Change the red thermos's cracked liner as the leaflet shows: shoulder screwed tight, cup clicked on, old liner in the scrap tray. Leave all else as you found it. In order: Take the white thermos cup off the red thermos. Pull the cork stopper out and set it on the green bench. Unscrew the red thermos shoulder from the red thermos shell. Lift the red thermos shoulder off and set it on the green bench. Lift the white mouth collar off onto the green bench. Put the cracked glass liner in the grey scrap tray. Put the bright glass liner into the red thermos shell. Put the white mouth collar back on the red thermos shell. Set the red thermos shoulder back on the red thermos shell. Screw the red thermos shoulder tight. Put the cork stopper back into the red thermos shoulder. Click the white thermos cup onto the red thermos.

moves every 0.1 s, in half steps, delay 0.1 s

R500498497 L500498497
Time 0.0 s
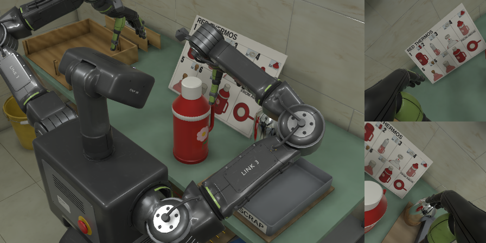C538 R529670498499600500572500570096t515488623i521606624m504606625r487607622l472604602e560644424 L458666562500600500428500431096t515512623i521394624m504394625r487393622l472396602e373646524

hold
L497496500
L493496501501500499500
L487496501
L483498502501498499500e488512495
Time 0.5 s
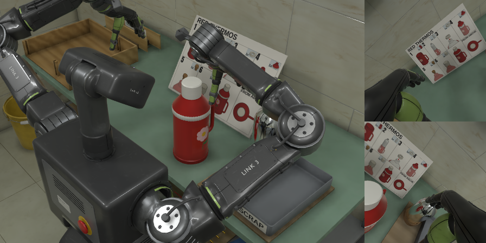C538 R529670498499600500572501570096t515488623i521606624m504606625r487607622l472604602e560644424 L457666563500600500428501431096t515512623i521394624m504394625r487393622l472396602e372646524

L480496505503498497500e483514493
L476496506503500497500e482520495
L473498506503500497500e480524496
L471500504503500497500e479530497
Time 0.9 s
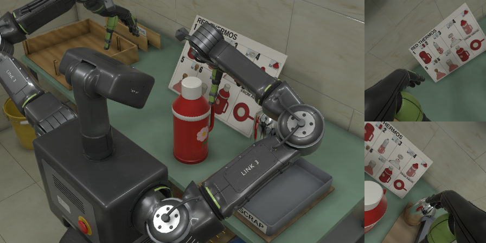C538 R529670498499600500572500570096t515488623i521606624m504606625r487607622l472604602e560644424 L452666564502600502428503430096t515512623i521394624m504394625r487393622l472396602e369650523

L471500504504502496500e479534497
L474504504503504495500e482536498
L477506504503504495500e486540502
L481506503504506496500e490544506
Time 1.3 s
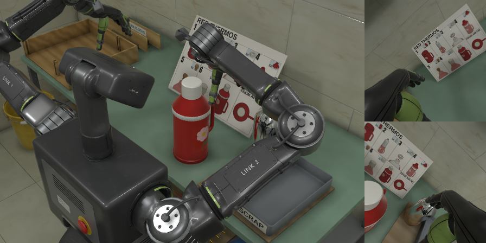C538 R529670498499600500572501570096t515488623i521606624m504606625r487607622l472604602e560644424 L446667566506600505427508432096t515512623i521394624m504394625r487393622l472396602e365657522

L486506502506508498500e494542508
L492506500506510498500e499542511
L499506499506510498500
L507504496507512496500
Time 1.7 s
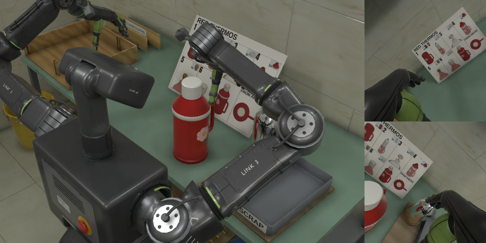C538 R529670498499600500572500570096t515488623i521606624m504606625r487607622l472604602e560644423 L443668566510599508424513437096t515512623i521394624m504394625r487393622l472396602e363667524

L513502494509516498500e513538521
L519498491510518499500e518532524
L526494490511518501500e525530526
L532490488514518501500e532526527
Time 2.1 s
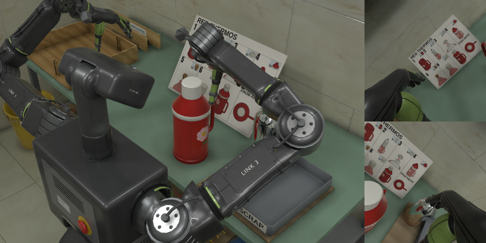C538 R529670498500600500572500570096t515488623i521606624m504606625r487607622l472604602e560644423 L446669566513598514417518447096t515512623i521394624m504394625r487393622l472396602e366676529

Re500498500 L536486487514518501500e532516527
Re497500500 L541484485513518502500e535506528
L545482484510516502500e545504530
Re499500501 L549484486504510502500e546494531
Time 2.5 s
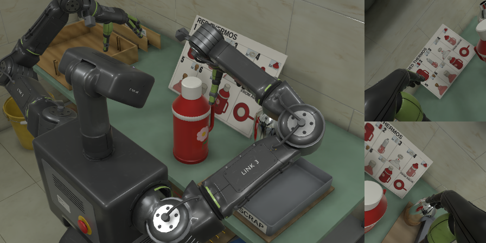C538 R529670498500600500572500570096t515488623i521606624m504606625r487607622l472604602e560644423 L454667564514597521410522461096t515512623i521394624m504394625r487393622l472396602e374679535

L554490489497502503500e548488527
L557494489490496504500e552480526
L560498492486492505500e550476523
L556500493484486506500e549470518
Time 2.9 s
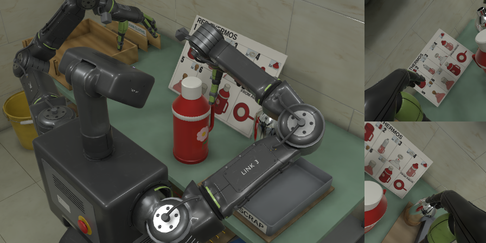C538 R529670498500600500572501570096t515488623i521606624m504606625r487607622l472604602e560643423 L466666562512598517410518461096t515512623i521394624m504394625r487393622l472396602e385677542

L551502494484482506500e546472515
L546502494486482505500e543476512
L541500495487482506500e536472508
L534500496490480506500e531472505
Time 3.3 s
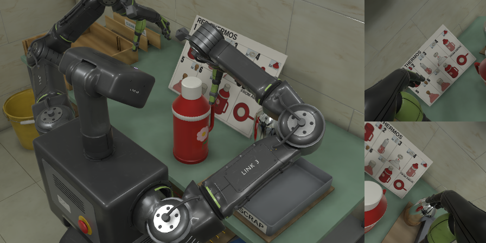C538 R529670498499600500572501570096t515488623i521606624m504606625r487607622l472604602e560643423 L477666561506600506415508448096t515512623i521394624m504394625r487393622l472396602e396671546

L529498496494482505500e527476503
L523498496496486504500e523478501
L517496498497488503500e516482499
L511496498500490503500e513486499
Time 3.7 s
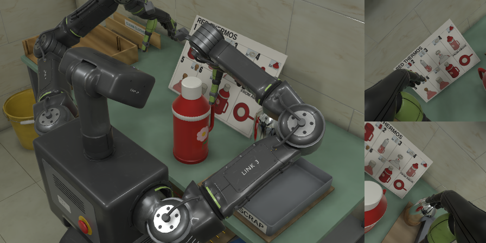C538 R529670498499600500572501570096t515488623i521606624m504606625r487607622l472604602e560643423 L482667561501600500422501437096t515512623i521394624m504394625r487393622l472396602e402665547

L507498496500494503500e507488499
R500498497 Le503496500
L500498497500498500500
hold
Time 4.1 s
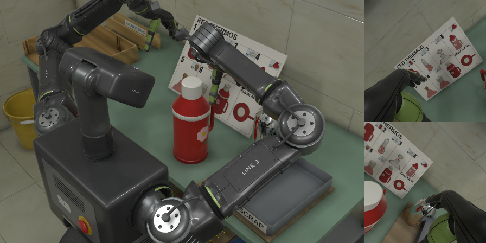C538 R529670498499600500572501570096t515488623i521606624m504606625r487607622l472604602e560643423 L484667561500600500425500434096t515512623i521394624m504394625r487393622l472396602e404662547

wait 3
L502496496
L500494494
hold
hold
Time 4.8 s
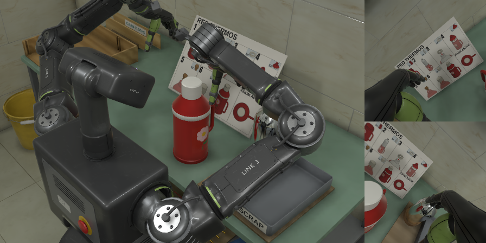C538 R529670498499600500572501570096t515488623i521606624m504606625r487607622l472604602e560643423 L484666561500600500425500434096t515512623i521394624m504394625r487393622l472396602e404662547

hold
B498503496
B494511488
L497498497 B488522476
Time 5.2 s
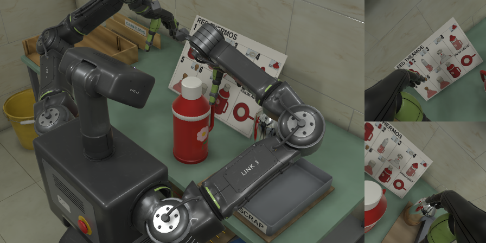C538 R530670497499600500572501569096t515488623i521606624m504606625r487607622l472604602e559643423 L484666560500600500424500435096t515512623i521394624m504394625r487393622l472396602e404662547

B483531465
B478540456
B475547449
B473552443
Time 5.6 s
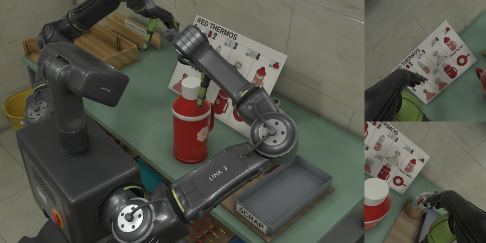C538 R521670493499600500580500561096t515488623i521606624m504606625r487607622l472604602e545643417 L483666561500600500417500444096t515512623i521394624m504394625r487393622l472396602e402662556

B472556439
B471558437
B471557437
B472556438
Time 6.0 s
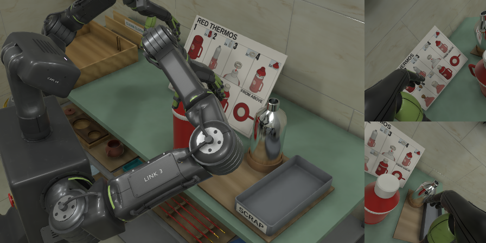C538 R506670489499600500589501545096t515488623i521606624m504606625r487607622l472604602e517644410 L482666563500600500408500460096t515512623i521394624m504394625r487393622l472396602e402662572

B474551443
B476545450
B480538458
B485529468
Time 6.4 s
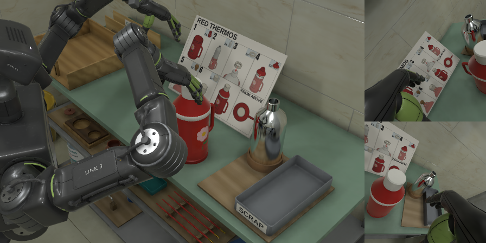C538 R493670488500600500596500529096t515488623i521606624m504606625r487607622l472604602e489644407 L481666565500600500403500476096t515512623i521394624m504394625r487393622l472396602e405662587

B490519479
B494509489
hold
hold
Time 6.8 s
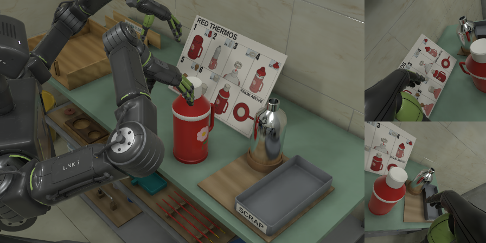C538 R489670488500600500597500524096t515488623i521606624m504606625r487607622l472604602e478644408 L482666565500600500402500481096t515512623i521394624m504394625r487393622l472396602e407662593

hold
hold
hold
hold
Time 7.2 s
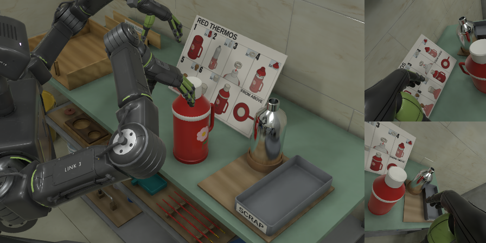C538 R489670488499600500597501524096t515488623i521606624m504606625r487607622l472604602e478644408 L482666565500600500402500481096t515512623i521394624m504394625r487393622l472396602e407662593

hold
hold
hold
hold
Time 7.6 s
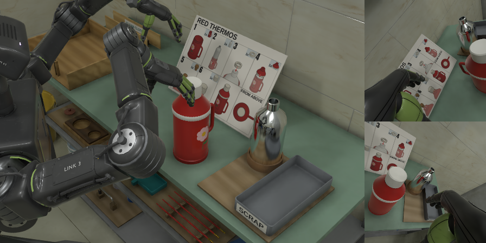C538 R489670488499600500597501524096t515488623i521606624m504606625r487607622l472604602e478643408 L482666565500600500402500481096t515512623i521394624m504394625r487393622l472396602e407662593

Rt500498500i500503499m500501500
Rt500492496i500510495m500506497r500503499l500501499
Rt499484491i500518489m500513492r500510495l499506496
Rt501481487i500520485m500520486r500516490l498513490
Rt500484488m500514489r500517487l498516486
Ri500510491m500511491r500511491l498515486
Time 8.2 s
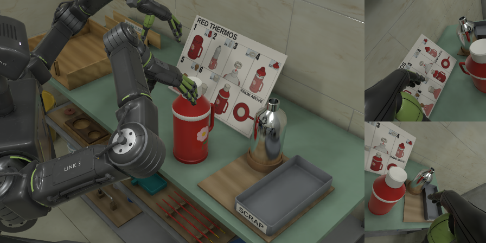C538 R489670488499600500597501524096t515473615i521622616m504619618r487616617l471610599e478643408 L482666565500600500402500481096t515512623i521394624m504394625r487393622l472396602e407662593

Rt497496496i500504495r500508493l499509490
Ri500501498r500505496
Rt501499499m500501499l499504495
Rl499503496
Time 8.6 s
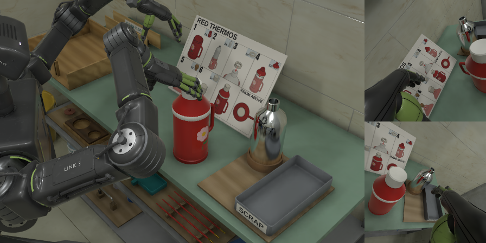C538 R489670488499600500597501524096t513464607i521630607m504630609r487629606l470622587e478643408 L482666565500600500402500481096t515512623i521394624m504394625r487393622l472396602e407662593

Li501500500r500513502l500503502
Li502500500m501500500r501546492l502524507
Li502500500m502500500r502561468l506556494
Lr502549450l507560465
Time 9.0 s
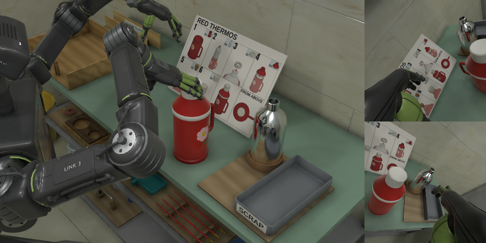C538 R489670488499600500597501524096t515463607i521630607m504630608r487631605l470623586e478643408 L482666565500600500402500481096t515512623i522395624m504394625r488412623l472403606e407662593

Lr501520454l504537454
Lr501503475l501509465
Ll500499489
Lt500498501i501503501m500502500l501499495
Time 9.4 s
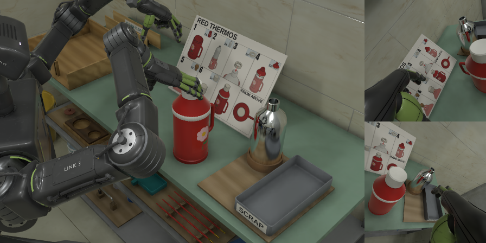C538 R489670488499600500597501524096t515463607i521630607m504630608r487631605l470623586e478643408 L482666565500600500402500481096t515512623i523394624m506394625r489460568l478462565e407662593

R500508500510504496500e498500489 L500498492t500488501i500508501m500512500
R500522503522510494500e497500473 L507498483t500489501
R498530504530514492500e502510469 L513498472500502500500t500494500i500505500m500505500
R498532504533516492500e506520473 L516498464t500499500i500501500m500501500
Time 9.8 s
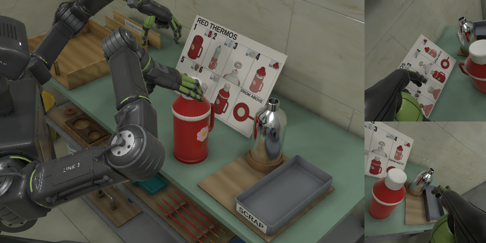C538 R490673489502600508598497520096t515463607i521630607m504630608r487631605l470623586e477644405 L483666563500600500402500481085t515503624i523402626m506404625r490460566l479461560e408662593

R500536506533516492500 L519500459500502500500t500499500i500503500m500501500
R501534507532514493500 L521500454
R498534507533514492500 L523500450500502500500
R498534507532514491500 L524500449
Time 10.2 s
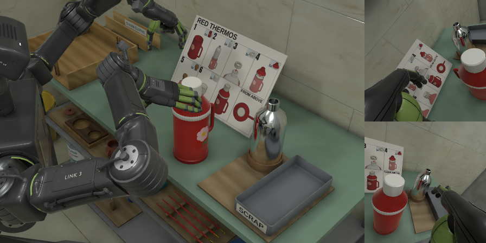C538 R490680491509595531599488507096t515463607i521630607m504630608r487631605l470623585e479649400 L487667555500600500401500483081t515501624i523405625m506405625r490460566l479461560e414660590

R498536507532516491500 L524500449501502499500
R498536507533516492500 L524500449501504499500
R498536507533514492500 L524500449
R500536508533514492500 L526500448499502499500
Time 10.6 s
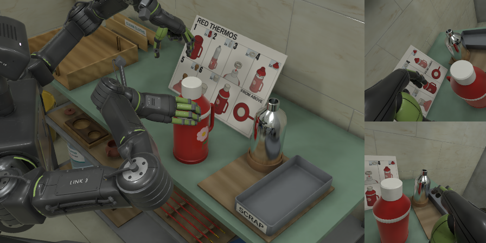C538 R490688494520583551598482491096t515463607i521630607m504630608r487631605l470624585e482656399 L493667545500600501401500485080t515501624i523406625m506405625r490460566l479461560e422658585

R498536510532516493500 L526500448e530486473
R498536510532516493500 L524500449500502500500
R498536510533514492500 L523500450500504500500
R498536510532514491500e511542528 L523502453
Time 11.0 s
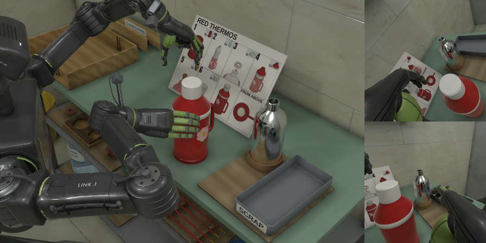C538 R491695497531568567595481476096t515463607i521630607m504630608r487631605l470624585e485666403 L499668534500600500401500486080t515501624i523406625m506405625r490460566l479461560e429656579

R498536510532516491500e508526539 L521500457500502500500
R497536511533516492500e501492552 L516498464
R496538514533514492500e491446575 L512498471
R498536513533514492500e483428593 L507498481500502497500
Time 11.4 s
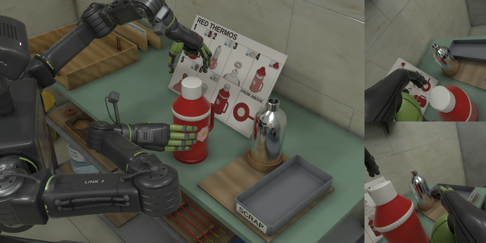C538 R491703500543547577590483460096t515463607i521630607m504630608r487631605l469624585e487671411 L504668525499600500401499488080t515501624i523406625m506405625r490460566l479461560e435654573

R499534511533516492500e478450602 L503498489
R501536510532518493500e479486599 L500500497500500500500
R502536511532516493500e482514585
R501538513532516493500e486534574
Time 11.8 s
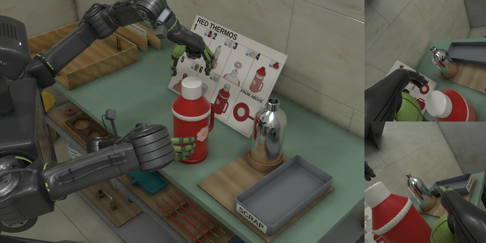C538 R492711503554525580584489447096t515463607i521630607m504630608r487631605l469624585e482661432 L506669522500600500401500489080t515501624i523406625m506405625r490460566l479461560e437654571

R499536511532516493500e485542567
R498534510529514493500e467518583 L499496496
R498522507519510494500e465496572
R497504503509504498500
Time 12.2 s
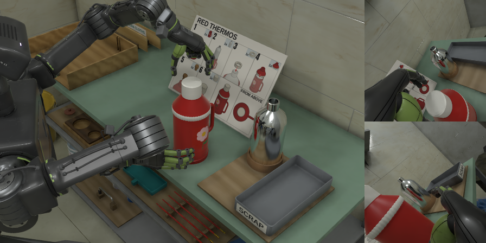C538 R492719506564503577577499436096t515463607i521630607m504630608r487631605l469624585e477667449 L506668522500600500401500488080t515501624i523406625m506405625r490460566l479461560e437654571

hold
hold
hold
R499498499
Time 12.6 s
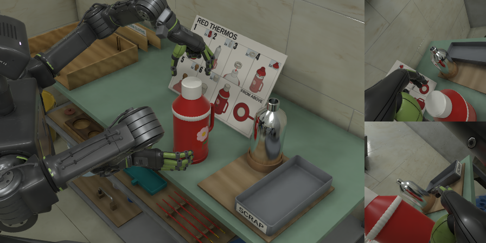C538 R492719506565499576576500435096t515463607i521630607m504630608r487631605l469624585e475667453 L506669522500600500401500489080t515501624i523406625m506405625r490460566l479461560e437654571

L497498500
R497496497 L497498500
hold
hold
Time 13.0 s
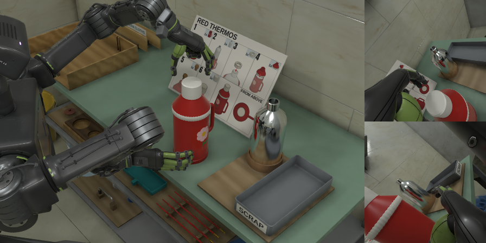C538 R492719506565500576576500435096t515463607i521630607m504630608r487631605l469624585e475666453 L506669522500600500401500488080t515501624i523406625m506405625r490460566l479461560e437654571

R515502514t500502502i500498502m500498502r500497502l501497503e503510497 L500510497t500499500i500501500m500501500
R529508530t500510508i500490509m500495505r500494505l502495506e509524492 L503522497
R538510536i500493507l502495506e514536485 L503530497
R538506536t500503503i500494505m500494505r500495504l501497503e511532488 L501530499
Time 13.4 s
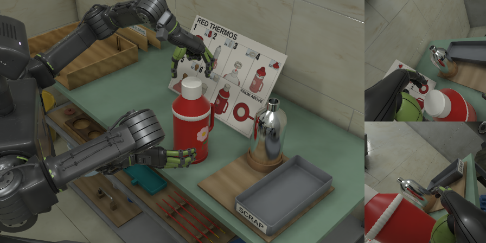C538 R495720510565500576576500435096t515466609i521627610m504628610r487628607l471620589e476669452 L506671522500600500401500489079t515500624i523406625m506406625r490460566l479461560e437655572

R532504533t500500501i500497502m500494504r500495504 L500528497
R528502531t500499500 L497526497
R525500528t500502501 L497526497
R521498524i500498500 L499522499
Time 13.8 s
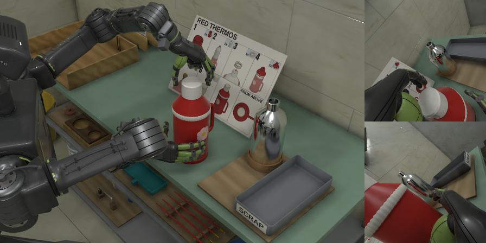C538 R503722518565499576576500435096t515471614i521620615m504621616r487621612l472617592e477673452 L506678522500600500401500488078t515500624i523407625m506406625r490460566l479461560e437659573

R512498513t500508503i500494502m500497501
Rt500501500i500499500m500499500 L499502496
Ri500502499m500501500
hold
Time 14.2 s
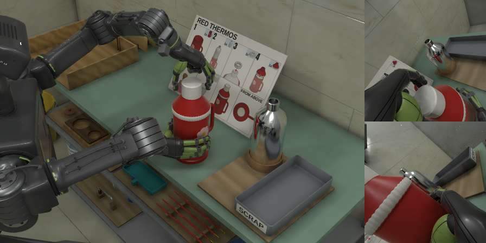C538 R506722521565500576576500435096t515477616i521616617m504619617r487621613l472617592e477674453 L507681522500600500401500488078t515500624i523407625m506406625r490460566l479461560e437661574

Rm500501500
Ri500501500
Rt500504503i500497503m500495504r500495504l500496504
hold
Rt500504503i500495504m500494504r500494504l500495504
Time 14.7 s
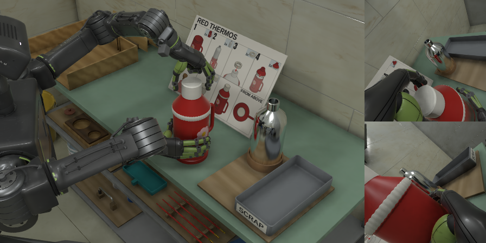C538 R506722521565500576576500435096t515476616i521618617m504618619r487618615l472615594e477674453 L507681522500600500401500488078t515500624i523407625m506406625r490460566l479461560e437661574

Ri500494503m500494503r500494504l500495504
Rt500502501i500493504m500494503r500494503l500495503
Rt500503501i500494503m500495503r500494503l500495503
Rt500503502i500496503m500495503r500494502l500495503
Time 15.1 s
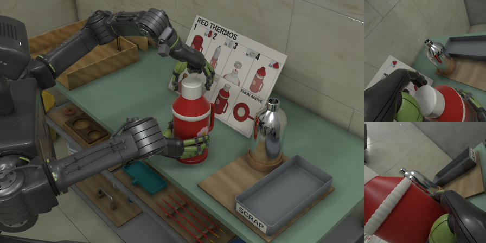C538 R506722521565500576576500435096t515479618i521611621m504611623r488611620l472608599e477674453 L507681522500600500401500488078t515500624i523407625m506406625r490460566l479461560e437661574

Rt500503502i500495503m500495502r500495502l500496503
Rt500505503i500499500m500494501r500496501l500497503
Rt500502501i500499500m500495500r500494500
Rt500503501i500498501m500501500r500498500l500497502
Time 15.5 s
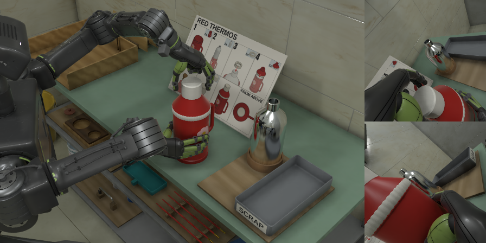C538 R506722521565500576576500435096t515481620i521608623m504605625r488605622l472604602e477674453 L507681522500600500401500489078t515500624i523407625m506406625r490460566l479461560e437661574

Rt500520505i500490504m500495501r500497501l500499501
Rt501537505i499480505m500490501r500494502l500499501
R499498499500500500500t501550503i499471506m500485501r500492502l500498501
Rt501548502m500485501
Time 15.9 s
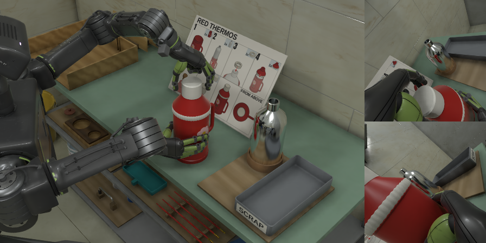C538 R506722521565500576576500435096t515485622i521607623m504605625r487605621l472603603e477674453 L506681522500600500401500488078t515500624i523407625m506406625r490460566l479461560e437661574

Rm500484501l500501500
hold
Rt499546501r501491502
Rl500497502
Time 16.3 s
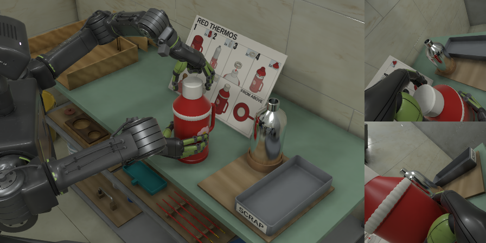C538 R506722521565500576576499435096t516486622i521608623m504606625r487606621l472603603e476674453 L506681522500600500401500488078t515500624i523407625m506406625r490460566l479461560e437661574

hold
Lt500494500i500505500m501505500
Rt497545502
Lt500494500i500505500m500505500
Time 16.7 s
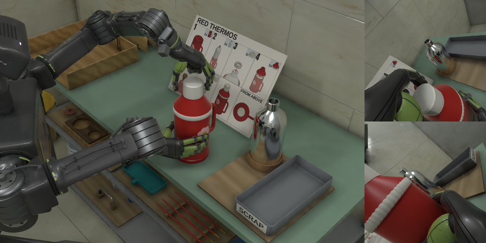C538 R506722521565500576576499435096t517486622i521609623m504607625r487606621l472603603e476674453 L506681522500600500401500488073t515497624i523409625m506409625r490460566l479461560e437661574

Lt500495500i501505500m500505500
Lt500495500i501505500m500505500
Lt500495500i500505500m500505500
Rt496545502i500471506m501482501l501498501 Lt500495500i500501500m500505500
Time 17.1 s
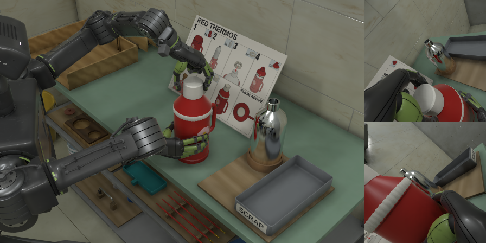C538 R506722521565500576576499435096t516486622i521609623m504606625r488606621l472603603e476674453 L507681522500600500401500488061t515490624i524415625m506415625r490460566l479461560e437661574

Lt500496500m500505500
Lt500496500i500499500m500499500
Lt499500500i500501500m500501500
Lt500488499i499507500m500507499r500500498l500500498
Rt496544502l500498501 Lt502475496i499514499m500515497r500500497l500500497
L499494499t503467492i499518498m499519495r500500497
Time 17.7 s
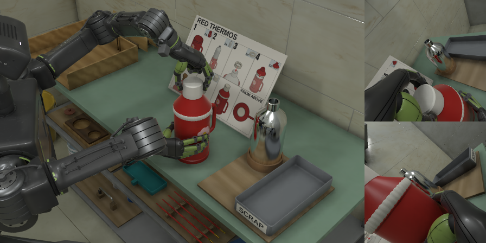C538 R506722521565500576576500435096t516486622i521609623m504606625r488607621l472603603e476674453 L507681522500600500401500488054t515485624i524417626m506417626r490460565l479461559e437661574

Rr501489503l499500500 L499480499r500500497l501499497
L497462497t503466491i498519497m500520495r500500497
L497452497r500500497l501499498
L497454497m500519495r500500497l500500498
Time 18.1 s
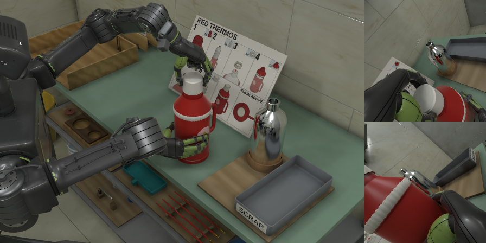C538 R506722521565500576576500435096t515486622i521609623m504607625r488607622l472604603e477674453 L506676522500600500401500488051t515485625i524418625m506418625r490460561l479460555e437659573

L497450500i498518497l500500498
L496448504500498500500t503465490r500499497l500500498
Rt496543502m500481501l500499500 L489462526500496500500e484480506
L480484550500494500500l500499498
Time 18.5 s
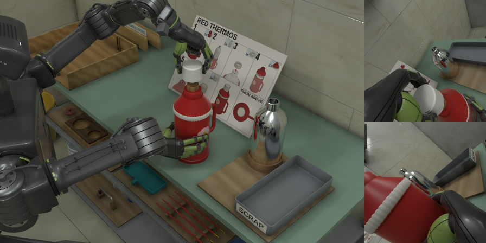C538 R506722521565500576576500435096t515486622i521609623m504607625r488607622l472604603e477674453 L506666523500600500401500488051t515485625i524419625m506419625r490459558l479460553e437654571

L472514571500494500500
Rt496542502l500502499 L467540580500494500500r499499499
L465554584500494500500
L465556584500496500500
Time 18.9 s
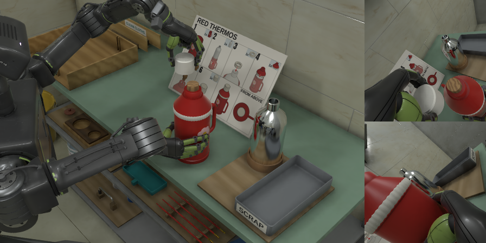C538 R506722521565500576576500435096t515486622i521609623m504607625r488607622l472604602e477674453 L500671540500600500401500483051t515485625i524419625m506419625r490458557l478459551e428657580

L467556583501496501500e433542551
L467560580501494501500e428536545
L470570575500494500500
L473576566500494500500
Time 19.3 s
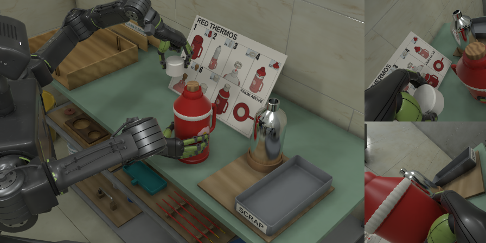C538 R506722521565500576576500435096t515486622i521609623m504607625r488607622l472605601e477674453 L492685558500600500402500479051t515485625i524419625m506419625r490458556l478459551e413667592

L477586558501494501500
L480590550501494499500
L484596539501492499500
L487602528500492500500
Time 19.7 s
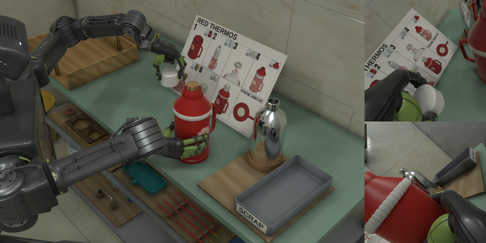C538 R506722521565500576576500435096t515486622i521609623m504607625r488607622l472605601e477674453 L488705571500600500403500475051t515485625i524419625m506419625r490458556l478459551e400676597

Rt496540502 L491606516500494500500
L494602508500496500500
L497588503500496500500e489516502
L499570499
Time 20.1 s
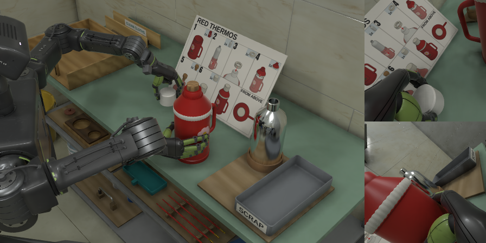C538 R506722521565500576576500435096t515486622i521609623m504607625r488607622l472605601e477674453 L486728574499600500404499471051t515485625i524419625m506419625r490458556l478459551e393683599

L499548499501498499500
L497528497
L497512497
hold
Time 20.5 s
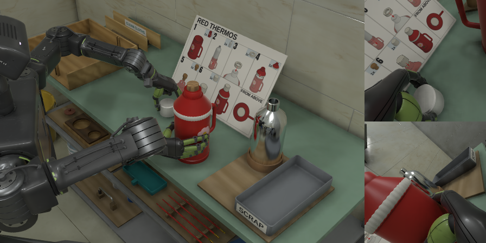C538 R506722521565500576576500435096t515486622i521609623m504607625r488607622l472605601e477674453 L486738574500600500405500469051t515485625i524419625m506419625r490458556l478459551e393685599

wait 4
Rt496539503i500470506m500480502r500488503 L501496499
hold
L500496497
hold
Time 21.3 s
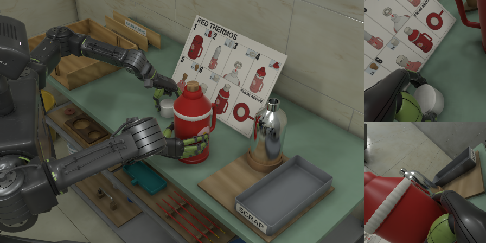C538 R506722521565500576576500435096t515485622i521608623m504606626r488607622l472605601e477674453 L486738574500600500405500469051t515485625i524419625m506419625r490458556l478459551e393686598

hold
L499498499
L499502499
L499506499
L499508499
L499508499
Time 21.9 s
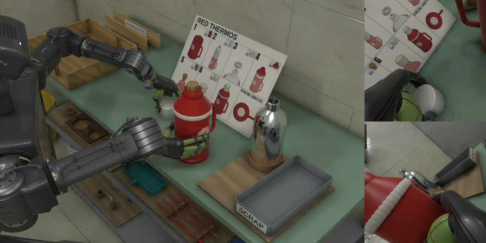C538 R506722521565500576576500435096t515485622i521608623m504606626r488606622l472605601e477674453 L486739574500600500405500469051t515485624i524419625m506419625r490458556l478459551e393686598

Rt497539503 L499496499
hold
hold
L497498497
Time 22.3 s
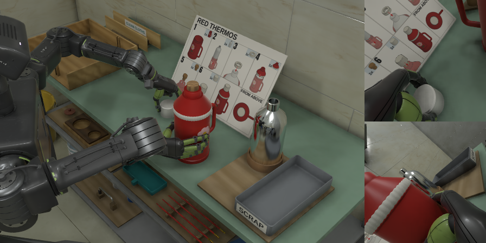C538 R506722521565500576576500435096t515485622i521608623m504606626r488607622l472605601e477674453 L486739575500600500405500469051t515485624i524419625m506419625r490458556l478459551e394686598

hold
hold
Lt501477495i498512499m501512498
L499498499500498500500t500494500i499503500m500503500
Lt500501500i500498500m500499500
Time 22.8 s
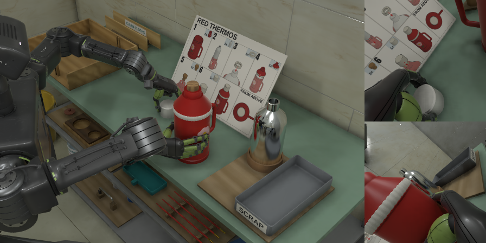C538 R506722521565500576576500435096t515485622i521608623m504606626r488607622l472605601e477674453 L486739574500600500405500469052t515485624i524419625m506419625r490458556l478459551e393686598

Lt500503500i500496500m500497500
Lt500507500i500493500m500494500r500500501l500500501
L499492499t500513500i500489500m500488500r500502503l500500503
L499470499t500509500i500495500m500493500r500501506l500501503
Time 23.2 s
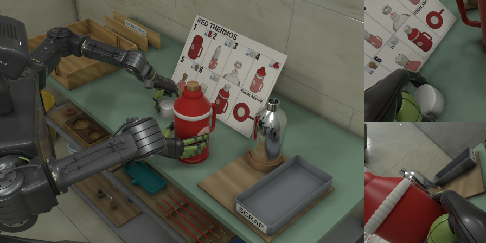C538 R506722521565500576576500435096t515485622i521608623m504606626r488607622l472605601e477674453 L486739574500600500405500468060t515489625i524414625m506415626r490458557l478459551e393686598

L500442497t500503500i499500500m500499500l501502505
L502416493500504500500r500500503l501501504
Rt498539503i499470506 L504400486500506500500r500500502l501501504
L507394472500508500500r500500502l500500502
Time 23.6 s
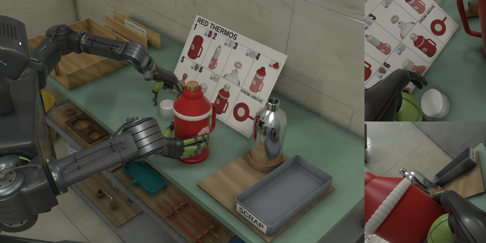C538 R506722521565500576576500435096t515485622i521608623m504606626r488607622l472605601e477674453 L487728574500600500405500469073t515497625i523410625m506409626r490459563l479461557e394683598

L515398457500508500500r500500502l500500502
L522408440500508500500r500500502e555468486
L525418429500508500500e565466480
L529426424500506500500e572468473
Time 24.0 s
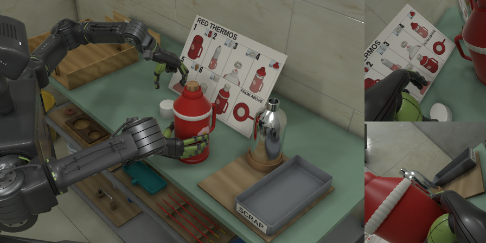C538 R506722521565500576576500435096t515485622i521608623m504606626r488606622l472605601e477674453 L490707565500600500403500475072t515497625i523410626m506410626r490459565l478461559e402678597

L530430420500506500500e573464467
L530432417500506500500
L529432415500508500500
L530432417500508500500
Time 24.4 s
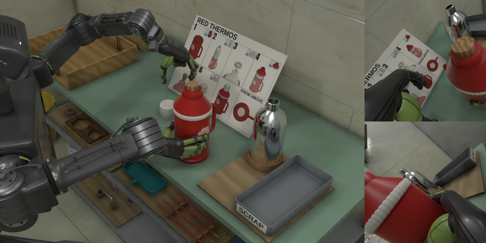C538 R506722521565500576576500435096t515485622i521608623m504606626r488606622l472605601e477674453 L497691549500600500402500480072t515497625i523410626m506410626r490459566l478461560e418670590

L530432417500506500500
L530432420500506500500
L527436422500508500500e547456442
L519460443e529468458
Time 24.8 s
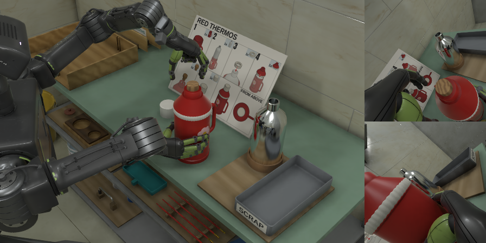C538 R506722521565500576576500435096t515485622i521608623m504606626r488606622l472605601e477674453 L504677531499600500401499485072t515497625i523410626m506410626r490459566l478461560e433661578

L510486467500502497500
L504496486500502497500
L500498494
hold
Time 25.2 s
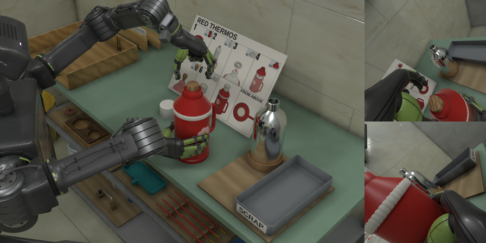C538 R506722521565500576576500435096t515485622i521608623m504606626r488606622l472605601e476674453 L507672523500600500401500488072t515497625i523410626m506410626r490459566l478461560e437656572

hold
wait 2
L497512497t500490500i500511500m500512500
L497526497
L497530497t500490500i500509500m500505500
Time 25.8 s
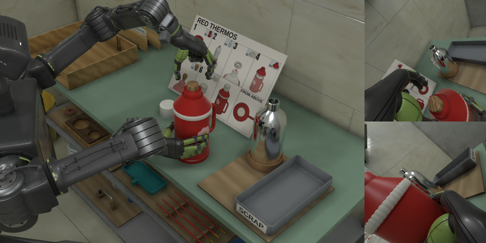C538 R506722521565500576576500435096t515485622i521608623m504606626r488606622l472605601e477674453 L507673523500600500401500488067t515495625i523413626m506413626r490459566l478461560e437657572

L497526497t500497500m500503500
L497516497t500498500
Lt500498499i500503499m500504499
Lt501488498i500507499m500507498r500500498l501500498
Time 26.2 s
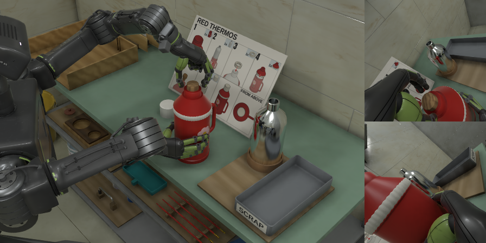C538 R506722521565500576576500435096t515485622i521608623m504606626r488606622l472605601e477674453 L507679522500600500401500488050t515486625i523421626m506420626r490459566l478461560e437660573

Lt500499500i501500500m500499500r500500501l501500500
Lt500497500i501504500m500504500r500500501
Lt499498501i500504501m500504501l500500501
Lm500505500
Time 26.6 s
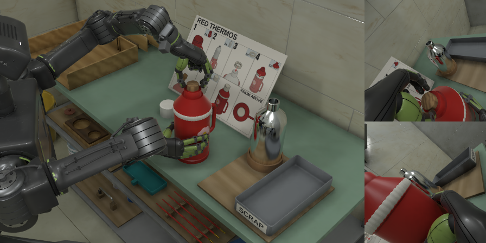C538 R506722521565500576576500435096t515485622i521608623m504606626r488606622l472605601e477674453 L507679522500600500401500488042t515481624i524425625m506424625r490460566l479461559e437660573

Lt500496500i500505500m500505500
Lt500495500i500506500m500505500
Lt500495500i500506500m500505500
Lt500501500i500501500m500505500
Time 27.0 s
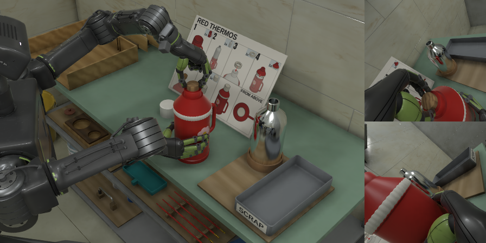C538 R506722521565500576576500435096t515485622i521608623m504606626r488606622l472605601e477674453 L507679522500600500401500488031t515477625i524431626m506431625r490459566l479461560e437660573

Lt500496499i499503499m500501499
Lt501490497i499505498m500502498r500500498l500500498
Lt501484496i499507498m500504498r500500497
L499494499l501500497
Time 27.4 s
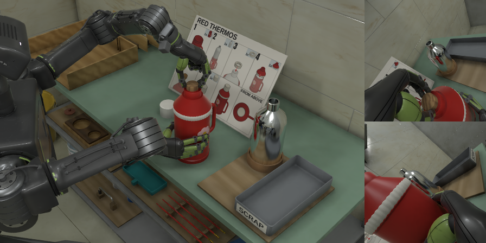C538 R506722521565500576576500435096t515485622i521608623m504606626r488606622l472605601e477674453 L507679522500600500401500488029t515477624i524432626m506433625r490459566l479461559e437660573

L499476499i499508498m500506498r500500497
L497454497r500500497l501499497
L494438500
L490434504r500500497l500500498
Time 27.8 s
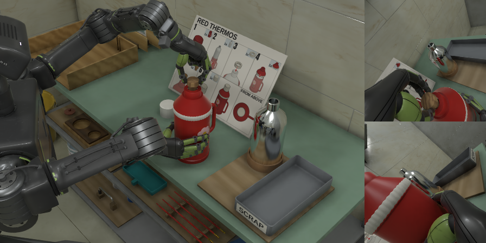C538 R506722521565500576576500435096t515485622i521608623m504606626r488606622l472605601e477674453 L507674523500600500401500488028t515476624i524432626m506433625r490460562l479460556e437658572

L476456518l500500498
L463488530e470498529
L454528541t502487497r500499497l500499498e457522551
L449560545e450542561
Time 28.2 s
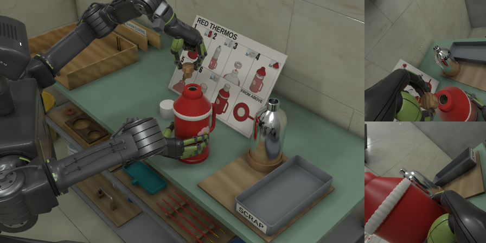C538 R506722521565500576576500435096t515485622i521608623m504606626r488606622l472605601e476674453 L503666527500600500401500488028t515476624i524432626m506433625r490460559l479460553e434654574

L449576545e446550559
L448582544r500499499l500499499
L451584541
L457586536
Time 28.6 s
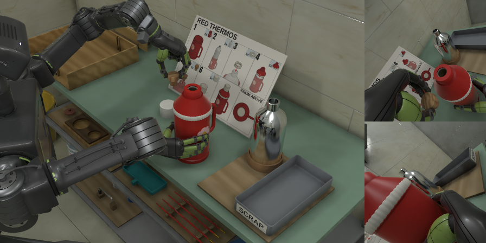C538 R506722521565500576576500435096t515485622i521608623m504606626r488606622l472605601e477674453 L491682537501600500401501488028t515476624i524432626m506433625r490459557l478459552e422664587

L463590533r499499499
L467594529
L472598522
L478598517e451532517
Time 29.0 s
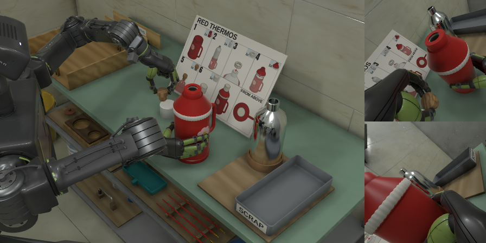C538 R506722521565500576576500435096t515485622i521608623m504606626r488606622l472605601e477674453 L483702545501600500401501488028t515476624i524432626m506433625r490458556l478458551e408676595

L484602512
L490600506
L493586501
L497566500
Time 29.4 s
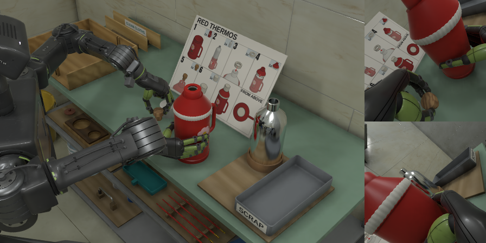C538 R506722521565500576576500435096t515485622i521608623m504606626r488606622l472605601e477674453 L479725548500600500401500488028t515476624i524432626m506433625r489457556l478458551e400683597

L499544499500500500500
L499528499
L499512499
hold
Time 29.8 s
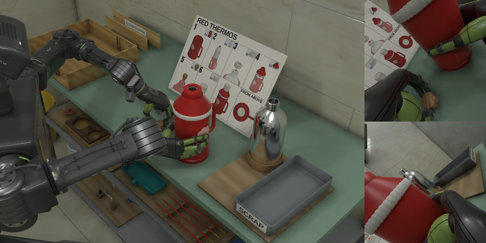C538 R506722521565500576576500435096t515485622i521608623m504606626r488606622l472605601e477674453 L479736548500600500401500488028t515476624i524432626m506433625r489457556l478458551e399687597

hold
Lt500493499i500504499m500502499
Lt500501500i500501500m500501500
L499498499500498500500t500502500i500498500m500498500
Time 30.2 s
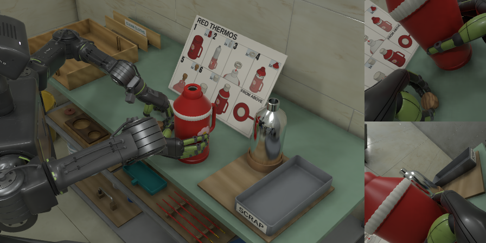C538 R506722521565500576576500435096t515485622i521608623m504606626r488606622l472605601e477674453 L479736548500600500401500488029t515476624i524432626m506433625r489457556l478458551e399687597

L499494499t500504500i500496500m500496500
L500472497500506500500t500510500i500487500m500488500r500501502l500501501
L500446497500514500500t500515500i500482500m500482500r501503503l500500503
L499428499501524499500t500512500i499487500r500502506l500501504
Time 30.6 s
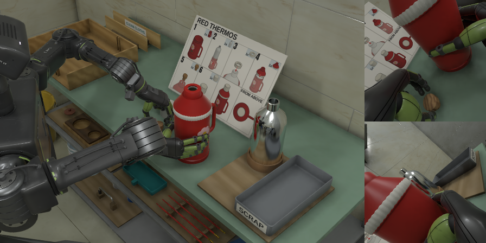C538 R506722521565500576576500435096t515485622i521608623m504606626r488606622l472605601e477674453 L479732548500600499400500491045t515484624i524423626m506425625r490458557l478459552e399687597

L499418499500532500500t500506500m500493500r500501504l501503504
L499414499500538500500r500500503l501502505
Re500502500 L499416499500538500500r500500502e496472501
L499416499500538500500r500500502e501474499
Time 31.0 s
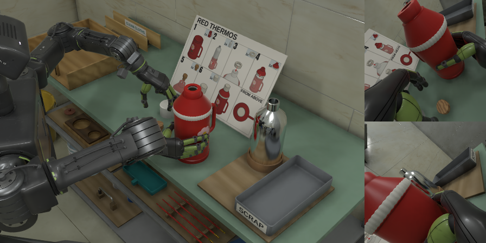C538 R506722521565500576576500435096t515485622i521608623m504606626r488606622l472605601e477674453 L479715548500600500401500516064t515493624i523414626m506414625r490460562l478461557e397682598

L499416496500540500500r500500502l500500502e509478498
L499418496500538500500r500500502
L500418497500538500500r500500502
L505424493501538501500
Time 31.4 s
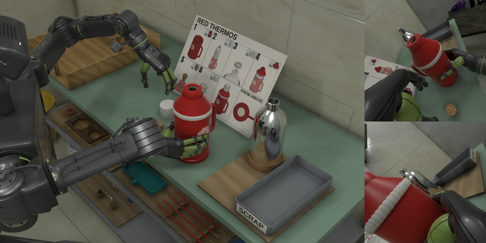C538 R506722521565500576576500435096t515485622i521608623m504606626r488606622l472605601e477674452 L479697548500600500410500543064t515493624i523414626m506414625r490460565l478461560e399676598

L511430488501538501500l501500500
L517436480500540500500
L523444474500540500500
L530452468500538500500
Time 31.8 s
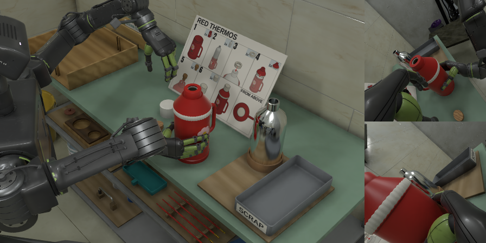C538 R506722521565500576576500435096t515485622i521608623m504606626r488606622l472605601e477674453 L482683545500600500427500568064t515493624i523414626m506414625r490460566l479461560e408672594

L538462461500536500500
L545468454500538500500e572474455
L550476450500538500500
L554482446501538499500
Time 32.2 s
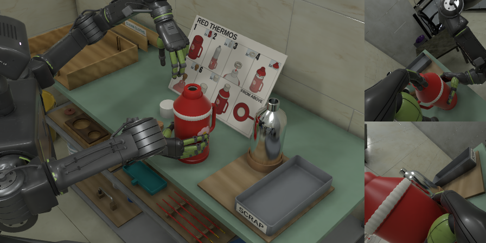C538 R506722521565500576576500435096t515485622i521608623m504606626r488606622l472605601e477674453 L492675537499600499450500586064t515493624i523414626m506414625r490460566l479461560e424667586

L556484445501538499500
L550492448500538500500
L544504453500538500500
L530526468501534499500
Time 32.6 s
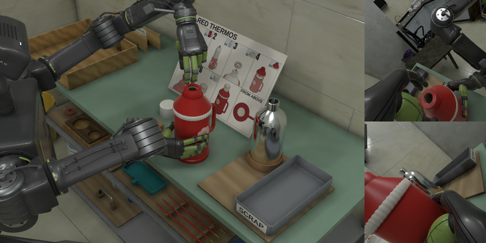C538 R506722521565500576576500435096t515485622i521608623m504606626r488606622l472605601e477674453 L504673526499600499477500597064t515493624i523414626m506414625r490460566l479461560e440663571

L515542481501530499500
L506546492500518500500
L500540497499506499500
L499524499
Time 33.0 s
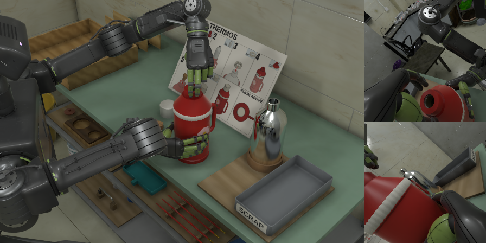C538 R506722521565500576576500435096t515485622i521608623m504606626r488606622l472605601e477674453 L507682523499600500495500600064t515493624i523414626m506414625r490460566l479461560e447666564

hold
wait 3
Lt500495500i500504500m500505500
hold
Lt500495500m500505500
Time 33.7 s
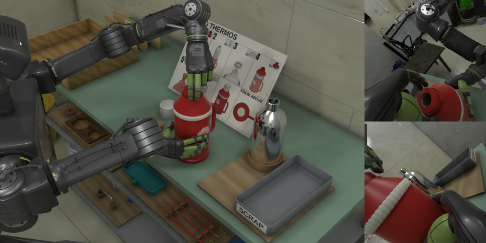C538 R506722521565500576576500435096t515485622i521608623m504606626r488606622l472605601e477674453 L507684523500600499495501600062t515492624i523415626m506415625r490460566l479461560e446669565

Lt500496500i500504500m500505500
Lt500496500i500504500m500505500
Lt500496500i500505500m500505500
Lt500496500i500505500m500499500
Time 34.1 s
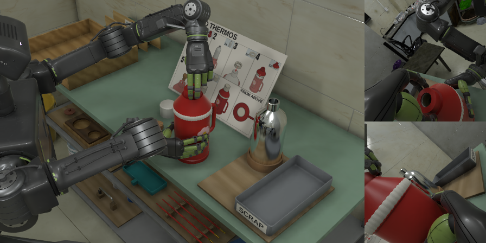C538 R506722521565500576576500435096t515485622i521608623m504606626r488606622l472605601e477674453 L507684523500600499495501600049t515485624i523421626m506422625r490460566l479461560e446668565

Lt500501500i500505500
Lt501488498i500506499m500507498r500500499l500500499
Lt502474494i499512497m500514496r500500497l500500497
Lt503463489i498518496m500518495l501500497
Lr500500497
Lt503464489i498520496m500519495r500500497l501499497
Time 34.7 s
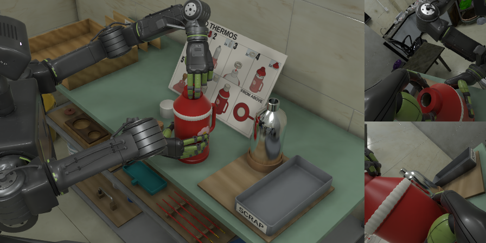C538 R506722521565500576576500435096t515485622i521608623m504606626r488606622l472605601e477674453 L507684523500600499495501600044t516482624i524423625m506423624r490460563l479461557e446669565

hold
L497498497500494500500r500500497l500500498e497494505
L497498497500482500500r500499497l500500498
L499496499501456499500
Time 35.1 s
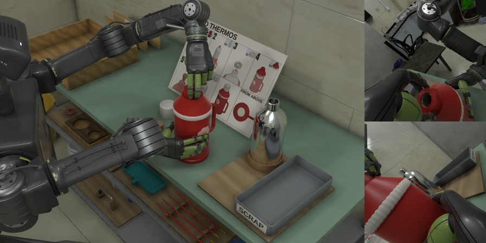C538 R506722521565500576576500435096t515485622i521608623m504606626r488606622l472605601e477674453 L507684522500600499491501600044t515482624i524424625m506424625r490460560l479460554e446668566

L500496500503420500500r500499498l500499498
Ri499469505m501481501r502489502 L500496500500396500500t509463488i497518496r500499498l500499498
L501496499499392499500t513463488i497517496e448476547
L501496499501392499500
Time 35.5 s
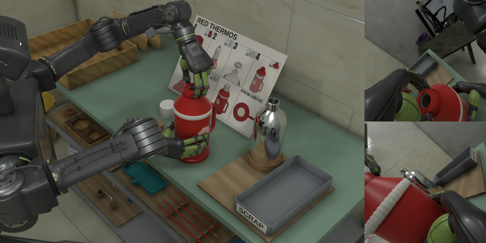C538 R506722521564500577577500436096t515485622i521607623m504606626r488606622l472605601e477674452 L507684522500600500436500577043t510482624i525425625m507423625r490459557l478459552e438668575

L500496497501390499500r499498499l500499499
L499496496499390499500
L502496496499390499500
L502496496500388500500
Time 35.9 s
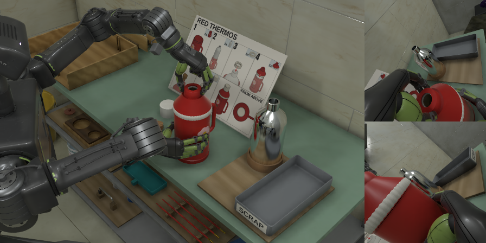C538 R506722521565500576576500435096t515485622i521607623m504606626r488606622l472605601e477674453 L507684523500600500400500506043t517483624i525424625m506424625r490457556l478458551e432660578

L502496496500388500500e539452433
L502496496500388500500e541450420
L500496494500388500500e531432405
L499496496501388501500e519416389
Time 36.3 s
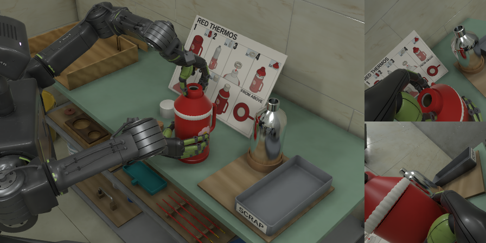C538 R506722521565500576576500435096t516485622i521607623m504606626r488606622l472605601e477674452 L508684522500600499429499430043t516483624i524424625m506424625r490457556l478458551e440650565

L500496497503388500500e517430381
L500494497501394499500e518458385
L500494497500416500500
L499494496500444500500e519508446
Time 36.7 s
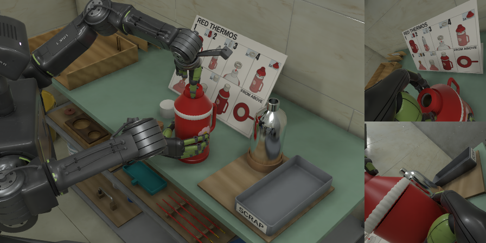C538 R506722521565500576576500435096t516485622i521607623m504606626r488606622l472605601e477674453 L508683522500600500500500400043t516483624i524424625m506424625r490457556l478458551e444636541

L497496497500474500500
L497496497500492500500
hold
hold
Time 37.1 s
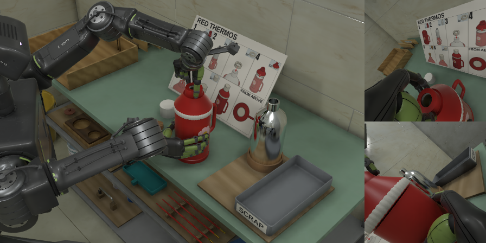C538 R506722521565500576576500435096t516485622i521607623m504606626r488606622l472605601e477674453 L508684522500600501518500402043t516483624i524424625m506424625r490457556l478458551e446636535

Lt503476495i498511498m500511497
Lt500496500i500502500m500502500
L499496499499502501500t500502500i500498500m500498500
L499496499499504501500t501503500i500496500m500496500
L499496496500516500500t501508500i500492500m500492500r500501501l500501501
L499496496500532500500t501509500i500492500m500490500r500501502
L497498497499564501500t500506500i500495500m500495500r500502506l501502505
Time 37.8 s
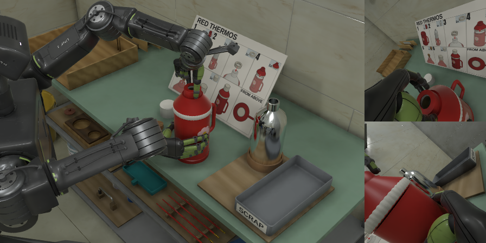C538 R506722521565500576576500435096t515485622i521607623m505606626r488606622l472605601e477674453 L508683522500600501513501401053t515488625i524420626m506419625r490457556l478459551e446636536

L496498498499594501500t500501500m500499500r500501504l501501504e457480575
L496498498500608500500t499498500i499500500l501502504
L497498497500608500500r500502503l501501503
L499498499500606500500r500502503e456518592
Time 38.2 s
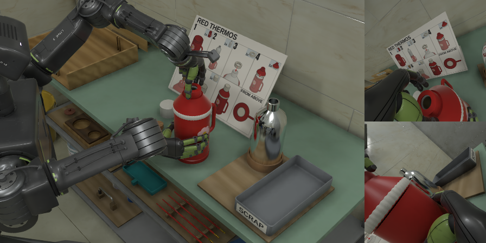C538 R506722521565500576576500435096t515485622i521607623m505606626r488606622l472605601e477674453 L508683522500600500452500412063t515493625i524415626m506414626r490459561l478461556e438633550

Rt497540502r500488503 L499498499499608501500r500501503
L497498497499608501500l500500502
L499500499500608500500r500499502e472554571
L499500499500606500500
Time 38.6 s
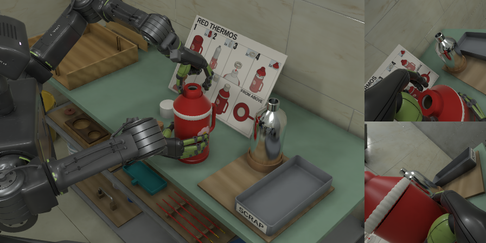C538 R506722521565500576576500435096t515485622i521607623m504606626r488606622l472605601e477674453 L508683522500600500403500475062t515492625i523415626m506415626r490461564l479461558e429640569

L499498499499602501500l500499501
L500498497499600501500e527586524
L500500497499602501500e551600503
L499502501499604501500
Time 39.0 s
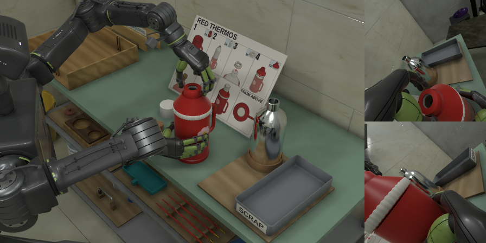C538 R506722521565500576576500435096t515486622i521608623m504606626r488607622l472605601e477674453 L508683522500600501414500551062t515492625i523415626m506415626r490460566l478461560e429654578

L499500499499608501500
L497498497500596500500
L498500494500578500500e543496446
L497498497500550500500
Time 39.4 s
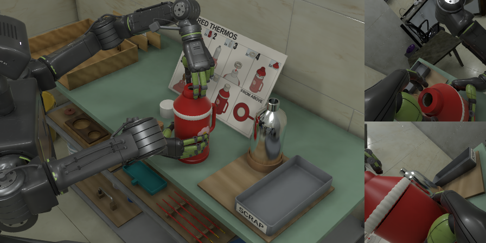C538 R506722521565500576576500435096t515486622i521608623m504606626r488607622l472605601e477674453 L508683523500600500473500596062t515492625i523415626m506415626r490460566l478461560e441665571

hold
hold
hold
hold
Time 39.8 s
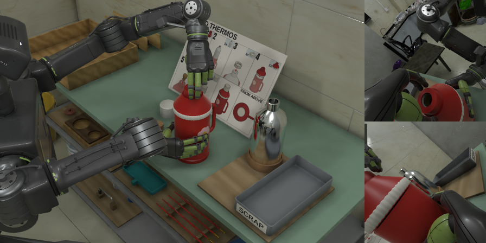C538 R506722521565500576576500435096t515486622i521608623m504606626r488607622l472605601e477674453 L508683523500600499495501600062t515492625i523415626m506415626r490460566l478461560e445663566

hold
L499500496
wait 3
Lt500496500i500504500m500505500
hold
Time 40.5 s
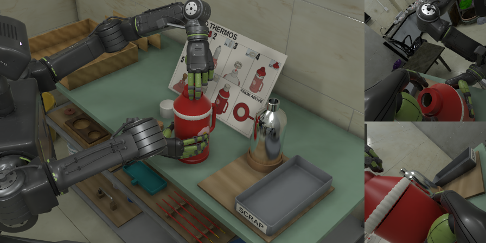C538 R506722521565500576576500435096t515486622i521608623m504606626r488607622l472605601e477674453 L508683522500600500495500600062t515492625i523415626m506415626r490460566l478461560e445663566

Lt500496500i500504500m500505500
Lt500496500i500504500m500505500
Lt500496500i500505500m500505500
Lt500496500i500505500m500505500
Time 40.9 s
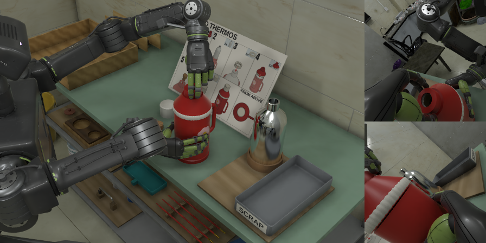C538 R506722521565500576576500435096t515486622i521608623m504606626r488607622l472605601e477674453 L508683522500600500495500600050t515486625i523420626m506422626r490460566l478461560e445663566

Lt500496500i500505500m501501500
Lt501491498i500505499m500505498l501500499
Lt502477495i499511498m500511496r500499498l501500497
Lt503465490i498517496m499518494r500500497
L497496497500494500500t503464489i498518496r500500497l501500497
L497496497500474500500t504463489i498520496m500519494r500500497l501500497
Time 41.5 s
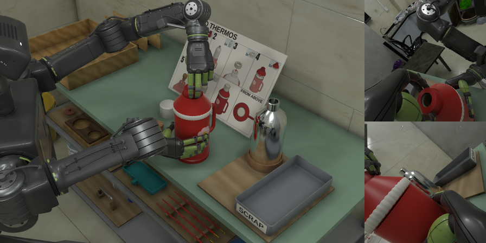C538 R506722521565500576576500435096t515486622i521608623m504606626r488607622l472605601e477674453 L508684522500600500494500600044t515483624i523424625m506424625r490460563l479461557e445663566

L499496499501448499500m500519494r500500497
L499496499501418499500r500500497l500500498e452490554
L499496499500402500500r500499497l500500498
L497494500499398499500
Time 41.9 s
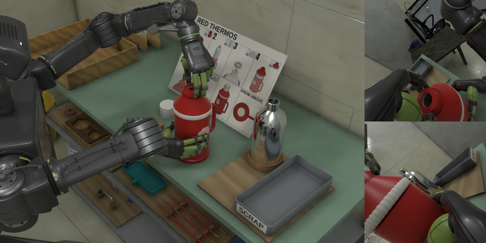C538 R506722521565500576576500435096t515486622i521608623m504606626r488607622l472605601e477674453 L508683522500600501450499586044t514483624i524424625m506425625r490460560l479460554e438663574

Ri500469505m500481501 L499494499499400499500r500499498l500499498e459460520
L499494496500402500500
L499494496500402500500r500499498
L499494496501398499500
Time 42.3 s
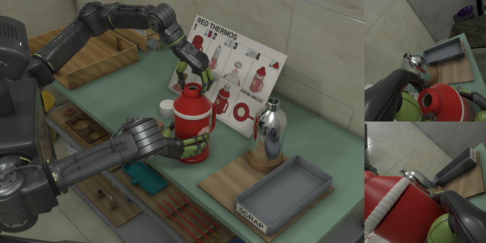C538 R506722521565500576576500435096t515486622i521608623m504606626r488607622l472605601e477674453 L507683522499600500404499529044t514483624i523424625m506425625r490459558l479460552e429655578

L499494496501394499500l500499499e518444451
L499494496499390499500t505462488r499499499
L499494496500392500500
L500494497503390500500e543464410
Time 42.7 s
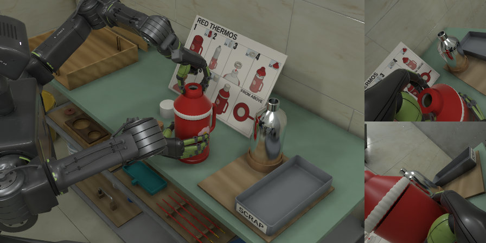C538 R506722521565500576576500435096t515486622i521608623m504606626r488607622l472605601e477674453 L507683522500600499412499452044t514483624i523424626m506425625r490458556l478459551e433644569

L499494496503390500500e537458397
L497494497500390500500e529456388
L497494497500394500500
L497494497501410501500e531498411
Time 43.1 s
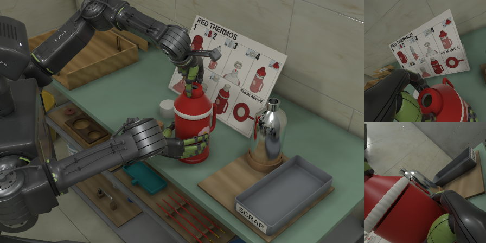C538 R506722521565500576576500435096t516486622i521608623m504606626r488607622l472605601e477674453 L508683522500600499476499403044t514483624i523424626m506425625r490458556l478459551e441635548

L497494497501432501500
R497498497 L497494497500460500500e514504458
L497494497500486500500
hold
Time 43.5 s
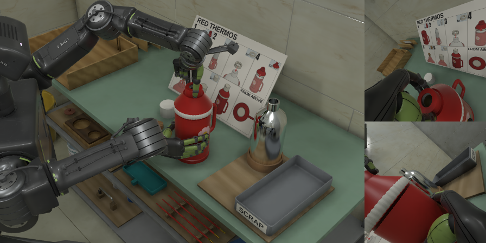C538 R506722521565500576576500435096t516486622i521608623m504606626r488607622l472605601e477674453 L508683522500600500517500401044t514483624i523424626m506425625r490458556l478459551e446636535

hold
L499498499
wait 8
L499496499t503478496i499511498m500510498
L499494499t500498500i500501500m500501500
Lt500502500i500498500m500498500
L499494499500502500500t500503500i500496500m500496500
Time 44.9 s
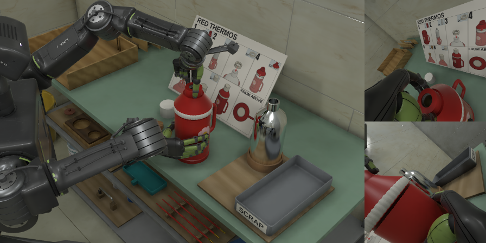C538 R506722521565500576576500435096t516486622i521608623m504606626r488607622l472605601e477674453 L508683522500600500517500401046t514485625i523423626m506424626r490458556l478459551e446636534

L499494499500514500500t501508500i500491500m500491500r500501502l500501501
L499496499500532500500t501509500m500490500r500501504
L499498499500564500500t501505500i500496500m501495500l501502505
L499498499500592500500t500500499r500501506l501501504e458478573
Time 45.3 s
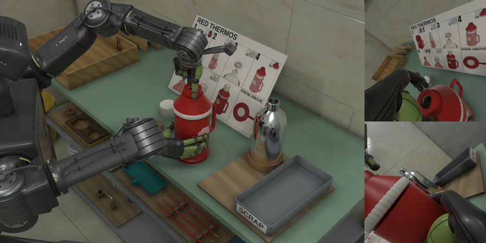C538 R506722521565500576576500435096t515486622i521608623m504606626r488607622l472605601e477674453 L508682522500600500499500400064t515493625i523415626m506414626r490459559l478460552e444634537

L496498498500608500500t500498500
L496498498500610500500t500498500r500501505l500500502
L499498499500608500500r500500502e455520594
L499498499500608500500r500500502l500500502
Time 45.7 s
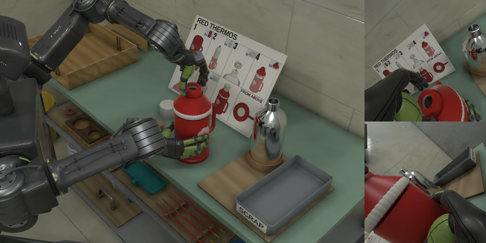C538 R506722521565500576576500435096t515486622i521608623m504606626r488607622l472605601e477674453 L507683522500600500427500431062t515492624i523415626m507415626r490460565l478461557e434632555

L497498497500608500500
L499500499500606500500l501500502e475554571
L499498499499604501500
L500498497499600501500
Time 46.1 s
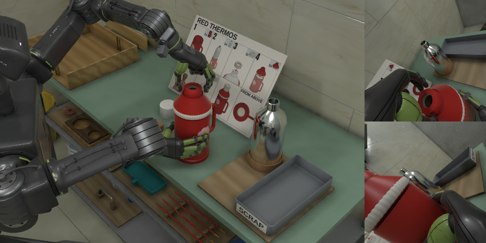C538 R506722521565500576576500435096t515486622i521608623m504606626r488607622l472605601e477674453 L507682522500600501400500505062t515491624i523415626m507415626r490460566l479461559e427642572

L501500499499602501500e528588526
L500500497499602501500e549598504
L500502500499604501500
L499500499500608500500
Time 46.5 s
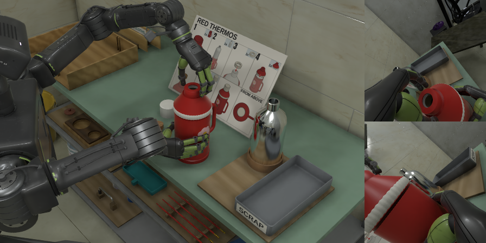C538 R506722521565500576576500435096t515486622i521608623m504606626r488607622l472605601e477674453 L508682522500600500432500573062t515491624i523415626m507415626r490460566l479461559e432658578

L497498497500596500500
L496500496500580500500e547500445
L497498497500550500500
hold
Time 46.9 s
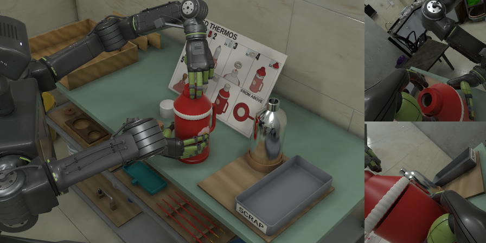C538 R506722521565500576576500435096t515486622i521608623m504606626r488607622l472605601e477674453 L508683522500600500491500600062t515491624i523415626m507415626r490460566l479461559e443663567

L497498497
hold
Lt500498500i500501500m500503500
Lt500495500i500503500m500505500
Li500504500m500505500
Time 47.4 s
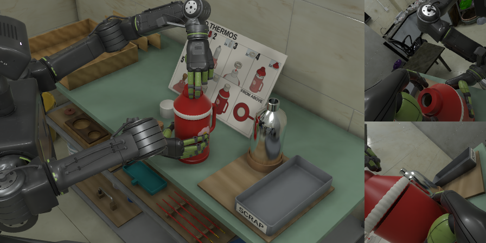C538 R506722521565500576576500435096t515486622i521608623m504606626r488607622l472605601e477674453 L508682522500600500495500600061t515491624i523415626m507415626r490460566l479461559e445663566

Lt500495500i500504500m500505500
Lt500496500i500504500m500505500
Lt500496500i500505500m500506500
Lt500496500i500505500m500501500
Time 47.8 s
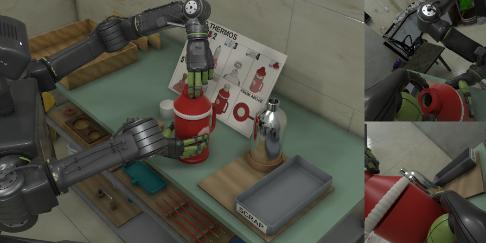C538 R506722521565500576576500435096t515486622i521608623m504606626r488607622l472605601e477674453 L508682522500600500495500600049t515485624i523421626m507422626r490460566l479461559e445663565

Lt500499500i500501500m500502500
Lt501484498i500507499m499508498r500500498l500500499
Lt502471493i499514497m499515495r500500497l500500497
Lt503463489i498519496m499519494
L499498499500484500500i498518496m500518494r500500497l501500497
L499498499500462500500t503463488i498520495m500520493r500500497
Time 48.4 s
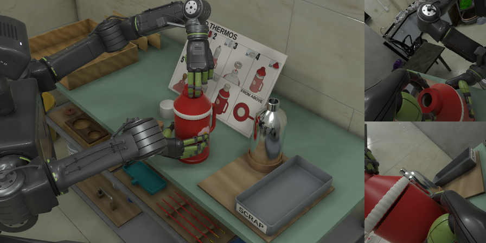C538 R506722521565500576576500435096t515486622i521608623m504606626r488607622l472605601e477674453 L508683522500600500493500600044t515482624i524423625m506424625r490460563l479461557e445663565

L499496499501434499500l501499498e458494549
L499496499501408499500r500500497l500500498
L499496499499398499500
L499496499499400499500t504463488i498519496m499520494r500499497l500500498e453462528
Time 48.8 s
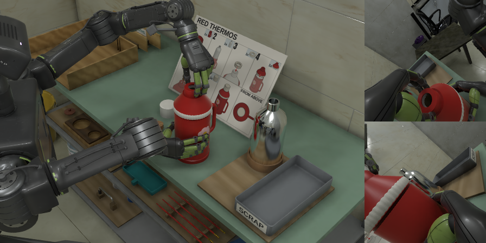C538 R506722521565500576576500435096t515486622i521608623m504606626r488607622l472605601e477674453 L508683522500600501441499581044t514482624i524423625m506424625r490460560l479460554e436662575

L499496496499402499500
L499496496499402499500
L500496497499398499500t505463488r500499498l500499499
L500496497500396500500
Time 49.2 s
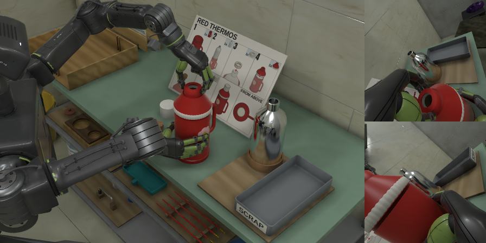C538 R506722521565500576576500435096t515486622i521608623m504606626r488607622l472605601e477674452 L507683522500600500402500519044t514483624i524424625m506425625r490459558l479460552e429653578

L499496496500394500500e523446442
L499498496501392499500r500498499l500499499
L500496497501392499500
L500496497500390500500e545470409
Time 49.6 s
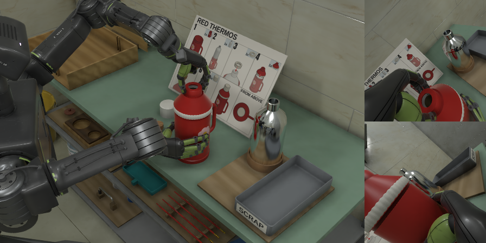C538 R506722521565500576576500435096t515486622i521608623m504606626r488607622l472605601e477674452 L507682522500600500417500444044t515483624i524424625m506425625r490457556l478459551e433642566

L499498496500390500500e539466396
L497498497503390500500e533472390
L497498497503400500500e533490401
L499498496500420500500
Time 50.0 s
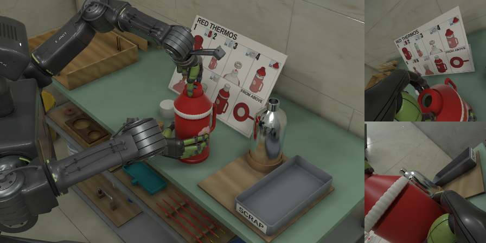C538 R506722521565500576576500435096t515486622i521608623m504606626r488607622l472605601e477674453 L508682522500600500485500401044t515483624i524424625m506425625r490457556l478458551e442635546

L497496497500446500500e521510452
L496496498500474500500
L497494497
hold
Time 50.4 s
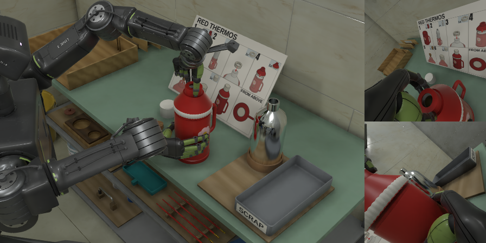C538 R506722521565500576576500435096t515486622i521608623m504606626r488607622l472605601e477674453 L508682522501600500518500402044t516483625i524424625m506425625r490457556l478458551e446636535

L497496497t503468491i498516497m500516495
Lt502473493i498514498m500513496
hold
hold
L499472499e491484481
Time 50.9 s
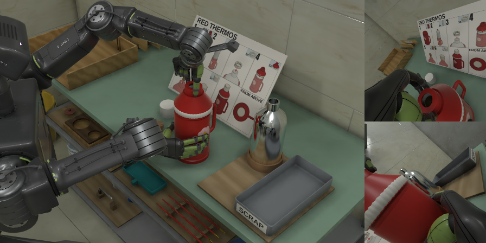C538 R506722521565500576576500435096t515486622i521608623m504606626r488607622l472605601e477674453 L508682522500600500518500402044t516483624i523423626m506425625r490457556l478458551e446636535

L499442499500502500500e482470468
L493420498500512500500t502471493i499515497m500514496e476464473
L491414502500524500500t502469491i499516496m500515495e472464490
L484420512500532500500t502466490i498518496m500517495e465464512
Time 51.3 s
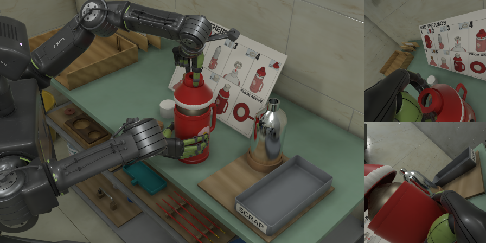C538 R506722521565500576576500435096t515486622i521608623m504606626r488607622l472605601e477674453 L507671522500600500514500401044t516483624i523423626m506425626r490457556l478458551e443630530

L476434518501536501500t503462488i498520496m500519494e457464533
L464456529501538501500
L456476534500538500500
L446496545500538500500t502462488
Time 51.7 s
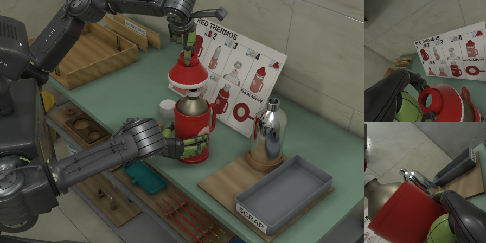C538 R506722521565500576576500435096t515486622i521608623m504606626r488607622l472605601e477674453 L503658526500600500488500401044t516483624i523423626m506425625r490457556l478458551e433622537

L439514552500538500500
L430530560500538500500e420508609
L424540562500538500500e414522608
L426546561500536500500
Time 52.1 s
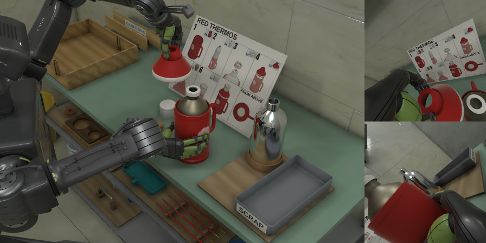C538 R506722521565500576576500435096t515486622i521608623m504606626r488607622l472605601e477674453 L489661538500600500459500409044t515483624i523424626m506425626r490457556l478458551e417621559

L429552558500538500500
L433556554500538503500
L439558549500536503500
L447566542501538501500
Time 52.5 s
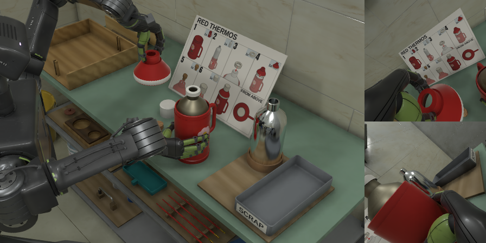C538 R506722521565500576576500435096t515486622i521608623m504606626r488607622l472605601e477674452 L474672551501600500435500424044t515483624i523424626m506425626r490457556l478458551e399633581

L453570537501538501500e440604564
L459576532501538501500e440608553
L466582528500538500500e437606540
L473586521499538501500e439598528
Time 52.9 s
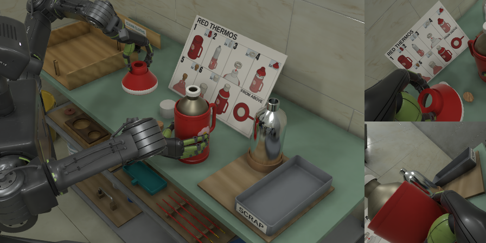C538 R506722521565500576576500435096t515486622i521608623m504606626r488607622l472605601e477674452 L463688560500600500416500446044t515483624i523424626m506425626r490457556l478458551e385654595

L479592516499536501500
L484596509500536500500
L490600504500538500500
L496588501500532500500
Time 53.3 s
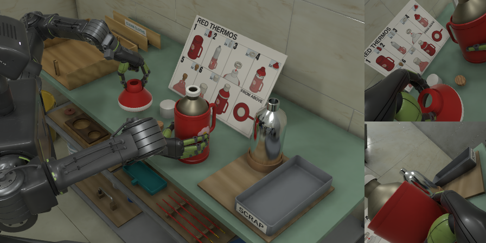C538 R506722521565500576576500435096t515486622i521608623m504606626r488607622l472605601e477674452 L459709564500600500404500472044t515483624i523424626m506425626r490457556l478458551e373674599

L497570500501524499500
L499548499501514499500
L499530499
L499512499
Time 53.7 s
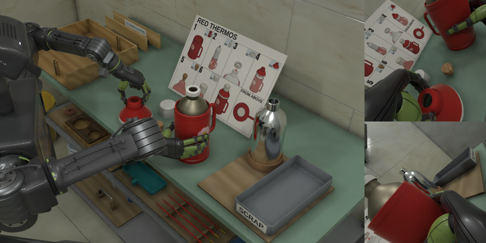C538 R506722521565500576576500435096t515486622i521608623m504606626r488607622l472605601e477674452 L458725564500600500400500491044t515483624i523424626m506425626r490457556l478458551e367682598

Lt505462488
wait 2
Lt502480496i499510498m500510497
L499500499500498500500t499500500i500501500m500501500
Lt500502500i500498500m500498500
Lt500504500i500496500m500496500
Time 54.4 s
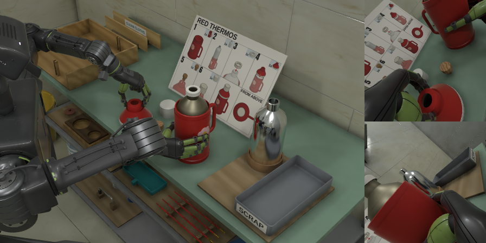C538 R506722521565500576576500435096t515486622i521608623m504606626r488607622l472605601e477674452 L458727564500600500400500490045t515484624i524423626m506424626r490457556l478458551e367682598

Lt500509500i500490500m500490500r500501502l500501501
L500494497500498500500i500490500m500490500r500504504l501503503
L500470497500500500500t500504500i500496500m500495500r500501505l501502505
L500442497t501500500i500501500r500501503
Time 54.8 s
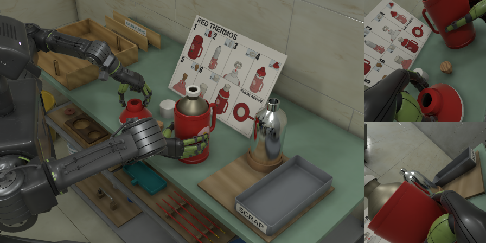C538 R506722521565500576576500435096t515486622i521608623m504606626r488607622l472605601e477674452 L458727564500600500401500489063t514492625i524414626m506415626r490458558l478460552e367682598

L505416493m500502500r499499505l500500502
L511398488l500500503
L520394480t500499500
L530398471r500500502l500500503
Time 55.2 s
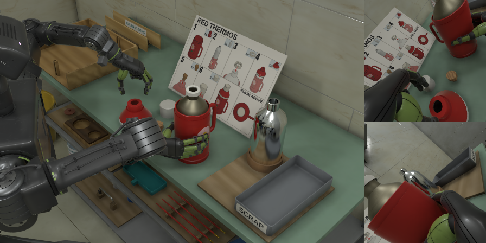C538 R506722521565500576576500435096t515486622i521608623m504606626r488607622l472605601e477674452 L459710563500600500401500490062t515492625i524415626m506415626r490459563l478461556e371677598

L542406460
L552416451
L563428441r500501501l501500501
L569444436
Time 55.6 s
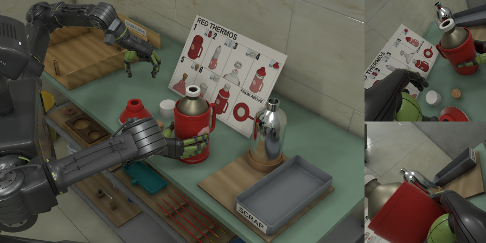C538 R506722521565500576576500435096t515486622i521608623m504606626r488607622l472605601e477674452 L468690555500600500400500490062t515492625i524415626m506415626r490459565l478461559e385661597

L573456432
L576462429500498497500e579438451
L576468429e577446445
L576470429e577456439
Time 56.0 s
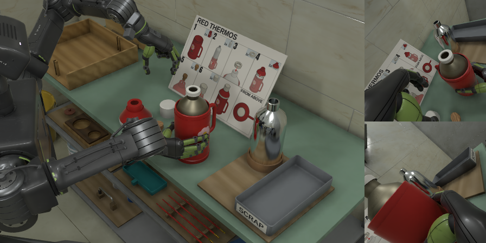C538 R506722521565500576576500435096t515486622i521608623m504606626r488607622l472605601e477674452 L485680541500600500401500489062t515492625i524415626m506415626r490460566l479461560e404646588

L576472429e577464436
L573478432e572472436
L555504448
L535532464
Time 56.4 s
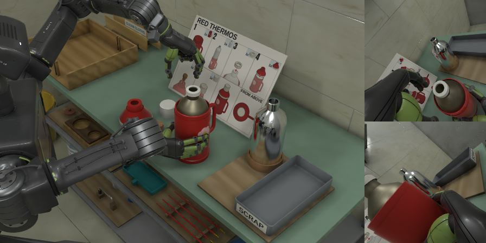C538 R506722521565500576576500435096t515486622i521608623m504606626r488607622l472605601e477674453 L502675527500600500401500489062t515492625i524415626m506415626r490460566l479461560e421637574

L515544484
L503540495
L497522500500498500500
hold
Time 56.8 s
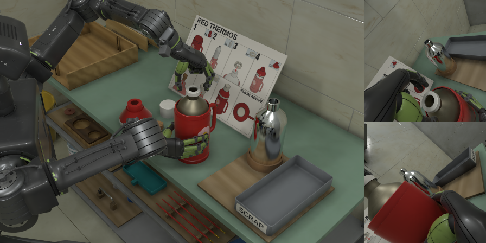C538 R506722521565500576576500435096t515486622i521608623m504606626r488607622l472605601e477674453 L507683522500600500401500489062t515492625i524415626m506415626r490460566l479461560e426639571

hold
hold
Lt500496500i500503500m500505500
hold
Lt500496500i500504500m500505500
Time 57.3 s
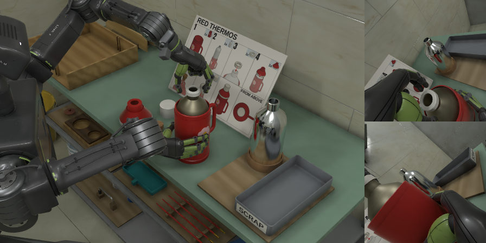C538 R506722521565500576576500435096t515486622i521608623m504606626r488607622l472605601e477674453 L507684522500600500401500488058t515490625i524416626m506418626r490460566l479461560e427640572

Lt500496500i500504500m500506500
Lt500496500i500504500m500506500
Lt500496500i500505500m500506500
Lt500496500i500505500m500506500
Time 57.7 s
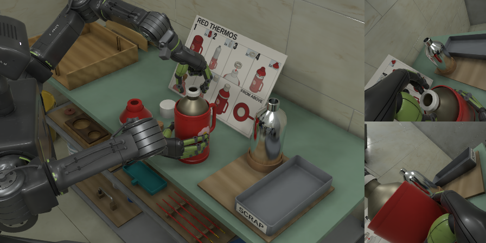C538 R506722521565500576576500435096t515486622i521608623m504606626r488607622l472605601e477674453 L507684522500600500401500488047t515485625i524421626m506425626r490460566l479461560e426640572

Lt500496500i500506500m500506500
Lt500496500i500506500m500506500
Lt499500500i500507500m500501499
Li500504500
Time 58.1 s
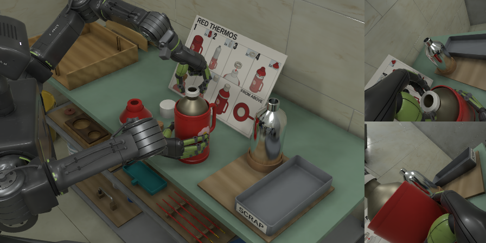C538 R506722521565500576576500435096t515486622i521608623m504606626r488607622l472605601e477674453 L507684522500600500401500488039t515483625i524428626m506430626r490460566l479461560e426640572

Rt498540502i499468505r501488502 Lt500493499i500503499m500504498r500500499l500500499
Lt501488498i499503498m500507498r500500497l500500497
Lt502488498i499504499l501500497
L499488499r500500497
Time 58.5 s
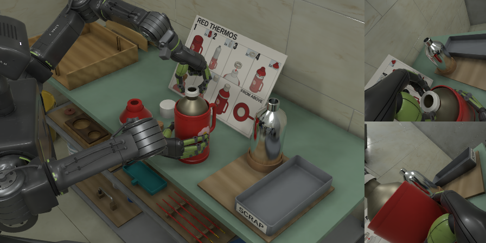C538 R506722521565500576576500435096t515486622i521608623m504606626r488607622l472605601e477674453 L507684522500600500401500488037t515482624i524429625m506431625r490460564l479461558e426640572

L499470499500502500500r500500497l501499497
L497460511500504500500t500490499i500506499
L492462536500506500500r500500497l500500498
L488476567500506500500r500499497l500500498e464512535
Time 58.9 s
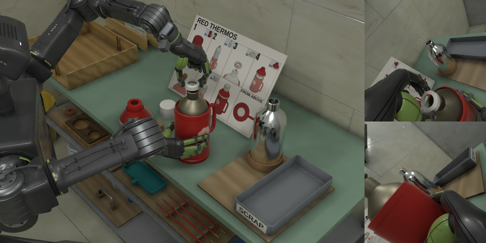C538 R506722521565500576576500435096t515486622i521608623m504606626r488607622l472605601e477674453 L507678525500600500400500490037t516482624i524429626m506431625r490460561l479460555e426639572

L483500590500508500500e455524548
L483522598500508500500i499505499m500505499r500499497l500499498e453540555
L484542597500508500500e454548554
L487562581500510500500
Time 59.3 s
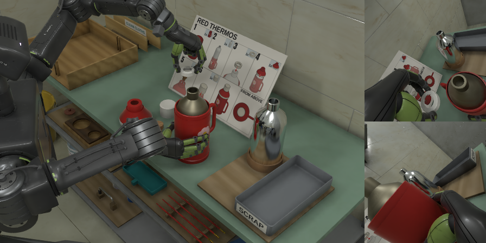C538 R506722521565500576576500435096t515486622i521608623m504606626r488607622l472605601e477674453 L504680545500600500400500496037t515482625i524429626m506431625r490459558l478460552e416644581

L490582557501510499500r500499499l500499499
L492596534503508500500
L495604512501508501500e490542519
L499608501500508500500e496538514
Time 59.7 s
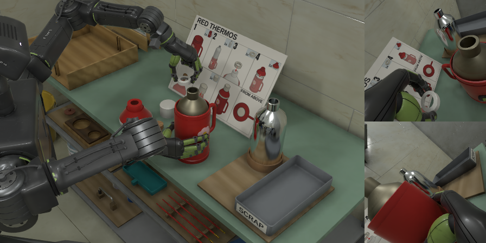C538 R506722521565500576576500435096t515486622i521608623m504606626r488607622l472605601e477674452 L502699556500600500400500503037t515482625i524429626m506431625r490458556l478458551e410656590

L499608499500508500500e502540511
L499606499500508500500t501488498m500506498r499499499e505540509
L499608499501508499500t501489498e508540506
L497598497500506497500e508534503
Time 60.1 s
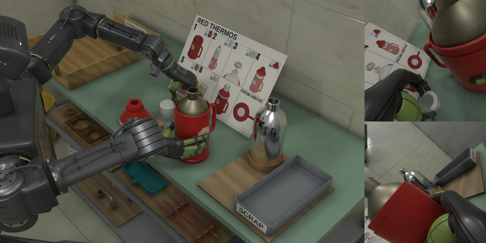C538 R506722521565500576576500435096t515486622i521608623m504606626r488607622l472605601e477674452 L502724556499600500400499509037t515482625i524429626m506431625r490457556l478458551e410664592

L497582497499506499500t501488498i499506499
L497560497t500489498i499505499
L499538499
L500520497
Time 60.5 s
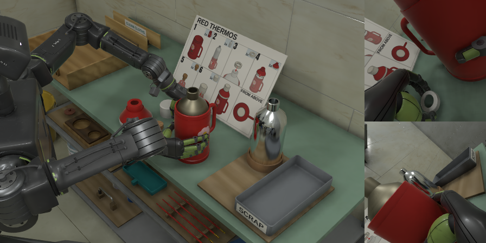C538 R506722521565500576576500435096t515486622i521608623m504606626r488607622l472605601e477674452 L501740556500600500401500513037t516482624i524429626m506431625r489457556l478458551e412671593

L499506499
L499498499
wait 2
Rt499520504i500484504m500490501r500494502 Lt500495499i500502499m500503499
Rt499500500i500499500m500500501r500500501 Lt500499500i500501500m500501500
Rt500498500i500502499m500502499r500502499l500502499 Lt500502500i500498500m500498500
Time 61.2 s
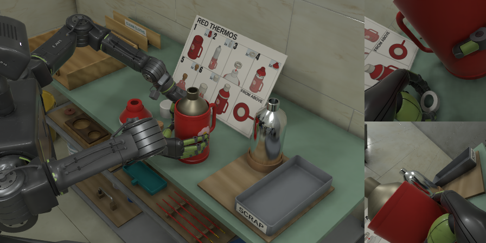C538 R506722521565500576576500435096t515486622i521608623m504607626r488607622l472605601e477674452 L502742556500600500401500513037t515482624i524429625m506431625r489457556l478458551e413672593

Rt500497499i500504498m500504498r500504497l500505497 L499492499t500504500i500496500m500496500
Rt500494497i500510493m500508494r500509494l500508494 L499472499t500508500i500489500m500487500r500501502l500501501
Rt501485490i500520484m500517487r500517487l498516486 L499448499t500506500i500491500r501503503l500500503
Rt500483487i500514489m500512490r500512491l499511489 L500422497500496500500t500501500m500493500r500502506l500501503
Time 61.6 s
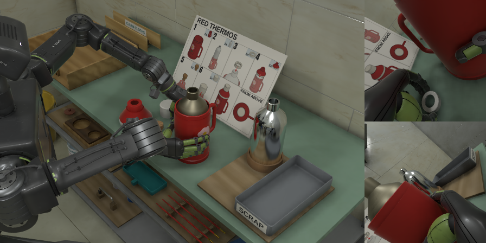C538 R506722521565500576576500435096t515481620i521613620m504612623r488612619l472610598e477674452 L502740556500600500401500513047t515487624i524424626m506426626r489458556l478459551e412671593

R496498496t500490491i500506495m500510492r500508493l499506494 L500404497500492500500i500499500r500501504l501502506e490466498
R484494479t499498497m500504497r500504497l499503497 L499394496500492500500r500500503e490458495
R468490461t500502501l499503497 L499394493501492501500r500500502
R458486449 L499394487501492501500r500500502l500500502
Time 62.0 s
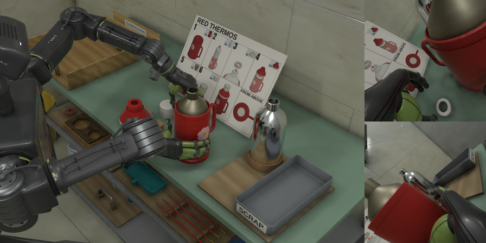C538 R505722520565500576576500435096t515465609i521626610m504626612r488625609l471619590e477673452 L502721556501600500400501508055t515488624i524418626m506418626r490460562l478461557e410664593

R454484445 L501396477500492500500r500500502
R462474445494498500500 L505402463500492500500r500500502e517454477
R475464450487492501500 L509408450500490500500r500500502l501500501e526448469
R491452457480486502500e507436448 L509418435500490500500e532448464
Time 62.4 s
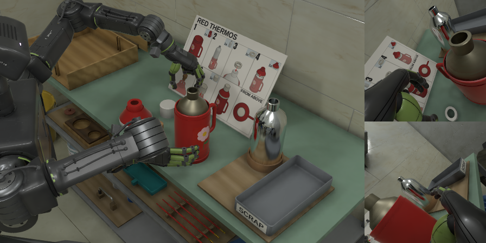C538 R496718508564502577577499436096t515467610i521625610m504626612r488627608l470622587e479669447 L502699552500600500400500502055t515488624i524418626m506418626r490460564l478461559e412655589

R504444462473484500500 L510426424500492500500e537450457
R510440467470482500500 L512434417500492500500e538452450
R510438467469480501500 L512442417500492500500
R510436467469480501500e472404405 L512456420501492499500
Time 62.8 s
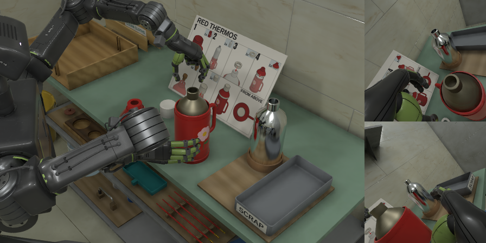C538 R496708500555517582584488446096t515467610i521625610m504626612r488627608l470622587e479652434 L505683536500600500400500495055t515488624i524418626m506418626r490460566l479461560e419644580

R510438467470482503500e472428391 L510476430500492500500
R509440468470482503500e461436387 L505508455500494500500
R509438468469480501500e451444385 L501536480500496500500
R508440466469480501500e450464378 L499546496
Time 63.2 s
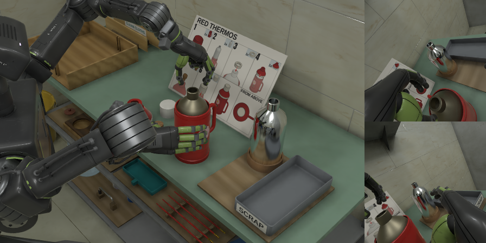C538 R498695493542537583590479463096t515467610i521625610m504626612r488627608l470622587e472634412 L508678522500600500401500490055t515488624i524418626m506418626r490460566l479461560e426638570

R506442465469480501500e453482381 L499538501
R505444463469480501500e450492392 L499522499
R505446463469480501500e446496406 L499504499
R501446462467480502500e445498420
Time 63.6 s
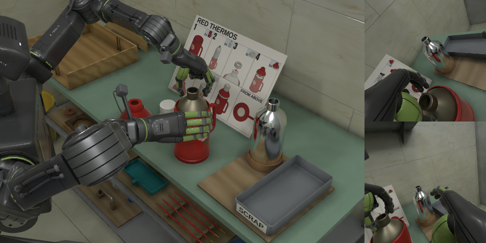C538 R500683486530556577595473483096t515467610i521625610m504626612r488627608l470622587e461629386 L508686522500600500401500489055t515488624i524418626m506418626r490460566l479461560e427641571

R499446460466480501500e444498434
R498450459467480500500e448498447
R498452456469480501500e457502455
R495454456469482501500e471512461
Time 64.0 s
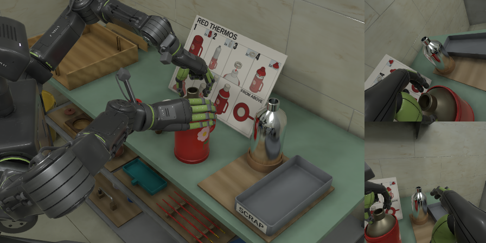C538 R500674478520571567596472501096t515467610i521625610m504626612r488627608l470622587e450628371 L508687522500600500401500489055t515488624i524418626m506418626r490460566l479461560e427641571

R493454456467480502500e487524464
R490458453467480502500e499532469
R490458450466480501500e510532475
R489462448466480501500e509524484
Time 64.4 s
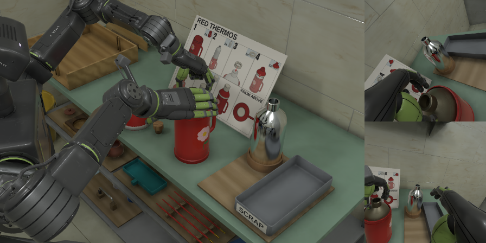C538 R499663466510586549594476523096t515467610i521625610m504626612r488627608l470622587e446633363 L508687522500600500401500489055t515488624i524418626m506418626r490460566l479461560e427641571

R487462450467478502500
R486462451469478501500
R486458451469480501500e500498503
R487460450469480501500e507498507
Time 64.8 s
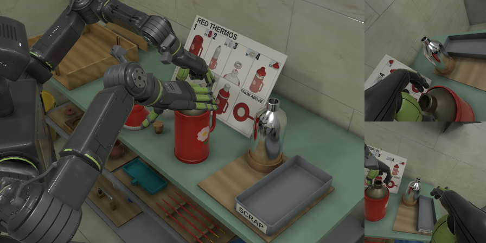C538 R497655454503596528589484542096t515467610i521625610m504626612r488627608l470622587e447636361 L508687522500600500401500489055t515488624i524418626m506418626r490460566l479461560e427641571

R487462453469480501500e506494510
R488466457472484501500e508492512
R491472465476486500500e511496512
R494484481486492499500e509498508
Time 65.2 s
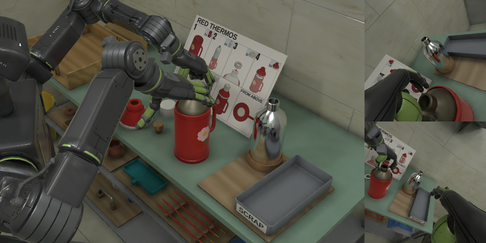C538 R494647442500600507582496557096t515467610i521625610m504626612r488627608l470622587e448635362 L508686522500600500401500489055t515488624i524418626m506418626r490460566l479461560e427641571

hold
hold
hold
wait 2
L497498503
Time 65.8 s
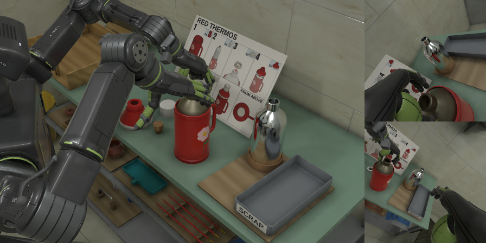C538 R494646439500600500580500560096t515467610i521625610m504626612r488627608l470622587e449635363 L508687522500600500401500489055t515488624i524418626m506418626r490460566l479461560e427641571

R497498503
L497498503
hold
hold
hold
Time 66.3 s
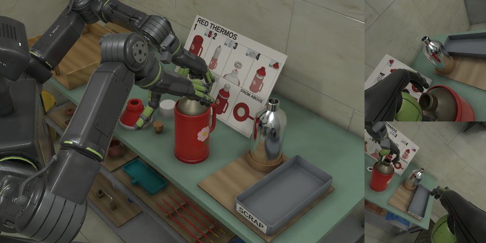C538 R494646440500600500580499560096t515467610i521625610m504626612r488627608l470622587e449635363 L508687522500600500401500489055t515488624i524418626m506418626r490460566l479461560e427641572

Lt500495500i500505500m500505500
hold
Lt500495500i500505500m500505500
Lt500496500i500506500m500505500
Lt500496500i500506500m500505500
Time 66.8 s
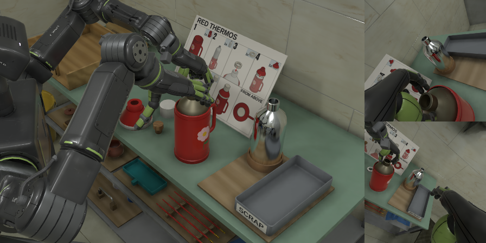C538 R494646440500600500580499560096t515467610i521625610m504626612r488627608l470622587e449635363 L508687522500600500401500489044t515483624i524424626m506424626r490460566l479461560e427641572

Lt500496500i500506500m500505500
Lt500496500i500506500m500506500
Lt500496500i500506500m500506500
Lt500501500i500506500m500506500
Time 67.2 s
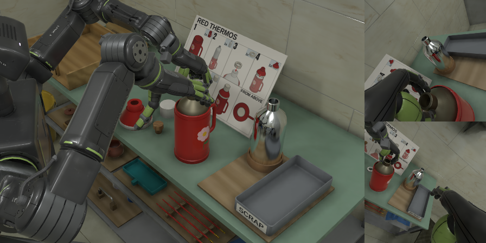C538 R494646440500600500580499560096t515467610i521625610m504626612r488627608l470622587e449635363 L508687522500600500401500489033t515479624i524432626m506431626r490460566l479461560e427641572

Li500501500m500506500
Lt500494499i499503499m500502499
Lt501484497i499505498m500503498r500500498l500500498
Lt501482496i499507498m500504497r500500497
Lt501484497i499508498m500506498l501500497
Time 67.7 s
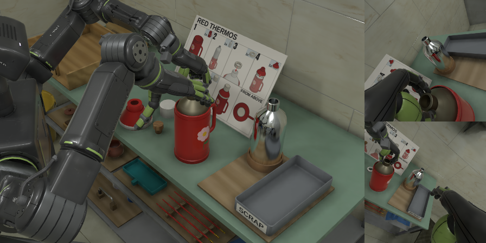C538 R494646440500600500580499559096t515467610i521625610m504626612r488627608l470622587e449635363 L508687522500600500401500489031t515480624i524434626m506434626r490460566l479461560e427641572

L497482500i499509498m500507498r500500497
L499458501r500500497l501499497
L497430500t501484496i499510497m500508497
L497406500t501482496i498511497r500500497l500500498
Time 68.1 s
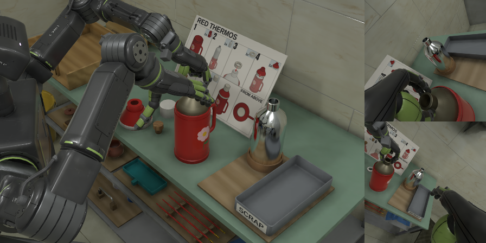C538 R494646440500600500580499559096t515467610i521625610m504626612r488627608l470622587e449635363 L508683522500600500401500489029t515478624i524434626m506434626r490460561l479461556e427640571

L497398500t502480495m499509496l500500498e493466474
L497400500t502479495i498511497r500499497l500500498e493464468
L497400500l500499498e496466466
L497400500l500499498e501468465
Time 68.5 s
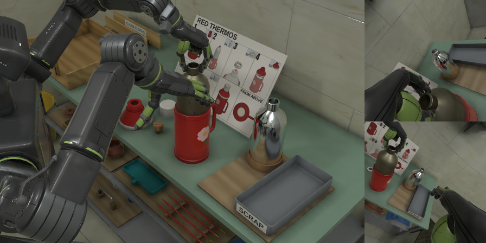C538 R494646440500600500580499559096t515467610i521625610m504626612r488627608l470622587e449635363 L508663522500600500401500489028t515477624i524434626m506434625r490460558l479460553e425633566

L497404500500506500500e503474465
L497418497500516500500r500499499l500499499e505482469
L496430490500526500500
L497438481501532499500
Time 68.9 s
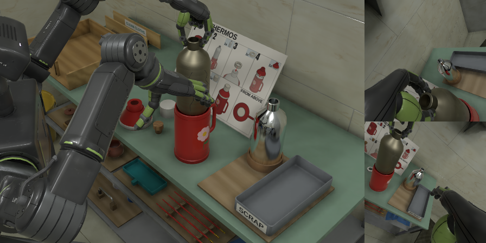C538 R494646440500600500580499559096t515467610i521625610m504626612r488627608l470622587e449635363 L508643522499600500400499495028t515477624i524434626m505434625r490459557l478459551e426628559

L496450469501536499500r499498499
L494460454500538500500
L494468449500536500500
L497474452499530499500
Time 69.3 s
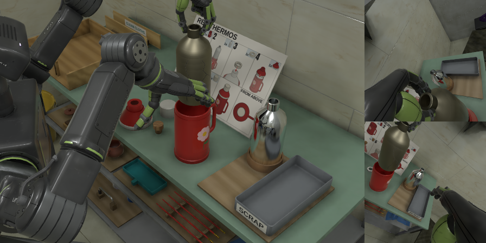C538 R494646440500600500580499559096t515467610i521625610m504626612r488627608l470622587e449635363 L508632515500600501402500521028t515477624i524434626m505434625r490457556l478458551e430626552

L496482466499520499500
L495492486500510500500
hold
L497496503
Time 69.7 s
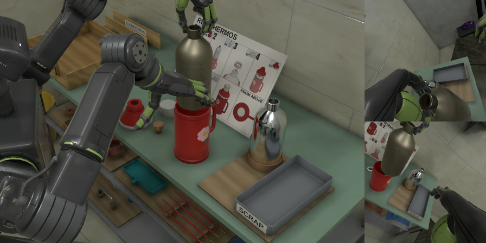C538 R494646439500600500580499560096t515467610i521625610m504626612r488627608l470622587e449635363 L508629507500600501407500537028t515477624i524434626m505434625r490457556l478458551e433626546

hold
hold
B503498500
B510492500
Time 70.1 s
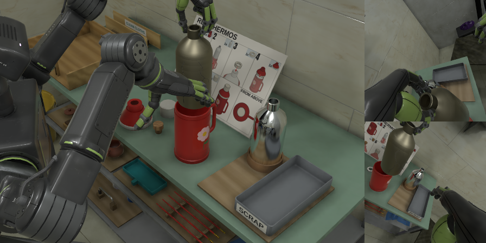C538 R494646440500600500580499560096t515467610i521625610m504626612r488627608l470622587e449635363 L508629507500600500407500537028t515477624i524434626m505434625r490457556l478458551e433626546

B521484500
B531475501
B539469501
B544465500
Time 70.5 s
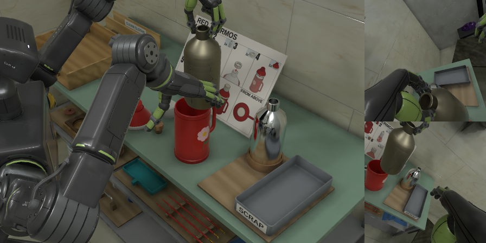C538 R502645436501600500580499560096t515467610i521625610m504626612r488627608l470622587e459635359 L515629504501600500407501537028t515477624i524434626m505434625r490457556l478458551e443626542

B548463500
B547463501
B543466501
B537471500
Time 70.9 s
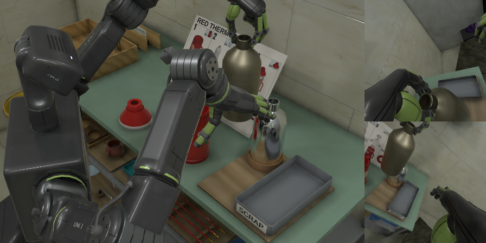C538 R527646425500600501580499560096t515467610i521625610m504626612r488627608l470622587e482635348 L541629492500600501407500537028t515477624i524434626m505434625r490457556l478458551e466626531

B530477500
B519484500
B508493500
hold
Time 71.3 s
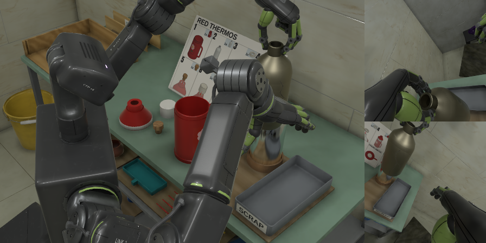C538 R543646418500600501580500560096t515467610i521625610m504626612r488627608l470622587e497635341 L556629485500600501407499537028t516477624i524434626m505434625r490457556l478458551e481626525

hold
hold
hold
Lt500480494i498512496m501508497
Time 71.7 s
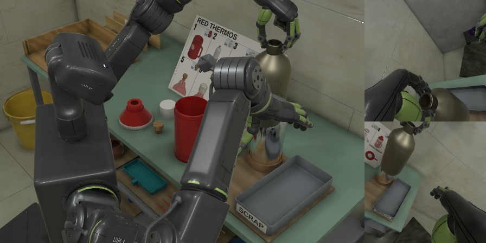C538 R541645418501600500580499560096t515467610i521625610m504626612r488627608l470622587e498635341 L555629486500600500407500537028t516477624i524434626m505434625r490457556l478458551e481626524

hold
hold
hold
hold
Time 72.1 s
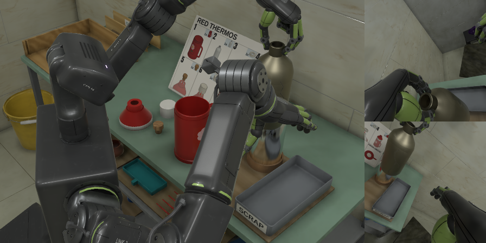C538 R543646418500600501580499560096t515467610i521625610m504626612r488627608l470622587e498635341 L556629485500600501407500537028t514478624i524435625m507434625r490457556l478458551e481626524

L517514493501506499500t503479495i498511497
L539532484504514496500
L558550475507522496500
L568560471506526495500
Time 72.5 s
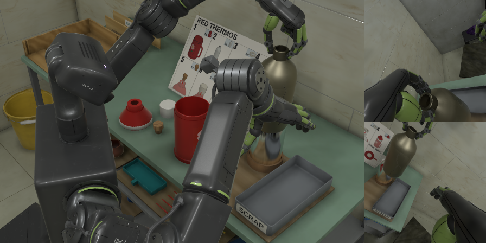C538 R542646418500600500580499560096t515467610i521625610m504626612r488627608l470622587e498635341 L560633484501600502409500541028t515478624i524434625m507434625r490457556l478458551e484628522

L568570471507528493500
L561576475509528492500
L544588483509528492500e531546505
L523598490507528493500e521548535
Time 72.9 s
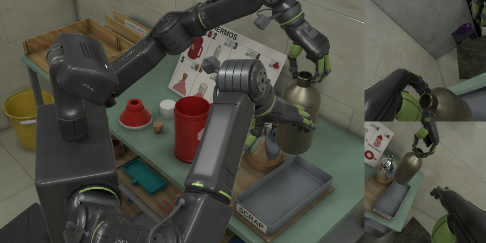C538 R543646418500600500580499560096t515467610i521625610m504626612r488627608l470622587e498635341 L576649478506600507419500559028t515477624i524434626m507434625r490457556l478458551e495637515

L507600499507528493500e513550550
L499598501507526493500e508548551
L496584501e505542541
L494570500501504499500e501532531
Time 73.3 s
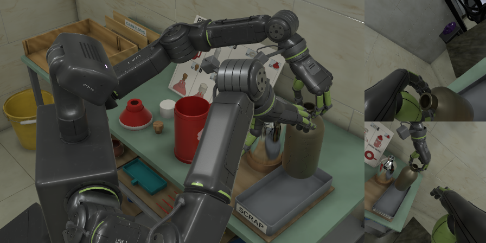C538 R543646418500600500580499560096t515467610i521625610m504626612r488627608l470622587e498635341 L580671476513598512433500575028t515477624i524434626m507434625r490457556l478458551e498648524

L486556494503502495500
L473540481508500491500
L456522469512500484500
L444506459517500480500
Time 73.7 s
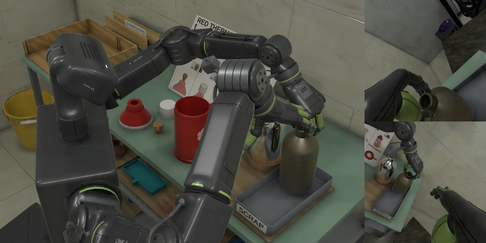C538 R543646418500600501580499560096t515467610i521625610m504626612r488627608l470622587e498635341 L577685474517597515435499576028t515477624i524434626m507434625r490457556l478458551e497653531

L440504454512500487500e483468502
L444508456e489476497
L447514459e493484495
L447518459500500500500
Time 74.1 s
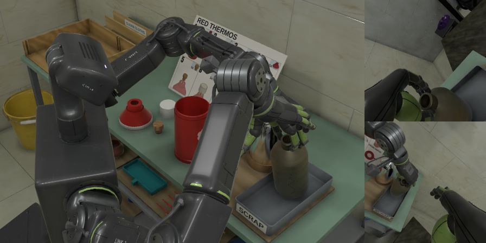C538 R542646418500600501580499560096t515467610i521625610m504626612r488627608l470622587e498635341 L566687465526594523435500576028t515477624i524434626m507434625r490457556l478458551e493647533

L447524459503500495500
L448530460508500491500
L451540463512500487500
L459550469515500484500
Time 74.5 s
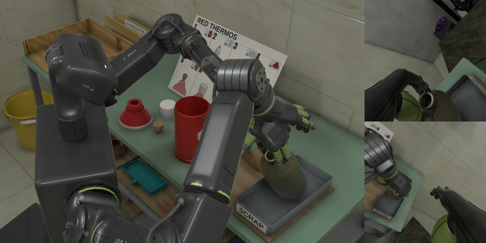C538 R542646418500600500580499560096t515467610i521625610m504626612r488627608l470622587e498635341 L555692455530592526435500576028t515477624i524434626m507434625r490457556l478458551e492643530

L473564481518500478500
L486572494521500476500e518502457
L496574501521500476500e524512457
L503572503518500478500e526524460
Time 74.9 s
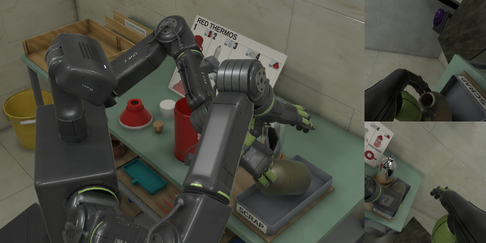C538 R542646418500600501580499560096t515467610i521625610m504626612r488627608l470622587e498635341 L549705451544582538435499576028t515478624i524434626m507434625r490457556l478458551e495642522

L505572506517500480500e528532462
L505568509515502481500t502485497i499509497m499505499
L504558507514502482500e528552475
L501548504511500485500e526556485
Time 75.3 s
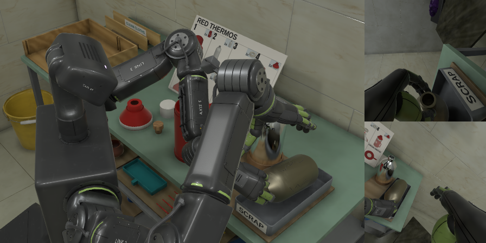C538 R543646418500600501580499560096t515467610i521625610m504626612r488627608l470622587e498635341 L551720452556568548435499576029t515478624i524434626m507434625r490457556l478458551e501649514

L500526503e515536492
Lt502483496
Lt502481496i499511497m500506499
L499498501t502479495i498512497
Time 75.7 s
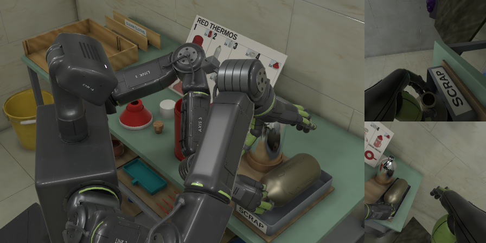C538 R543646418500600500580499560096t515467610i521625610m504626612r488627608l470622587e498635341 L552727453560561552435500576029t516478624i524434625m506434625r490457556l478458551e505656512

Lm500507498
L499502501t501479494
L499506501
L499508501e504514502
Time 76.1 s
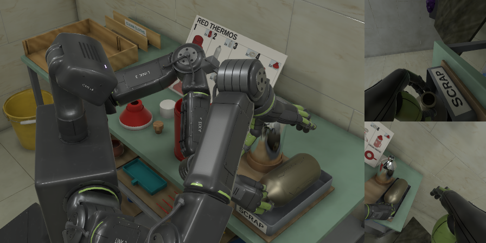C538 R542646418500600501580499560096t515467610i521625610m504626612r488627608l470622587e498635341 L552727453560561551435500576028t516477624i524433626m506434625r490457556l478458551e505657512

L497508503e505522506
L498508504e505524509
L499508501e505526509
L499508501e504520504
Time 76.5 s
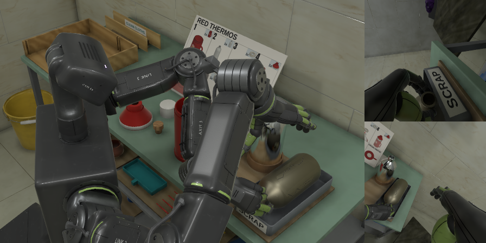C538 R542646418500600501580499560096t515467610i521625610m504626612r488627608l470622587e498635341 L552730453560561552435500576028t516477624i524433626m506434625r490457556l478458551e506661513

L499496501e499494496
L497496503e499492496
Le500498500
hold
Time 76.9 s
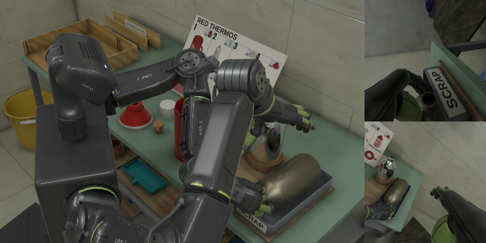C538 R542646418500600501580499560096t515467610i521625610m504626612r488627608l470622587e498635341 L552730453560561552435500576029t515477624i523434626m506434625r490457556l478458551e506661514

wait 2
Lt501484497i499510497m500506499
Lt500495499i500503499m500502500
L499498501500498500500t500501500i500499500m500499500
Lt500503500i500497500m500497500
L499498501t500504500i499495500m500495500
L499492501t500509500i500487499m500488500r500502504l501502502
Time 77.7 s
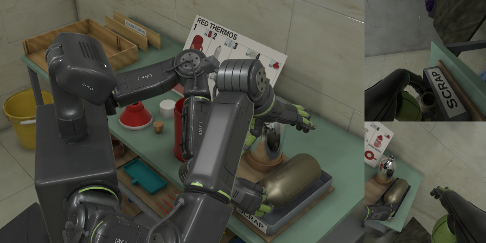C538 R542646418500600501580499560096t515467610i521625610m504626612r488627608l470622587e498635341 L552730453559561552434500575033t515480624i524432626m506432625r490457556l478458551e506662513

L499470501t500506500i500490499m500490500r500501503l501503503
L499446501t500502500i500495500m500494500r500502507l500502505
L499424501494496502500r500500504
L498414504488490505500i500501500r500500502l501500503e478452517
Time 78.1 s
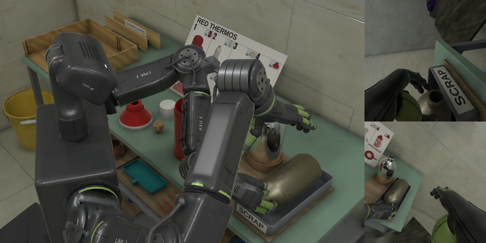C538 R543646418500600501580499560096t515467610i521625610m504626612r488627608l470622587e498635341 L552724453559561552434500575050t515486624i524421625m506421625r490459560l478461554e505658515

L502416511483482507500r500500502l501500502e478456520
L506422519478476509500e482470524
L510432529475474508500r500500502l500500502e483480532
L510440539474474510500r500500502e479484537
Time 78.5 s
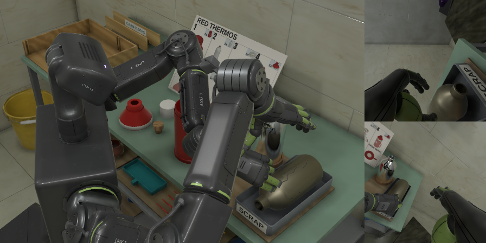C538 R542646418500600501580499560096t515467610i521625610m504626612r488627608l470622587e498635341 L552706455550570551426505567049t515485624i524422625m506421625r490459564l479461558e500650519

L511446549474474510500
L514452557474474510500r500501501
L517458568474474510500r500501501
L520464573475474511500
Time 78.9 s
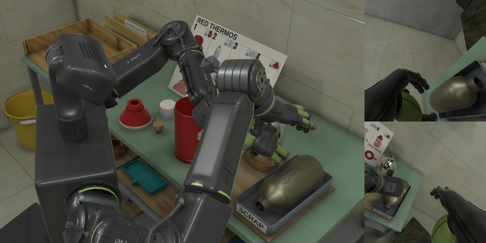C538 R542646418500600501580499560096t515467610i521625610m504626612r488627608l470622587e498635341 L555695465535583543413511549049t515485624i524422625m506421625r490459565l478461559e495647529

L520466576475474511500
L518466578475474508500e472502547
L518466578475474508500
L518466580475472508500
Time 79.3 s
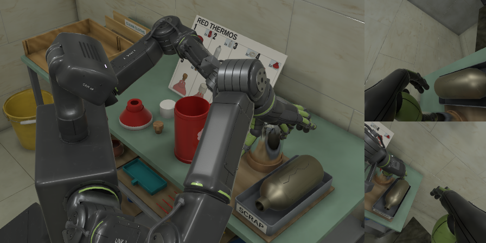C538 R543646418500600500580499560096t515467610i521625610m504626612r488627608l470622587e498635341 L558689480520593532405511529049t515485624i524422625m506421625r490460566l478461559e490649540

L517468579475474511500
L518468578475474511500
L518468578477474510500
L516472575475474508500
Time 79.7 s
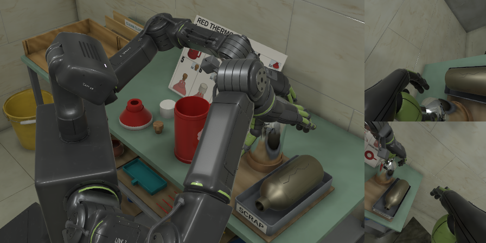C538 R543646418500600500580499560096t515467610i521625610m504626612r488627608l470622587e498635341 L562682497508598516400507507049t515485624i524422625m506421625r490460566l478461559e485651548

L512482559480478507500e486502515
L508496539484484506500
L503500519491490502500
L500500506
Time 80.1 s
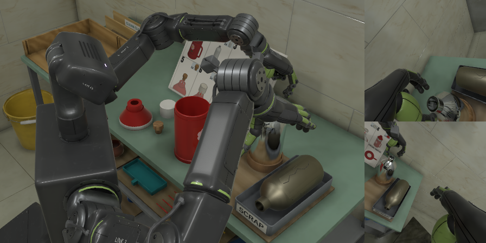C538 R542646418500600500580499560096t515467610i521625610m504626612r488627608l470622587e498635341 L565678509500600501400501490049t515485624i524422625m506421625r490460566l478461559e482652551

hold
hold
L496516498
L495532497
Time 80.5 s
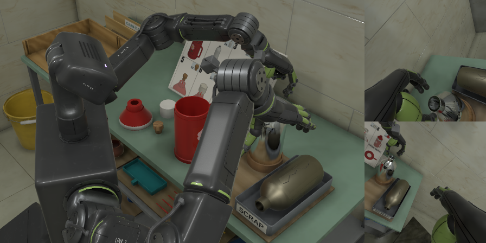C538 R542646418500600500580499560096t515467610i521625610m504626612r488627608l470622587e498635341 L565679510501600500401501489049t515485624i524422625m506421625r490460566l478461559e482652551

L496538498
L496532498
L496518498
L497506500
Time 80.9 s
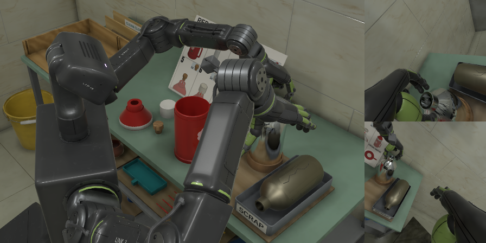C538 R543646418500600500580499560096t515467610i521625610m504626612r488627608l470622587e498635341 L565687509500600500401500489049t515485624i524422625m506421625r490460566l478461559e482656553

hold
hold
Lt500495500i500505500m500505500
hold
Lt500495500i500505500m500505500
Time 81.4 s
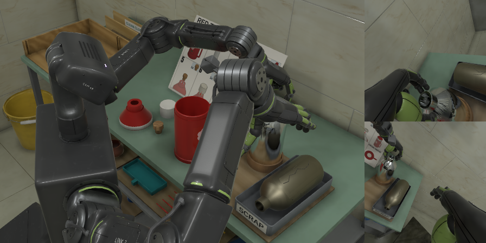C538 R542646418500600500580499560096t515467610i521625610m504626612r488627608l470622587e498635341 L565687509500600500401500489044t515483624i524424625m506424625r490460566l478461559e482656553

Lt500496500i500505500m500505500
Lt500496500i500505500m500505500
Lt500496500i500505500m500505500
Lt500496500i500505500m500505500
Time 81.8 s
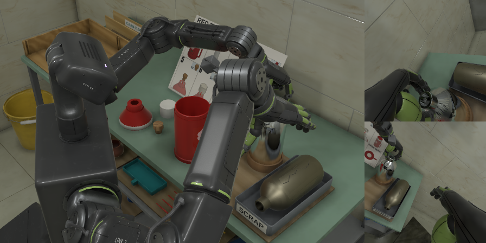C538 R542646418500600500580499560096t515467610i521625610m504626612r488627608l470622587e498635341 L565687509500600500401500489033t515478625i524430625m506430625r490460566l478461559e482656553

Lt500500499i500499500m500505500
Lt500493498i500503499m500502499r500500499
Lt501484496i499506498m500505497r500500497l501499498
L499494501
L499474501i499507498r500500497l501499497
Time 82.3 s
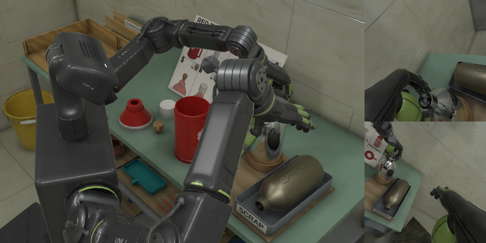C538 R543646418500600500580499560096t515467610i521625610m504626612r488627608l470622587e498635341 L565687509500600500401500489029t515476624i524432625m506432625r490460564l479461558e482656553

L497448500m500506498r500500497
L497420500500500500500t501485497i499508498m500507498l500500498e500462479
L496404498t502483496i499509498m500508498r500500497l500500498e502454472
L493394495t502481495i499510498m500509497l500500498e503452468
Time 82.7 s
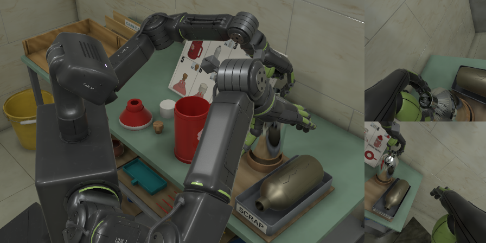C538 R543646418500600500580500560096t515467610i521625610m504626612r488627608l470622587e498635341 L565675509500600500401500489029t515476624i524432625m506432625r490460561l479460555e482652551

L489394491r500499497l500499498e505454463
L484398488r500499497l500499498e501452462
L480400483l500499498e500452457
L477400480e497450454
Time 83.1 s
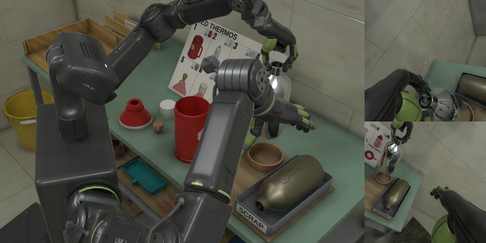C538 R543646418500600500580499560096t515467610i521625610m504626612r488627608l470622587e498635341 L562653507500600500401500489028t515476624i524432625m507432625r490459558l478459552e482642544

L474408480r500499499l500499499e494454454
L477426483e494462460
L485450489
L493472495r500499499
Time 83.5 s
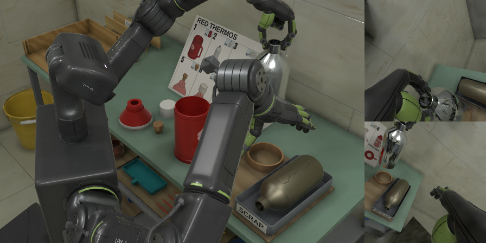C538 R542646418500600500580499560096t515467610i521625610m504626612r488627608l470622587e498635341 L558636503500600500401500489028t515476624i524432625m507432625r490458557l478458551e481632534

hold
hold
hold
hold
L496496501
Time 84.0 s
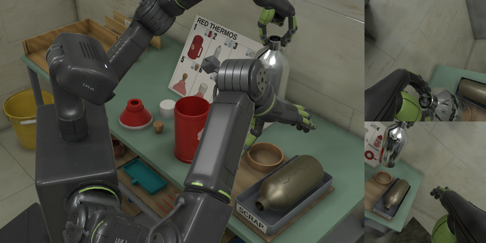C538 R543646418500600500580499560096t515467610i521625610m504626612r488627608l470622587e498635341 L558634503500600500401500489028t515476624i524432625m507432625r490457556l478458551e481631532

L496496501
L496496501
L496496501
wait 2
B497502500
B490508500
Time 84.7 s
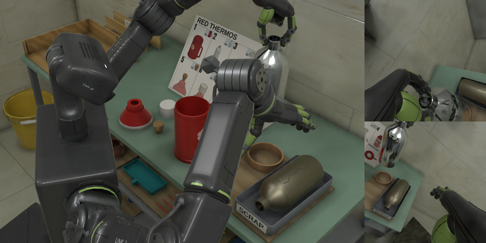C538 R543646418500600500580499560096t515467610i521625610m504626612r488627608l470622587e498635341 L558634503500600500401500489028t515476624i524432625m507432625r490457556l478458551e481631532

B479517499
B469525499
B461531499
B455536499
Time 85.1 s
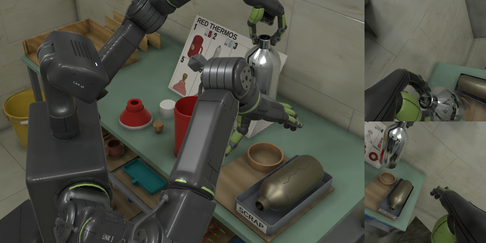C538 R534646422500600501580500560096t515467610i521625610m504626612r488627608l470622587e488635345 L549634506500600500401500489028t515476624i524432625m507432625r490457556l478458551e471631537

B452538499
B453537499
B457534499
B463529499
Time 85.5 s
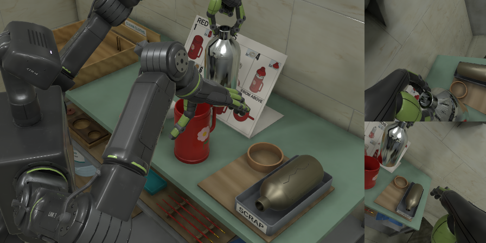C538 R509646433501600500580499559096t515467610i521625610m504626612r488627608l470622587e464635356 L524634518500600500401500489028t515476624i524432625m507432625r490457556l478458551e448631548

B471524500
B481516500
B491507500
hold
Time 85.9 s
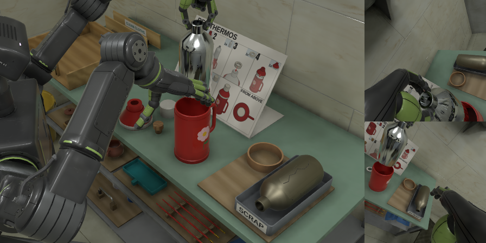C538 R493645440501600500581499559096t515467610i521625610m504626612r488627608l470622587e449635363 L509634525501600500401501489028t515476624i524432625m507432625r490457556l478458551e434631555

hold
hold
hold
hold
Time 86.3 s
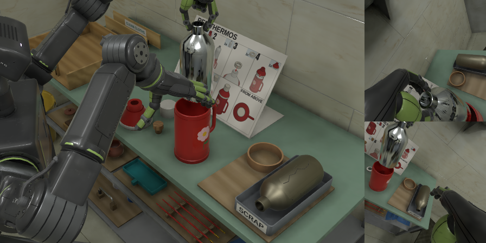C538 R495646439500600501581500559096t515467610i521625610m504626612r488627608l470622587e449635363 L510635524500600500401500489028t515476624i524432625m507432625r490457556l478458551e433631555

Lt503481495
hold
hold
hold
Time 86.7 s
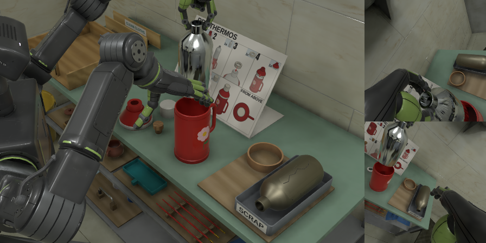C538 R494646440500600500581499559096t515467610i521625610m504626612r488627608l470622587e449635363 L509634525500600500401500489028t516476624i524432625m507433625r490457556l478458551e433631555

L489506494
L481518490
L485522492
L492520497
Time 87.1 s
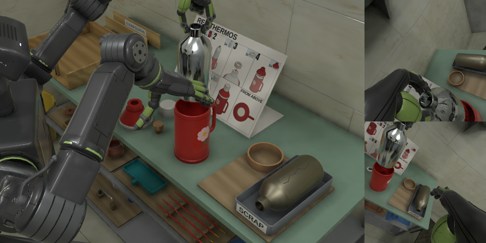C538 R494646440500600500581499559096t515467610i521625610m504626612r488627608l470622587e449635363 L508637523500600500401500489028t516476624i524432625m507433625r490457556l478458551e432632557

L496512498
hold
hold
hold
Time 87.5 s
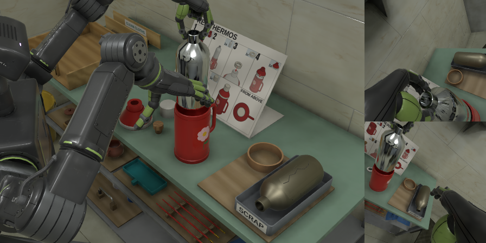C538 R494646440500600500581499559096t515467610i521625610m504626612r488627608l470622587e449635363 L507640523500600500401500489028t516476624i524432625m507433625r490457556l478458551e432633559

hold
hold
L499496501
hold
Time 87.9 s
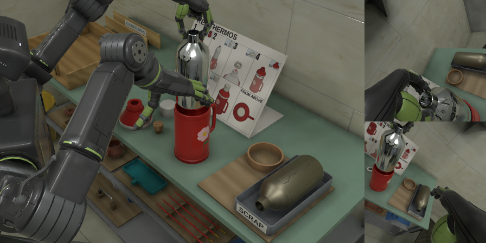C538 R494646440500600500581499559096t515467610i521625610m504626612r488627608l470622587e449635363 L507640523500600500401500489028t516476624i524432625m507433625r490457556l478458551e432633559

hold
L497496500t501481495i498511497
hold
R498500504501502499500 L497498500
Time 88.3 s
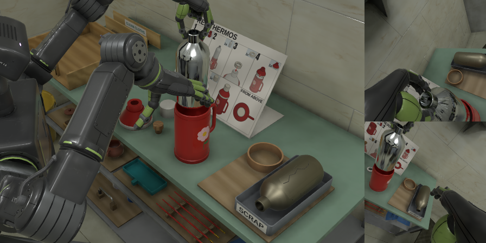C538 R494646440500600500581499559096t515467610i521625610m504626612r488627608l470622587e449635363 L507640523500600500401500489028t516476624i524432625m507433625r490457556l478458551e432633559

R500510518510506499500 L497510503
R505524536521512500500 L497522503
R507532547528518499500 L497530503
R508536551533520498500 L499536501
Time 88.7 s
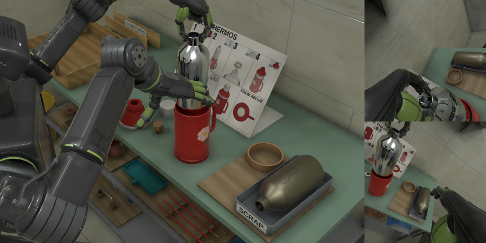C538 R495649444501600508583495555096t515467610i521625610m504626612r488627608l470622587e449637363 L507643523500600500401500489028t516476624i524432625m507433625r490457556l478458551e432635561

R510536553533520498500 L499538501
R508536551533520498500 L497538500
R508538554533520498500e506506500 L496550501e494520524
R508538554533520498500 L496564501e497526527
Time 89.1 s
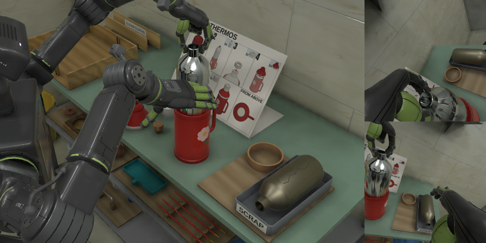C538 R497657456505595532591482539096t515467610i521625610m504626612r488627608l470622587e451640361 L507652523500600500401500489028t516476624i524432625m507433625r490457556l478458551e433639565

R507538553533520498500 L497574503e498532528
R506540551533520498500 L499576501e500534527
R503542548533520498500 L500576500e500534524
R502544547533520498500 L497574500t500482495e500534521
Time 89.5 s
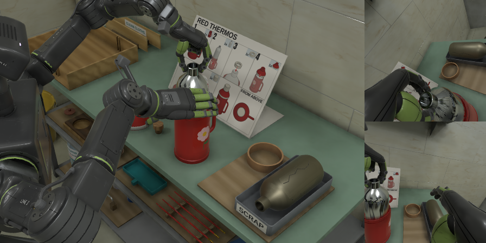C538 R499666469512584552595474519096t515467610i521625610m504626612r488627608l470622587e454641363 L507668523500600500401500489028t516476624i524432625m507433625r490457556l478458551e432646571

R500546545534522499500 L497566500e499530517
R499546544534522499500 L497550500
R498548542534520496500 L497534500
R496548541534520496500 L499522501
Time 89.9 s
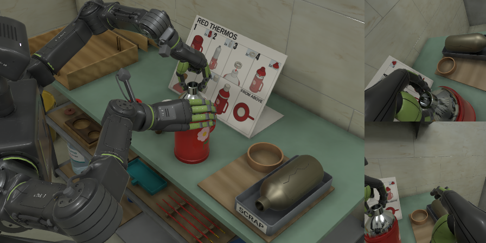C538 R500676479522569568596472498096t515467610i521625610m504626612r488627608l470622587e463643371 L507683523500600500401500489028t515476624i524432625m507433625r490457556l478458551e432652575

R495550539534520499500 L499510501
R494552538534520499500 L497500500
R493544531530516497500e548540572
R489538526523514498500e522484582
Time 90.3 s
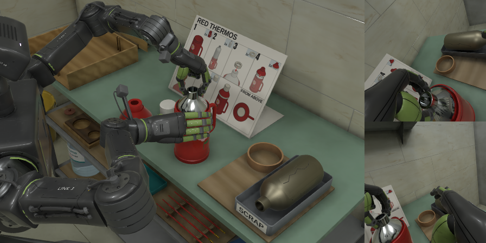C538 R500686488533553578594473479096t515467610i521625610m504626612r488627608l470622587e476653385 L507687523500600500401500489028t515476624i524432625m507433625r490457556l478458551e432654576

R487536525521512500500e486404620
R490542525526516499500e473398656
R491550526530520497500e491468655
R491560529531522499500e515542634
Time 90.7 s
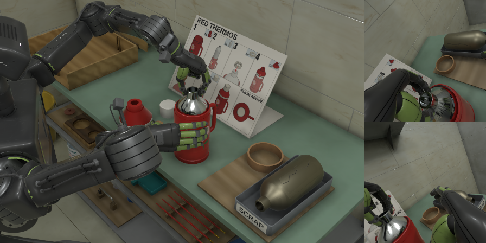C538 R498696494543535583590478462096t515467610i521625610m504626612r488627608l470622587e476640410 L507687523500600500401500489028t515476624i524432625m507433625r490457556l478458551e432654576

R490562531533520500500e523578610
R487560530531520499500e519594596
R485560532531520499500e509600586
R486554529528518499500e502592568
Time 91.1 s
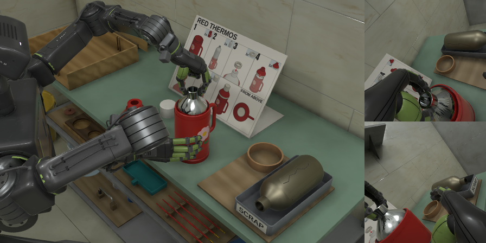C538 R496709501556515581583489445096t515467610i521625610m504626612r488627608l470622587e479654436 L507687523500600500401500489028t515476624i524432625m507433625r490457556l478458551e432653576

R489546523526516499500e491568562
R494528514516510499500e491538538
Re493512517
hold
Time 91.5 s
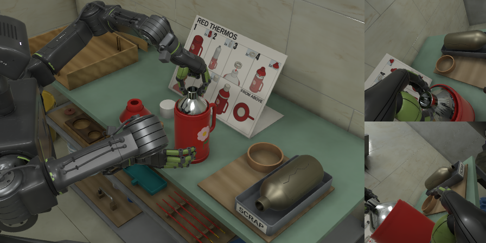C538 R494718507565500576576499435096t515467610i521625610m504626612r488627608l470622587e478669449 L507687523500600500401500489028t515476624i524432625m507433625r490457556l478458551e432654576

R499498499500500500500
Lt502482495i499510497
Rt500502502i500498502m500497503r500497503l501496504 L499500499t502484496i499509497m499508497
R509504510t500506504i500497503m500495504r500495504l501495505e503512497 Lt501493499i500504499m500503499
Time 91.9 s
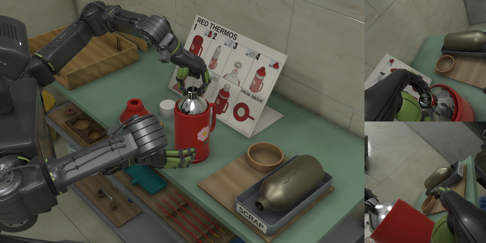C538 R494718507565500576576499435096t515467610i521625610m504626612r488627608l470622587e478669449 L507687523500600500401500489028t515476624i524432625m507433625r490457556l478458551e432654576

R521510524i500496503m500495504r500495504l501496504e503518500 Lt500501500i500499500m500499500
R529512533i500496503 L500498497500498500500t500503500i500497500m500497500
R529508536m500498501 Lt500504500i499495500m500495500
R526506533i500498502r500499501 Lt500513500i499486500m500486500r500500503l501502502
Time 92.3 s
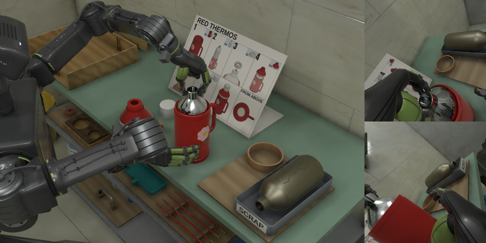C538 R498720512565499576576499435096t515473614i521621614m504621616r488622612l471617592e478672450 L507687523500600500401500489032t515478624i524430625m506431625r490457556l478458551e432653576

R525504528t500502501i500498501m500497501 L497496497t500511500i500488500m500488500r500501504l500501503
R523502525t500497499i500500501m500500501 L497476497t500507500i500493500m500492500r500502507l501502505
R521498524t500503502i500497502m500498501 L497452500500502500500l500501504
R513498515t500499500i500501500m500501500 L493462525500506500500r500500504
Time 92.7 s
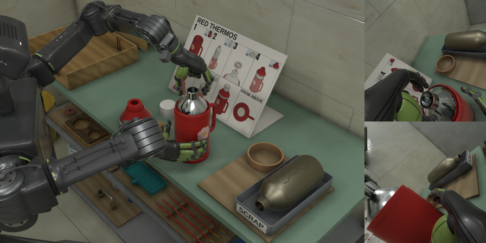C538 R504722519565500576576499435096t515474615i521619616m504619617r488621613l471617592e477674453 L507685523500600500401500488056t515489624i524418625m506418625r490459560l478460554e432653576

Rt500501500 L487492560501508499500r500500502l500500502
L485520586500510500500r500500502
L483536595500510500500l500500502e444540555
L483552590500510500500r500500502e443542551
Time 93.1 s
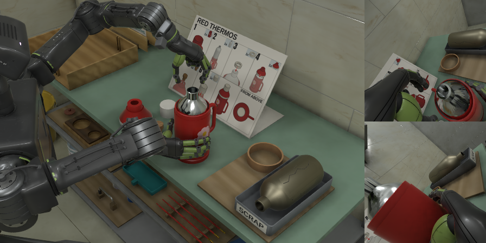C538 R506722521565500576576499435096t515474615i521620616m504620617r488621613l471617592e476674453 L505683535500600500400500494056t515489624i523418625m506418625r490459564l478460558e426656582

R499496496 L484566581500510500500l501500501e444544545
L488580562500510500500
L492594542500510500500
L496604522500510500500
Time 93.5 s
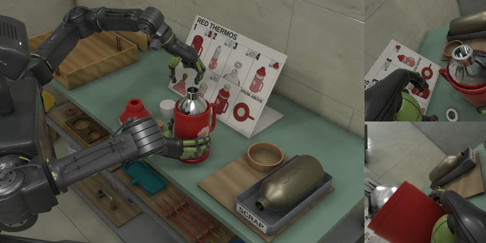C538 R506722521565500576576499435096t515474615i521620616m504620617r488621613l471617592e476674453 L502697553500600499400500502056t515489624i523418625m506418625r490459566l479460559e414665592

L497606508501510499500
L497606500501510499500
L497604497500508500500e496532504
L499588496500508500500
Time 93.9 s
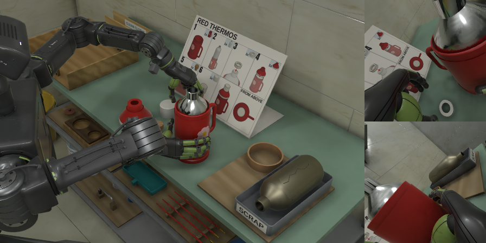C538 R506722521565500576576499435096t515474615i521620616m504620617r488621613l471617592e476674453 L501721556500600500400500509056t515489624i523418625m506418625r490459566l479460559e410676595

L500562497500506500500
L499534499
hold
L497498497
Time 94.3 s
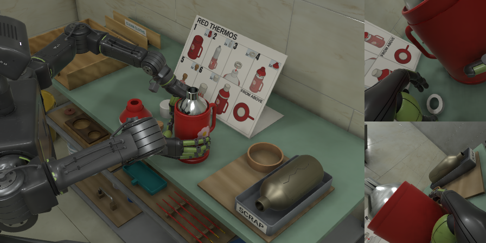C538 R506722521565500576576499435096t515474615i521620616m504620617r488621613l471617592e476674453 L501736556500600500401500514056t515489624i523418625m506418625r490459566l479460559e411680595

hold
hold
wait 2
R499498496 L502498496
hold
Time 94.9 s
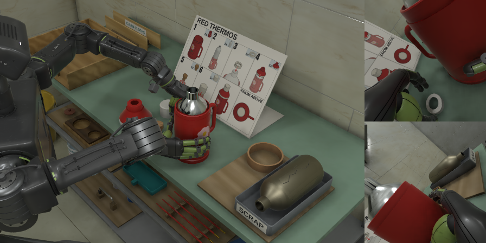C538 R506722521565500576576499435096t515474615i521620616m504620617r488621613l471617592e476674453 L501736556500600500401500513056t515489624i523418625m506418625r490459566l479460559e410680595

hold
hold
Rt500502501i500495503m500496502r500496503l500497503 L496510498
Rt500505503i500493504m500495503r500495504l500496504 L494522500
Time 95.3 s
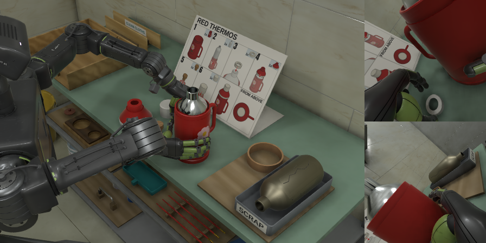C538 R506722521565500576576499435096t515474615i521620616m504620617r488621613l471617592e476674453 L502736555500600500401500513056t515489624i523418625m506418625r490459566l479460559e411680594

Ri500494504m500495503r500495504l500496504 L494526500
Ri500495503m500496503r500494504l500495504 L496522498
Ri500495503m500496503r500493504l500495504 L497514497
Rt500501501i500495503m500496503r500493503
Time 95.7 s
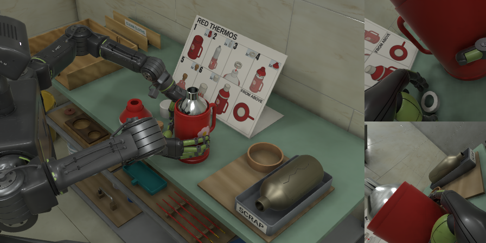C538 R506722521565500576576499435096t515479618i521613620m504614620r488615618l471612597e476674453 L501741556500600500401500513056t515489624i523418625m506418625r490459566l479460559e410682595

Rt500502502i500495503m500495503r500493502l500494504
Rt500503503i500495503m500495503r500494501l501493505
Rt500505503i500499501m500495502
Rt500507503m500494501r500494501
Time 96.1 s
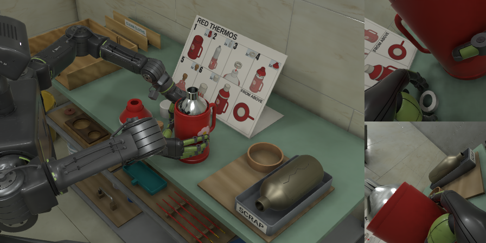C538 R506722521565500576576499435096t515481620i521608623m504609624r488606621l472605602e476674453 L501742555500600500401500513056t515489624i523418625m506418625r490459566l479460559e411683595

Rt500503501m500495500r500498501l500496502 Lt500495500i500505500m500505500
Rm500499500l500495502
Rt500517505i500491503m500497501r500498501l499501500 Lt500495500i500505500m500505500
Rt500536506i500482505m500493501r500496501l499503499 Lt500496500i500505500m500505500
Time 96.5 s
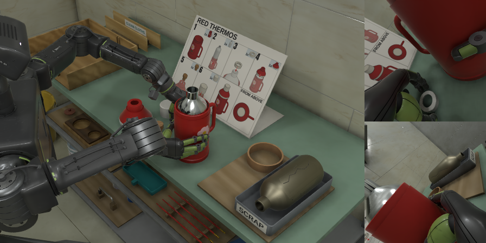C538 R506722521565500576576499435096t516481620i521608623m504604625r488604622l473598605e476674453 L501742555500600500401500513049t515486624i523422625m506421625r490459566l479460559e411683595

Rt501553504i499475505m500487501r500494501 Lt500496500i500505500m500505500
Rt501554503i499475505m500487501l499500500 Lt500496500i500505500m500505500
L499498499t500496500i500505500m500505500
Rr500494501 Lt500499500i501500500m500501500
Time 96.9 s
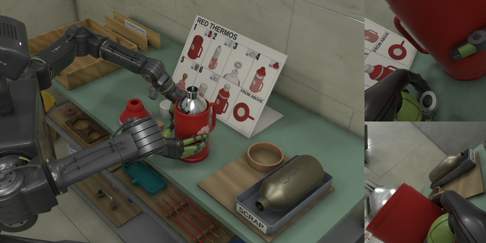C538 R506722521565500576576499435096t515483621i521606624m504603626r488603622l472600605e476674453 L501742555500600500401500513040t515482625i523427625m506427625r490459566l479460559e411683595

Lt500494499i500501499m500501499r500500499
Lt501488498i499503499m500503499r500500497l500500497
L499490499t501486497i499506499m500506498
L499466499t501488498r500500497
L500436497501498499500t500488498i499507499m500508498r500500497l501500498
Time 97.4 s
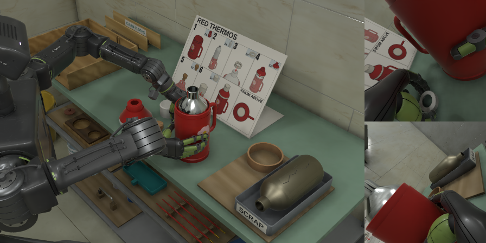C538 R506722521565500576576499435096t515484621i521606624m504604626r488604622l472599605e476674453 L501742556500600500401500513038t515480624i524427625m506427625r490459564l479460557e410682595

L500410497500494500500l501499498
L499394499500492500500r500500497l500499498e499458499
L499386499500492500500t501487498m500507498r499500497l500500498
L499386496501492501500
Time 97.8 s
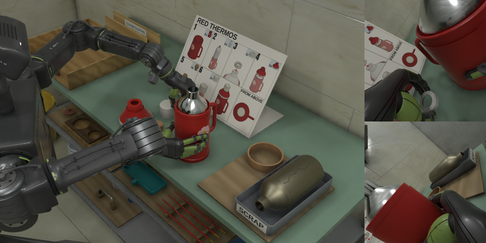C538 R506722521565500576576499435096t515484621i521606624m504604626r488604622l472599605e476674453 L501724556501600500400501510037t515480624i523428625m506428625r491459561l479460555e410676595

L499388490501492501500r500499497l500499498
L501392480500492500500
L505394466500492500500e528452478
L508400452500490500500r499499499l500499499e536448471
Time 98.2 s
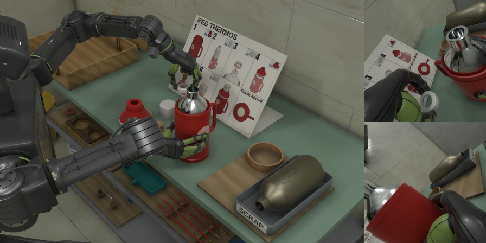C538 R506722521565500576576499435096t515484621i521606624m504604626r488604622l472599605e476674453 L501700554500600500400500504037t515480624i523428625m507428625r490459557l479459552e413668593

L511408434500490500500e543446461
L512422423500492500500e548448455
L514428413500492500500r500499499e550448448
L512440411501492499500e549452443
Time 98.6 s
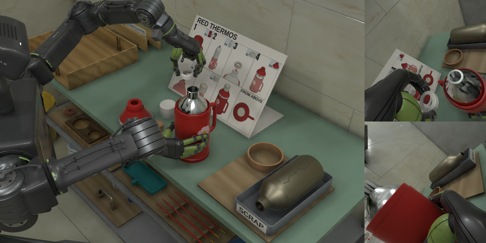C538 R506722521565500576576499435096t515484621i521606624m504604626r488604622l472599605e476674453 L504681541500600500400500497037t515480624i523428625m507428625r490458557l478458551e422656584

L512466420501492499500e540464448
R499498499 L509492438500492500500
L505516463500494500500
L501528486500496500500
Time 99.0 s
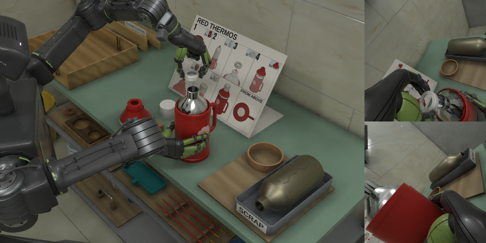C538 R506722521565500576576499435096t515484621i521606624m504604626r488604622l472599605e476674453 L507673524500600500400500491037t515480624i523428625m507428625r490457556l478458551e431648574

L499520496
hold
Rt500552502i500475505m500486501
hold
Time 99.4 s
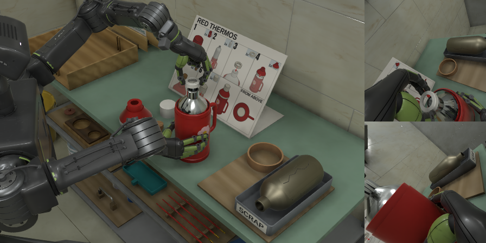C538 R506722521565500576576499435096t515484622i521606624m504604626r488604622l472599605e476674453 L507677523500600500401500489037t515480624i523428625m507428625r490457556l478458551e432649574

hold
L499502499
L500506500
L501508499
L500508497
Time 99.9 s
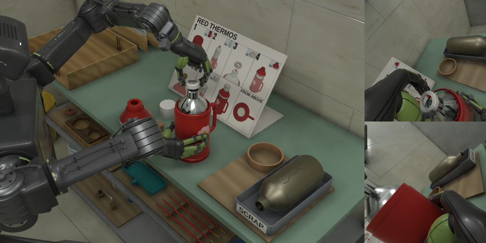C538 R506722521565500576576499435096t515484621i521606624m504604626r488604622l472599605e476674453 L507678523500600500401500489037t515480624i523428625m507428625r490457556l478458551e432650574

L500508497
L499506499
L499506499
L499506499
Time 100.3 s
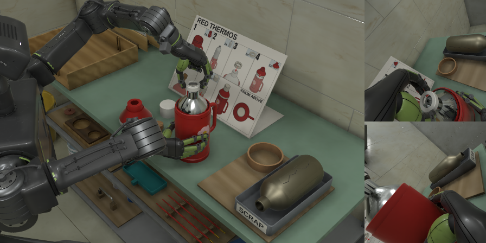C538 R506722521565500576576499435096t515484621i521606624m504604626r488604622l472599605e476674453 L507680523500600500401500489037t515480624i523428625m507428625r490457556l478458551e432651574

L499508499
L499508499
L499508499
L497508497
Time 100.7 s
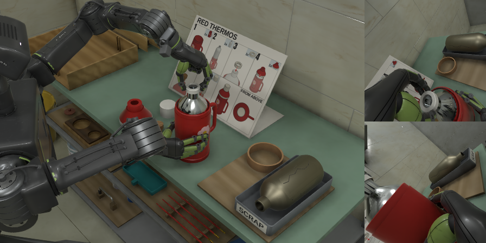C538 R506722521565500576576499435096t515484622i521606624m504604626r488604622l472599605e476674453 L508683523500600500401500489037t515480624i523428625m507428625r490457556l478458551e432652575

L499508496
L500506497
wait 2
L499498499
hold
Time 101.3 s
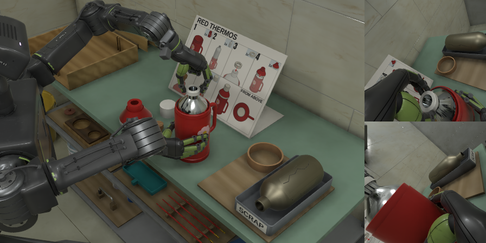C538 R506722521565500576576500435096t515484622i521606624m504604626r488604622l472599605e476674453 L508684523500600500401500489037t515481624i523428625m507428625r490457556l478458551e432653575

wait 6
Lt501489498i500505499m499505499
L497502497t500495500i500502500m500502500
Lt500501500i500499500m500499500
L499498499500498500500t500503500i500497500m501497500
L499478499500500500500t500505500i500495500m500495500
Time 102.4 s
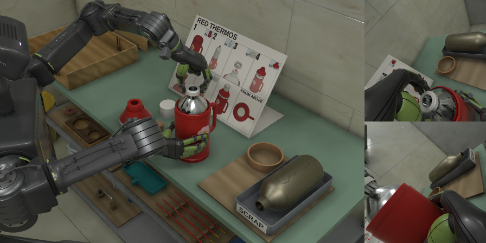C538 R506722521565500576576499435096t515484622i521606624m504604626r488604622l472599605e476674453 L507684523500600500401500489039t515481625i524428625m506427625r490457556l478458551e432653575

Ri499476505r501493501 L494454500t500513500i500487500m500486500r500500503l501502502
L479442513t500510500m500489500r500501504l500501503
L463450528t500506500r500503505l501502505
L444476545r500502505l500501504
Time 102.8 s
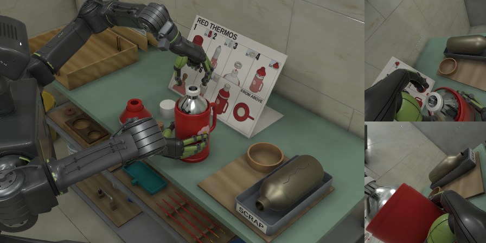C538 R506722521565500576576499435096t515484621i521606624m504604626r488603622l472599605e476674453 L506677524500600500401500489061t515492625i524416625m507415625r490458559l478459553e431650575

L430504557r500500504
L425518564500502500500r500499503l500500502e424526559
L423522564r500500502e419530556
L423524561r500500502l500500502e419536551
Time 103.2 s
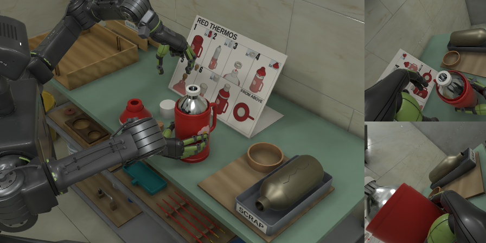C538 R506722521565500576576499435096t515484622i521606624m504604626r488603622l472599605e476674453 L492676537501600500401501489064t515493625i524414625m507414625r490459564l478460557e417653586

L426526561e417540545
L427532560r500500501
L430542557l501501501
L436554552
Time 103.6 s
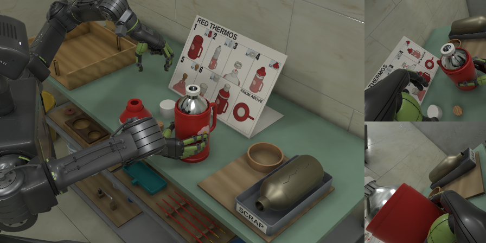C538 R506722521565500576576499435096t515484622i521606624m504604626r488603622l472599605e476674453 L475682550501600500401501490064t515493625i524414625m507414625r490459566l478460559e398662596

L442564546
L453576537501502501500
L463586530
Rm501486501r500492502 L473590521
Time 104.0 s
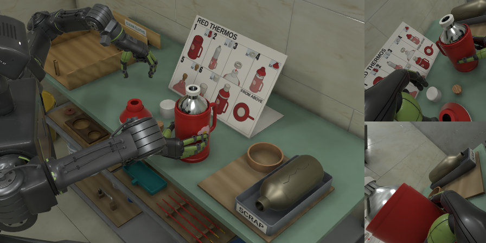C538 R506722521565500576576499435096t515484622i521606624m504604626r488604622l472599605e477674453 L463697561501600500400501490064t515493625i524414625m507414625r490459566l479461560e379674599

L482586513
L491570505
L496548498
L499524499
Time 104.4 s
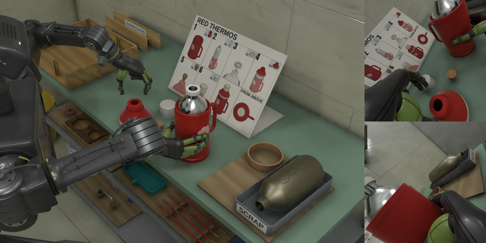C538 R506722521565500576576499435096t515484622i521606624m504604626r488604622l472599605e476674453 L458716564500600500400500491064t515493625i524414625m507414625r490459566l479461560e369680599

hold
hold
hold
L500514497
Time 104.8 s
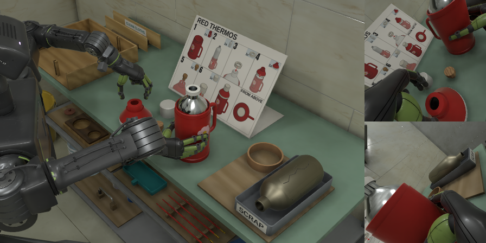C538 R506722521565500576576499435096t515484622i521606624m504604626r488603622l472599605e476674453 L458719564500600500400500490064t515493625i524414625m507414625r490459566l479461560e368680598

L500532497
L499538499
L497532497
L497518497
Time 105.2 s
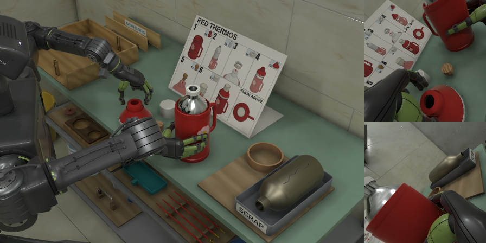C538 R506722521565500576576499435096t515484622i521606624m504604626r488603622l472599605e476674453 L458726564500600500400500490064t515493625i524414625m507414625r490459566l479461560e367681598

L499504499
hold
hold
Lt500496500i500505500m500505500
L500498497
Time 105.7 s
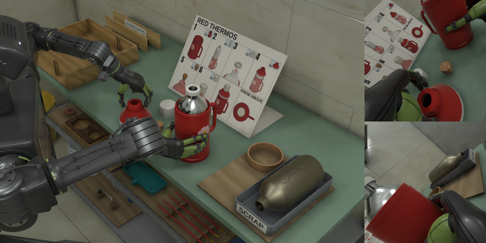C538 R506722521565500576576499435096t515484622i521606624m504604626r488603622l472599605e476674453 L458727564500600500400500490064t515493625i524414625m507414625r490459566l479461560e367681598

Lt500496500i500505500m500505500
Lt500496500i500505500m500505500
Lt500496500i500505500m500505500
Lt500496500i500505500m500505500
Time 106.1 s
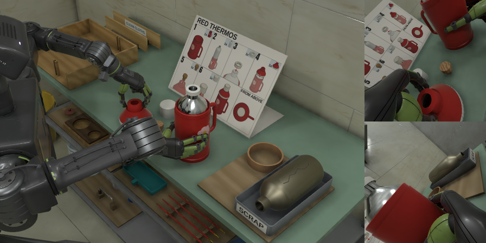C538 R506722521565500576576499435096t515484622i521606624m504604626r488603622l472599605e477674453 L458727564500600500400500490052t515488625i524421625m507421625r490459566l479461560e367681598

Lt500496500i500505500m500505500
Lt500501500i500499500m500505500
Lt501487498i499505499m499505498r500500499l500500499
Lt502472494i499512497m499510496r500500497l500500497
Lt503461489i498518496m499515494l501500497
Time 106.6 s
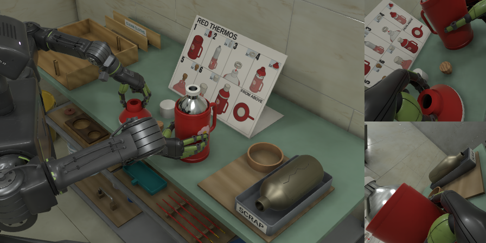C538 R506722521565500576576499435096t515484622i521606624m504604626r488603622l472599605e477674453 L458727564500600500400500490047t515487625i524424625m506425625r490459566l479461560e367681598

Lt503464490m500516495r500500497
L499482499500498500500t503463489i498520496m500518495r500500497l501499497
L499458499500492500500
L500430497500484500500r500500497l500500498
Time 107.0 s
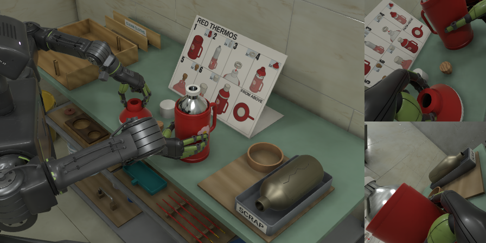C538 R506722521565500576576499435096t515484622i521606624m504604626r488604622l472599605e477674453 L458726564500600500401500490044t515484624i524425625m506425625r490460562l479461556e367681598

L500406497500472500500m500518494r500500497l500500498
L502394496500464500500
L503396495500462500500r500499497l500499498e559466501
L508398491500462500500e565450498
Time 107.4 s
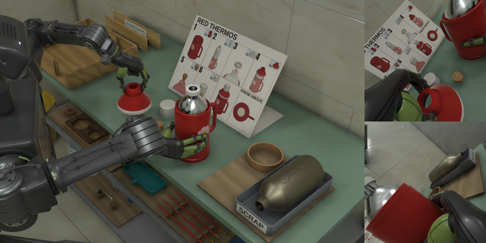C538 R506722521565500576576499435096t515484622i521606624m504604626r488603622l472599605e476674453 L458708564501600500404501471044t515484624i524425625m506426625r490460559l479460553e374678599

L514402485501462501500
L521412479501462501500
L527418473500462500500t502463489r499499499l500499499
L533424468500462500500e580428466
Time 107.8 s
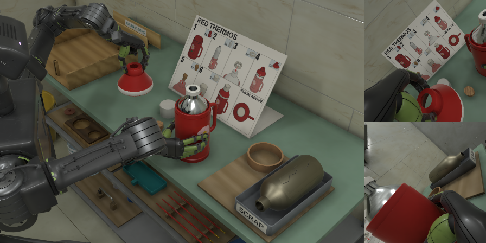C538 R506722521565500576576499435096t515484622i521606624m504604626r488603622l472599605e476674453 L461688562500600500416500445044t515484624i524425625m506426625r490459557l479460552e390666598

L539430463501462501500e568412456
L548436457501462501500e557398441
Ri499477505m499485501r500493501 L554444452500462500500e549398429
L558452445501462499500e549402416
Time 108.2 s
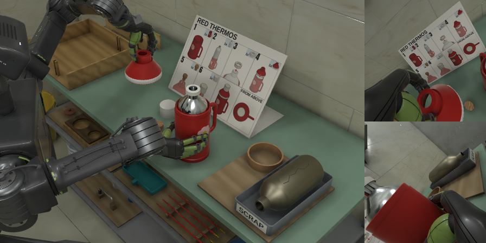C538 R506722521565500576576499435096t515484622i521606624m504604626r488604622l472599605e476674453 L470673554500600500436500423044t515484624i524425625m506426625r490458556l478459551e405647588

L564456440501462499500e550406399
L572460436501462499500e551416385
L575464434501464499500e553430373
L575466434500464497500e559454370
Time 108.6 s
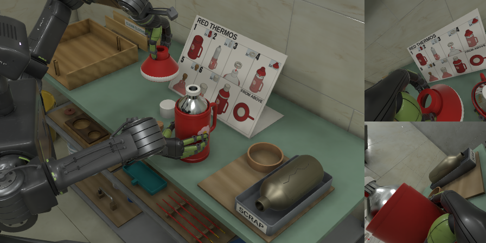C538 R506722521565500576576499435096t515484622i521605624m504604626r488603622l472599605e476674453 L485663542499600500461500408044t514484624i524425625m506426625r490458556l478459551e417627566

L572470436500462497500e569486377
L566484441500462497500
L557504449500464497500
L542526463500464500500t504463489r500499499
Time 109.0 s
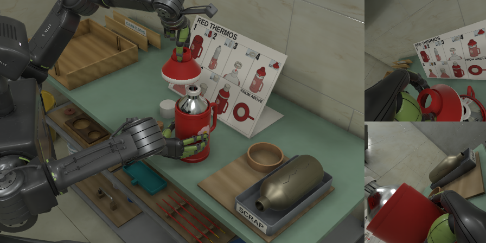C538 R506722521565500576576499435096t515485622i521606624m504604626r488604622l472599605e476674453 L501658529500600500488500401044t514484624i524425625m506426625r490458556l478459551e432622540

L526548475500464500500e543534443
L514560485500472497500
L505558493500482497500
L500552497500492500500
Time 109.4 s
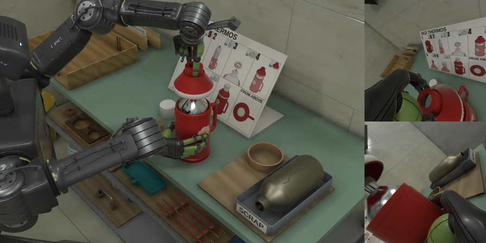C538 R506722521565500576576499435096t515485622i521606624m504604626r488604622l472599605e476674453 L508668523500600500514500401044t515484624i524425625m506426625r490457556l478459551e442629528

L499544499
Rt500550503i500478505r501491502 L499530499
L497512500
hold
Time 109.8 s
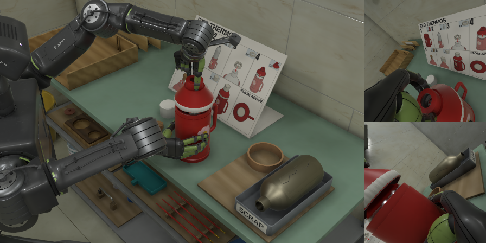C538 R506722521565500576576499435096t515484622i521605624m504604626r488604622l472599605e476674453 L508678523500600500518500402044t515484624i524425625m506426625r490457556l478459551e444632530

hold
Rr500493501
L499498499
L497502500
L496506501
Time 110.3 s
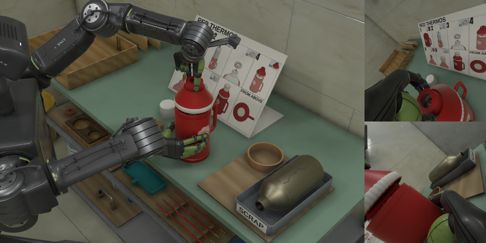C538 R506722521565500576576499435096t515484621i521605624m504604626r488604622l472599605e476674453 L508678523500600500517500402044t515484624i524425625m506426625r490457556l478459551e444632531

L496508501
L496508498
L499508499
L499506499
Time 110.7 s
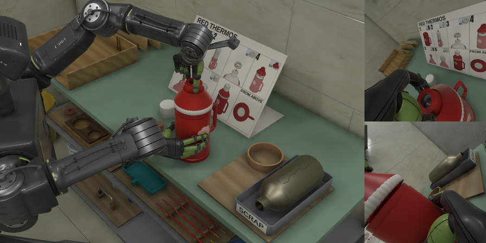C538 R506722521565500576576499435096t515484622i521605624m504604626r488604622l472599605e476674453 L508680523500600500517500402044t515484624i524425625m506426625r490457556l478459551e444633532

L499506499
L499506499
L499508499
hold
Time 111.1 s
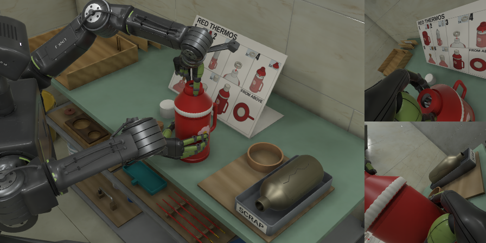C538 R506722521565500576576499435096t515484622i521605624m504604626r488604622l472599605e476674453 L508682523500600500517500402044t515484624i524425625m506426625r490457556l478459551e444633532

L497500497
R499498499 L499498499
hold
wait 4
L497498497500522500500
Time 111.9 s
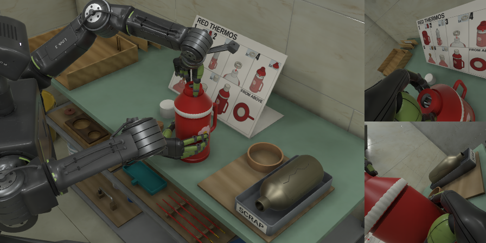C538 R506722521565500576576499435096t515484622i521605624m504604626r488604622l472599605e476674453 L508683524500600500517500402044t515484624i524425625m506426625r490457556l478459551e445633533

L500498497500548500500
L499498499500576500500
Rt499551502i500479504m501485500r500491502 L499498499500596500500e453478577
L499500499500608500500t504463489i497520495
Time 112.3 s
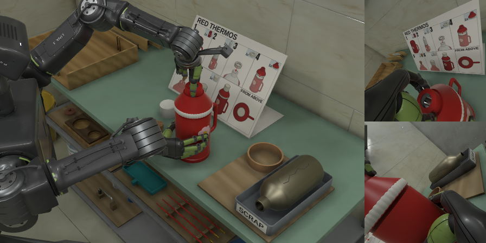C538 R506722521565500576576499435096t515484622i521605624m504604626r488604622l472599605e476674453 L508683523500600500484500401044t515484624i524425625m506426625r490457556l478459551e440630540

L500500497500608500500
L500500497500606500500e458522594
L500500497500606500500
L497500497500606500500
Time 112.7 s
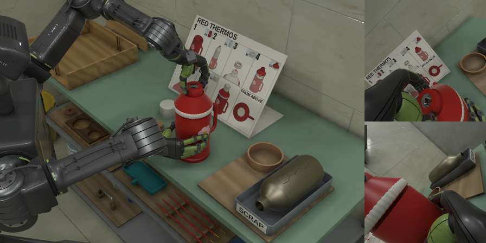C538 R506722521566500576576499434096t515485622i521607624m504604626r488604622l472599605e476674453 L508683523500600500417500444044t516484624i523425625m506426625r490457556l478459551e430631560

L497500497500602500500e479556570
L500502497500600500500
L499502496500600500500e515580541
L499502496500602500500t501462489e538604528
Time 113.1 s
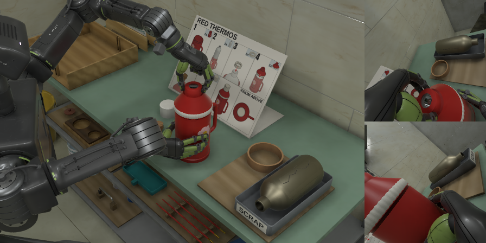C538 R506722521565500576576500435096t515485622i521607624m504604626r488604622l472599605e476674453 L508683523500600500402500518044t517484624i523425625m506426625r490457556l478459551e425643575

L499502499501600501500e554598503
L499502499501602501500
L500504497501606501500
L497504497501594501500
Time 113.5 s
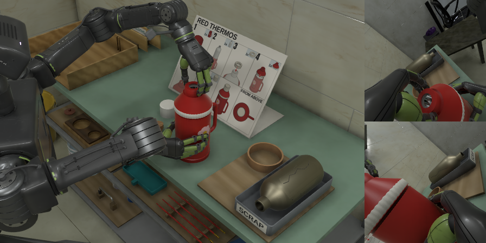C538 R506722521565500576576500435096t515484622i521606624m504604626r488604622l472599605e476674453 L508683523501600500442500581044t517484624i523425625m506426625r490457556l478459551e435661577

Rt500550503i499478505m500485501r501492502 L497504497500574503500
L499502499500546503500
hold
L497502497501504501500t500463489
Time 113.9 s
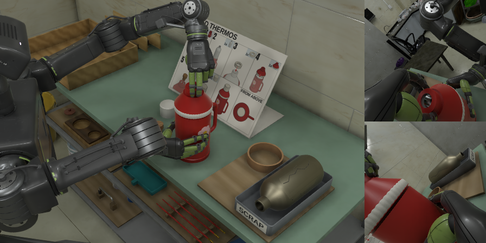C538 R506722521566500575575500434096t515484622i521606624m504604626r488603622l472599605e476674453 L508683523501600499493501600044t517484624i523425625m506426625r490457556l478459551e444664567

Rr500494501
L499498499500500500500
hold
hold
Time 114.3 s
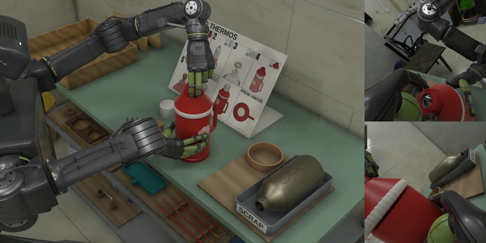C538 R506722521566500576576499434096t515484622i521606624m504604626r488604622l472599605e476674453 L508683523501600498495502600044t516484624i523425625m506426625r490457556l478459551e445664566

hold
hold
Lt499463489
hold
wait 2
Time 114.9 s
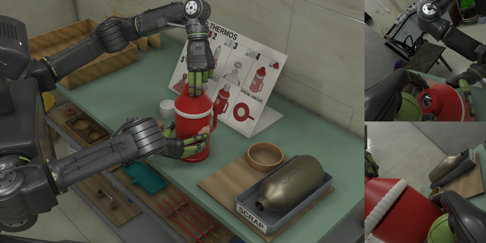C538 R506722521566500576576499434096t515484622i521606624m504604626r488604622l472599605e476674453 L508683523501600499494501600044t515484624i523425625m506426625r490457556l478459551e445664566

L499500499t500475495i499513498m500512497
L500502497503500500500t500494500i500503500m500503500
Lt500502500i500499500m500499500
L499502499501496501500t500503500i499497500m500497500
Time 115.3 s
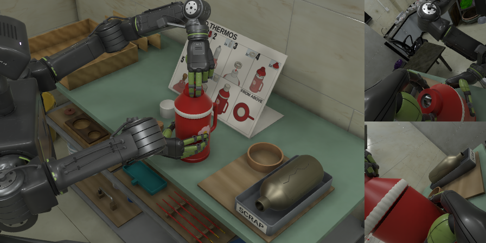C538 R506722521566500576576499434096t515484622i521605624m504604626r488604622l472599605e476674453 L508683523501600499494501600046t515486625i524424626m506426626r490457556l478459551e445664566

L499502499500486500500t500506500i499493500m500493500r500500501l500500501
L499500499500468500500t500508500i500489500m500489500r500500503l500501503
L497498497500436500500t500505500i501493500m500491500r500503505
L497496497500408500500t500501500i501498500m500496500r500502506l501502506e446488556
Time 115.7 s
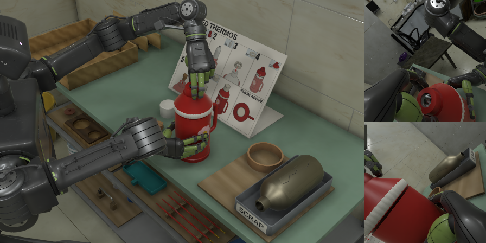C538 R506722521565500576576499435096t515484621i521605624m504604626r488604622l472599605e476674453 L508684523501600500482500598059t515491625i523417626m506418626r490458557l478459552e443664569

L496496498500398500500t500498500r500501503l500500504
L497496497499400499500m500501500r500500502l500500503
L499496496499400499500r500500502l500500502
L499496496500400500500r500501503e482450495
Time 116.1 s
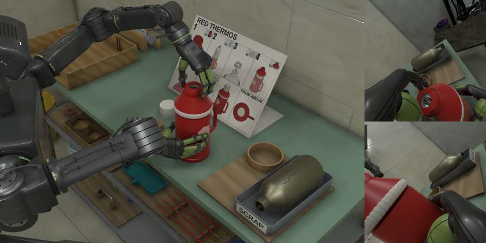C538 R506722521565500576576499435096t515484622i521605624m504604626r488604622l472599605e476674453 L508684523500600500416500554062t515492625i524415626m506415626r490460562l478460557e432660579

L499496496500398500500r500500502
L499496496499394499500r500500502l501500501
L499496496499392499500
L497496497500390500500e537450427
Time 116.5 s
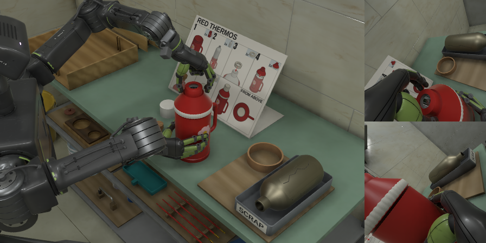C538 R506722521565500576576499435096t515484621i521605624m504604626r488604622l472599605e476674453 L508684523500600499402500480062t515492625i524415626m506415625r490460565l478460559e431650575

Rt501551503i499480505m500485501r500493501 L497496497501390501500
L499498496501390501500e544468408
L499500496501390501500e534458394
L497498497501390501500e529462388
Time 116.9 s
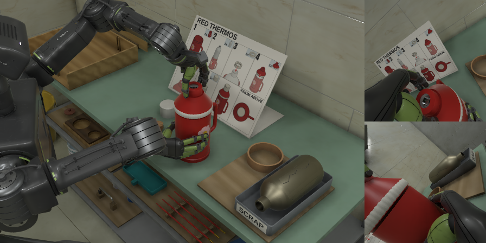C538 R506722521565500576576499435096t515485622i521605624m504604626r488604622l472599605e476674453 L508684523500600500449500414062t515492625i524415626m506415625r490460566l479460559e440641558

L496494496500402500500e526480399
L496496496500420500500
L497496497500450500500
L499500499500480500500
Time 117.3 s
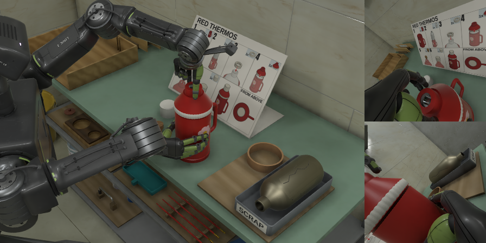C538 R506722521565500576576499435096t515485622i520606624m504604626r488604622l472599605e476674453 L508684523500600500514500401062t515492625i524415626m506415625r490460566l479460559e446636538

Rm500483501r500491502
L499498499500500500500
hold
Lm500501500
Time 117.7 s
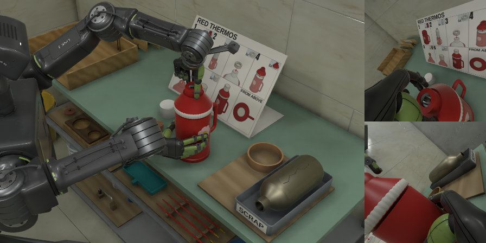C538 R506722521565500576576499435096t515485622i520606624m504604626r487604622l472599605e476674453 L508684523500600500518500402062t515492625i524415626m506415625r490460566l479460559e447637536

Lt500496500i500504500m500505500
L497498497
Lt500496500i500504500m500505500
Lt500496500i500505500m500505500
L499498499t500496500i500505500m500505500
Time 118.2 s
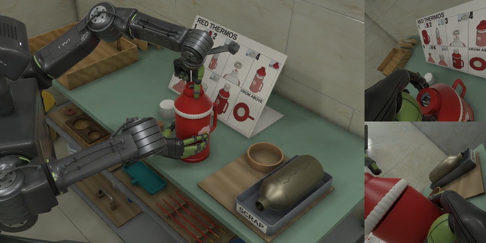C538 R506722521565500576576499435096t515485622i520605624m504604626r487604622l472599605e476674453 L508684523500600500518500402054t515488625i524419626m506420626r490460566l479460559e447638536

Lt500496500i500505500m500501500
Lt500496500i500501500
Lt500492499i499505499m500505499
Rt500549503r501492502 Lt501478496i499512498m500513497r500500498l500500498
Lt503466490i498519496m500519494r500500497
L497498497500514500500t503464489i498519496m500519494l501500497
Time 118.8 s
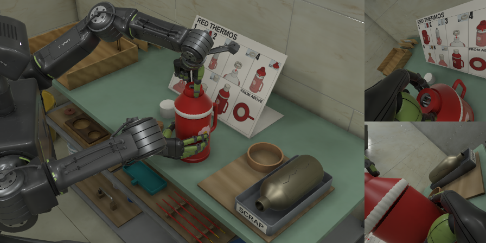C538 R506722521565500576576499435096t515485622i520606624m504604626r488604622l472599605e476674453 L508684523500600500518500402045t515483625i524423625m506423626r490460565l479460558e447638536

L499498499500536500500t503463488i498521495m499521493r500500497e483482523
L499498499500564500500r500500497l501499498
L497498500500590500500l500500498
L497498500500604500500t502464488r500500497l500500498
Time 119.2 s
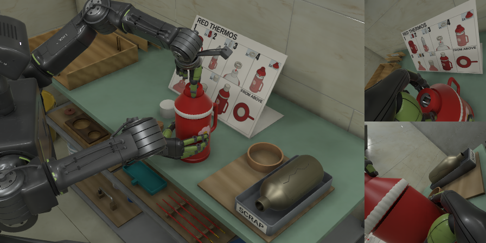C538 R506722521565500576576499435096t515485622i520606624m504604626r488604622l472599605e476674453 L508684523500600500482500402044t516483624i524424625m505424625r490460561l479460555e443634541

L497498500500608500500e451502592
L497498500500608500500r500499497l500499498
L496498498500606500500
L497498500500606500500e461544583
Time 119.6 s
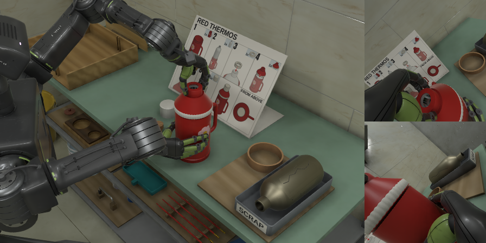C538 R506722521565500576576499435096t515485622i520606624m504604626r488604622l472599605e476674453 L508684523500600500416500446044t516483624i524424625m505424625r490460558l479459553e433635561

L497500500500608500500t501463488r500499499l500499498
L497500500500606500500
L497500500499602501500
Rt499549502i500481504 L499500499499598501500r499499499e518572524
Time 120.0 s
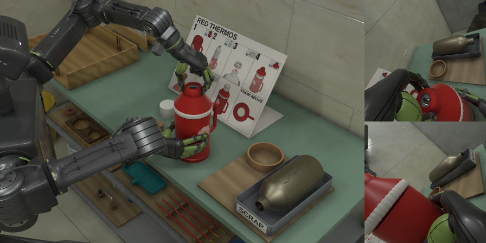C538 R506722521565500576576499435096t515485622i520606624m504604626r488604622l472599605e476674453 L507684523500600501403500523044t516483624i524424625m505424625r490459557l478458551e427646576

L499500499499600501500e538580506
L497500500499602501500
L497500500501606501500
L496500498500600500500
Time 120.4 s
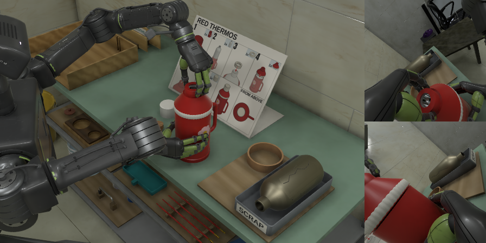C538 R506722521565500576576499435096t515486622i521606624m504605626r488605622l472600605e476674453 L507684523500600500445500584044t515483624i524424625m505424625r490458556l478458551e433661578

L496502498500580500500
L496500498500554500500e529492461
L497500497501526501500
hold
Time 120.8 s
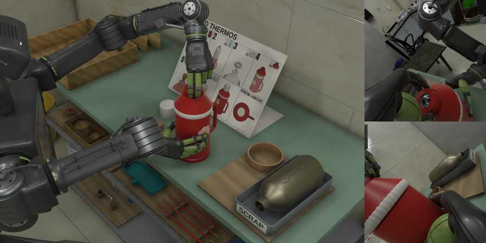C538 R506722521565500576576499435096t515486622i521606624m504605626r488605622l472600605e476674453 L507684523500600499494501600044t514483624i524425625m505424625r490458556l478458551e443663568

hold
Lt503468492i498516497m500517495r500499500
L499500499501498499500t501486498i499507499m500507498
Lt500501500i500499500m500499500r500501500
L497500500501496499500t500502500i500497500m500497500r500501500
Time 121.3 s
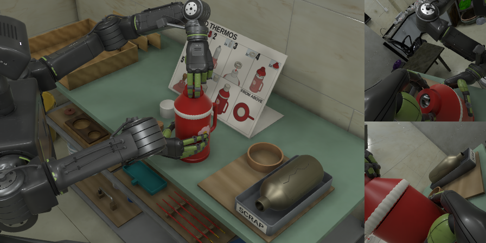C538 R506722521565500576576499435096t515486622i521606624m504605626r488605622l472600605e476674453 L507684523500600499495501600045t513484624i523424625m505423625r490457556l478458551e444662567

L499500499501484501500t500504500i500496500m500496500
L499498499501468501500t501510500i500490500m500490500r500500503l500501503
L499498499501436499500t501507500i500492500m501490500r500501504
L500496497501406499500t501503500i500496500m501496500l501502506e439482557
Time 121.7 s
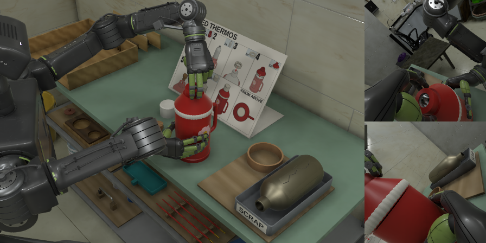C538 R506722521565500576576499435096t515486622i521606624m504605626r488605622l472600605e476674453 L507684524499600500477500597060t514491624i524416626m505415626r490459558l478459552e442663570

L500496497499396499500m501501500r500501506l500501503
Rt499547502i500480505m501481501r500491502l500498501 L499496496499398499500t501499500i500501500m500503500l500500503
L499496496500402497500r500500504l500500502
L499496496500400497500r500500502e479446492
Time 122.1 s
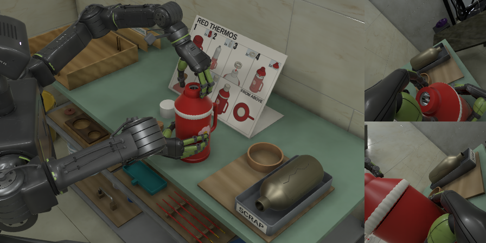C538 R506722521565500576576499435096t515486622i521606624m504605626r488605622l472599605e476674453 L507684524499600500416499554062t515492624i524415625m506414626r490460564l478460557e430657579

L500496497499400499500l501500501
L502496496499398499500r500500501l501500501
L502498496500396500500e525446441
L499498496500392500500
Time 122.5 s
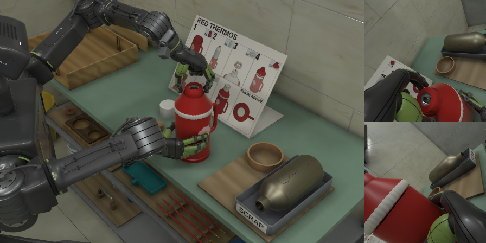C538 R506722521565500576576499435096t515485622i521606624m504605626r488604622l472599605e476674453 L508684523500600499402500481062t515492624i524415625m506415625r490460566l479460559e429646574

L499496496500392500500l500501501
L500498497500390500500e548472406
L500498497501390501500e546474398
L499498496501390501500e542482393
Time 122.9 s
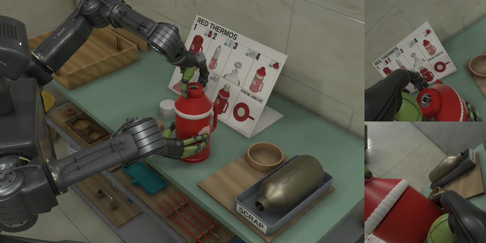C538 R506722521565500576576499435096t515485622i521606624m504605626r488604622l472599605e476674453 L508684523501600499447500415062t515492624i524415625m506415625r490460566l478461560e437637558

L498498494500400500500
Rt499547503i500480505m500482501r500492502l500498501 L496496496500418500500
L497498497500446503500
L497498497501476501500
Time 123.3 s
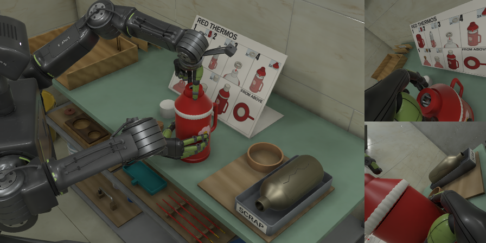C538 R506722521565500576576499435096t515485622i521606624m504605626r488605622l472599605e476674453 L508684523501600500512500401062t515492624i524415625m506415625r490460566l478461560e446637539

hold
hold
L499498499
Lt500495500i500505500m500505500
hold
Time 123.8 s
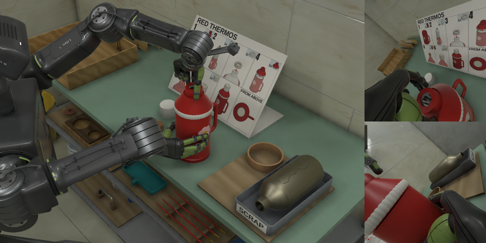C538 R506722521565500576576499435096t515485622i521606624m504605626r488605622l472599605e476674453 L508684523500600501518501402062t515492624i524415625m506415625r490460566l478461560e448638536

Lt500495500i500505500m500505500
Lt500496500i500505500m500505500
Lt500496500i500505500m500505500
Lt500496500i500501500m500501500
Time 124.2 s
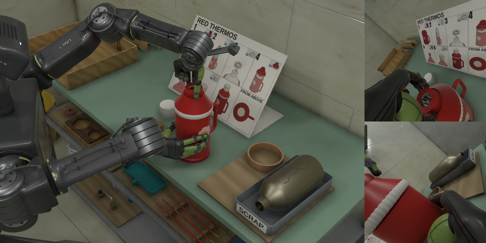C538 R506722521565500576576499435096t515485622i521606624m504605626r488605622l472599605e476674453 L508684523500600501518501402050t515486624i524421626m506421626r490460566l478461560e448638536

Lt500501500i500499500
Lt501488498i499507499m500507498r500500499l501500499
Rt500547503r500493501 Lt502474494i499515497m500515496r500500497l501500497
Lt503464489i498520496m500519494
L499498499499512499500r500500497l501500497e493492507
L499498499500532500500t503464489i498520496m500520494r500500497l501499497
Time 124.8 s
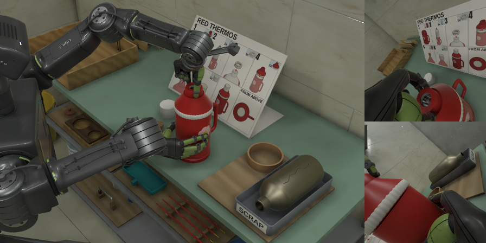C538 R506722521565500576576499435096t515485622i521606624m504605626r488605622l472599605e476674453 L508684523500600500517500401044t515482624i524423625m506423625r490460563l479461557e448638536

L497498500500560500500
L500498500500586500500r500500497l500500498
L500498500500602500500r500499497l500500498e456486582
L500498500500604500500
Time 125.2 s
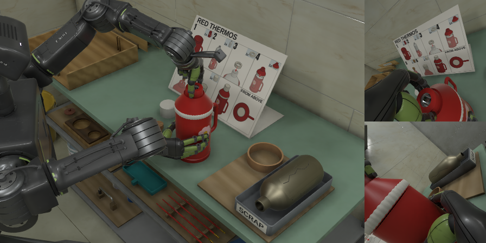C538 R506722521566500576576499434096t515485622i521606624m504605626r488605622l472599605e476674453 L508684523500600500466500406043t515483624i524424625m506424625r490460560l479461554e442635546

L500498500500604500500
L499498499500606500500t503463488m499518494r500499498l500499499e457530590
L499500499500606500500
L499500499500606500500
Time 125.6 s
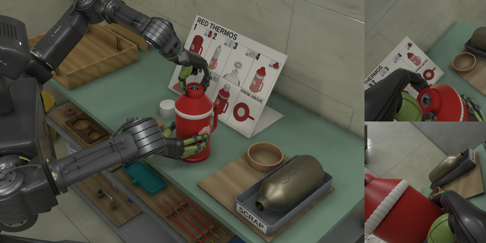C538 R506722521566500575575499434096t515485622i521606624m504605626r488605622l472599605e476674453 L508684523500600500409500460043t515483624i524424625m506424625r490459558l479460552e432638565

L500500500500602500500r499499499l500499499e478554557
L500500500500598500500
L501500499500596500500
L501500499499598501500e533580510
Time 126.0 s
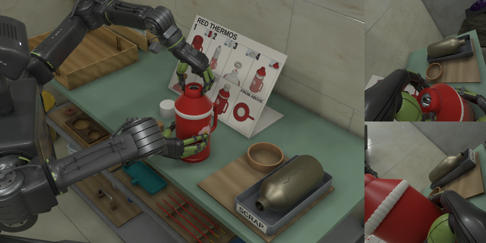C538 R506722521566500576576499434096t515485622i521606624m504605626r488605622l472599605e476674453 L508684523500600500406500534043t516483624i524424625m505424625r490458557l478459551e427649578

L500500500499600501500
L500500500499604501500
L497500497501596501500
L497500497500566503500t497464488r500499499
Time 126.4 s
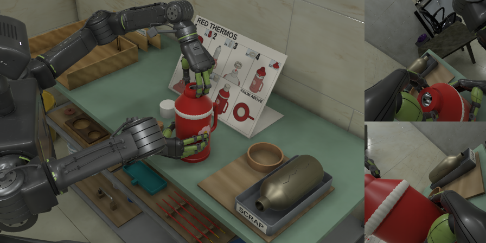C538 R506722521566500575575499434096t515485622i521606624m504605626r488604622l472599605e476674453 L509684524501600500454501589043t521482624i524423626m505425625r490458557l478459551e435662576

L497500497500534503500
L496500498500514500500t492464488i499521495
L496500498500506500500
hold
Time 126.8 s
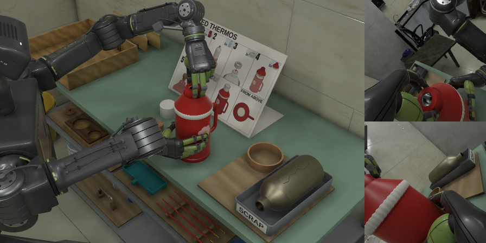C538 R506722521566500575575499434096t515485622i521606624m504605626r488604622l472599605e476674453 L509684524501600499475501597043t522482624i523423625m505425625r490457556l478459551e441664571

L497500497t491464488
hold
L497500497501506501500
L497500497501508501500t490464488m502517494
Rt499546503i499481505r501492501l500497501 L497500497500510500500
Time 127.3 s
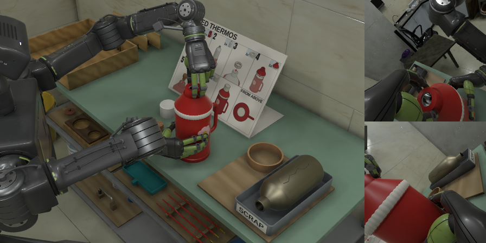C538 R506722521566500575575499434096t515485622i521606624m504605626r488604622l472599605e476674453 L509684524500600500477500597043t521482624i523423625m504425625r490457556l478459551e441664571

L497500497500510500500
Rl500496502 Lt488464488m501517495
Rl500502499
hold
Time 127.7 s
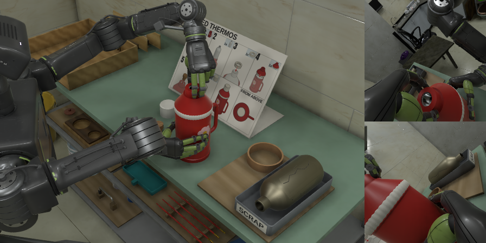C538 R506722521567500575575499433096t515485622i521606624m504605626r488604622l472598606e476674453 L509684524500600499479501598043t521482624i523423625m505425625r490457556l478459551e442664570

Rr500492502l500497501 Lt487464487
Lt493476494i500514498m501511497
Lt497494500i500503500m500503500
Lt500502500i500498500m500499500
Lt499503500i500497500m500496500
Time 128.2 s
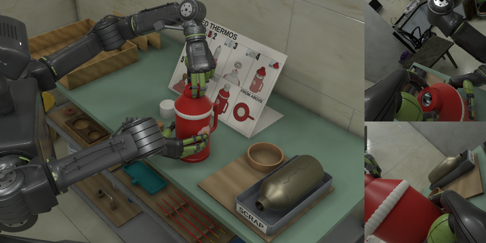C538 R506722521567500574574499433096t516485622i521606624m504604626r488604622l472598606e476674454 L509684524500600499479501598045t522483624i523422626m504424626r490457556l478459551e442664570

L497500497500502500500t498507500i500494500m501493500r500500501l500500501
L499498499t495510500i500490500m501490500r500502504l500500503
L499490499t495507500i500495500m502492500r500501503l500501503
L497466497500498500500t496502500i500500499m501497500r500502506l501502505
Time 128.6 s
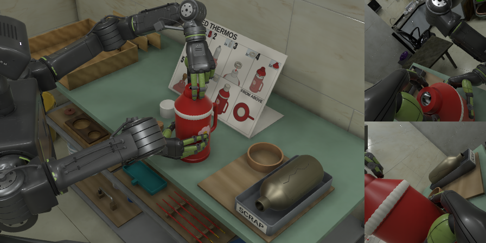C538 R506722521566500575575499434096t516485622i521606624m504604626r488604622l472598606e476674453 L509685524500600499480501598062t519491625i523413626m505415626r490459558l478459553e442664570

L494448500500492500500i500502500m501501500l500501503
L482446510501480499500t499499500r500500504l500500503
L469456525501468499500t499499500r500500502l500500502
L450472540500464500500r500500502e438488560
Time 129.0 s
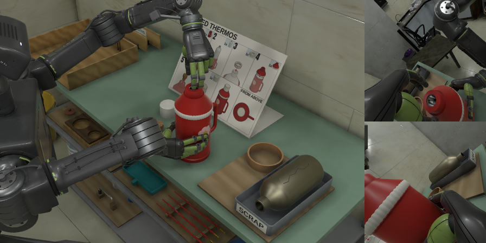C538 R506722521565500576576499435096t516485622i521606624m504604626r488604622l472598606e476674453 L506675526501600500470500595062t516492624i523415626m506415626r490459564l478460557e441660570

L439490549500464500500r500500502l501500501
L435498550500464500500l501500501
Rt498546503r501493501 L436502549500464500500r500500501
L441508545500464500500
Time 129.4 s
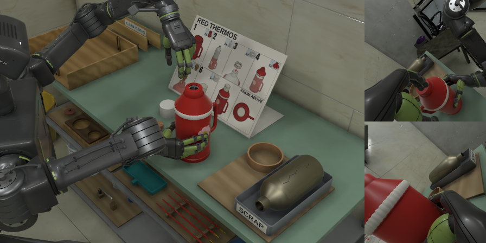C538 R506722521565500576576499435096t516485622i521606624m504604626r488604622l472598606e476674453 L493673536501600500445500583062t515491624i523415626m506415626r490459566l479460559e425660584

L450516540499464501500l500501501
L459528532499464501500
L466538525500464500500
L475550520501464501500
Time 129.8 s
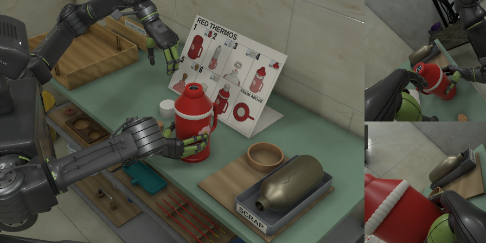C538 R506722521565500576576499435096t516485622i521606624m504604626r488604622l472598606e476674453 L483679545501600499424501565062t515491624i523415626m506415626r490460566l478461560e409664593

L481560514501464501500e451516517
L488568505500464500500
L494574500500464500500
L497580500500464500500
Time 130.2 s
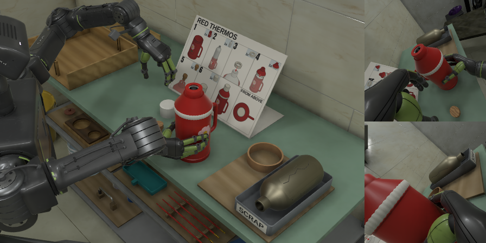C538 R506722521565500576576499435096t516485622i521606624m504604626r488604622l472598606e476674453 L479693548500600500409500541062t515491624i523415626m506415626r490460566l478461560e399668597

L499584499500464500500
L500582497500464500500
L500582497501464499500
L497582497501464499500
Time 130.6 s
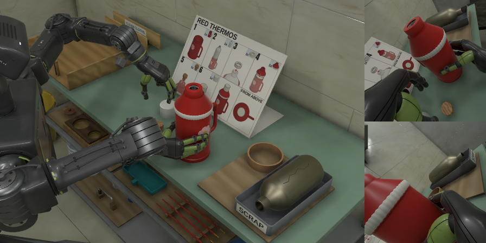C538 R506722521565500576576499435096t516485622i521606624m504604626r488604622l472598606e476674453 L479712548500600500401500515062t515491624i523415626m506415626r490460566l478461560e396673598

Rt497546503r501492501l498498501 L497578497500466500500
L499564499500472500500e510512499
L500544497501478499500
L500518497
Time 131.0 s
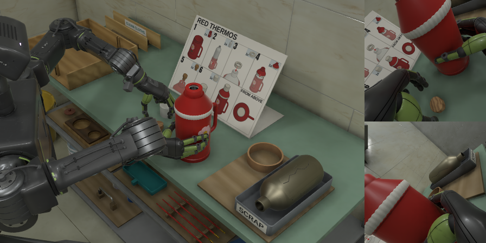C538 R506722521565500576576499435096t516485622i521606624m504604626r488604622l471598606e476674453 L479728548500600500400500491062t515491624i523415626m506415626r490460566l478461560e398677598

L499504499500498500500
hold
hold
L497510497t500495500i500503500m500505500
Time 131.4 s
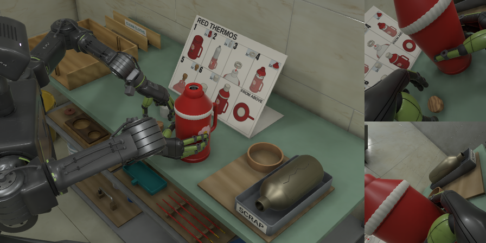C538 R506722521565500576576499435096t515485622i521606624m504604626r488604622l471598606e476674453 L479729548500600500401500488062t515491624i523415626m506415626r490460566l478461560e399678598

L496524496
L495530497i500504500m500505500
L497526497t500497500i500504500m500503500
L499514499t500497500i500501500
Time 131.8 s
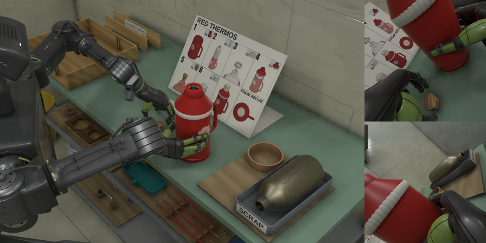C538 R506722521565500576576499435096t515485622i521606624m504604626r488604622l471598606e476674453 L479735547500600500401500489053t515487624i523418626m506420626r490460566l478461560e399680598

Lt501485498i500506499m500508498r500500498l501499498
Rt496546503i500481505m501483501r500492502l500498501 L499498499t500495499i500504499m500503499r500500499l501500500
Lt499503500i500501500m500498500r500500501
Lt499499501i500504500m500503501r500500501l500500501
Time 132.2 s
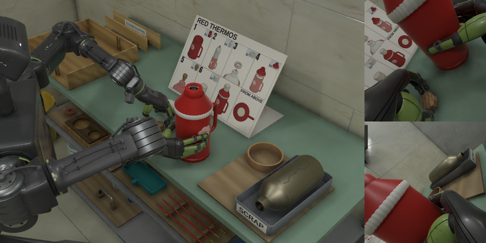C538 R506722521565500576576499435096t515485622i521606624m504605626r488604622l471598606e476674453 L479736547500600500401500489038t516478623i523424625m506425624r490460565l479461559e399681598

Lt500498501
Lt500496500i500505500m500505500
Lt500495500i500504500m500505500
Li500504500m500505500
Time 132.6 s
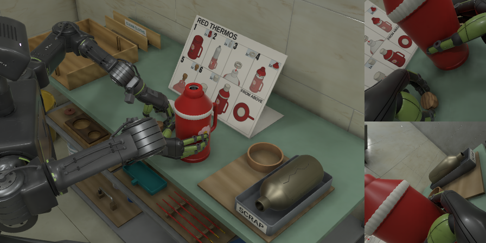C538 R506722521565500576576499435096t515485622i521606624m504605626r488604622l471598606e476674453 L479736547500600500401500489035t515478624i523428625m506429625r490460566l479461560e399681598

Lt500496500i500504500m500505500
Lt500501500i500504500m500500499
Lt500496499i500501500m500502499
Lt501490498i500502500m500504499r500500498l500500498
Lt501488497i500502499m500505499r500500497
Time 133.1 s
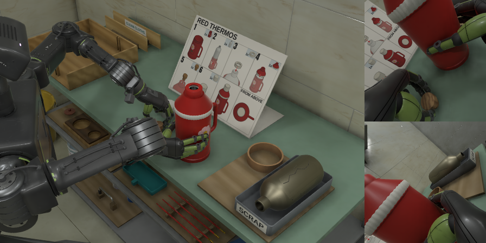C538 R506722521565500576576499435096t515485622i521606624m504605626r488604622l472598606e476674453 L479736548500600500401500489031t515477625i524431625m506431625r490460566l479461560e399681598

Rt498545503 L499494499t501490498r500500497l501500497
L499470499i499505499m500506498r500500497
L500442497t500491498r500500497l501499498
L499416496r500500497l501500498
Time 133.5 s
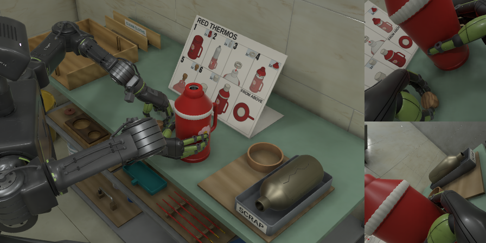C538 R506722521565500576576499435096t515485622i521606624m504605626r488604622l472598606e476674453 L479734548500600500401500489029t516475624i524430625m507431626r490460563l479461557e399680598

L500396497t500490498r500500497l500500498
L502388496t500489498m500507498l500500498e506456495
L506388492t500488498i499506499r500499497l500500498
L515390484t501487497l500499498
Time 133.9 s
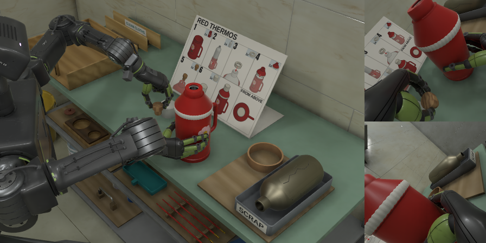C538 R506722521565500576576499435096t515485622i521606624m504605626r488604622l472598606e476674453 L479713547501600500401501489029t515475624i524431625m507432625r490460559l479460554e400673597

L524394476m499507498
L535400467r500499499l500499499
L542406460
L551412452e564444454
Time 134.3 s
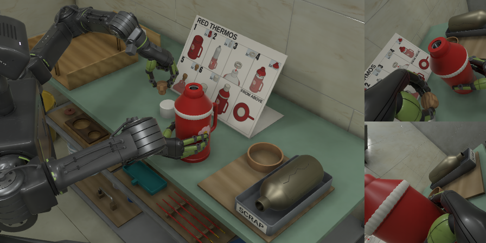C538 R506722521565500576576499435096t515485622i521606624m504605626r488604622l472598606e476674453 L484690543500600500401500489028t515475624i523431626m506432626r490459557l478459552e409663593

L557420447i500506498r499499499l500499499
L560424444
L561432445
L555454451
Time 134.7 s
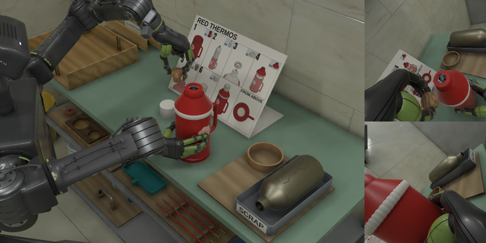C538 R506722521565500576576499435096t515485622i521606624m504605626r488604622l472598606e476674453 L497673532500600500401500489028t515475624i524431625m506432626r490458556l478458551e424651581

L543480459
L526508475
L511526488
L502522496
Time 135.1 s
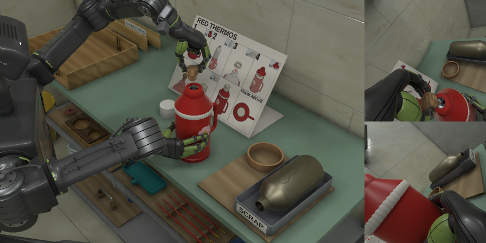C538 R506722521565500576576499435096t515485622i521606624m504605626r488604622l472598606e476674453 L507668524500600500401500489028t515475624i524431625m506432626r490458556l478458551e433648572

hold
hold
Ri500482504l499496502
hold
L499502496
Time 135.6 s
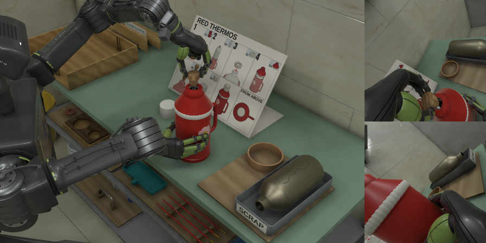C538 R506722521565500576576499435096t515485622i521606624m504605626r488604622l471598606e476674453 L507671524500600500401500489028t515475624i524431625m506432626r490458556l478458551e433649573

L500506494
L499508496
L499506496e499498501
L497506497e499498501
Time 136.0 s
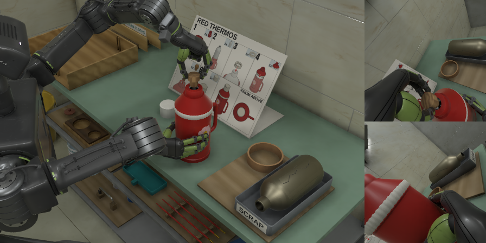C538 R506722521565500576576499435096t515485622i521605624m504605626r488604622l471598606e476674453 L508672523500600500401500489028t515475624i524431625m506432626r490458556l478458551e433650573

L497506497e499502501
L499510499t500487497i499506499r500499500
L499508499
L500508497
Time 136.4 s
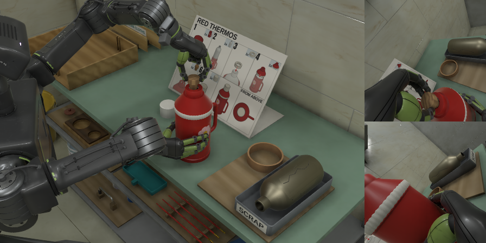C538 R506722521565500576576499435096t515485622i521605624m504605626r488604622l471598606e476674453 L507675523500600500401500489028t515475624i524431625m506432626r490458556l478458551e433650573

L500508497
L497508497
L497508497
L499508499
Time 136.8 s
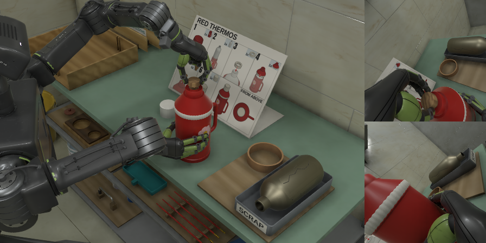C538 R506722521565500576576499435096t515485622i521605624m504605626r488604622l471598606e476674453 L508677523500600500401500489028t515474624i524431625m506432626r490457556l478458551e433651574

L499508499
L499506496
L499506496
Rt499544503m500482500l501496502
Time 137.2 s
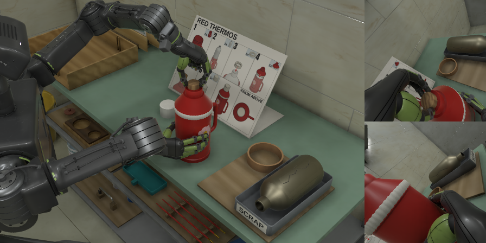C538 R506722521565500576576499435096t515485622i521605624m504605626r488604622l471598606e476674453 L508679523500600500401500489028t515474624i524431625m506432626r490457556l478458551e433652574

hold
L499502499
hold
Lt500490498i499505499m501505499
Lt500497500i500502500m500502500
Lt500501500i500499500m500499500
L499502499501498501500t500503500i500497500m499497500
L499498499t500505500i500495500m500495500
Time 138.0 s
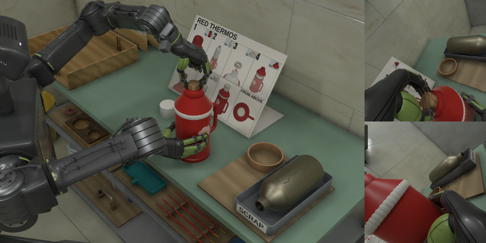C538 R506722521565500576576499435096t515485622i521605624m504605626r488604622l472598606e476674453 L508679523501600500401501489030t515476625i524431625m506431626r490457556l478458551e433652574

L497476497t500517499i500483499m500483499r500502503l500502504
L494460502t500520500i500481500m500480500r500501503l500501503
L487480525500498500500r500502507l501502506
L479516551500494500500t500507500r500500504l501500503
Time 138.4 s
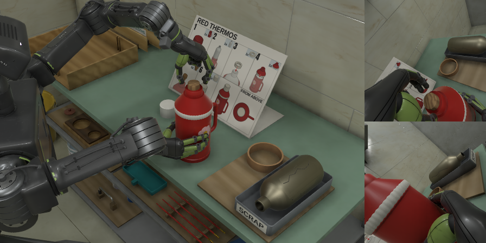C538 R506722521565500576576499435096t515485622i521605624m504605626r488604622l472598606e476674453 L507675524500600500401500488060t515490625i524415625m506416625r490458559l478460554e433651574

L470542569500494500500r500500504l500500503e453528553
L470554575500494500500m501500500r500500502l500500502e447534555
L469556573500492500500r500500502e445538552
Rl499495502 L469558573500492500500
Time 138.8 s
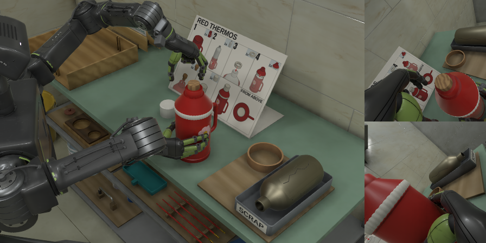C538 R506722521565500576576499435096t515485622i521606624m504605626r488604622l472598606e476674453 L502683538500600500401500483073t515497625i524409625m506409626r490459564l478460558e424656584

L467558575500494500500r500501501l501500501
L469558576501494501500r500501501
Rr500491502l500494502 L470558575500492500500
L469560573500492500500l500501501
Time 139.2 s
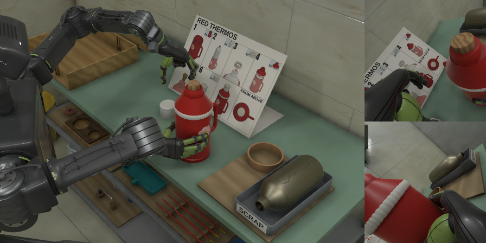C538 R506722521565500576576499435096t515485622i521606624m504605626r488604622l471598606e476674453 L495696555500600500402500478073t515497625i524409625m507409626r490460565l479460559e411665593

Rl499500500 L469564568500494500500
Rt498543503l500497502 L475572559500494500500
L482580546501492501500e461524510
Rl500498501 L486582529501492501500
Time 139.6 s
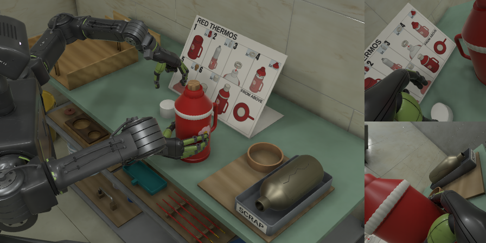C538 R506722521565500576576499435096t515486622i521606624m504605626r488605622l471599605e476674453 L489711570500600499404500473073t515497625i524409625m507409626r490460566l478461560e398674598

Rl500493503 L491568514
L496548504500496500500
L499522501
Rl500495502
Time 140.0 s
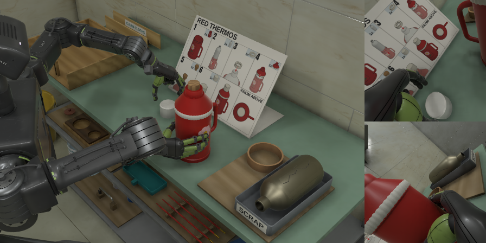C538 R506722521565500576576499435096t515486622i521606624m504605626r488605622l471598606e476674453 L487726574500600500405499469073t515497625i524409625m507409626r490460566l478461560e394678599

L499496499501500499500
hold
hold
Rt497543503l500494503 L500512497
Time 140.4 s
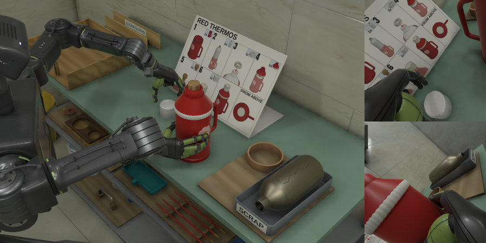C538 R506722521565500576576499435096t515486622i521606624m504605626r488604622l471598606e476674453 L487727574500600500405500469073t515497625i524409625m507409626r490460566l478461560e394678599

L500528497
Rl501495502 L499536499
L499536499
L499532499
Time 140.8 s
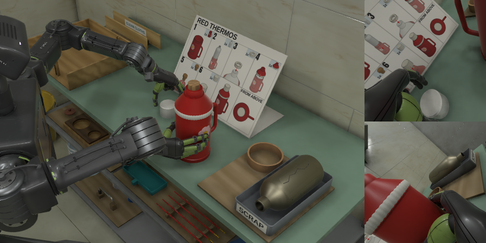C538 R506722521565500576576499435096t515486622i521606624m504605626r488604622l471598606e476674453 L487733574500600500405500469073t515497625i524409625m507409626r490460566l478461560e394680599

L497526497
L497514497
hold
hold
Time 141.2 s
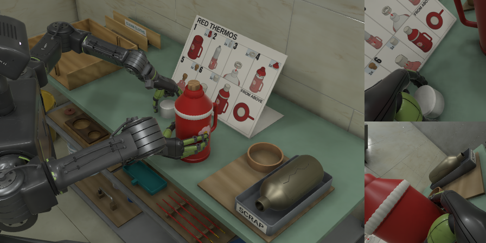C538 R506722521565500576576499435096t515486622i521606624m504605626r488604622l472598606e476674453 L487739574500600500405500468073t515497625i524409625m507409626r490460566l478461560e395681599

hold
Lt500496500i500505500m500505500
hold
Lt500496500i500505500m500505500
Lt500496500i500505500m500505500
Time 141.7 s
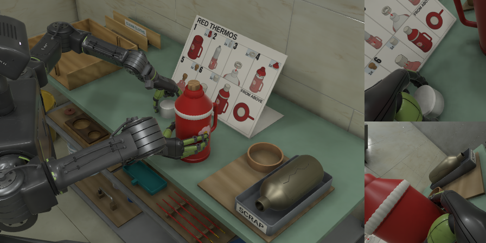C538 R506722521565500576576499435096t515486622i521606624m504605626r488604622l472598606e476674453 L487739574500600500405500469066t515494625i524413625m507413626r490460566l478461560e395681599

Lt500496500i500505500m500505500
Lt500496500i500505500m500506500
Lt500496500i500505500m500506500
Lt500496500i500505500m500506500
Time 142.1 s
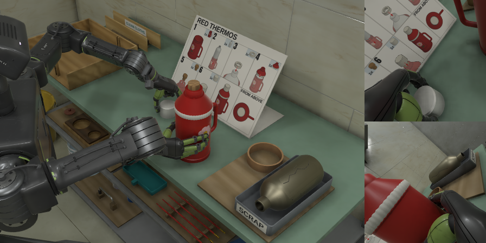C538 R506722521565500576576499435096t515486622i521606624m504605626r488604622l472598606e476674453 L487739574500600500405500469056t515491625i524419625m507419626r490460566l478461560e395681599

Lt500501500i500505500m500500499
Lt500488499i499505499m500506498r500500499l501499499
Lt501473496i499510498m499512496r500500497l501500497
Lt503462492i498515497m499517495l501500497
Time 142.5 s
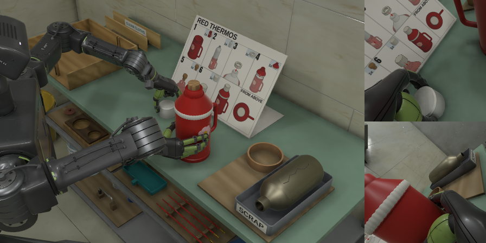C538 R506722521565500576576499435096t515486622i521606624m504605626r488604622l472598606e476674453 L487739574500600500405500469054t515490624i524422625m507421625r490460565l479461559e395681599

L499484499t503465492r500500497l501500497
L499458499500502500500t503464492i498518497m500519495r500500497l501500497
Rt496542503i500483504r501491502l499495502 L500430497
L500406497500504500500r500500497l500500498e499474499
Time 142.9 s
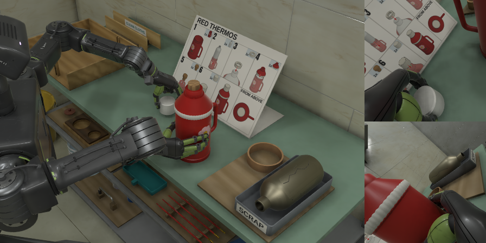C538 R506722521565500576576499435096t515486622i521606624m504605626r488604622l472598606e476674453 L487733574500600500405500469051t515488624i524422625m506422625r490460561l479461555e394680599

L502394493500506500500e501470499
L502390487500506500500t503464491m500518495r500499497l500500498e512466495
L507392478500506500500
L510396469500506500500
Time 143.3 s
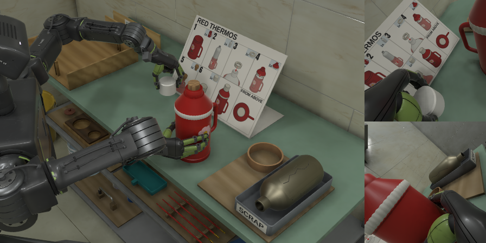C538 R506722521565500576576499435096t515485622i521606624m504605626r488604622l471598606e476674453 L487711573500600500404500473051t515488624i524422625m506422625r490460558l479461553e395674599

L515398457500506500500r500499499l500499499
L520404447500506500500
L523412439500506500500
L524418431500506500500r499499499l500499499e557450468
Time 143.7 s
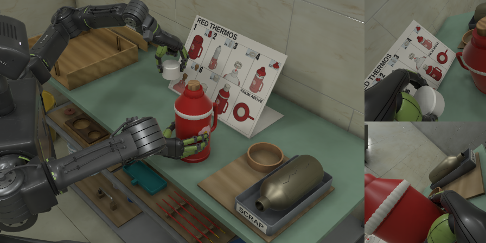C538 R506722521565500576576499435096t515485622i521606624m504605626r488604622l471598606e476674453 L491690563500600500403500478051t515488624i524422625m506422625r490459557l479460552e404666595

L527426422500506500500e557448462
L530434417500504500500
L533438414500504500500
L533440414501506499500
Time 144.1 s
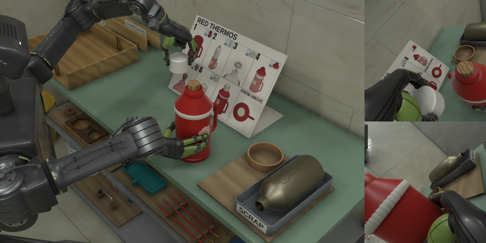C538 R506722521565500576576499435096t515485622i521606624m504605626r488604622l471598606e476674453 L498675547500600500402500481051t515488624i524422625m506422625r490458556l478459551e417656587

L532446413501506499500
L531454411500506500500e549460438
L527482425500506500500
L519520449499506499500
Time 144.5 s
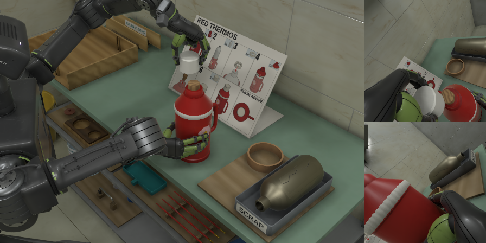C538 R506722521565500576576499435096t515485622i521606624m504605626r488604622l471598606e476674453 L506664528500600500401500486051t515488624i524422625m506422625r490458556l478459551e429647574

L510544472499504499500
L503548489
L499534496
L497514497
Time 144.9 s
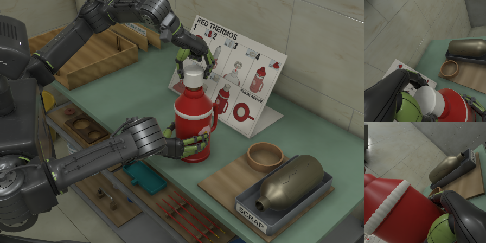C538 R506722521565500576576499435096t515485622i521606624m504605626r488604622l471598606e476674453 L508673523500600500401500488051t515488624i524422625m506422625r490458556l478459551e433649572

L497500497
Rm501481501r500492502l501495502
hold
L499504499
L500514497
L501522499
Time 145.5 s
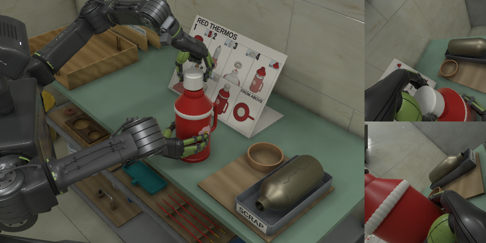C538 R506722521565500576576499435096t515485622i521606624m504605626r488604622l472598606e476674453 L508675523500600500401500488051t515488624i524422625m506422625r490458556l478459551e433650573

L500524497
L499518499
hold
hold
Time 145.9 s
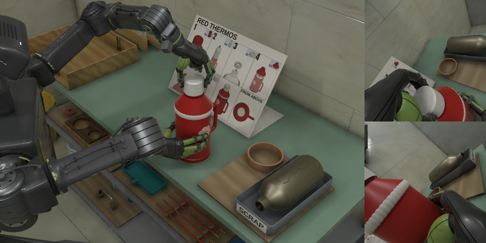C538 R506722521565500576576499435096t515485622i521606624m504605626r488604622l472598606e476674453 L508680523500600500401500488051t515488624i524422625m506422625r490458556l478459551e434653574

hold
L497500497
L499504496
L500508497
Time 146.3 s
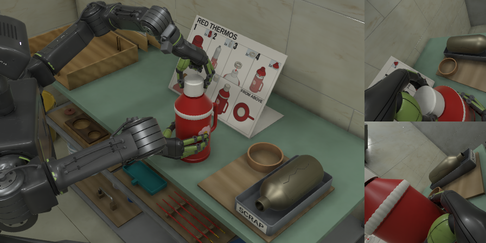C538 R506722521565500576576499435096t515485622i521606624m504605626r488604622l472598606e476674453 L508680523500600500401500488051t515488624i524422625m506422625r490458556l478459551e434653574

L499510499e497500503
L497510497
L499514499
L499518499t502464491r500499499l500499500
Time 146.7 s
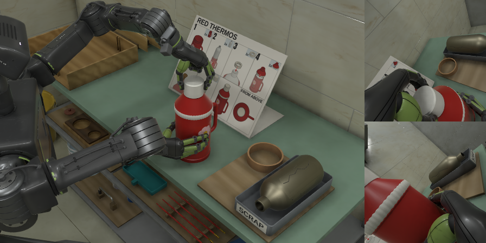C538 R506722521565500576576499435096t515486622i521606624m504605626r488605622l472598606e476674453 L508681523501600500401501488051t515488624i524422625m506422625r490458556l478459551e433653575

L499522499
L499526499
R499498499500500500500 L500498497500500500500
L499498499501500501500
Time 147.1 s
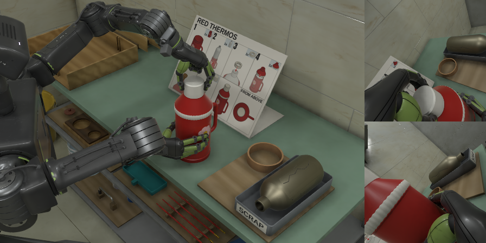C538 R506722521565500576576499435096t515486622i521606624m504605626r488605622l472598606e476674453 L508682523501600499401501488051t515488624i524422625m506422625r490457556l478458551e433653575

hold
R499498499
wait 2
L497498497501502501500
L497494497
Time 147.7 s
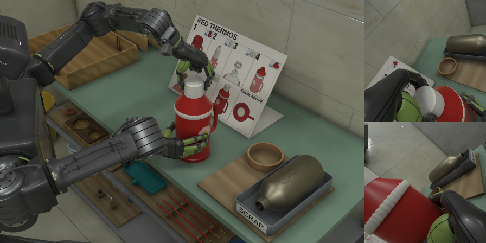C538 R506722521566501576576499434096t516485622i521606624m504605626r488604622l472598606e476674453 L508682523501600500401501488051t515488624i524422625m506422625r490457556l478458551e433653575

hold
L497494497500500500500
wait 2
Rt497521504i500492502m500490501r500496501l500498501 Lt501481498i499509499m500510498
Rt499500500i500499500m500499500r500500501l500501500 Lt501500500i500500501m500501500
Rt500498499i500502499m500502499r500502499l500502499 L499494499500498500500t500502500i500498500m500498500
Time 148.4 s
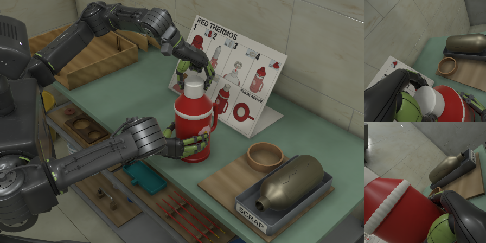C538 R506722521565501576576499435096t516485622i521606624m504605626r488605622l472598606e476674453 L508681523500600500401500489052t515488624i524422625m506421625r490457556l478458551e433653574

Rt500497499i500504498m500504498r500504498l500503498 Lt500504500i500496500m500496500
Rt500493497i500511493m500509494r500511494l500510494 L497496497t500509499i500490499m500490499r500501502l500500501
Rt500485491i500519487m500522484r500522484l496525479 L497494497t500518499i500481499m500480499r500502506l501502505
Rt499482485i500514489m500519486r500518487l497526476 L497476497t500514500i500484500m500484500r500502506l501501503
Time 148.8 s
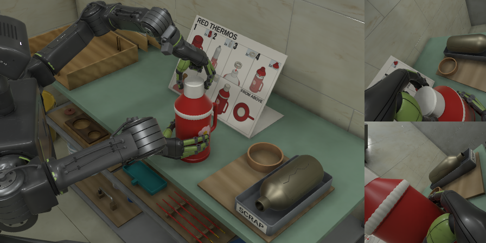C538 R506722521565500576576499435096t516482621i521609622m504608625r488608621l472599605e476674453 L508681523500600500401500488059t515492624i524418626m506418626r490457556l478458551e433653574

R498498494t499487489i500513490m500512491l498516484 L497452497t500507500r500502504l501502505
R484494479t498495494m500505496r500506495 L489426497r500500504l501501504
R469488466t497499498i500504497 L475414496r500500504
R457484452 L447426491t500499501r500500502l500500502e475462499
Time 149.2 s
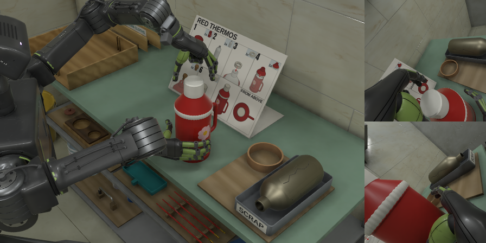C538 R505722519565500576576499435096t515463607i521629608m504629610r488629607l469625584e477673452 L508672523500600500401500488091t515507624i524400626m506400626r490460563l479461557e433649572

R449484443t500500499 L421448490r500500502
R447484443t502500500e496472501 L408464490t500499500l500500501
R448484445e467436538 L408470490
R459486454e450430555 L427478490
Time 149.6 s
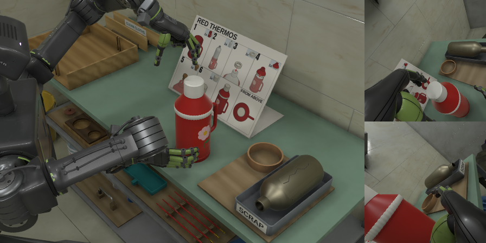C538 R495719508565501576576499435096t514463606i521630607m504630609r488631604l469625583e477669450 L493659521500600500401500488091t515506625i524400626m506400626r490460566l478461559e426642574

R470488463e455448546 L448486493
R484494479e474474525 L473492494
R496498493e490494509
hold
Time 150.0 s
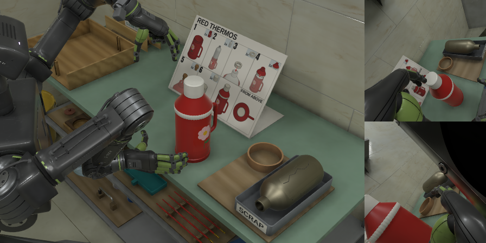C538 R488717500565500576576499435096t515463607i521630607m504630609r488631604l469625583e469658459 L481656520500600500401500488090t515506624i524400626m506400626r490460566l478461560e421640576

R499498499
hold
hold
hold
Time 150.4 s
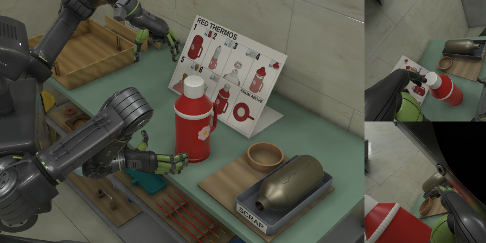C538 R488717500566500576576499434096t515463607i521630607m504630609r488631604l469625583e469657459 L481656520500600500401500488090t515506624i524400626m506400626r490460566l478461560e421640576

hold
hold
hold
hold
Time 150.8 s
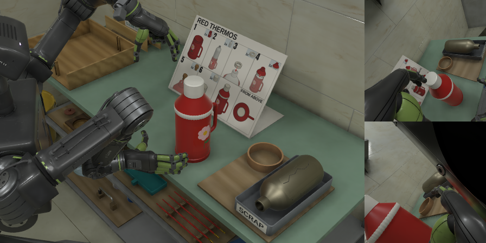C538 R488717500566500576576499434096t515463607i521630607m504630609r488631604l469625583e469658459 L481656520500600500401500488090t515506624i524400626m506400626r490460566l478461560e421640576

hold
hold
hold
hold
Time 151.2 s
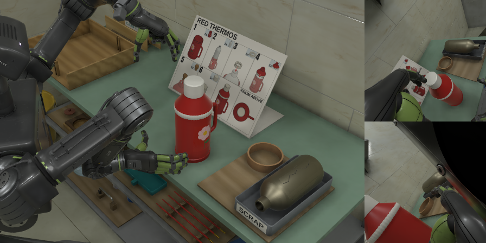C538 R488717500566500576576499434096t515463607i521630607m504630609r488631604l469625583e469658459 L481656520500600500401500488090t515506624i524400626m506400626r490460566l478461560e421640576

done
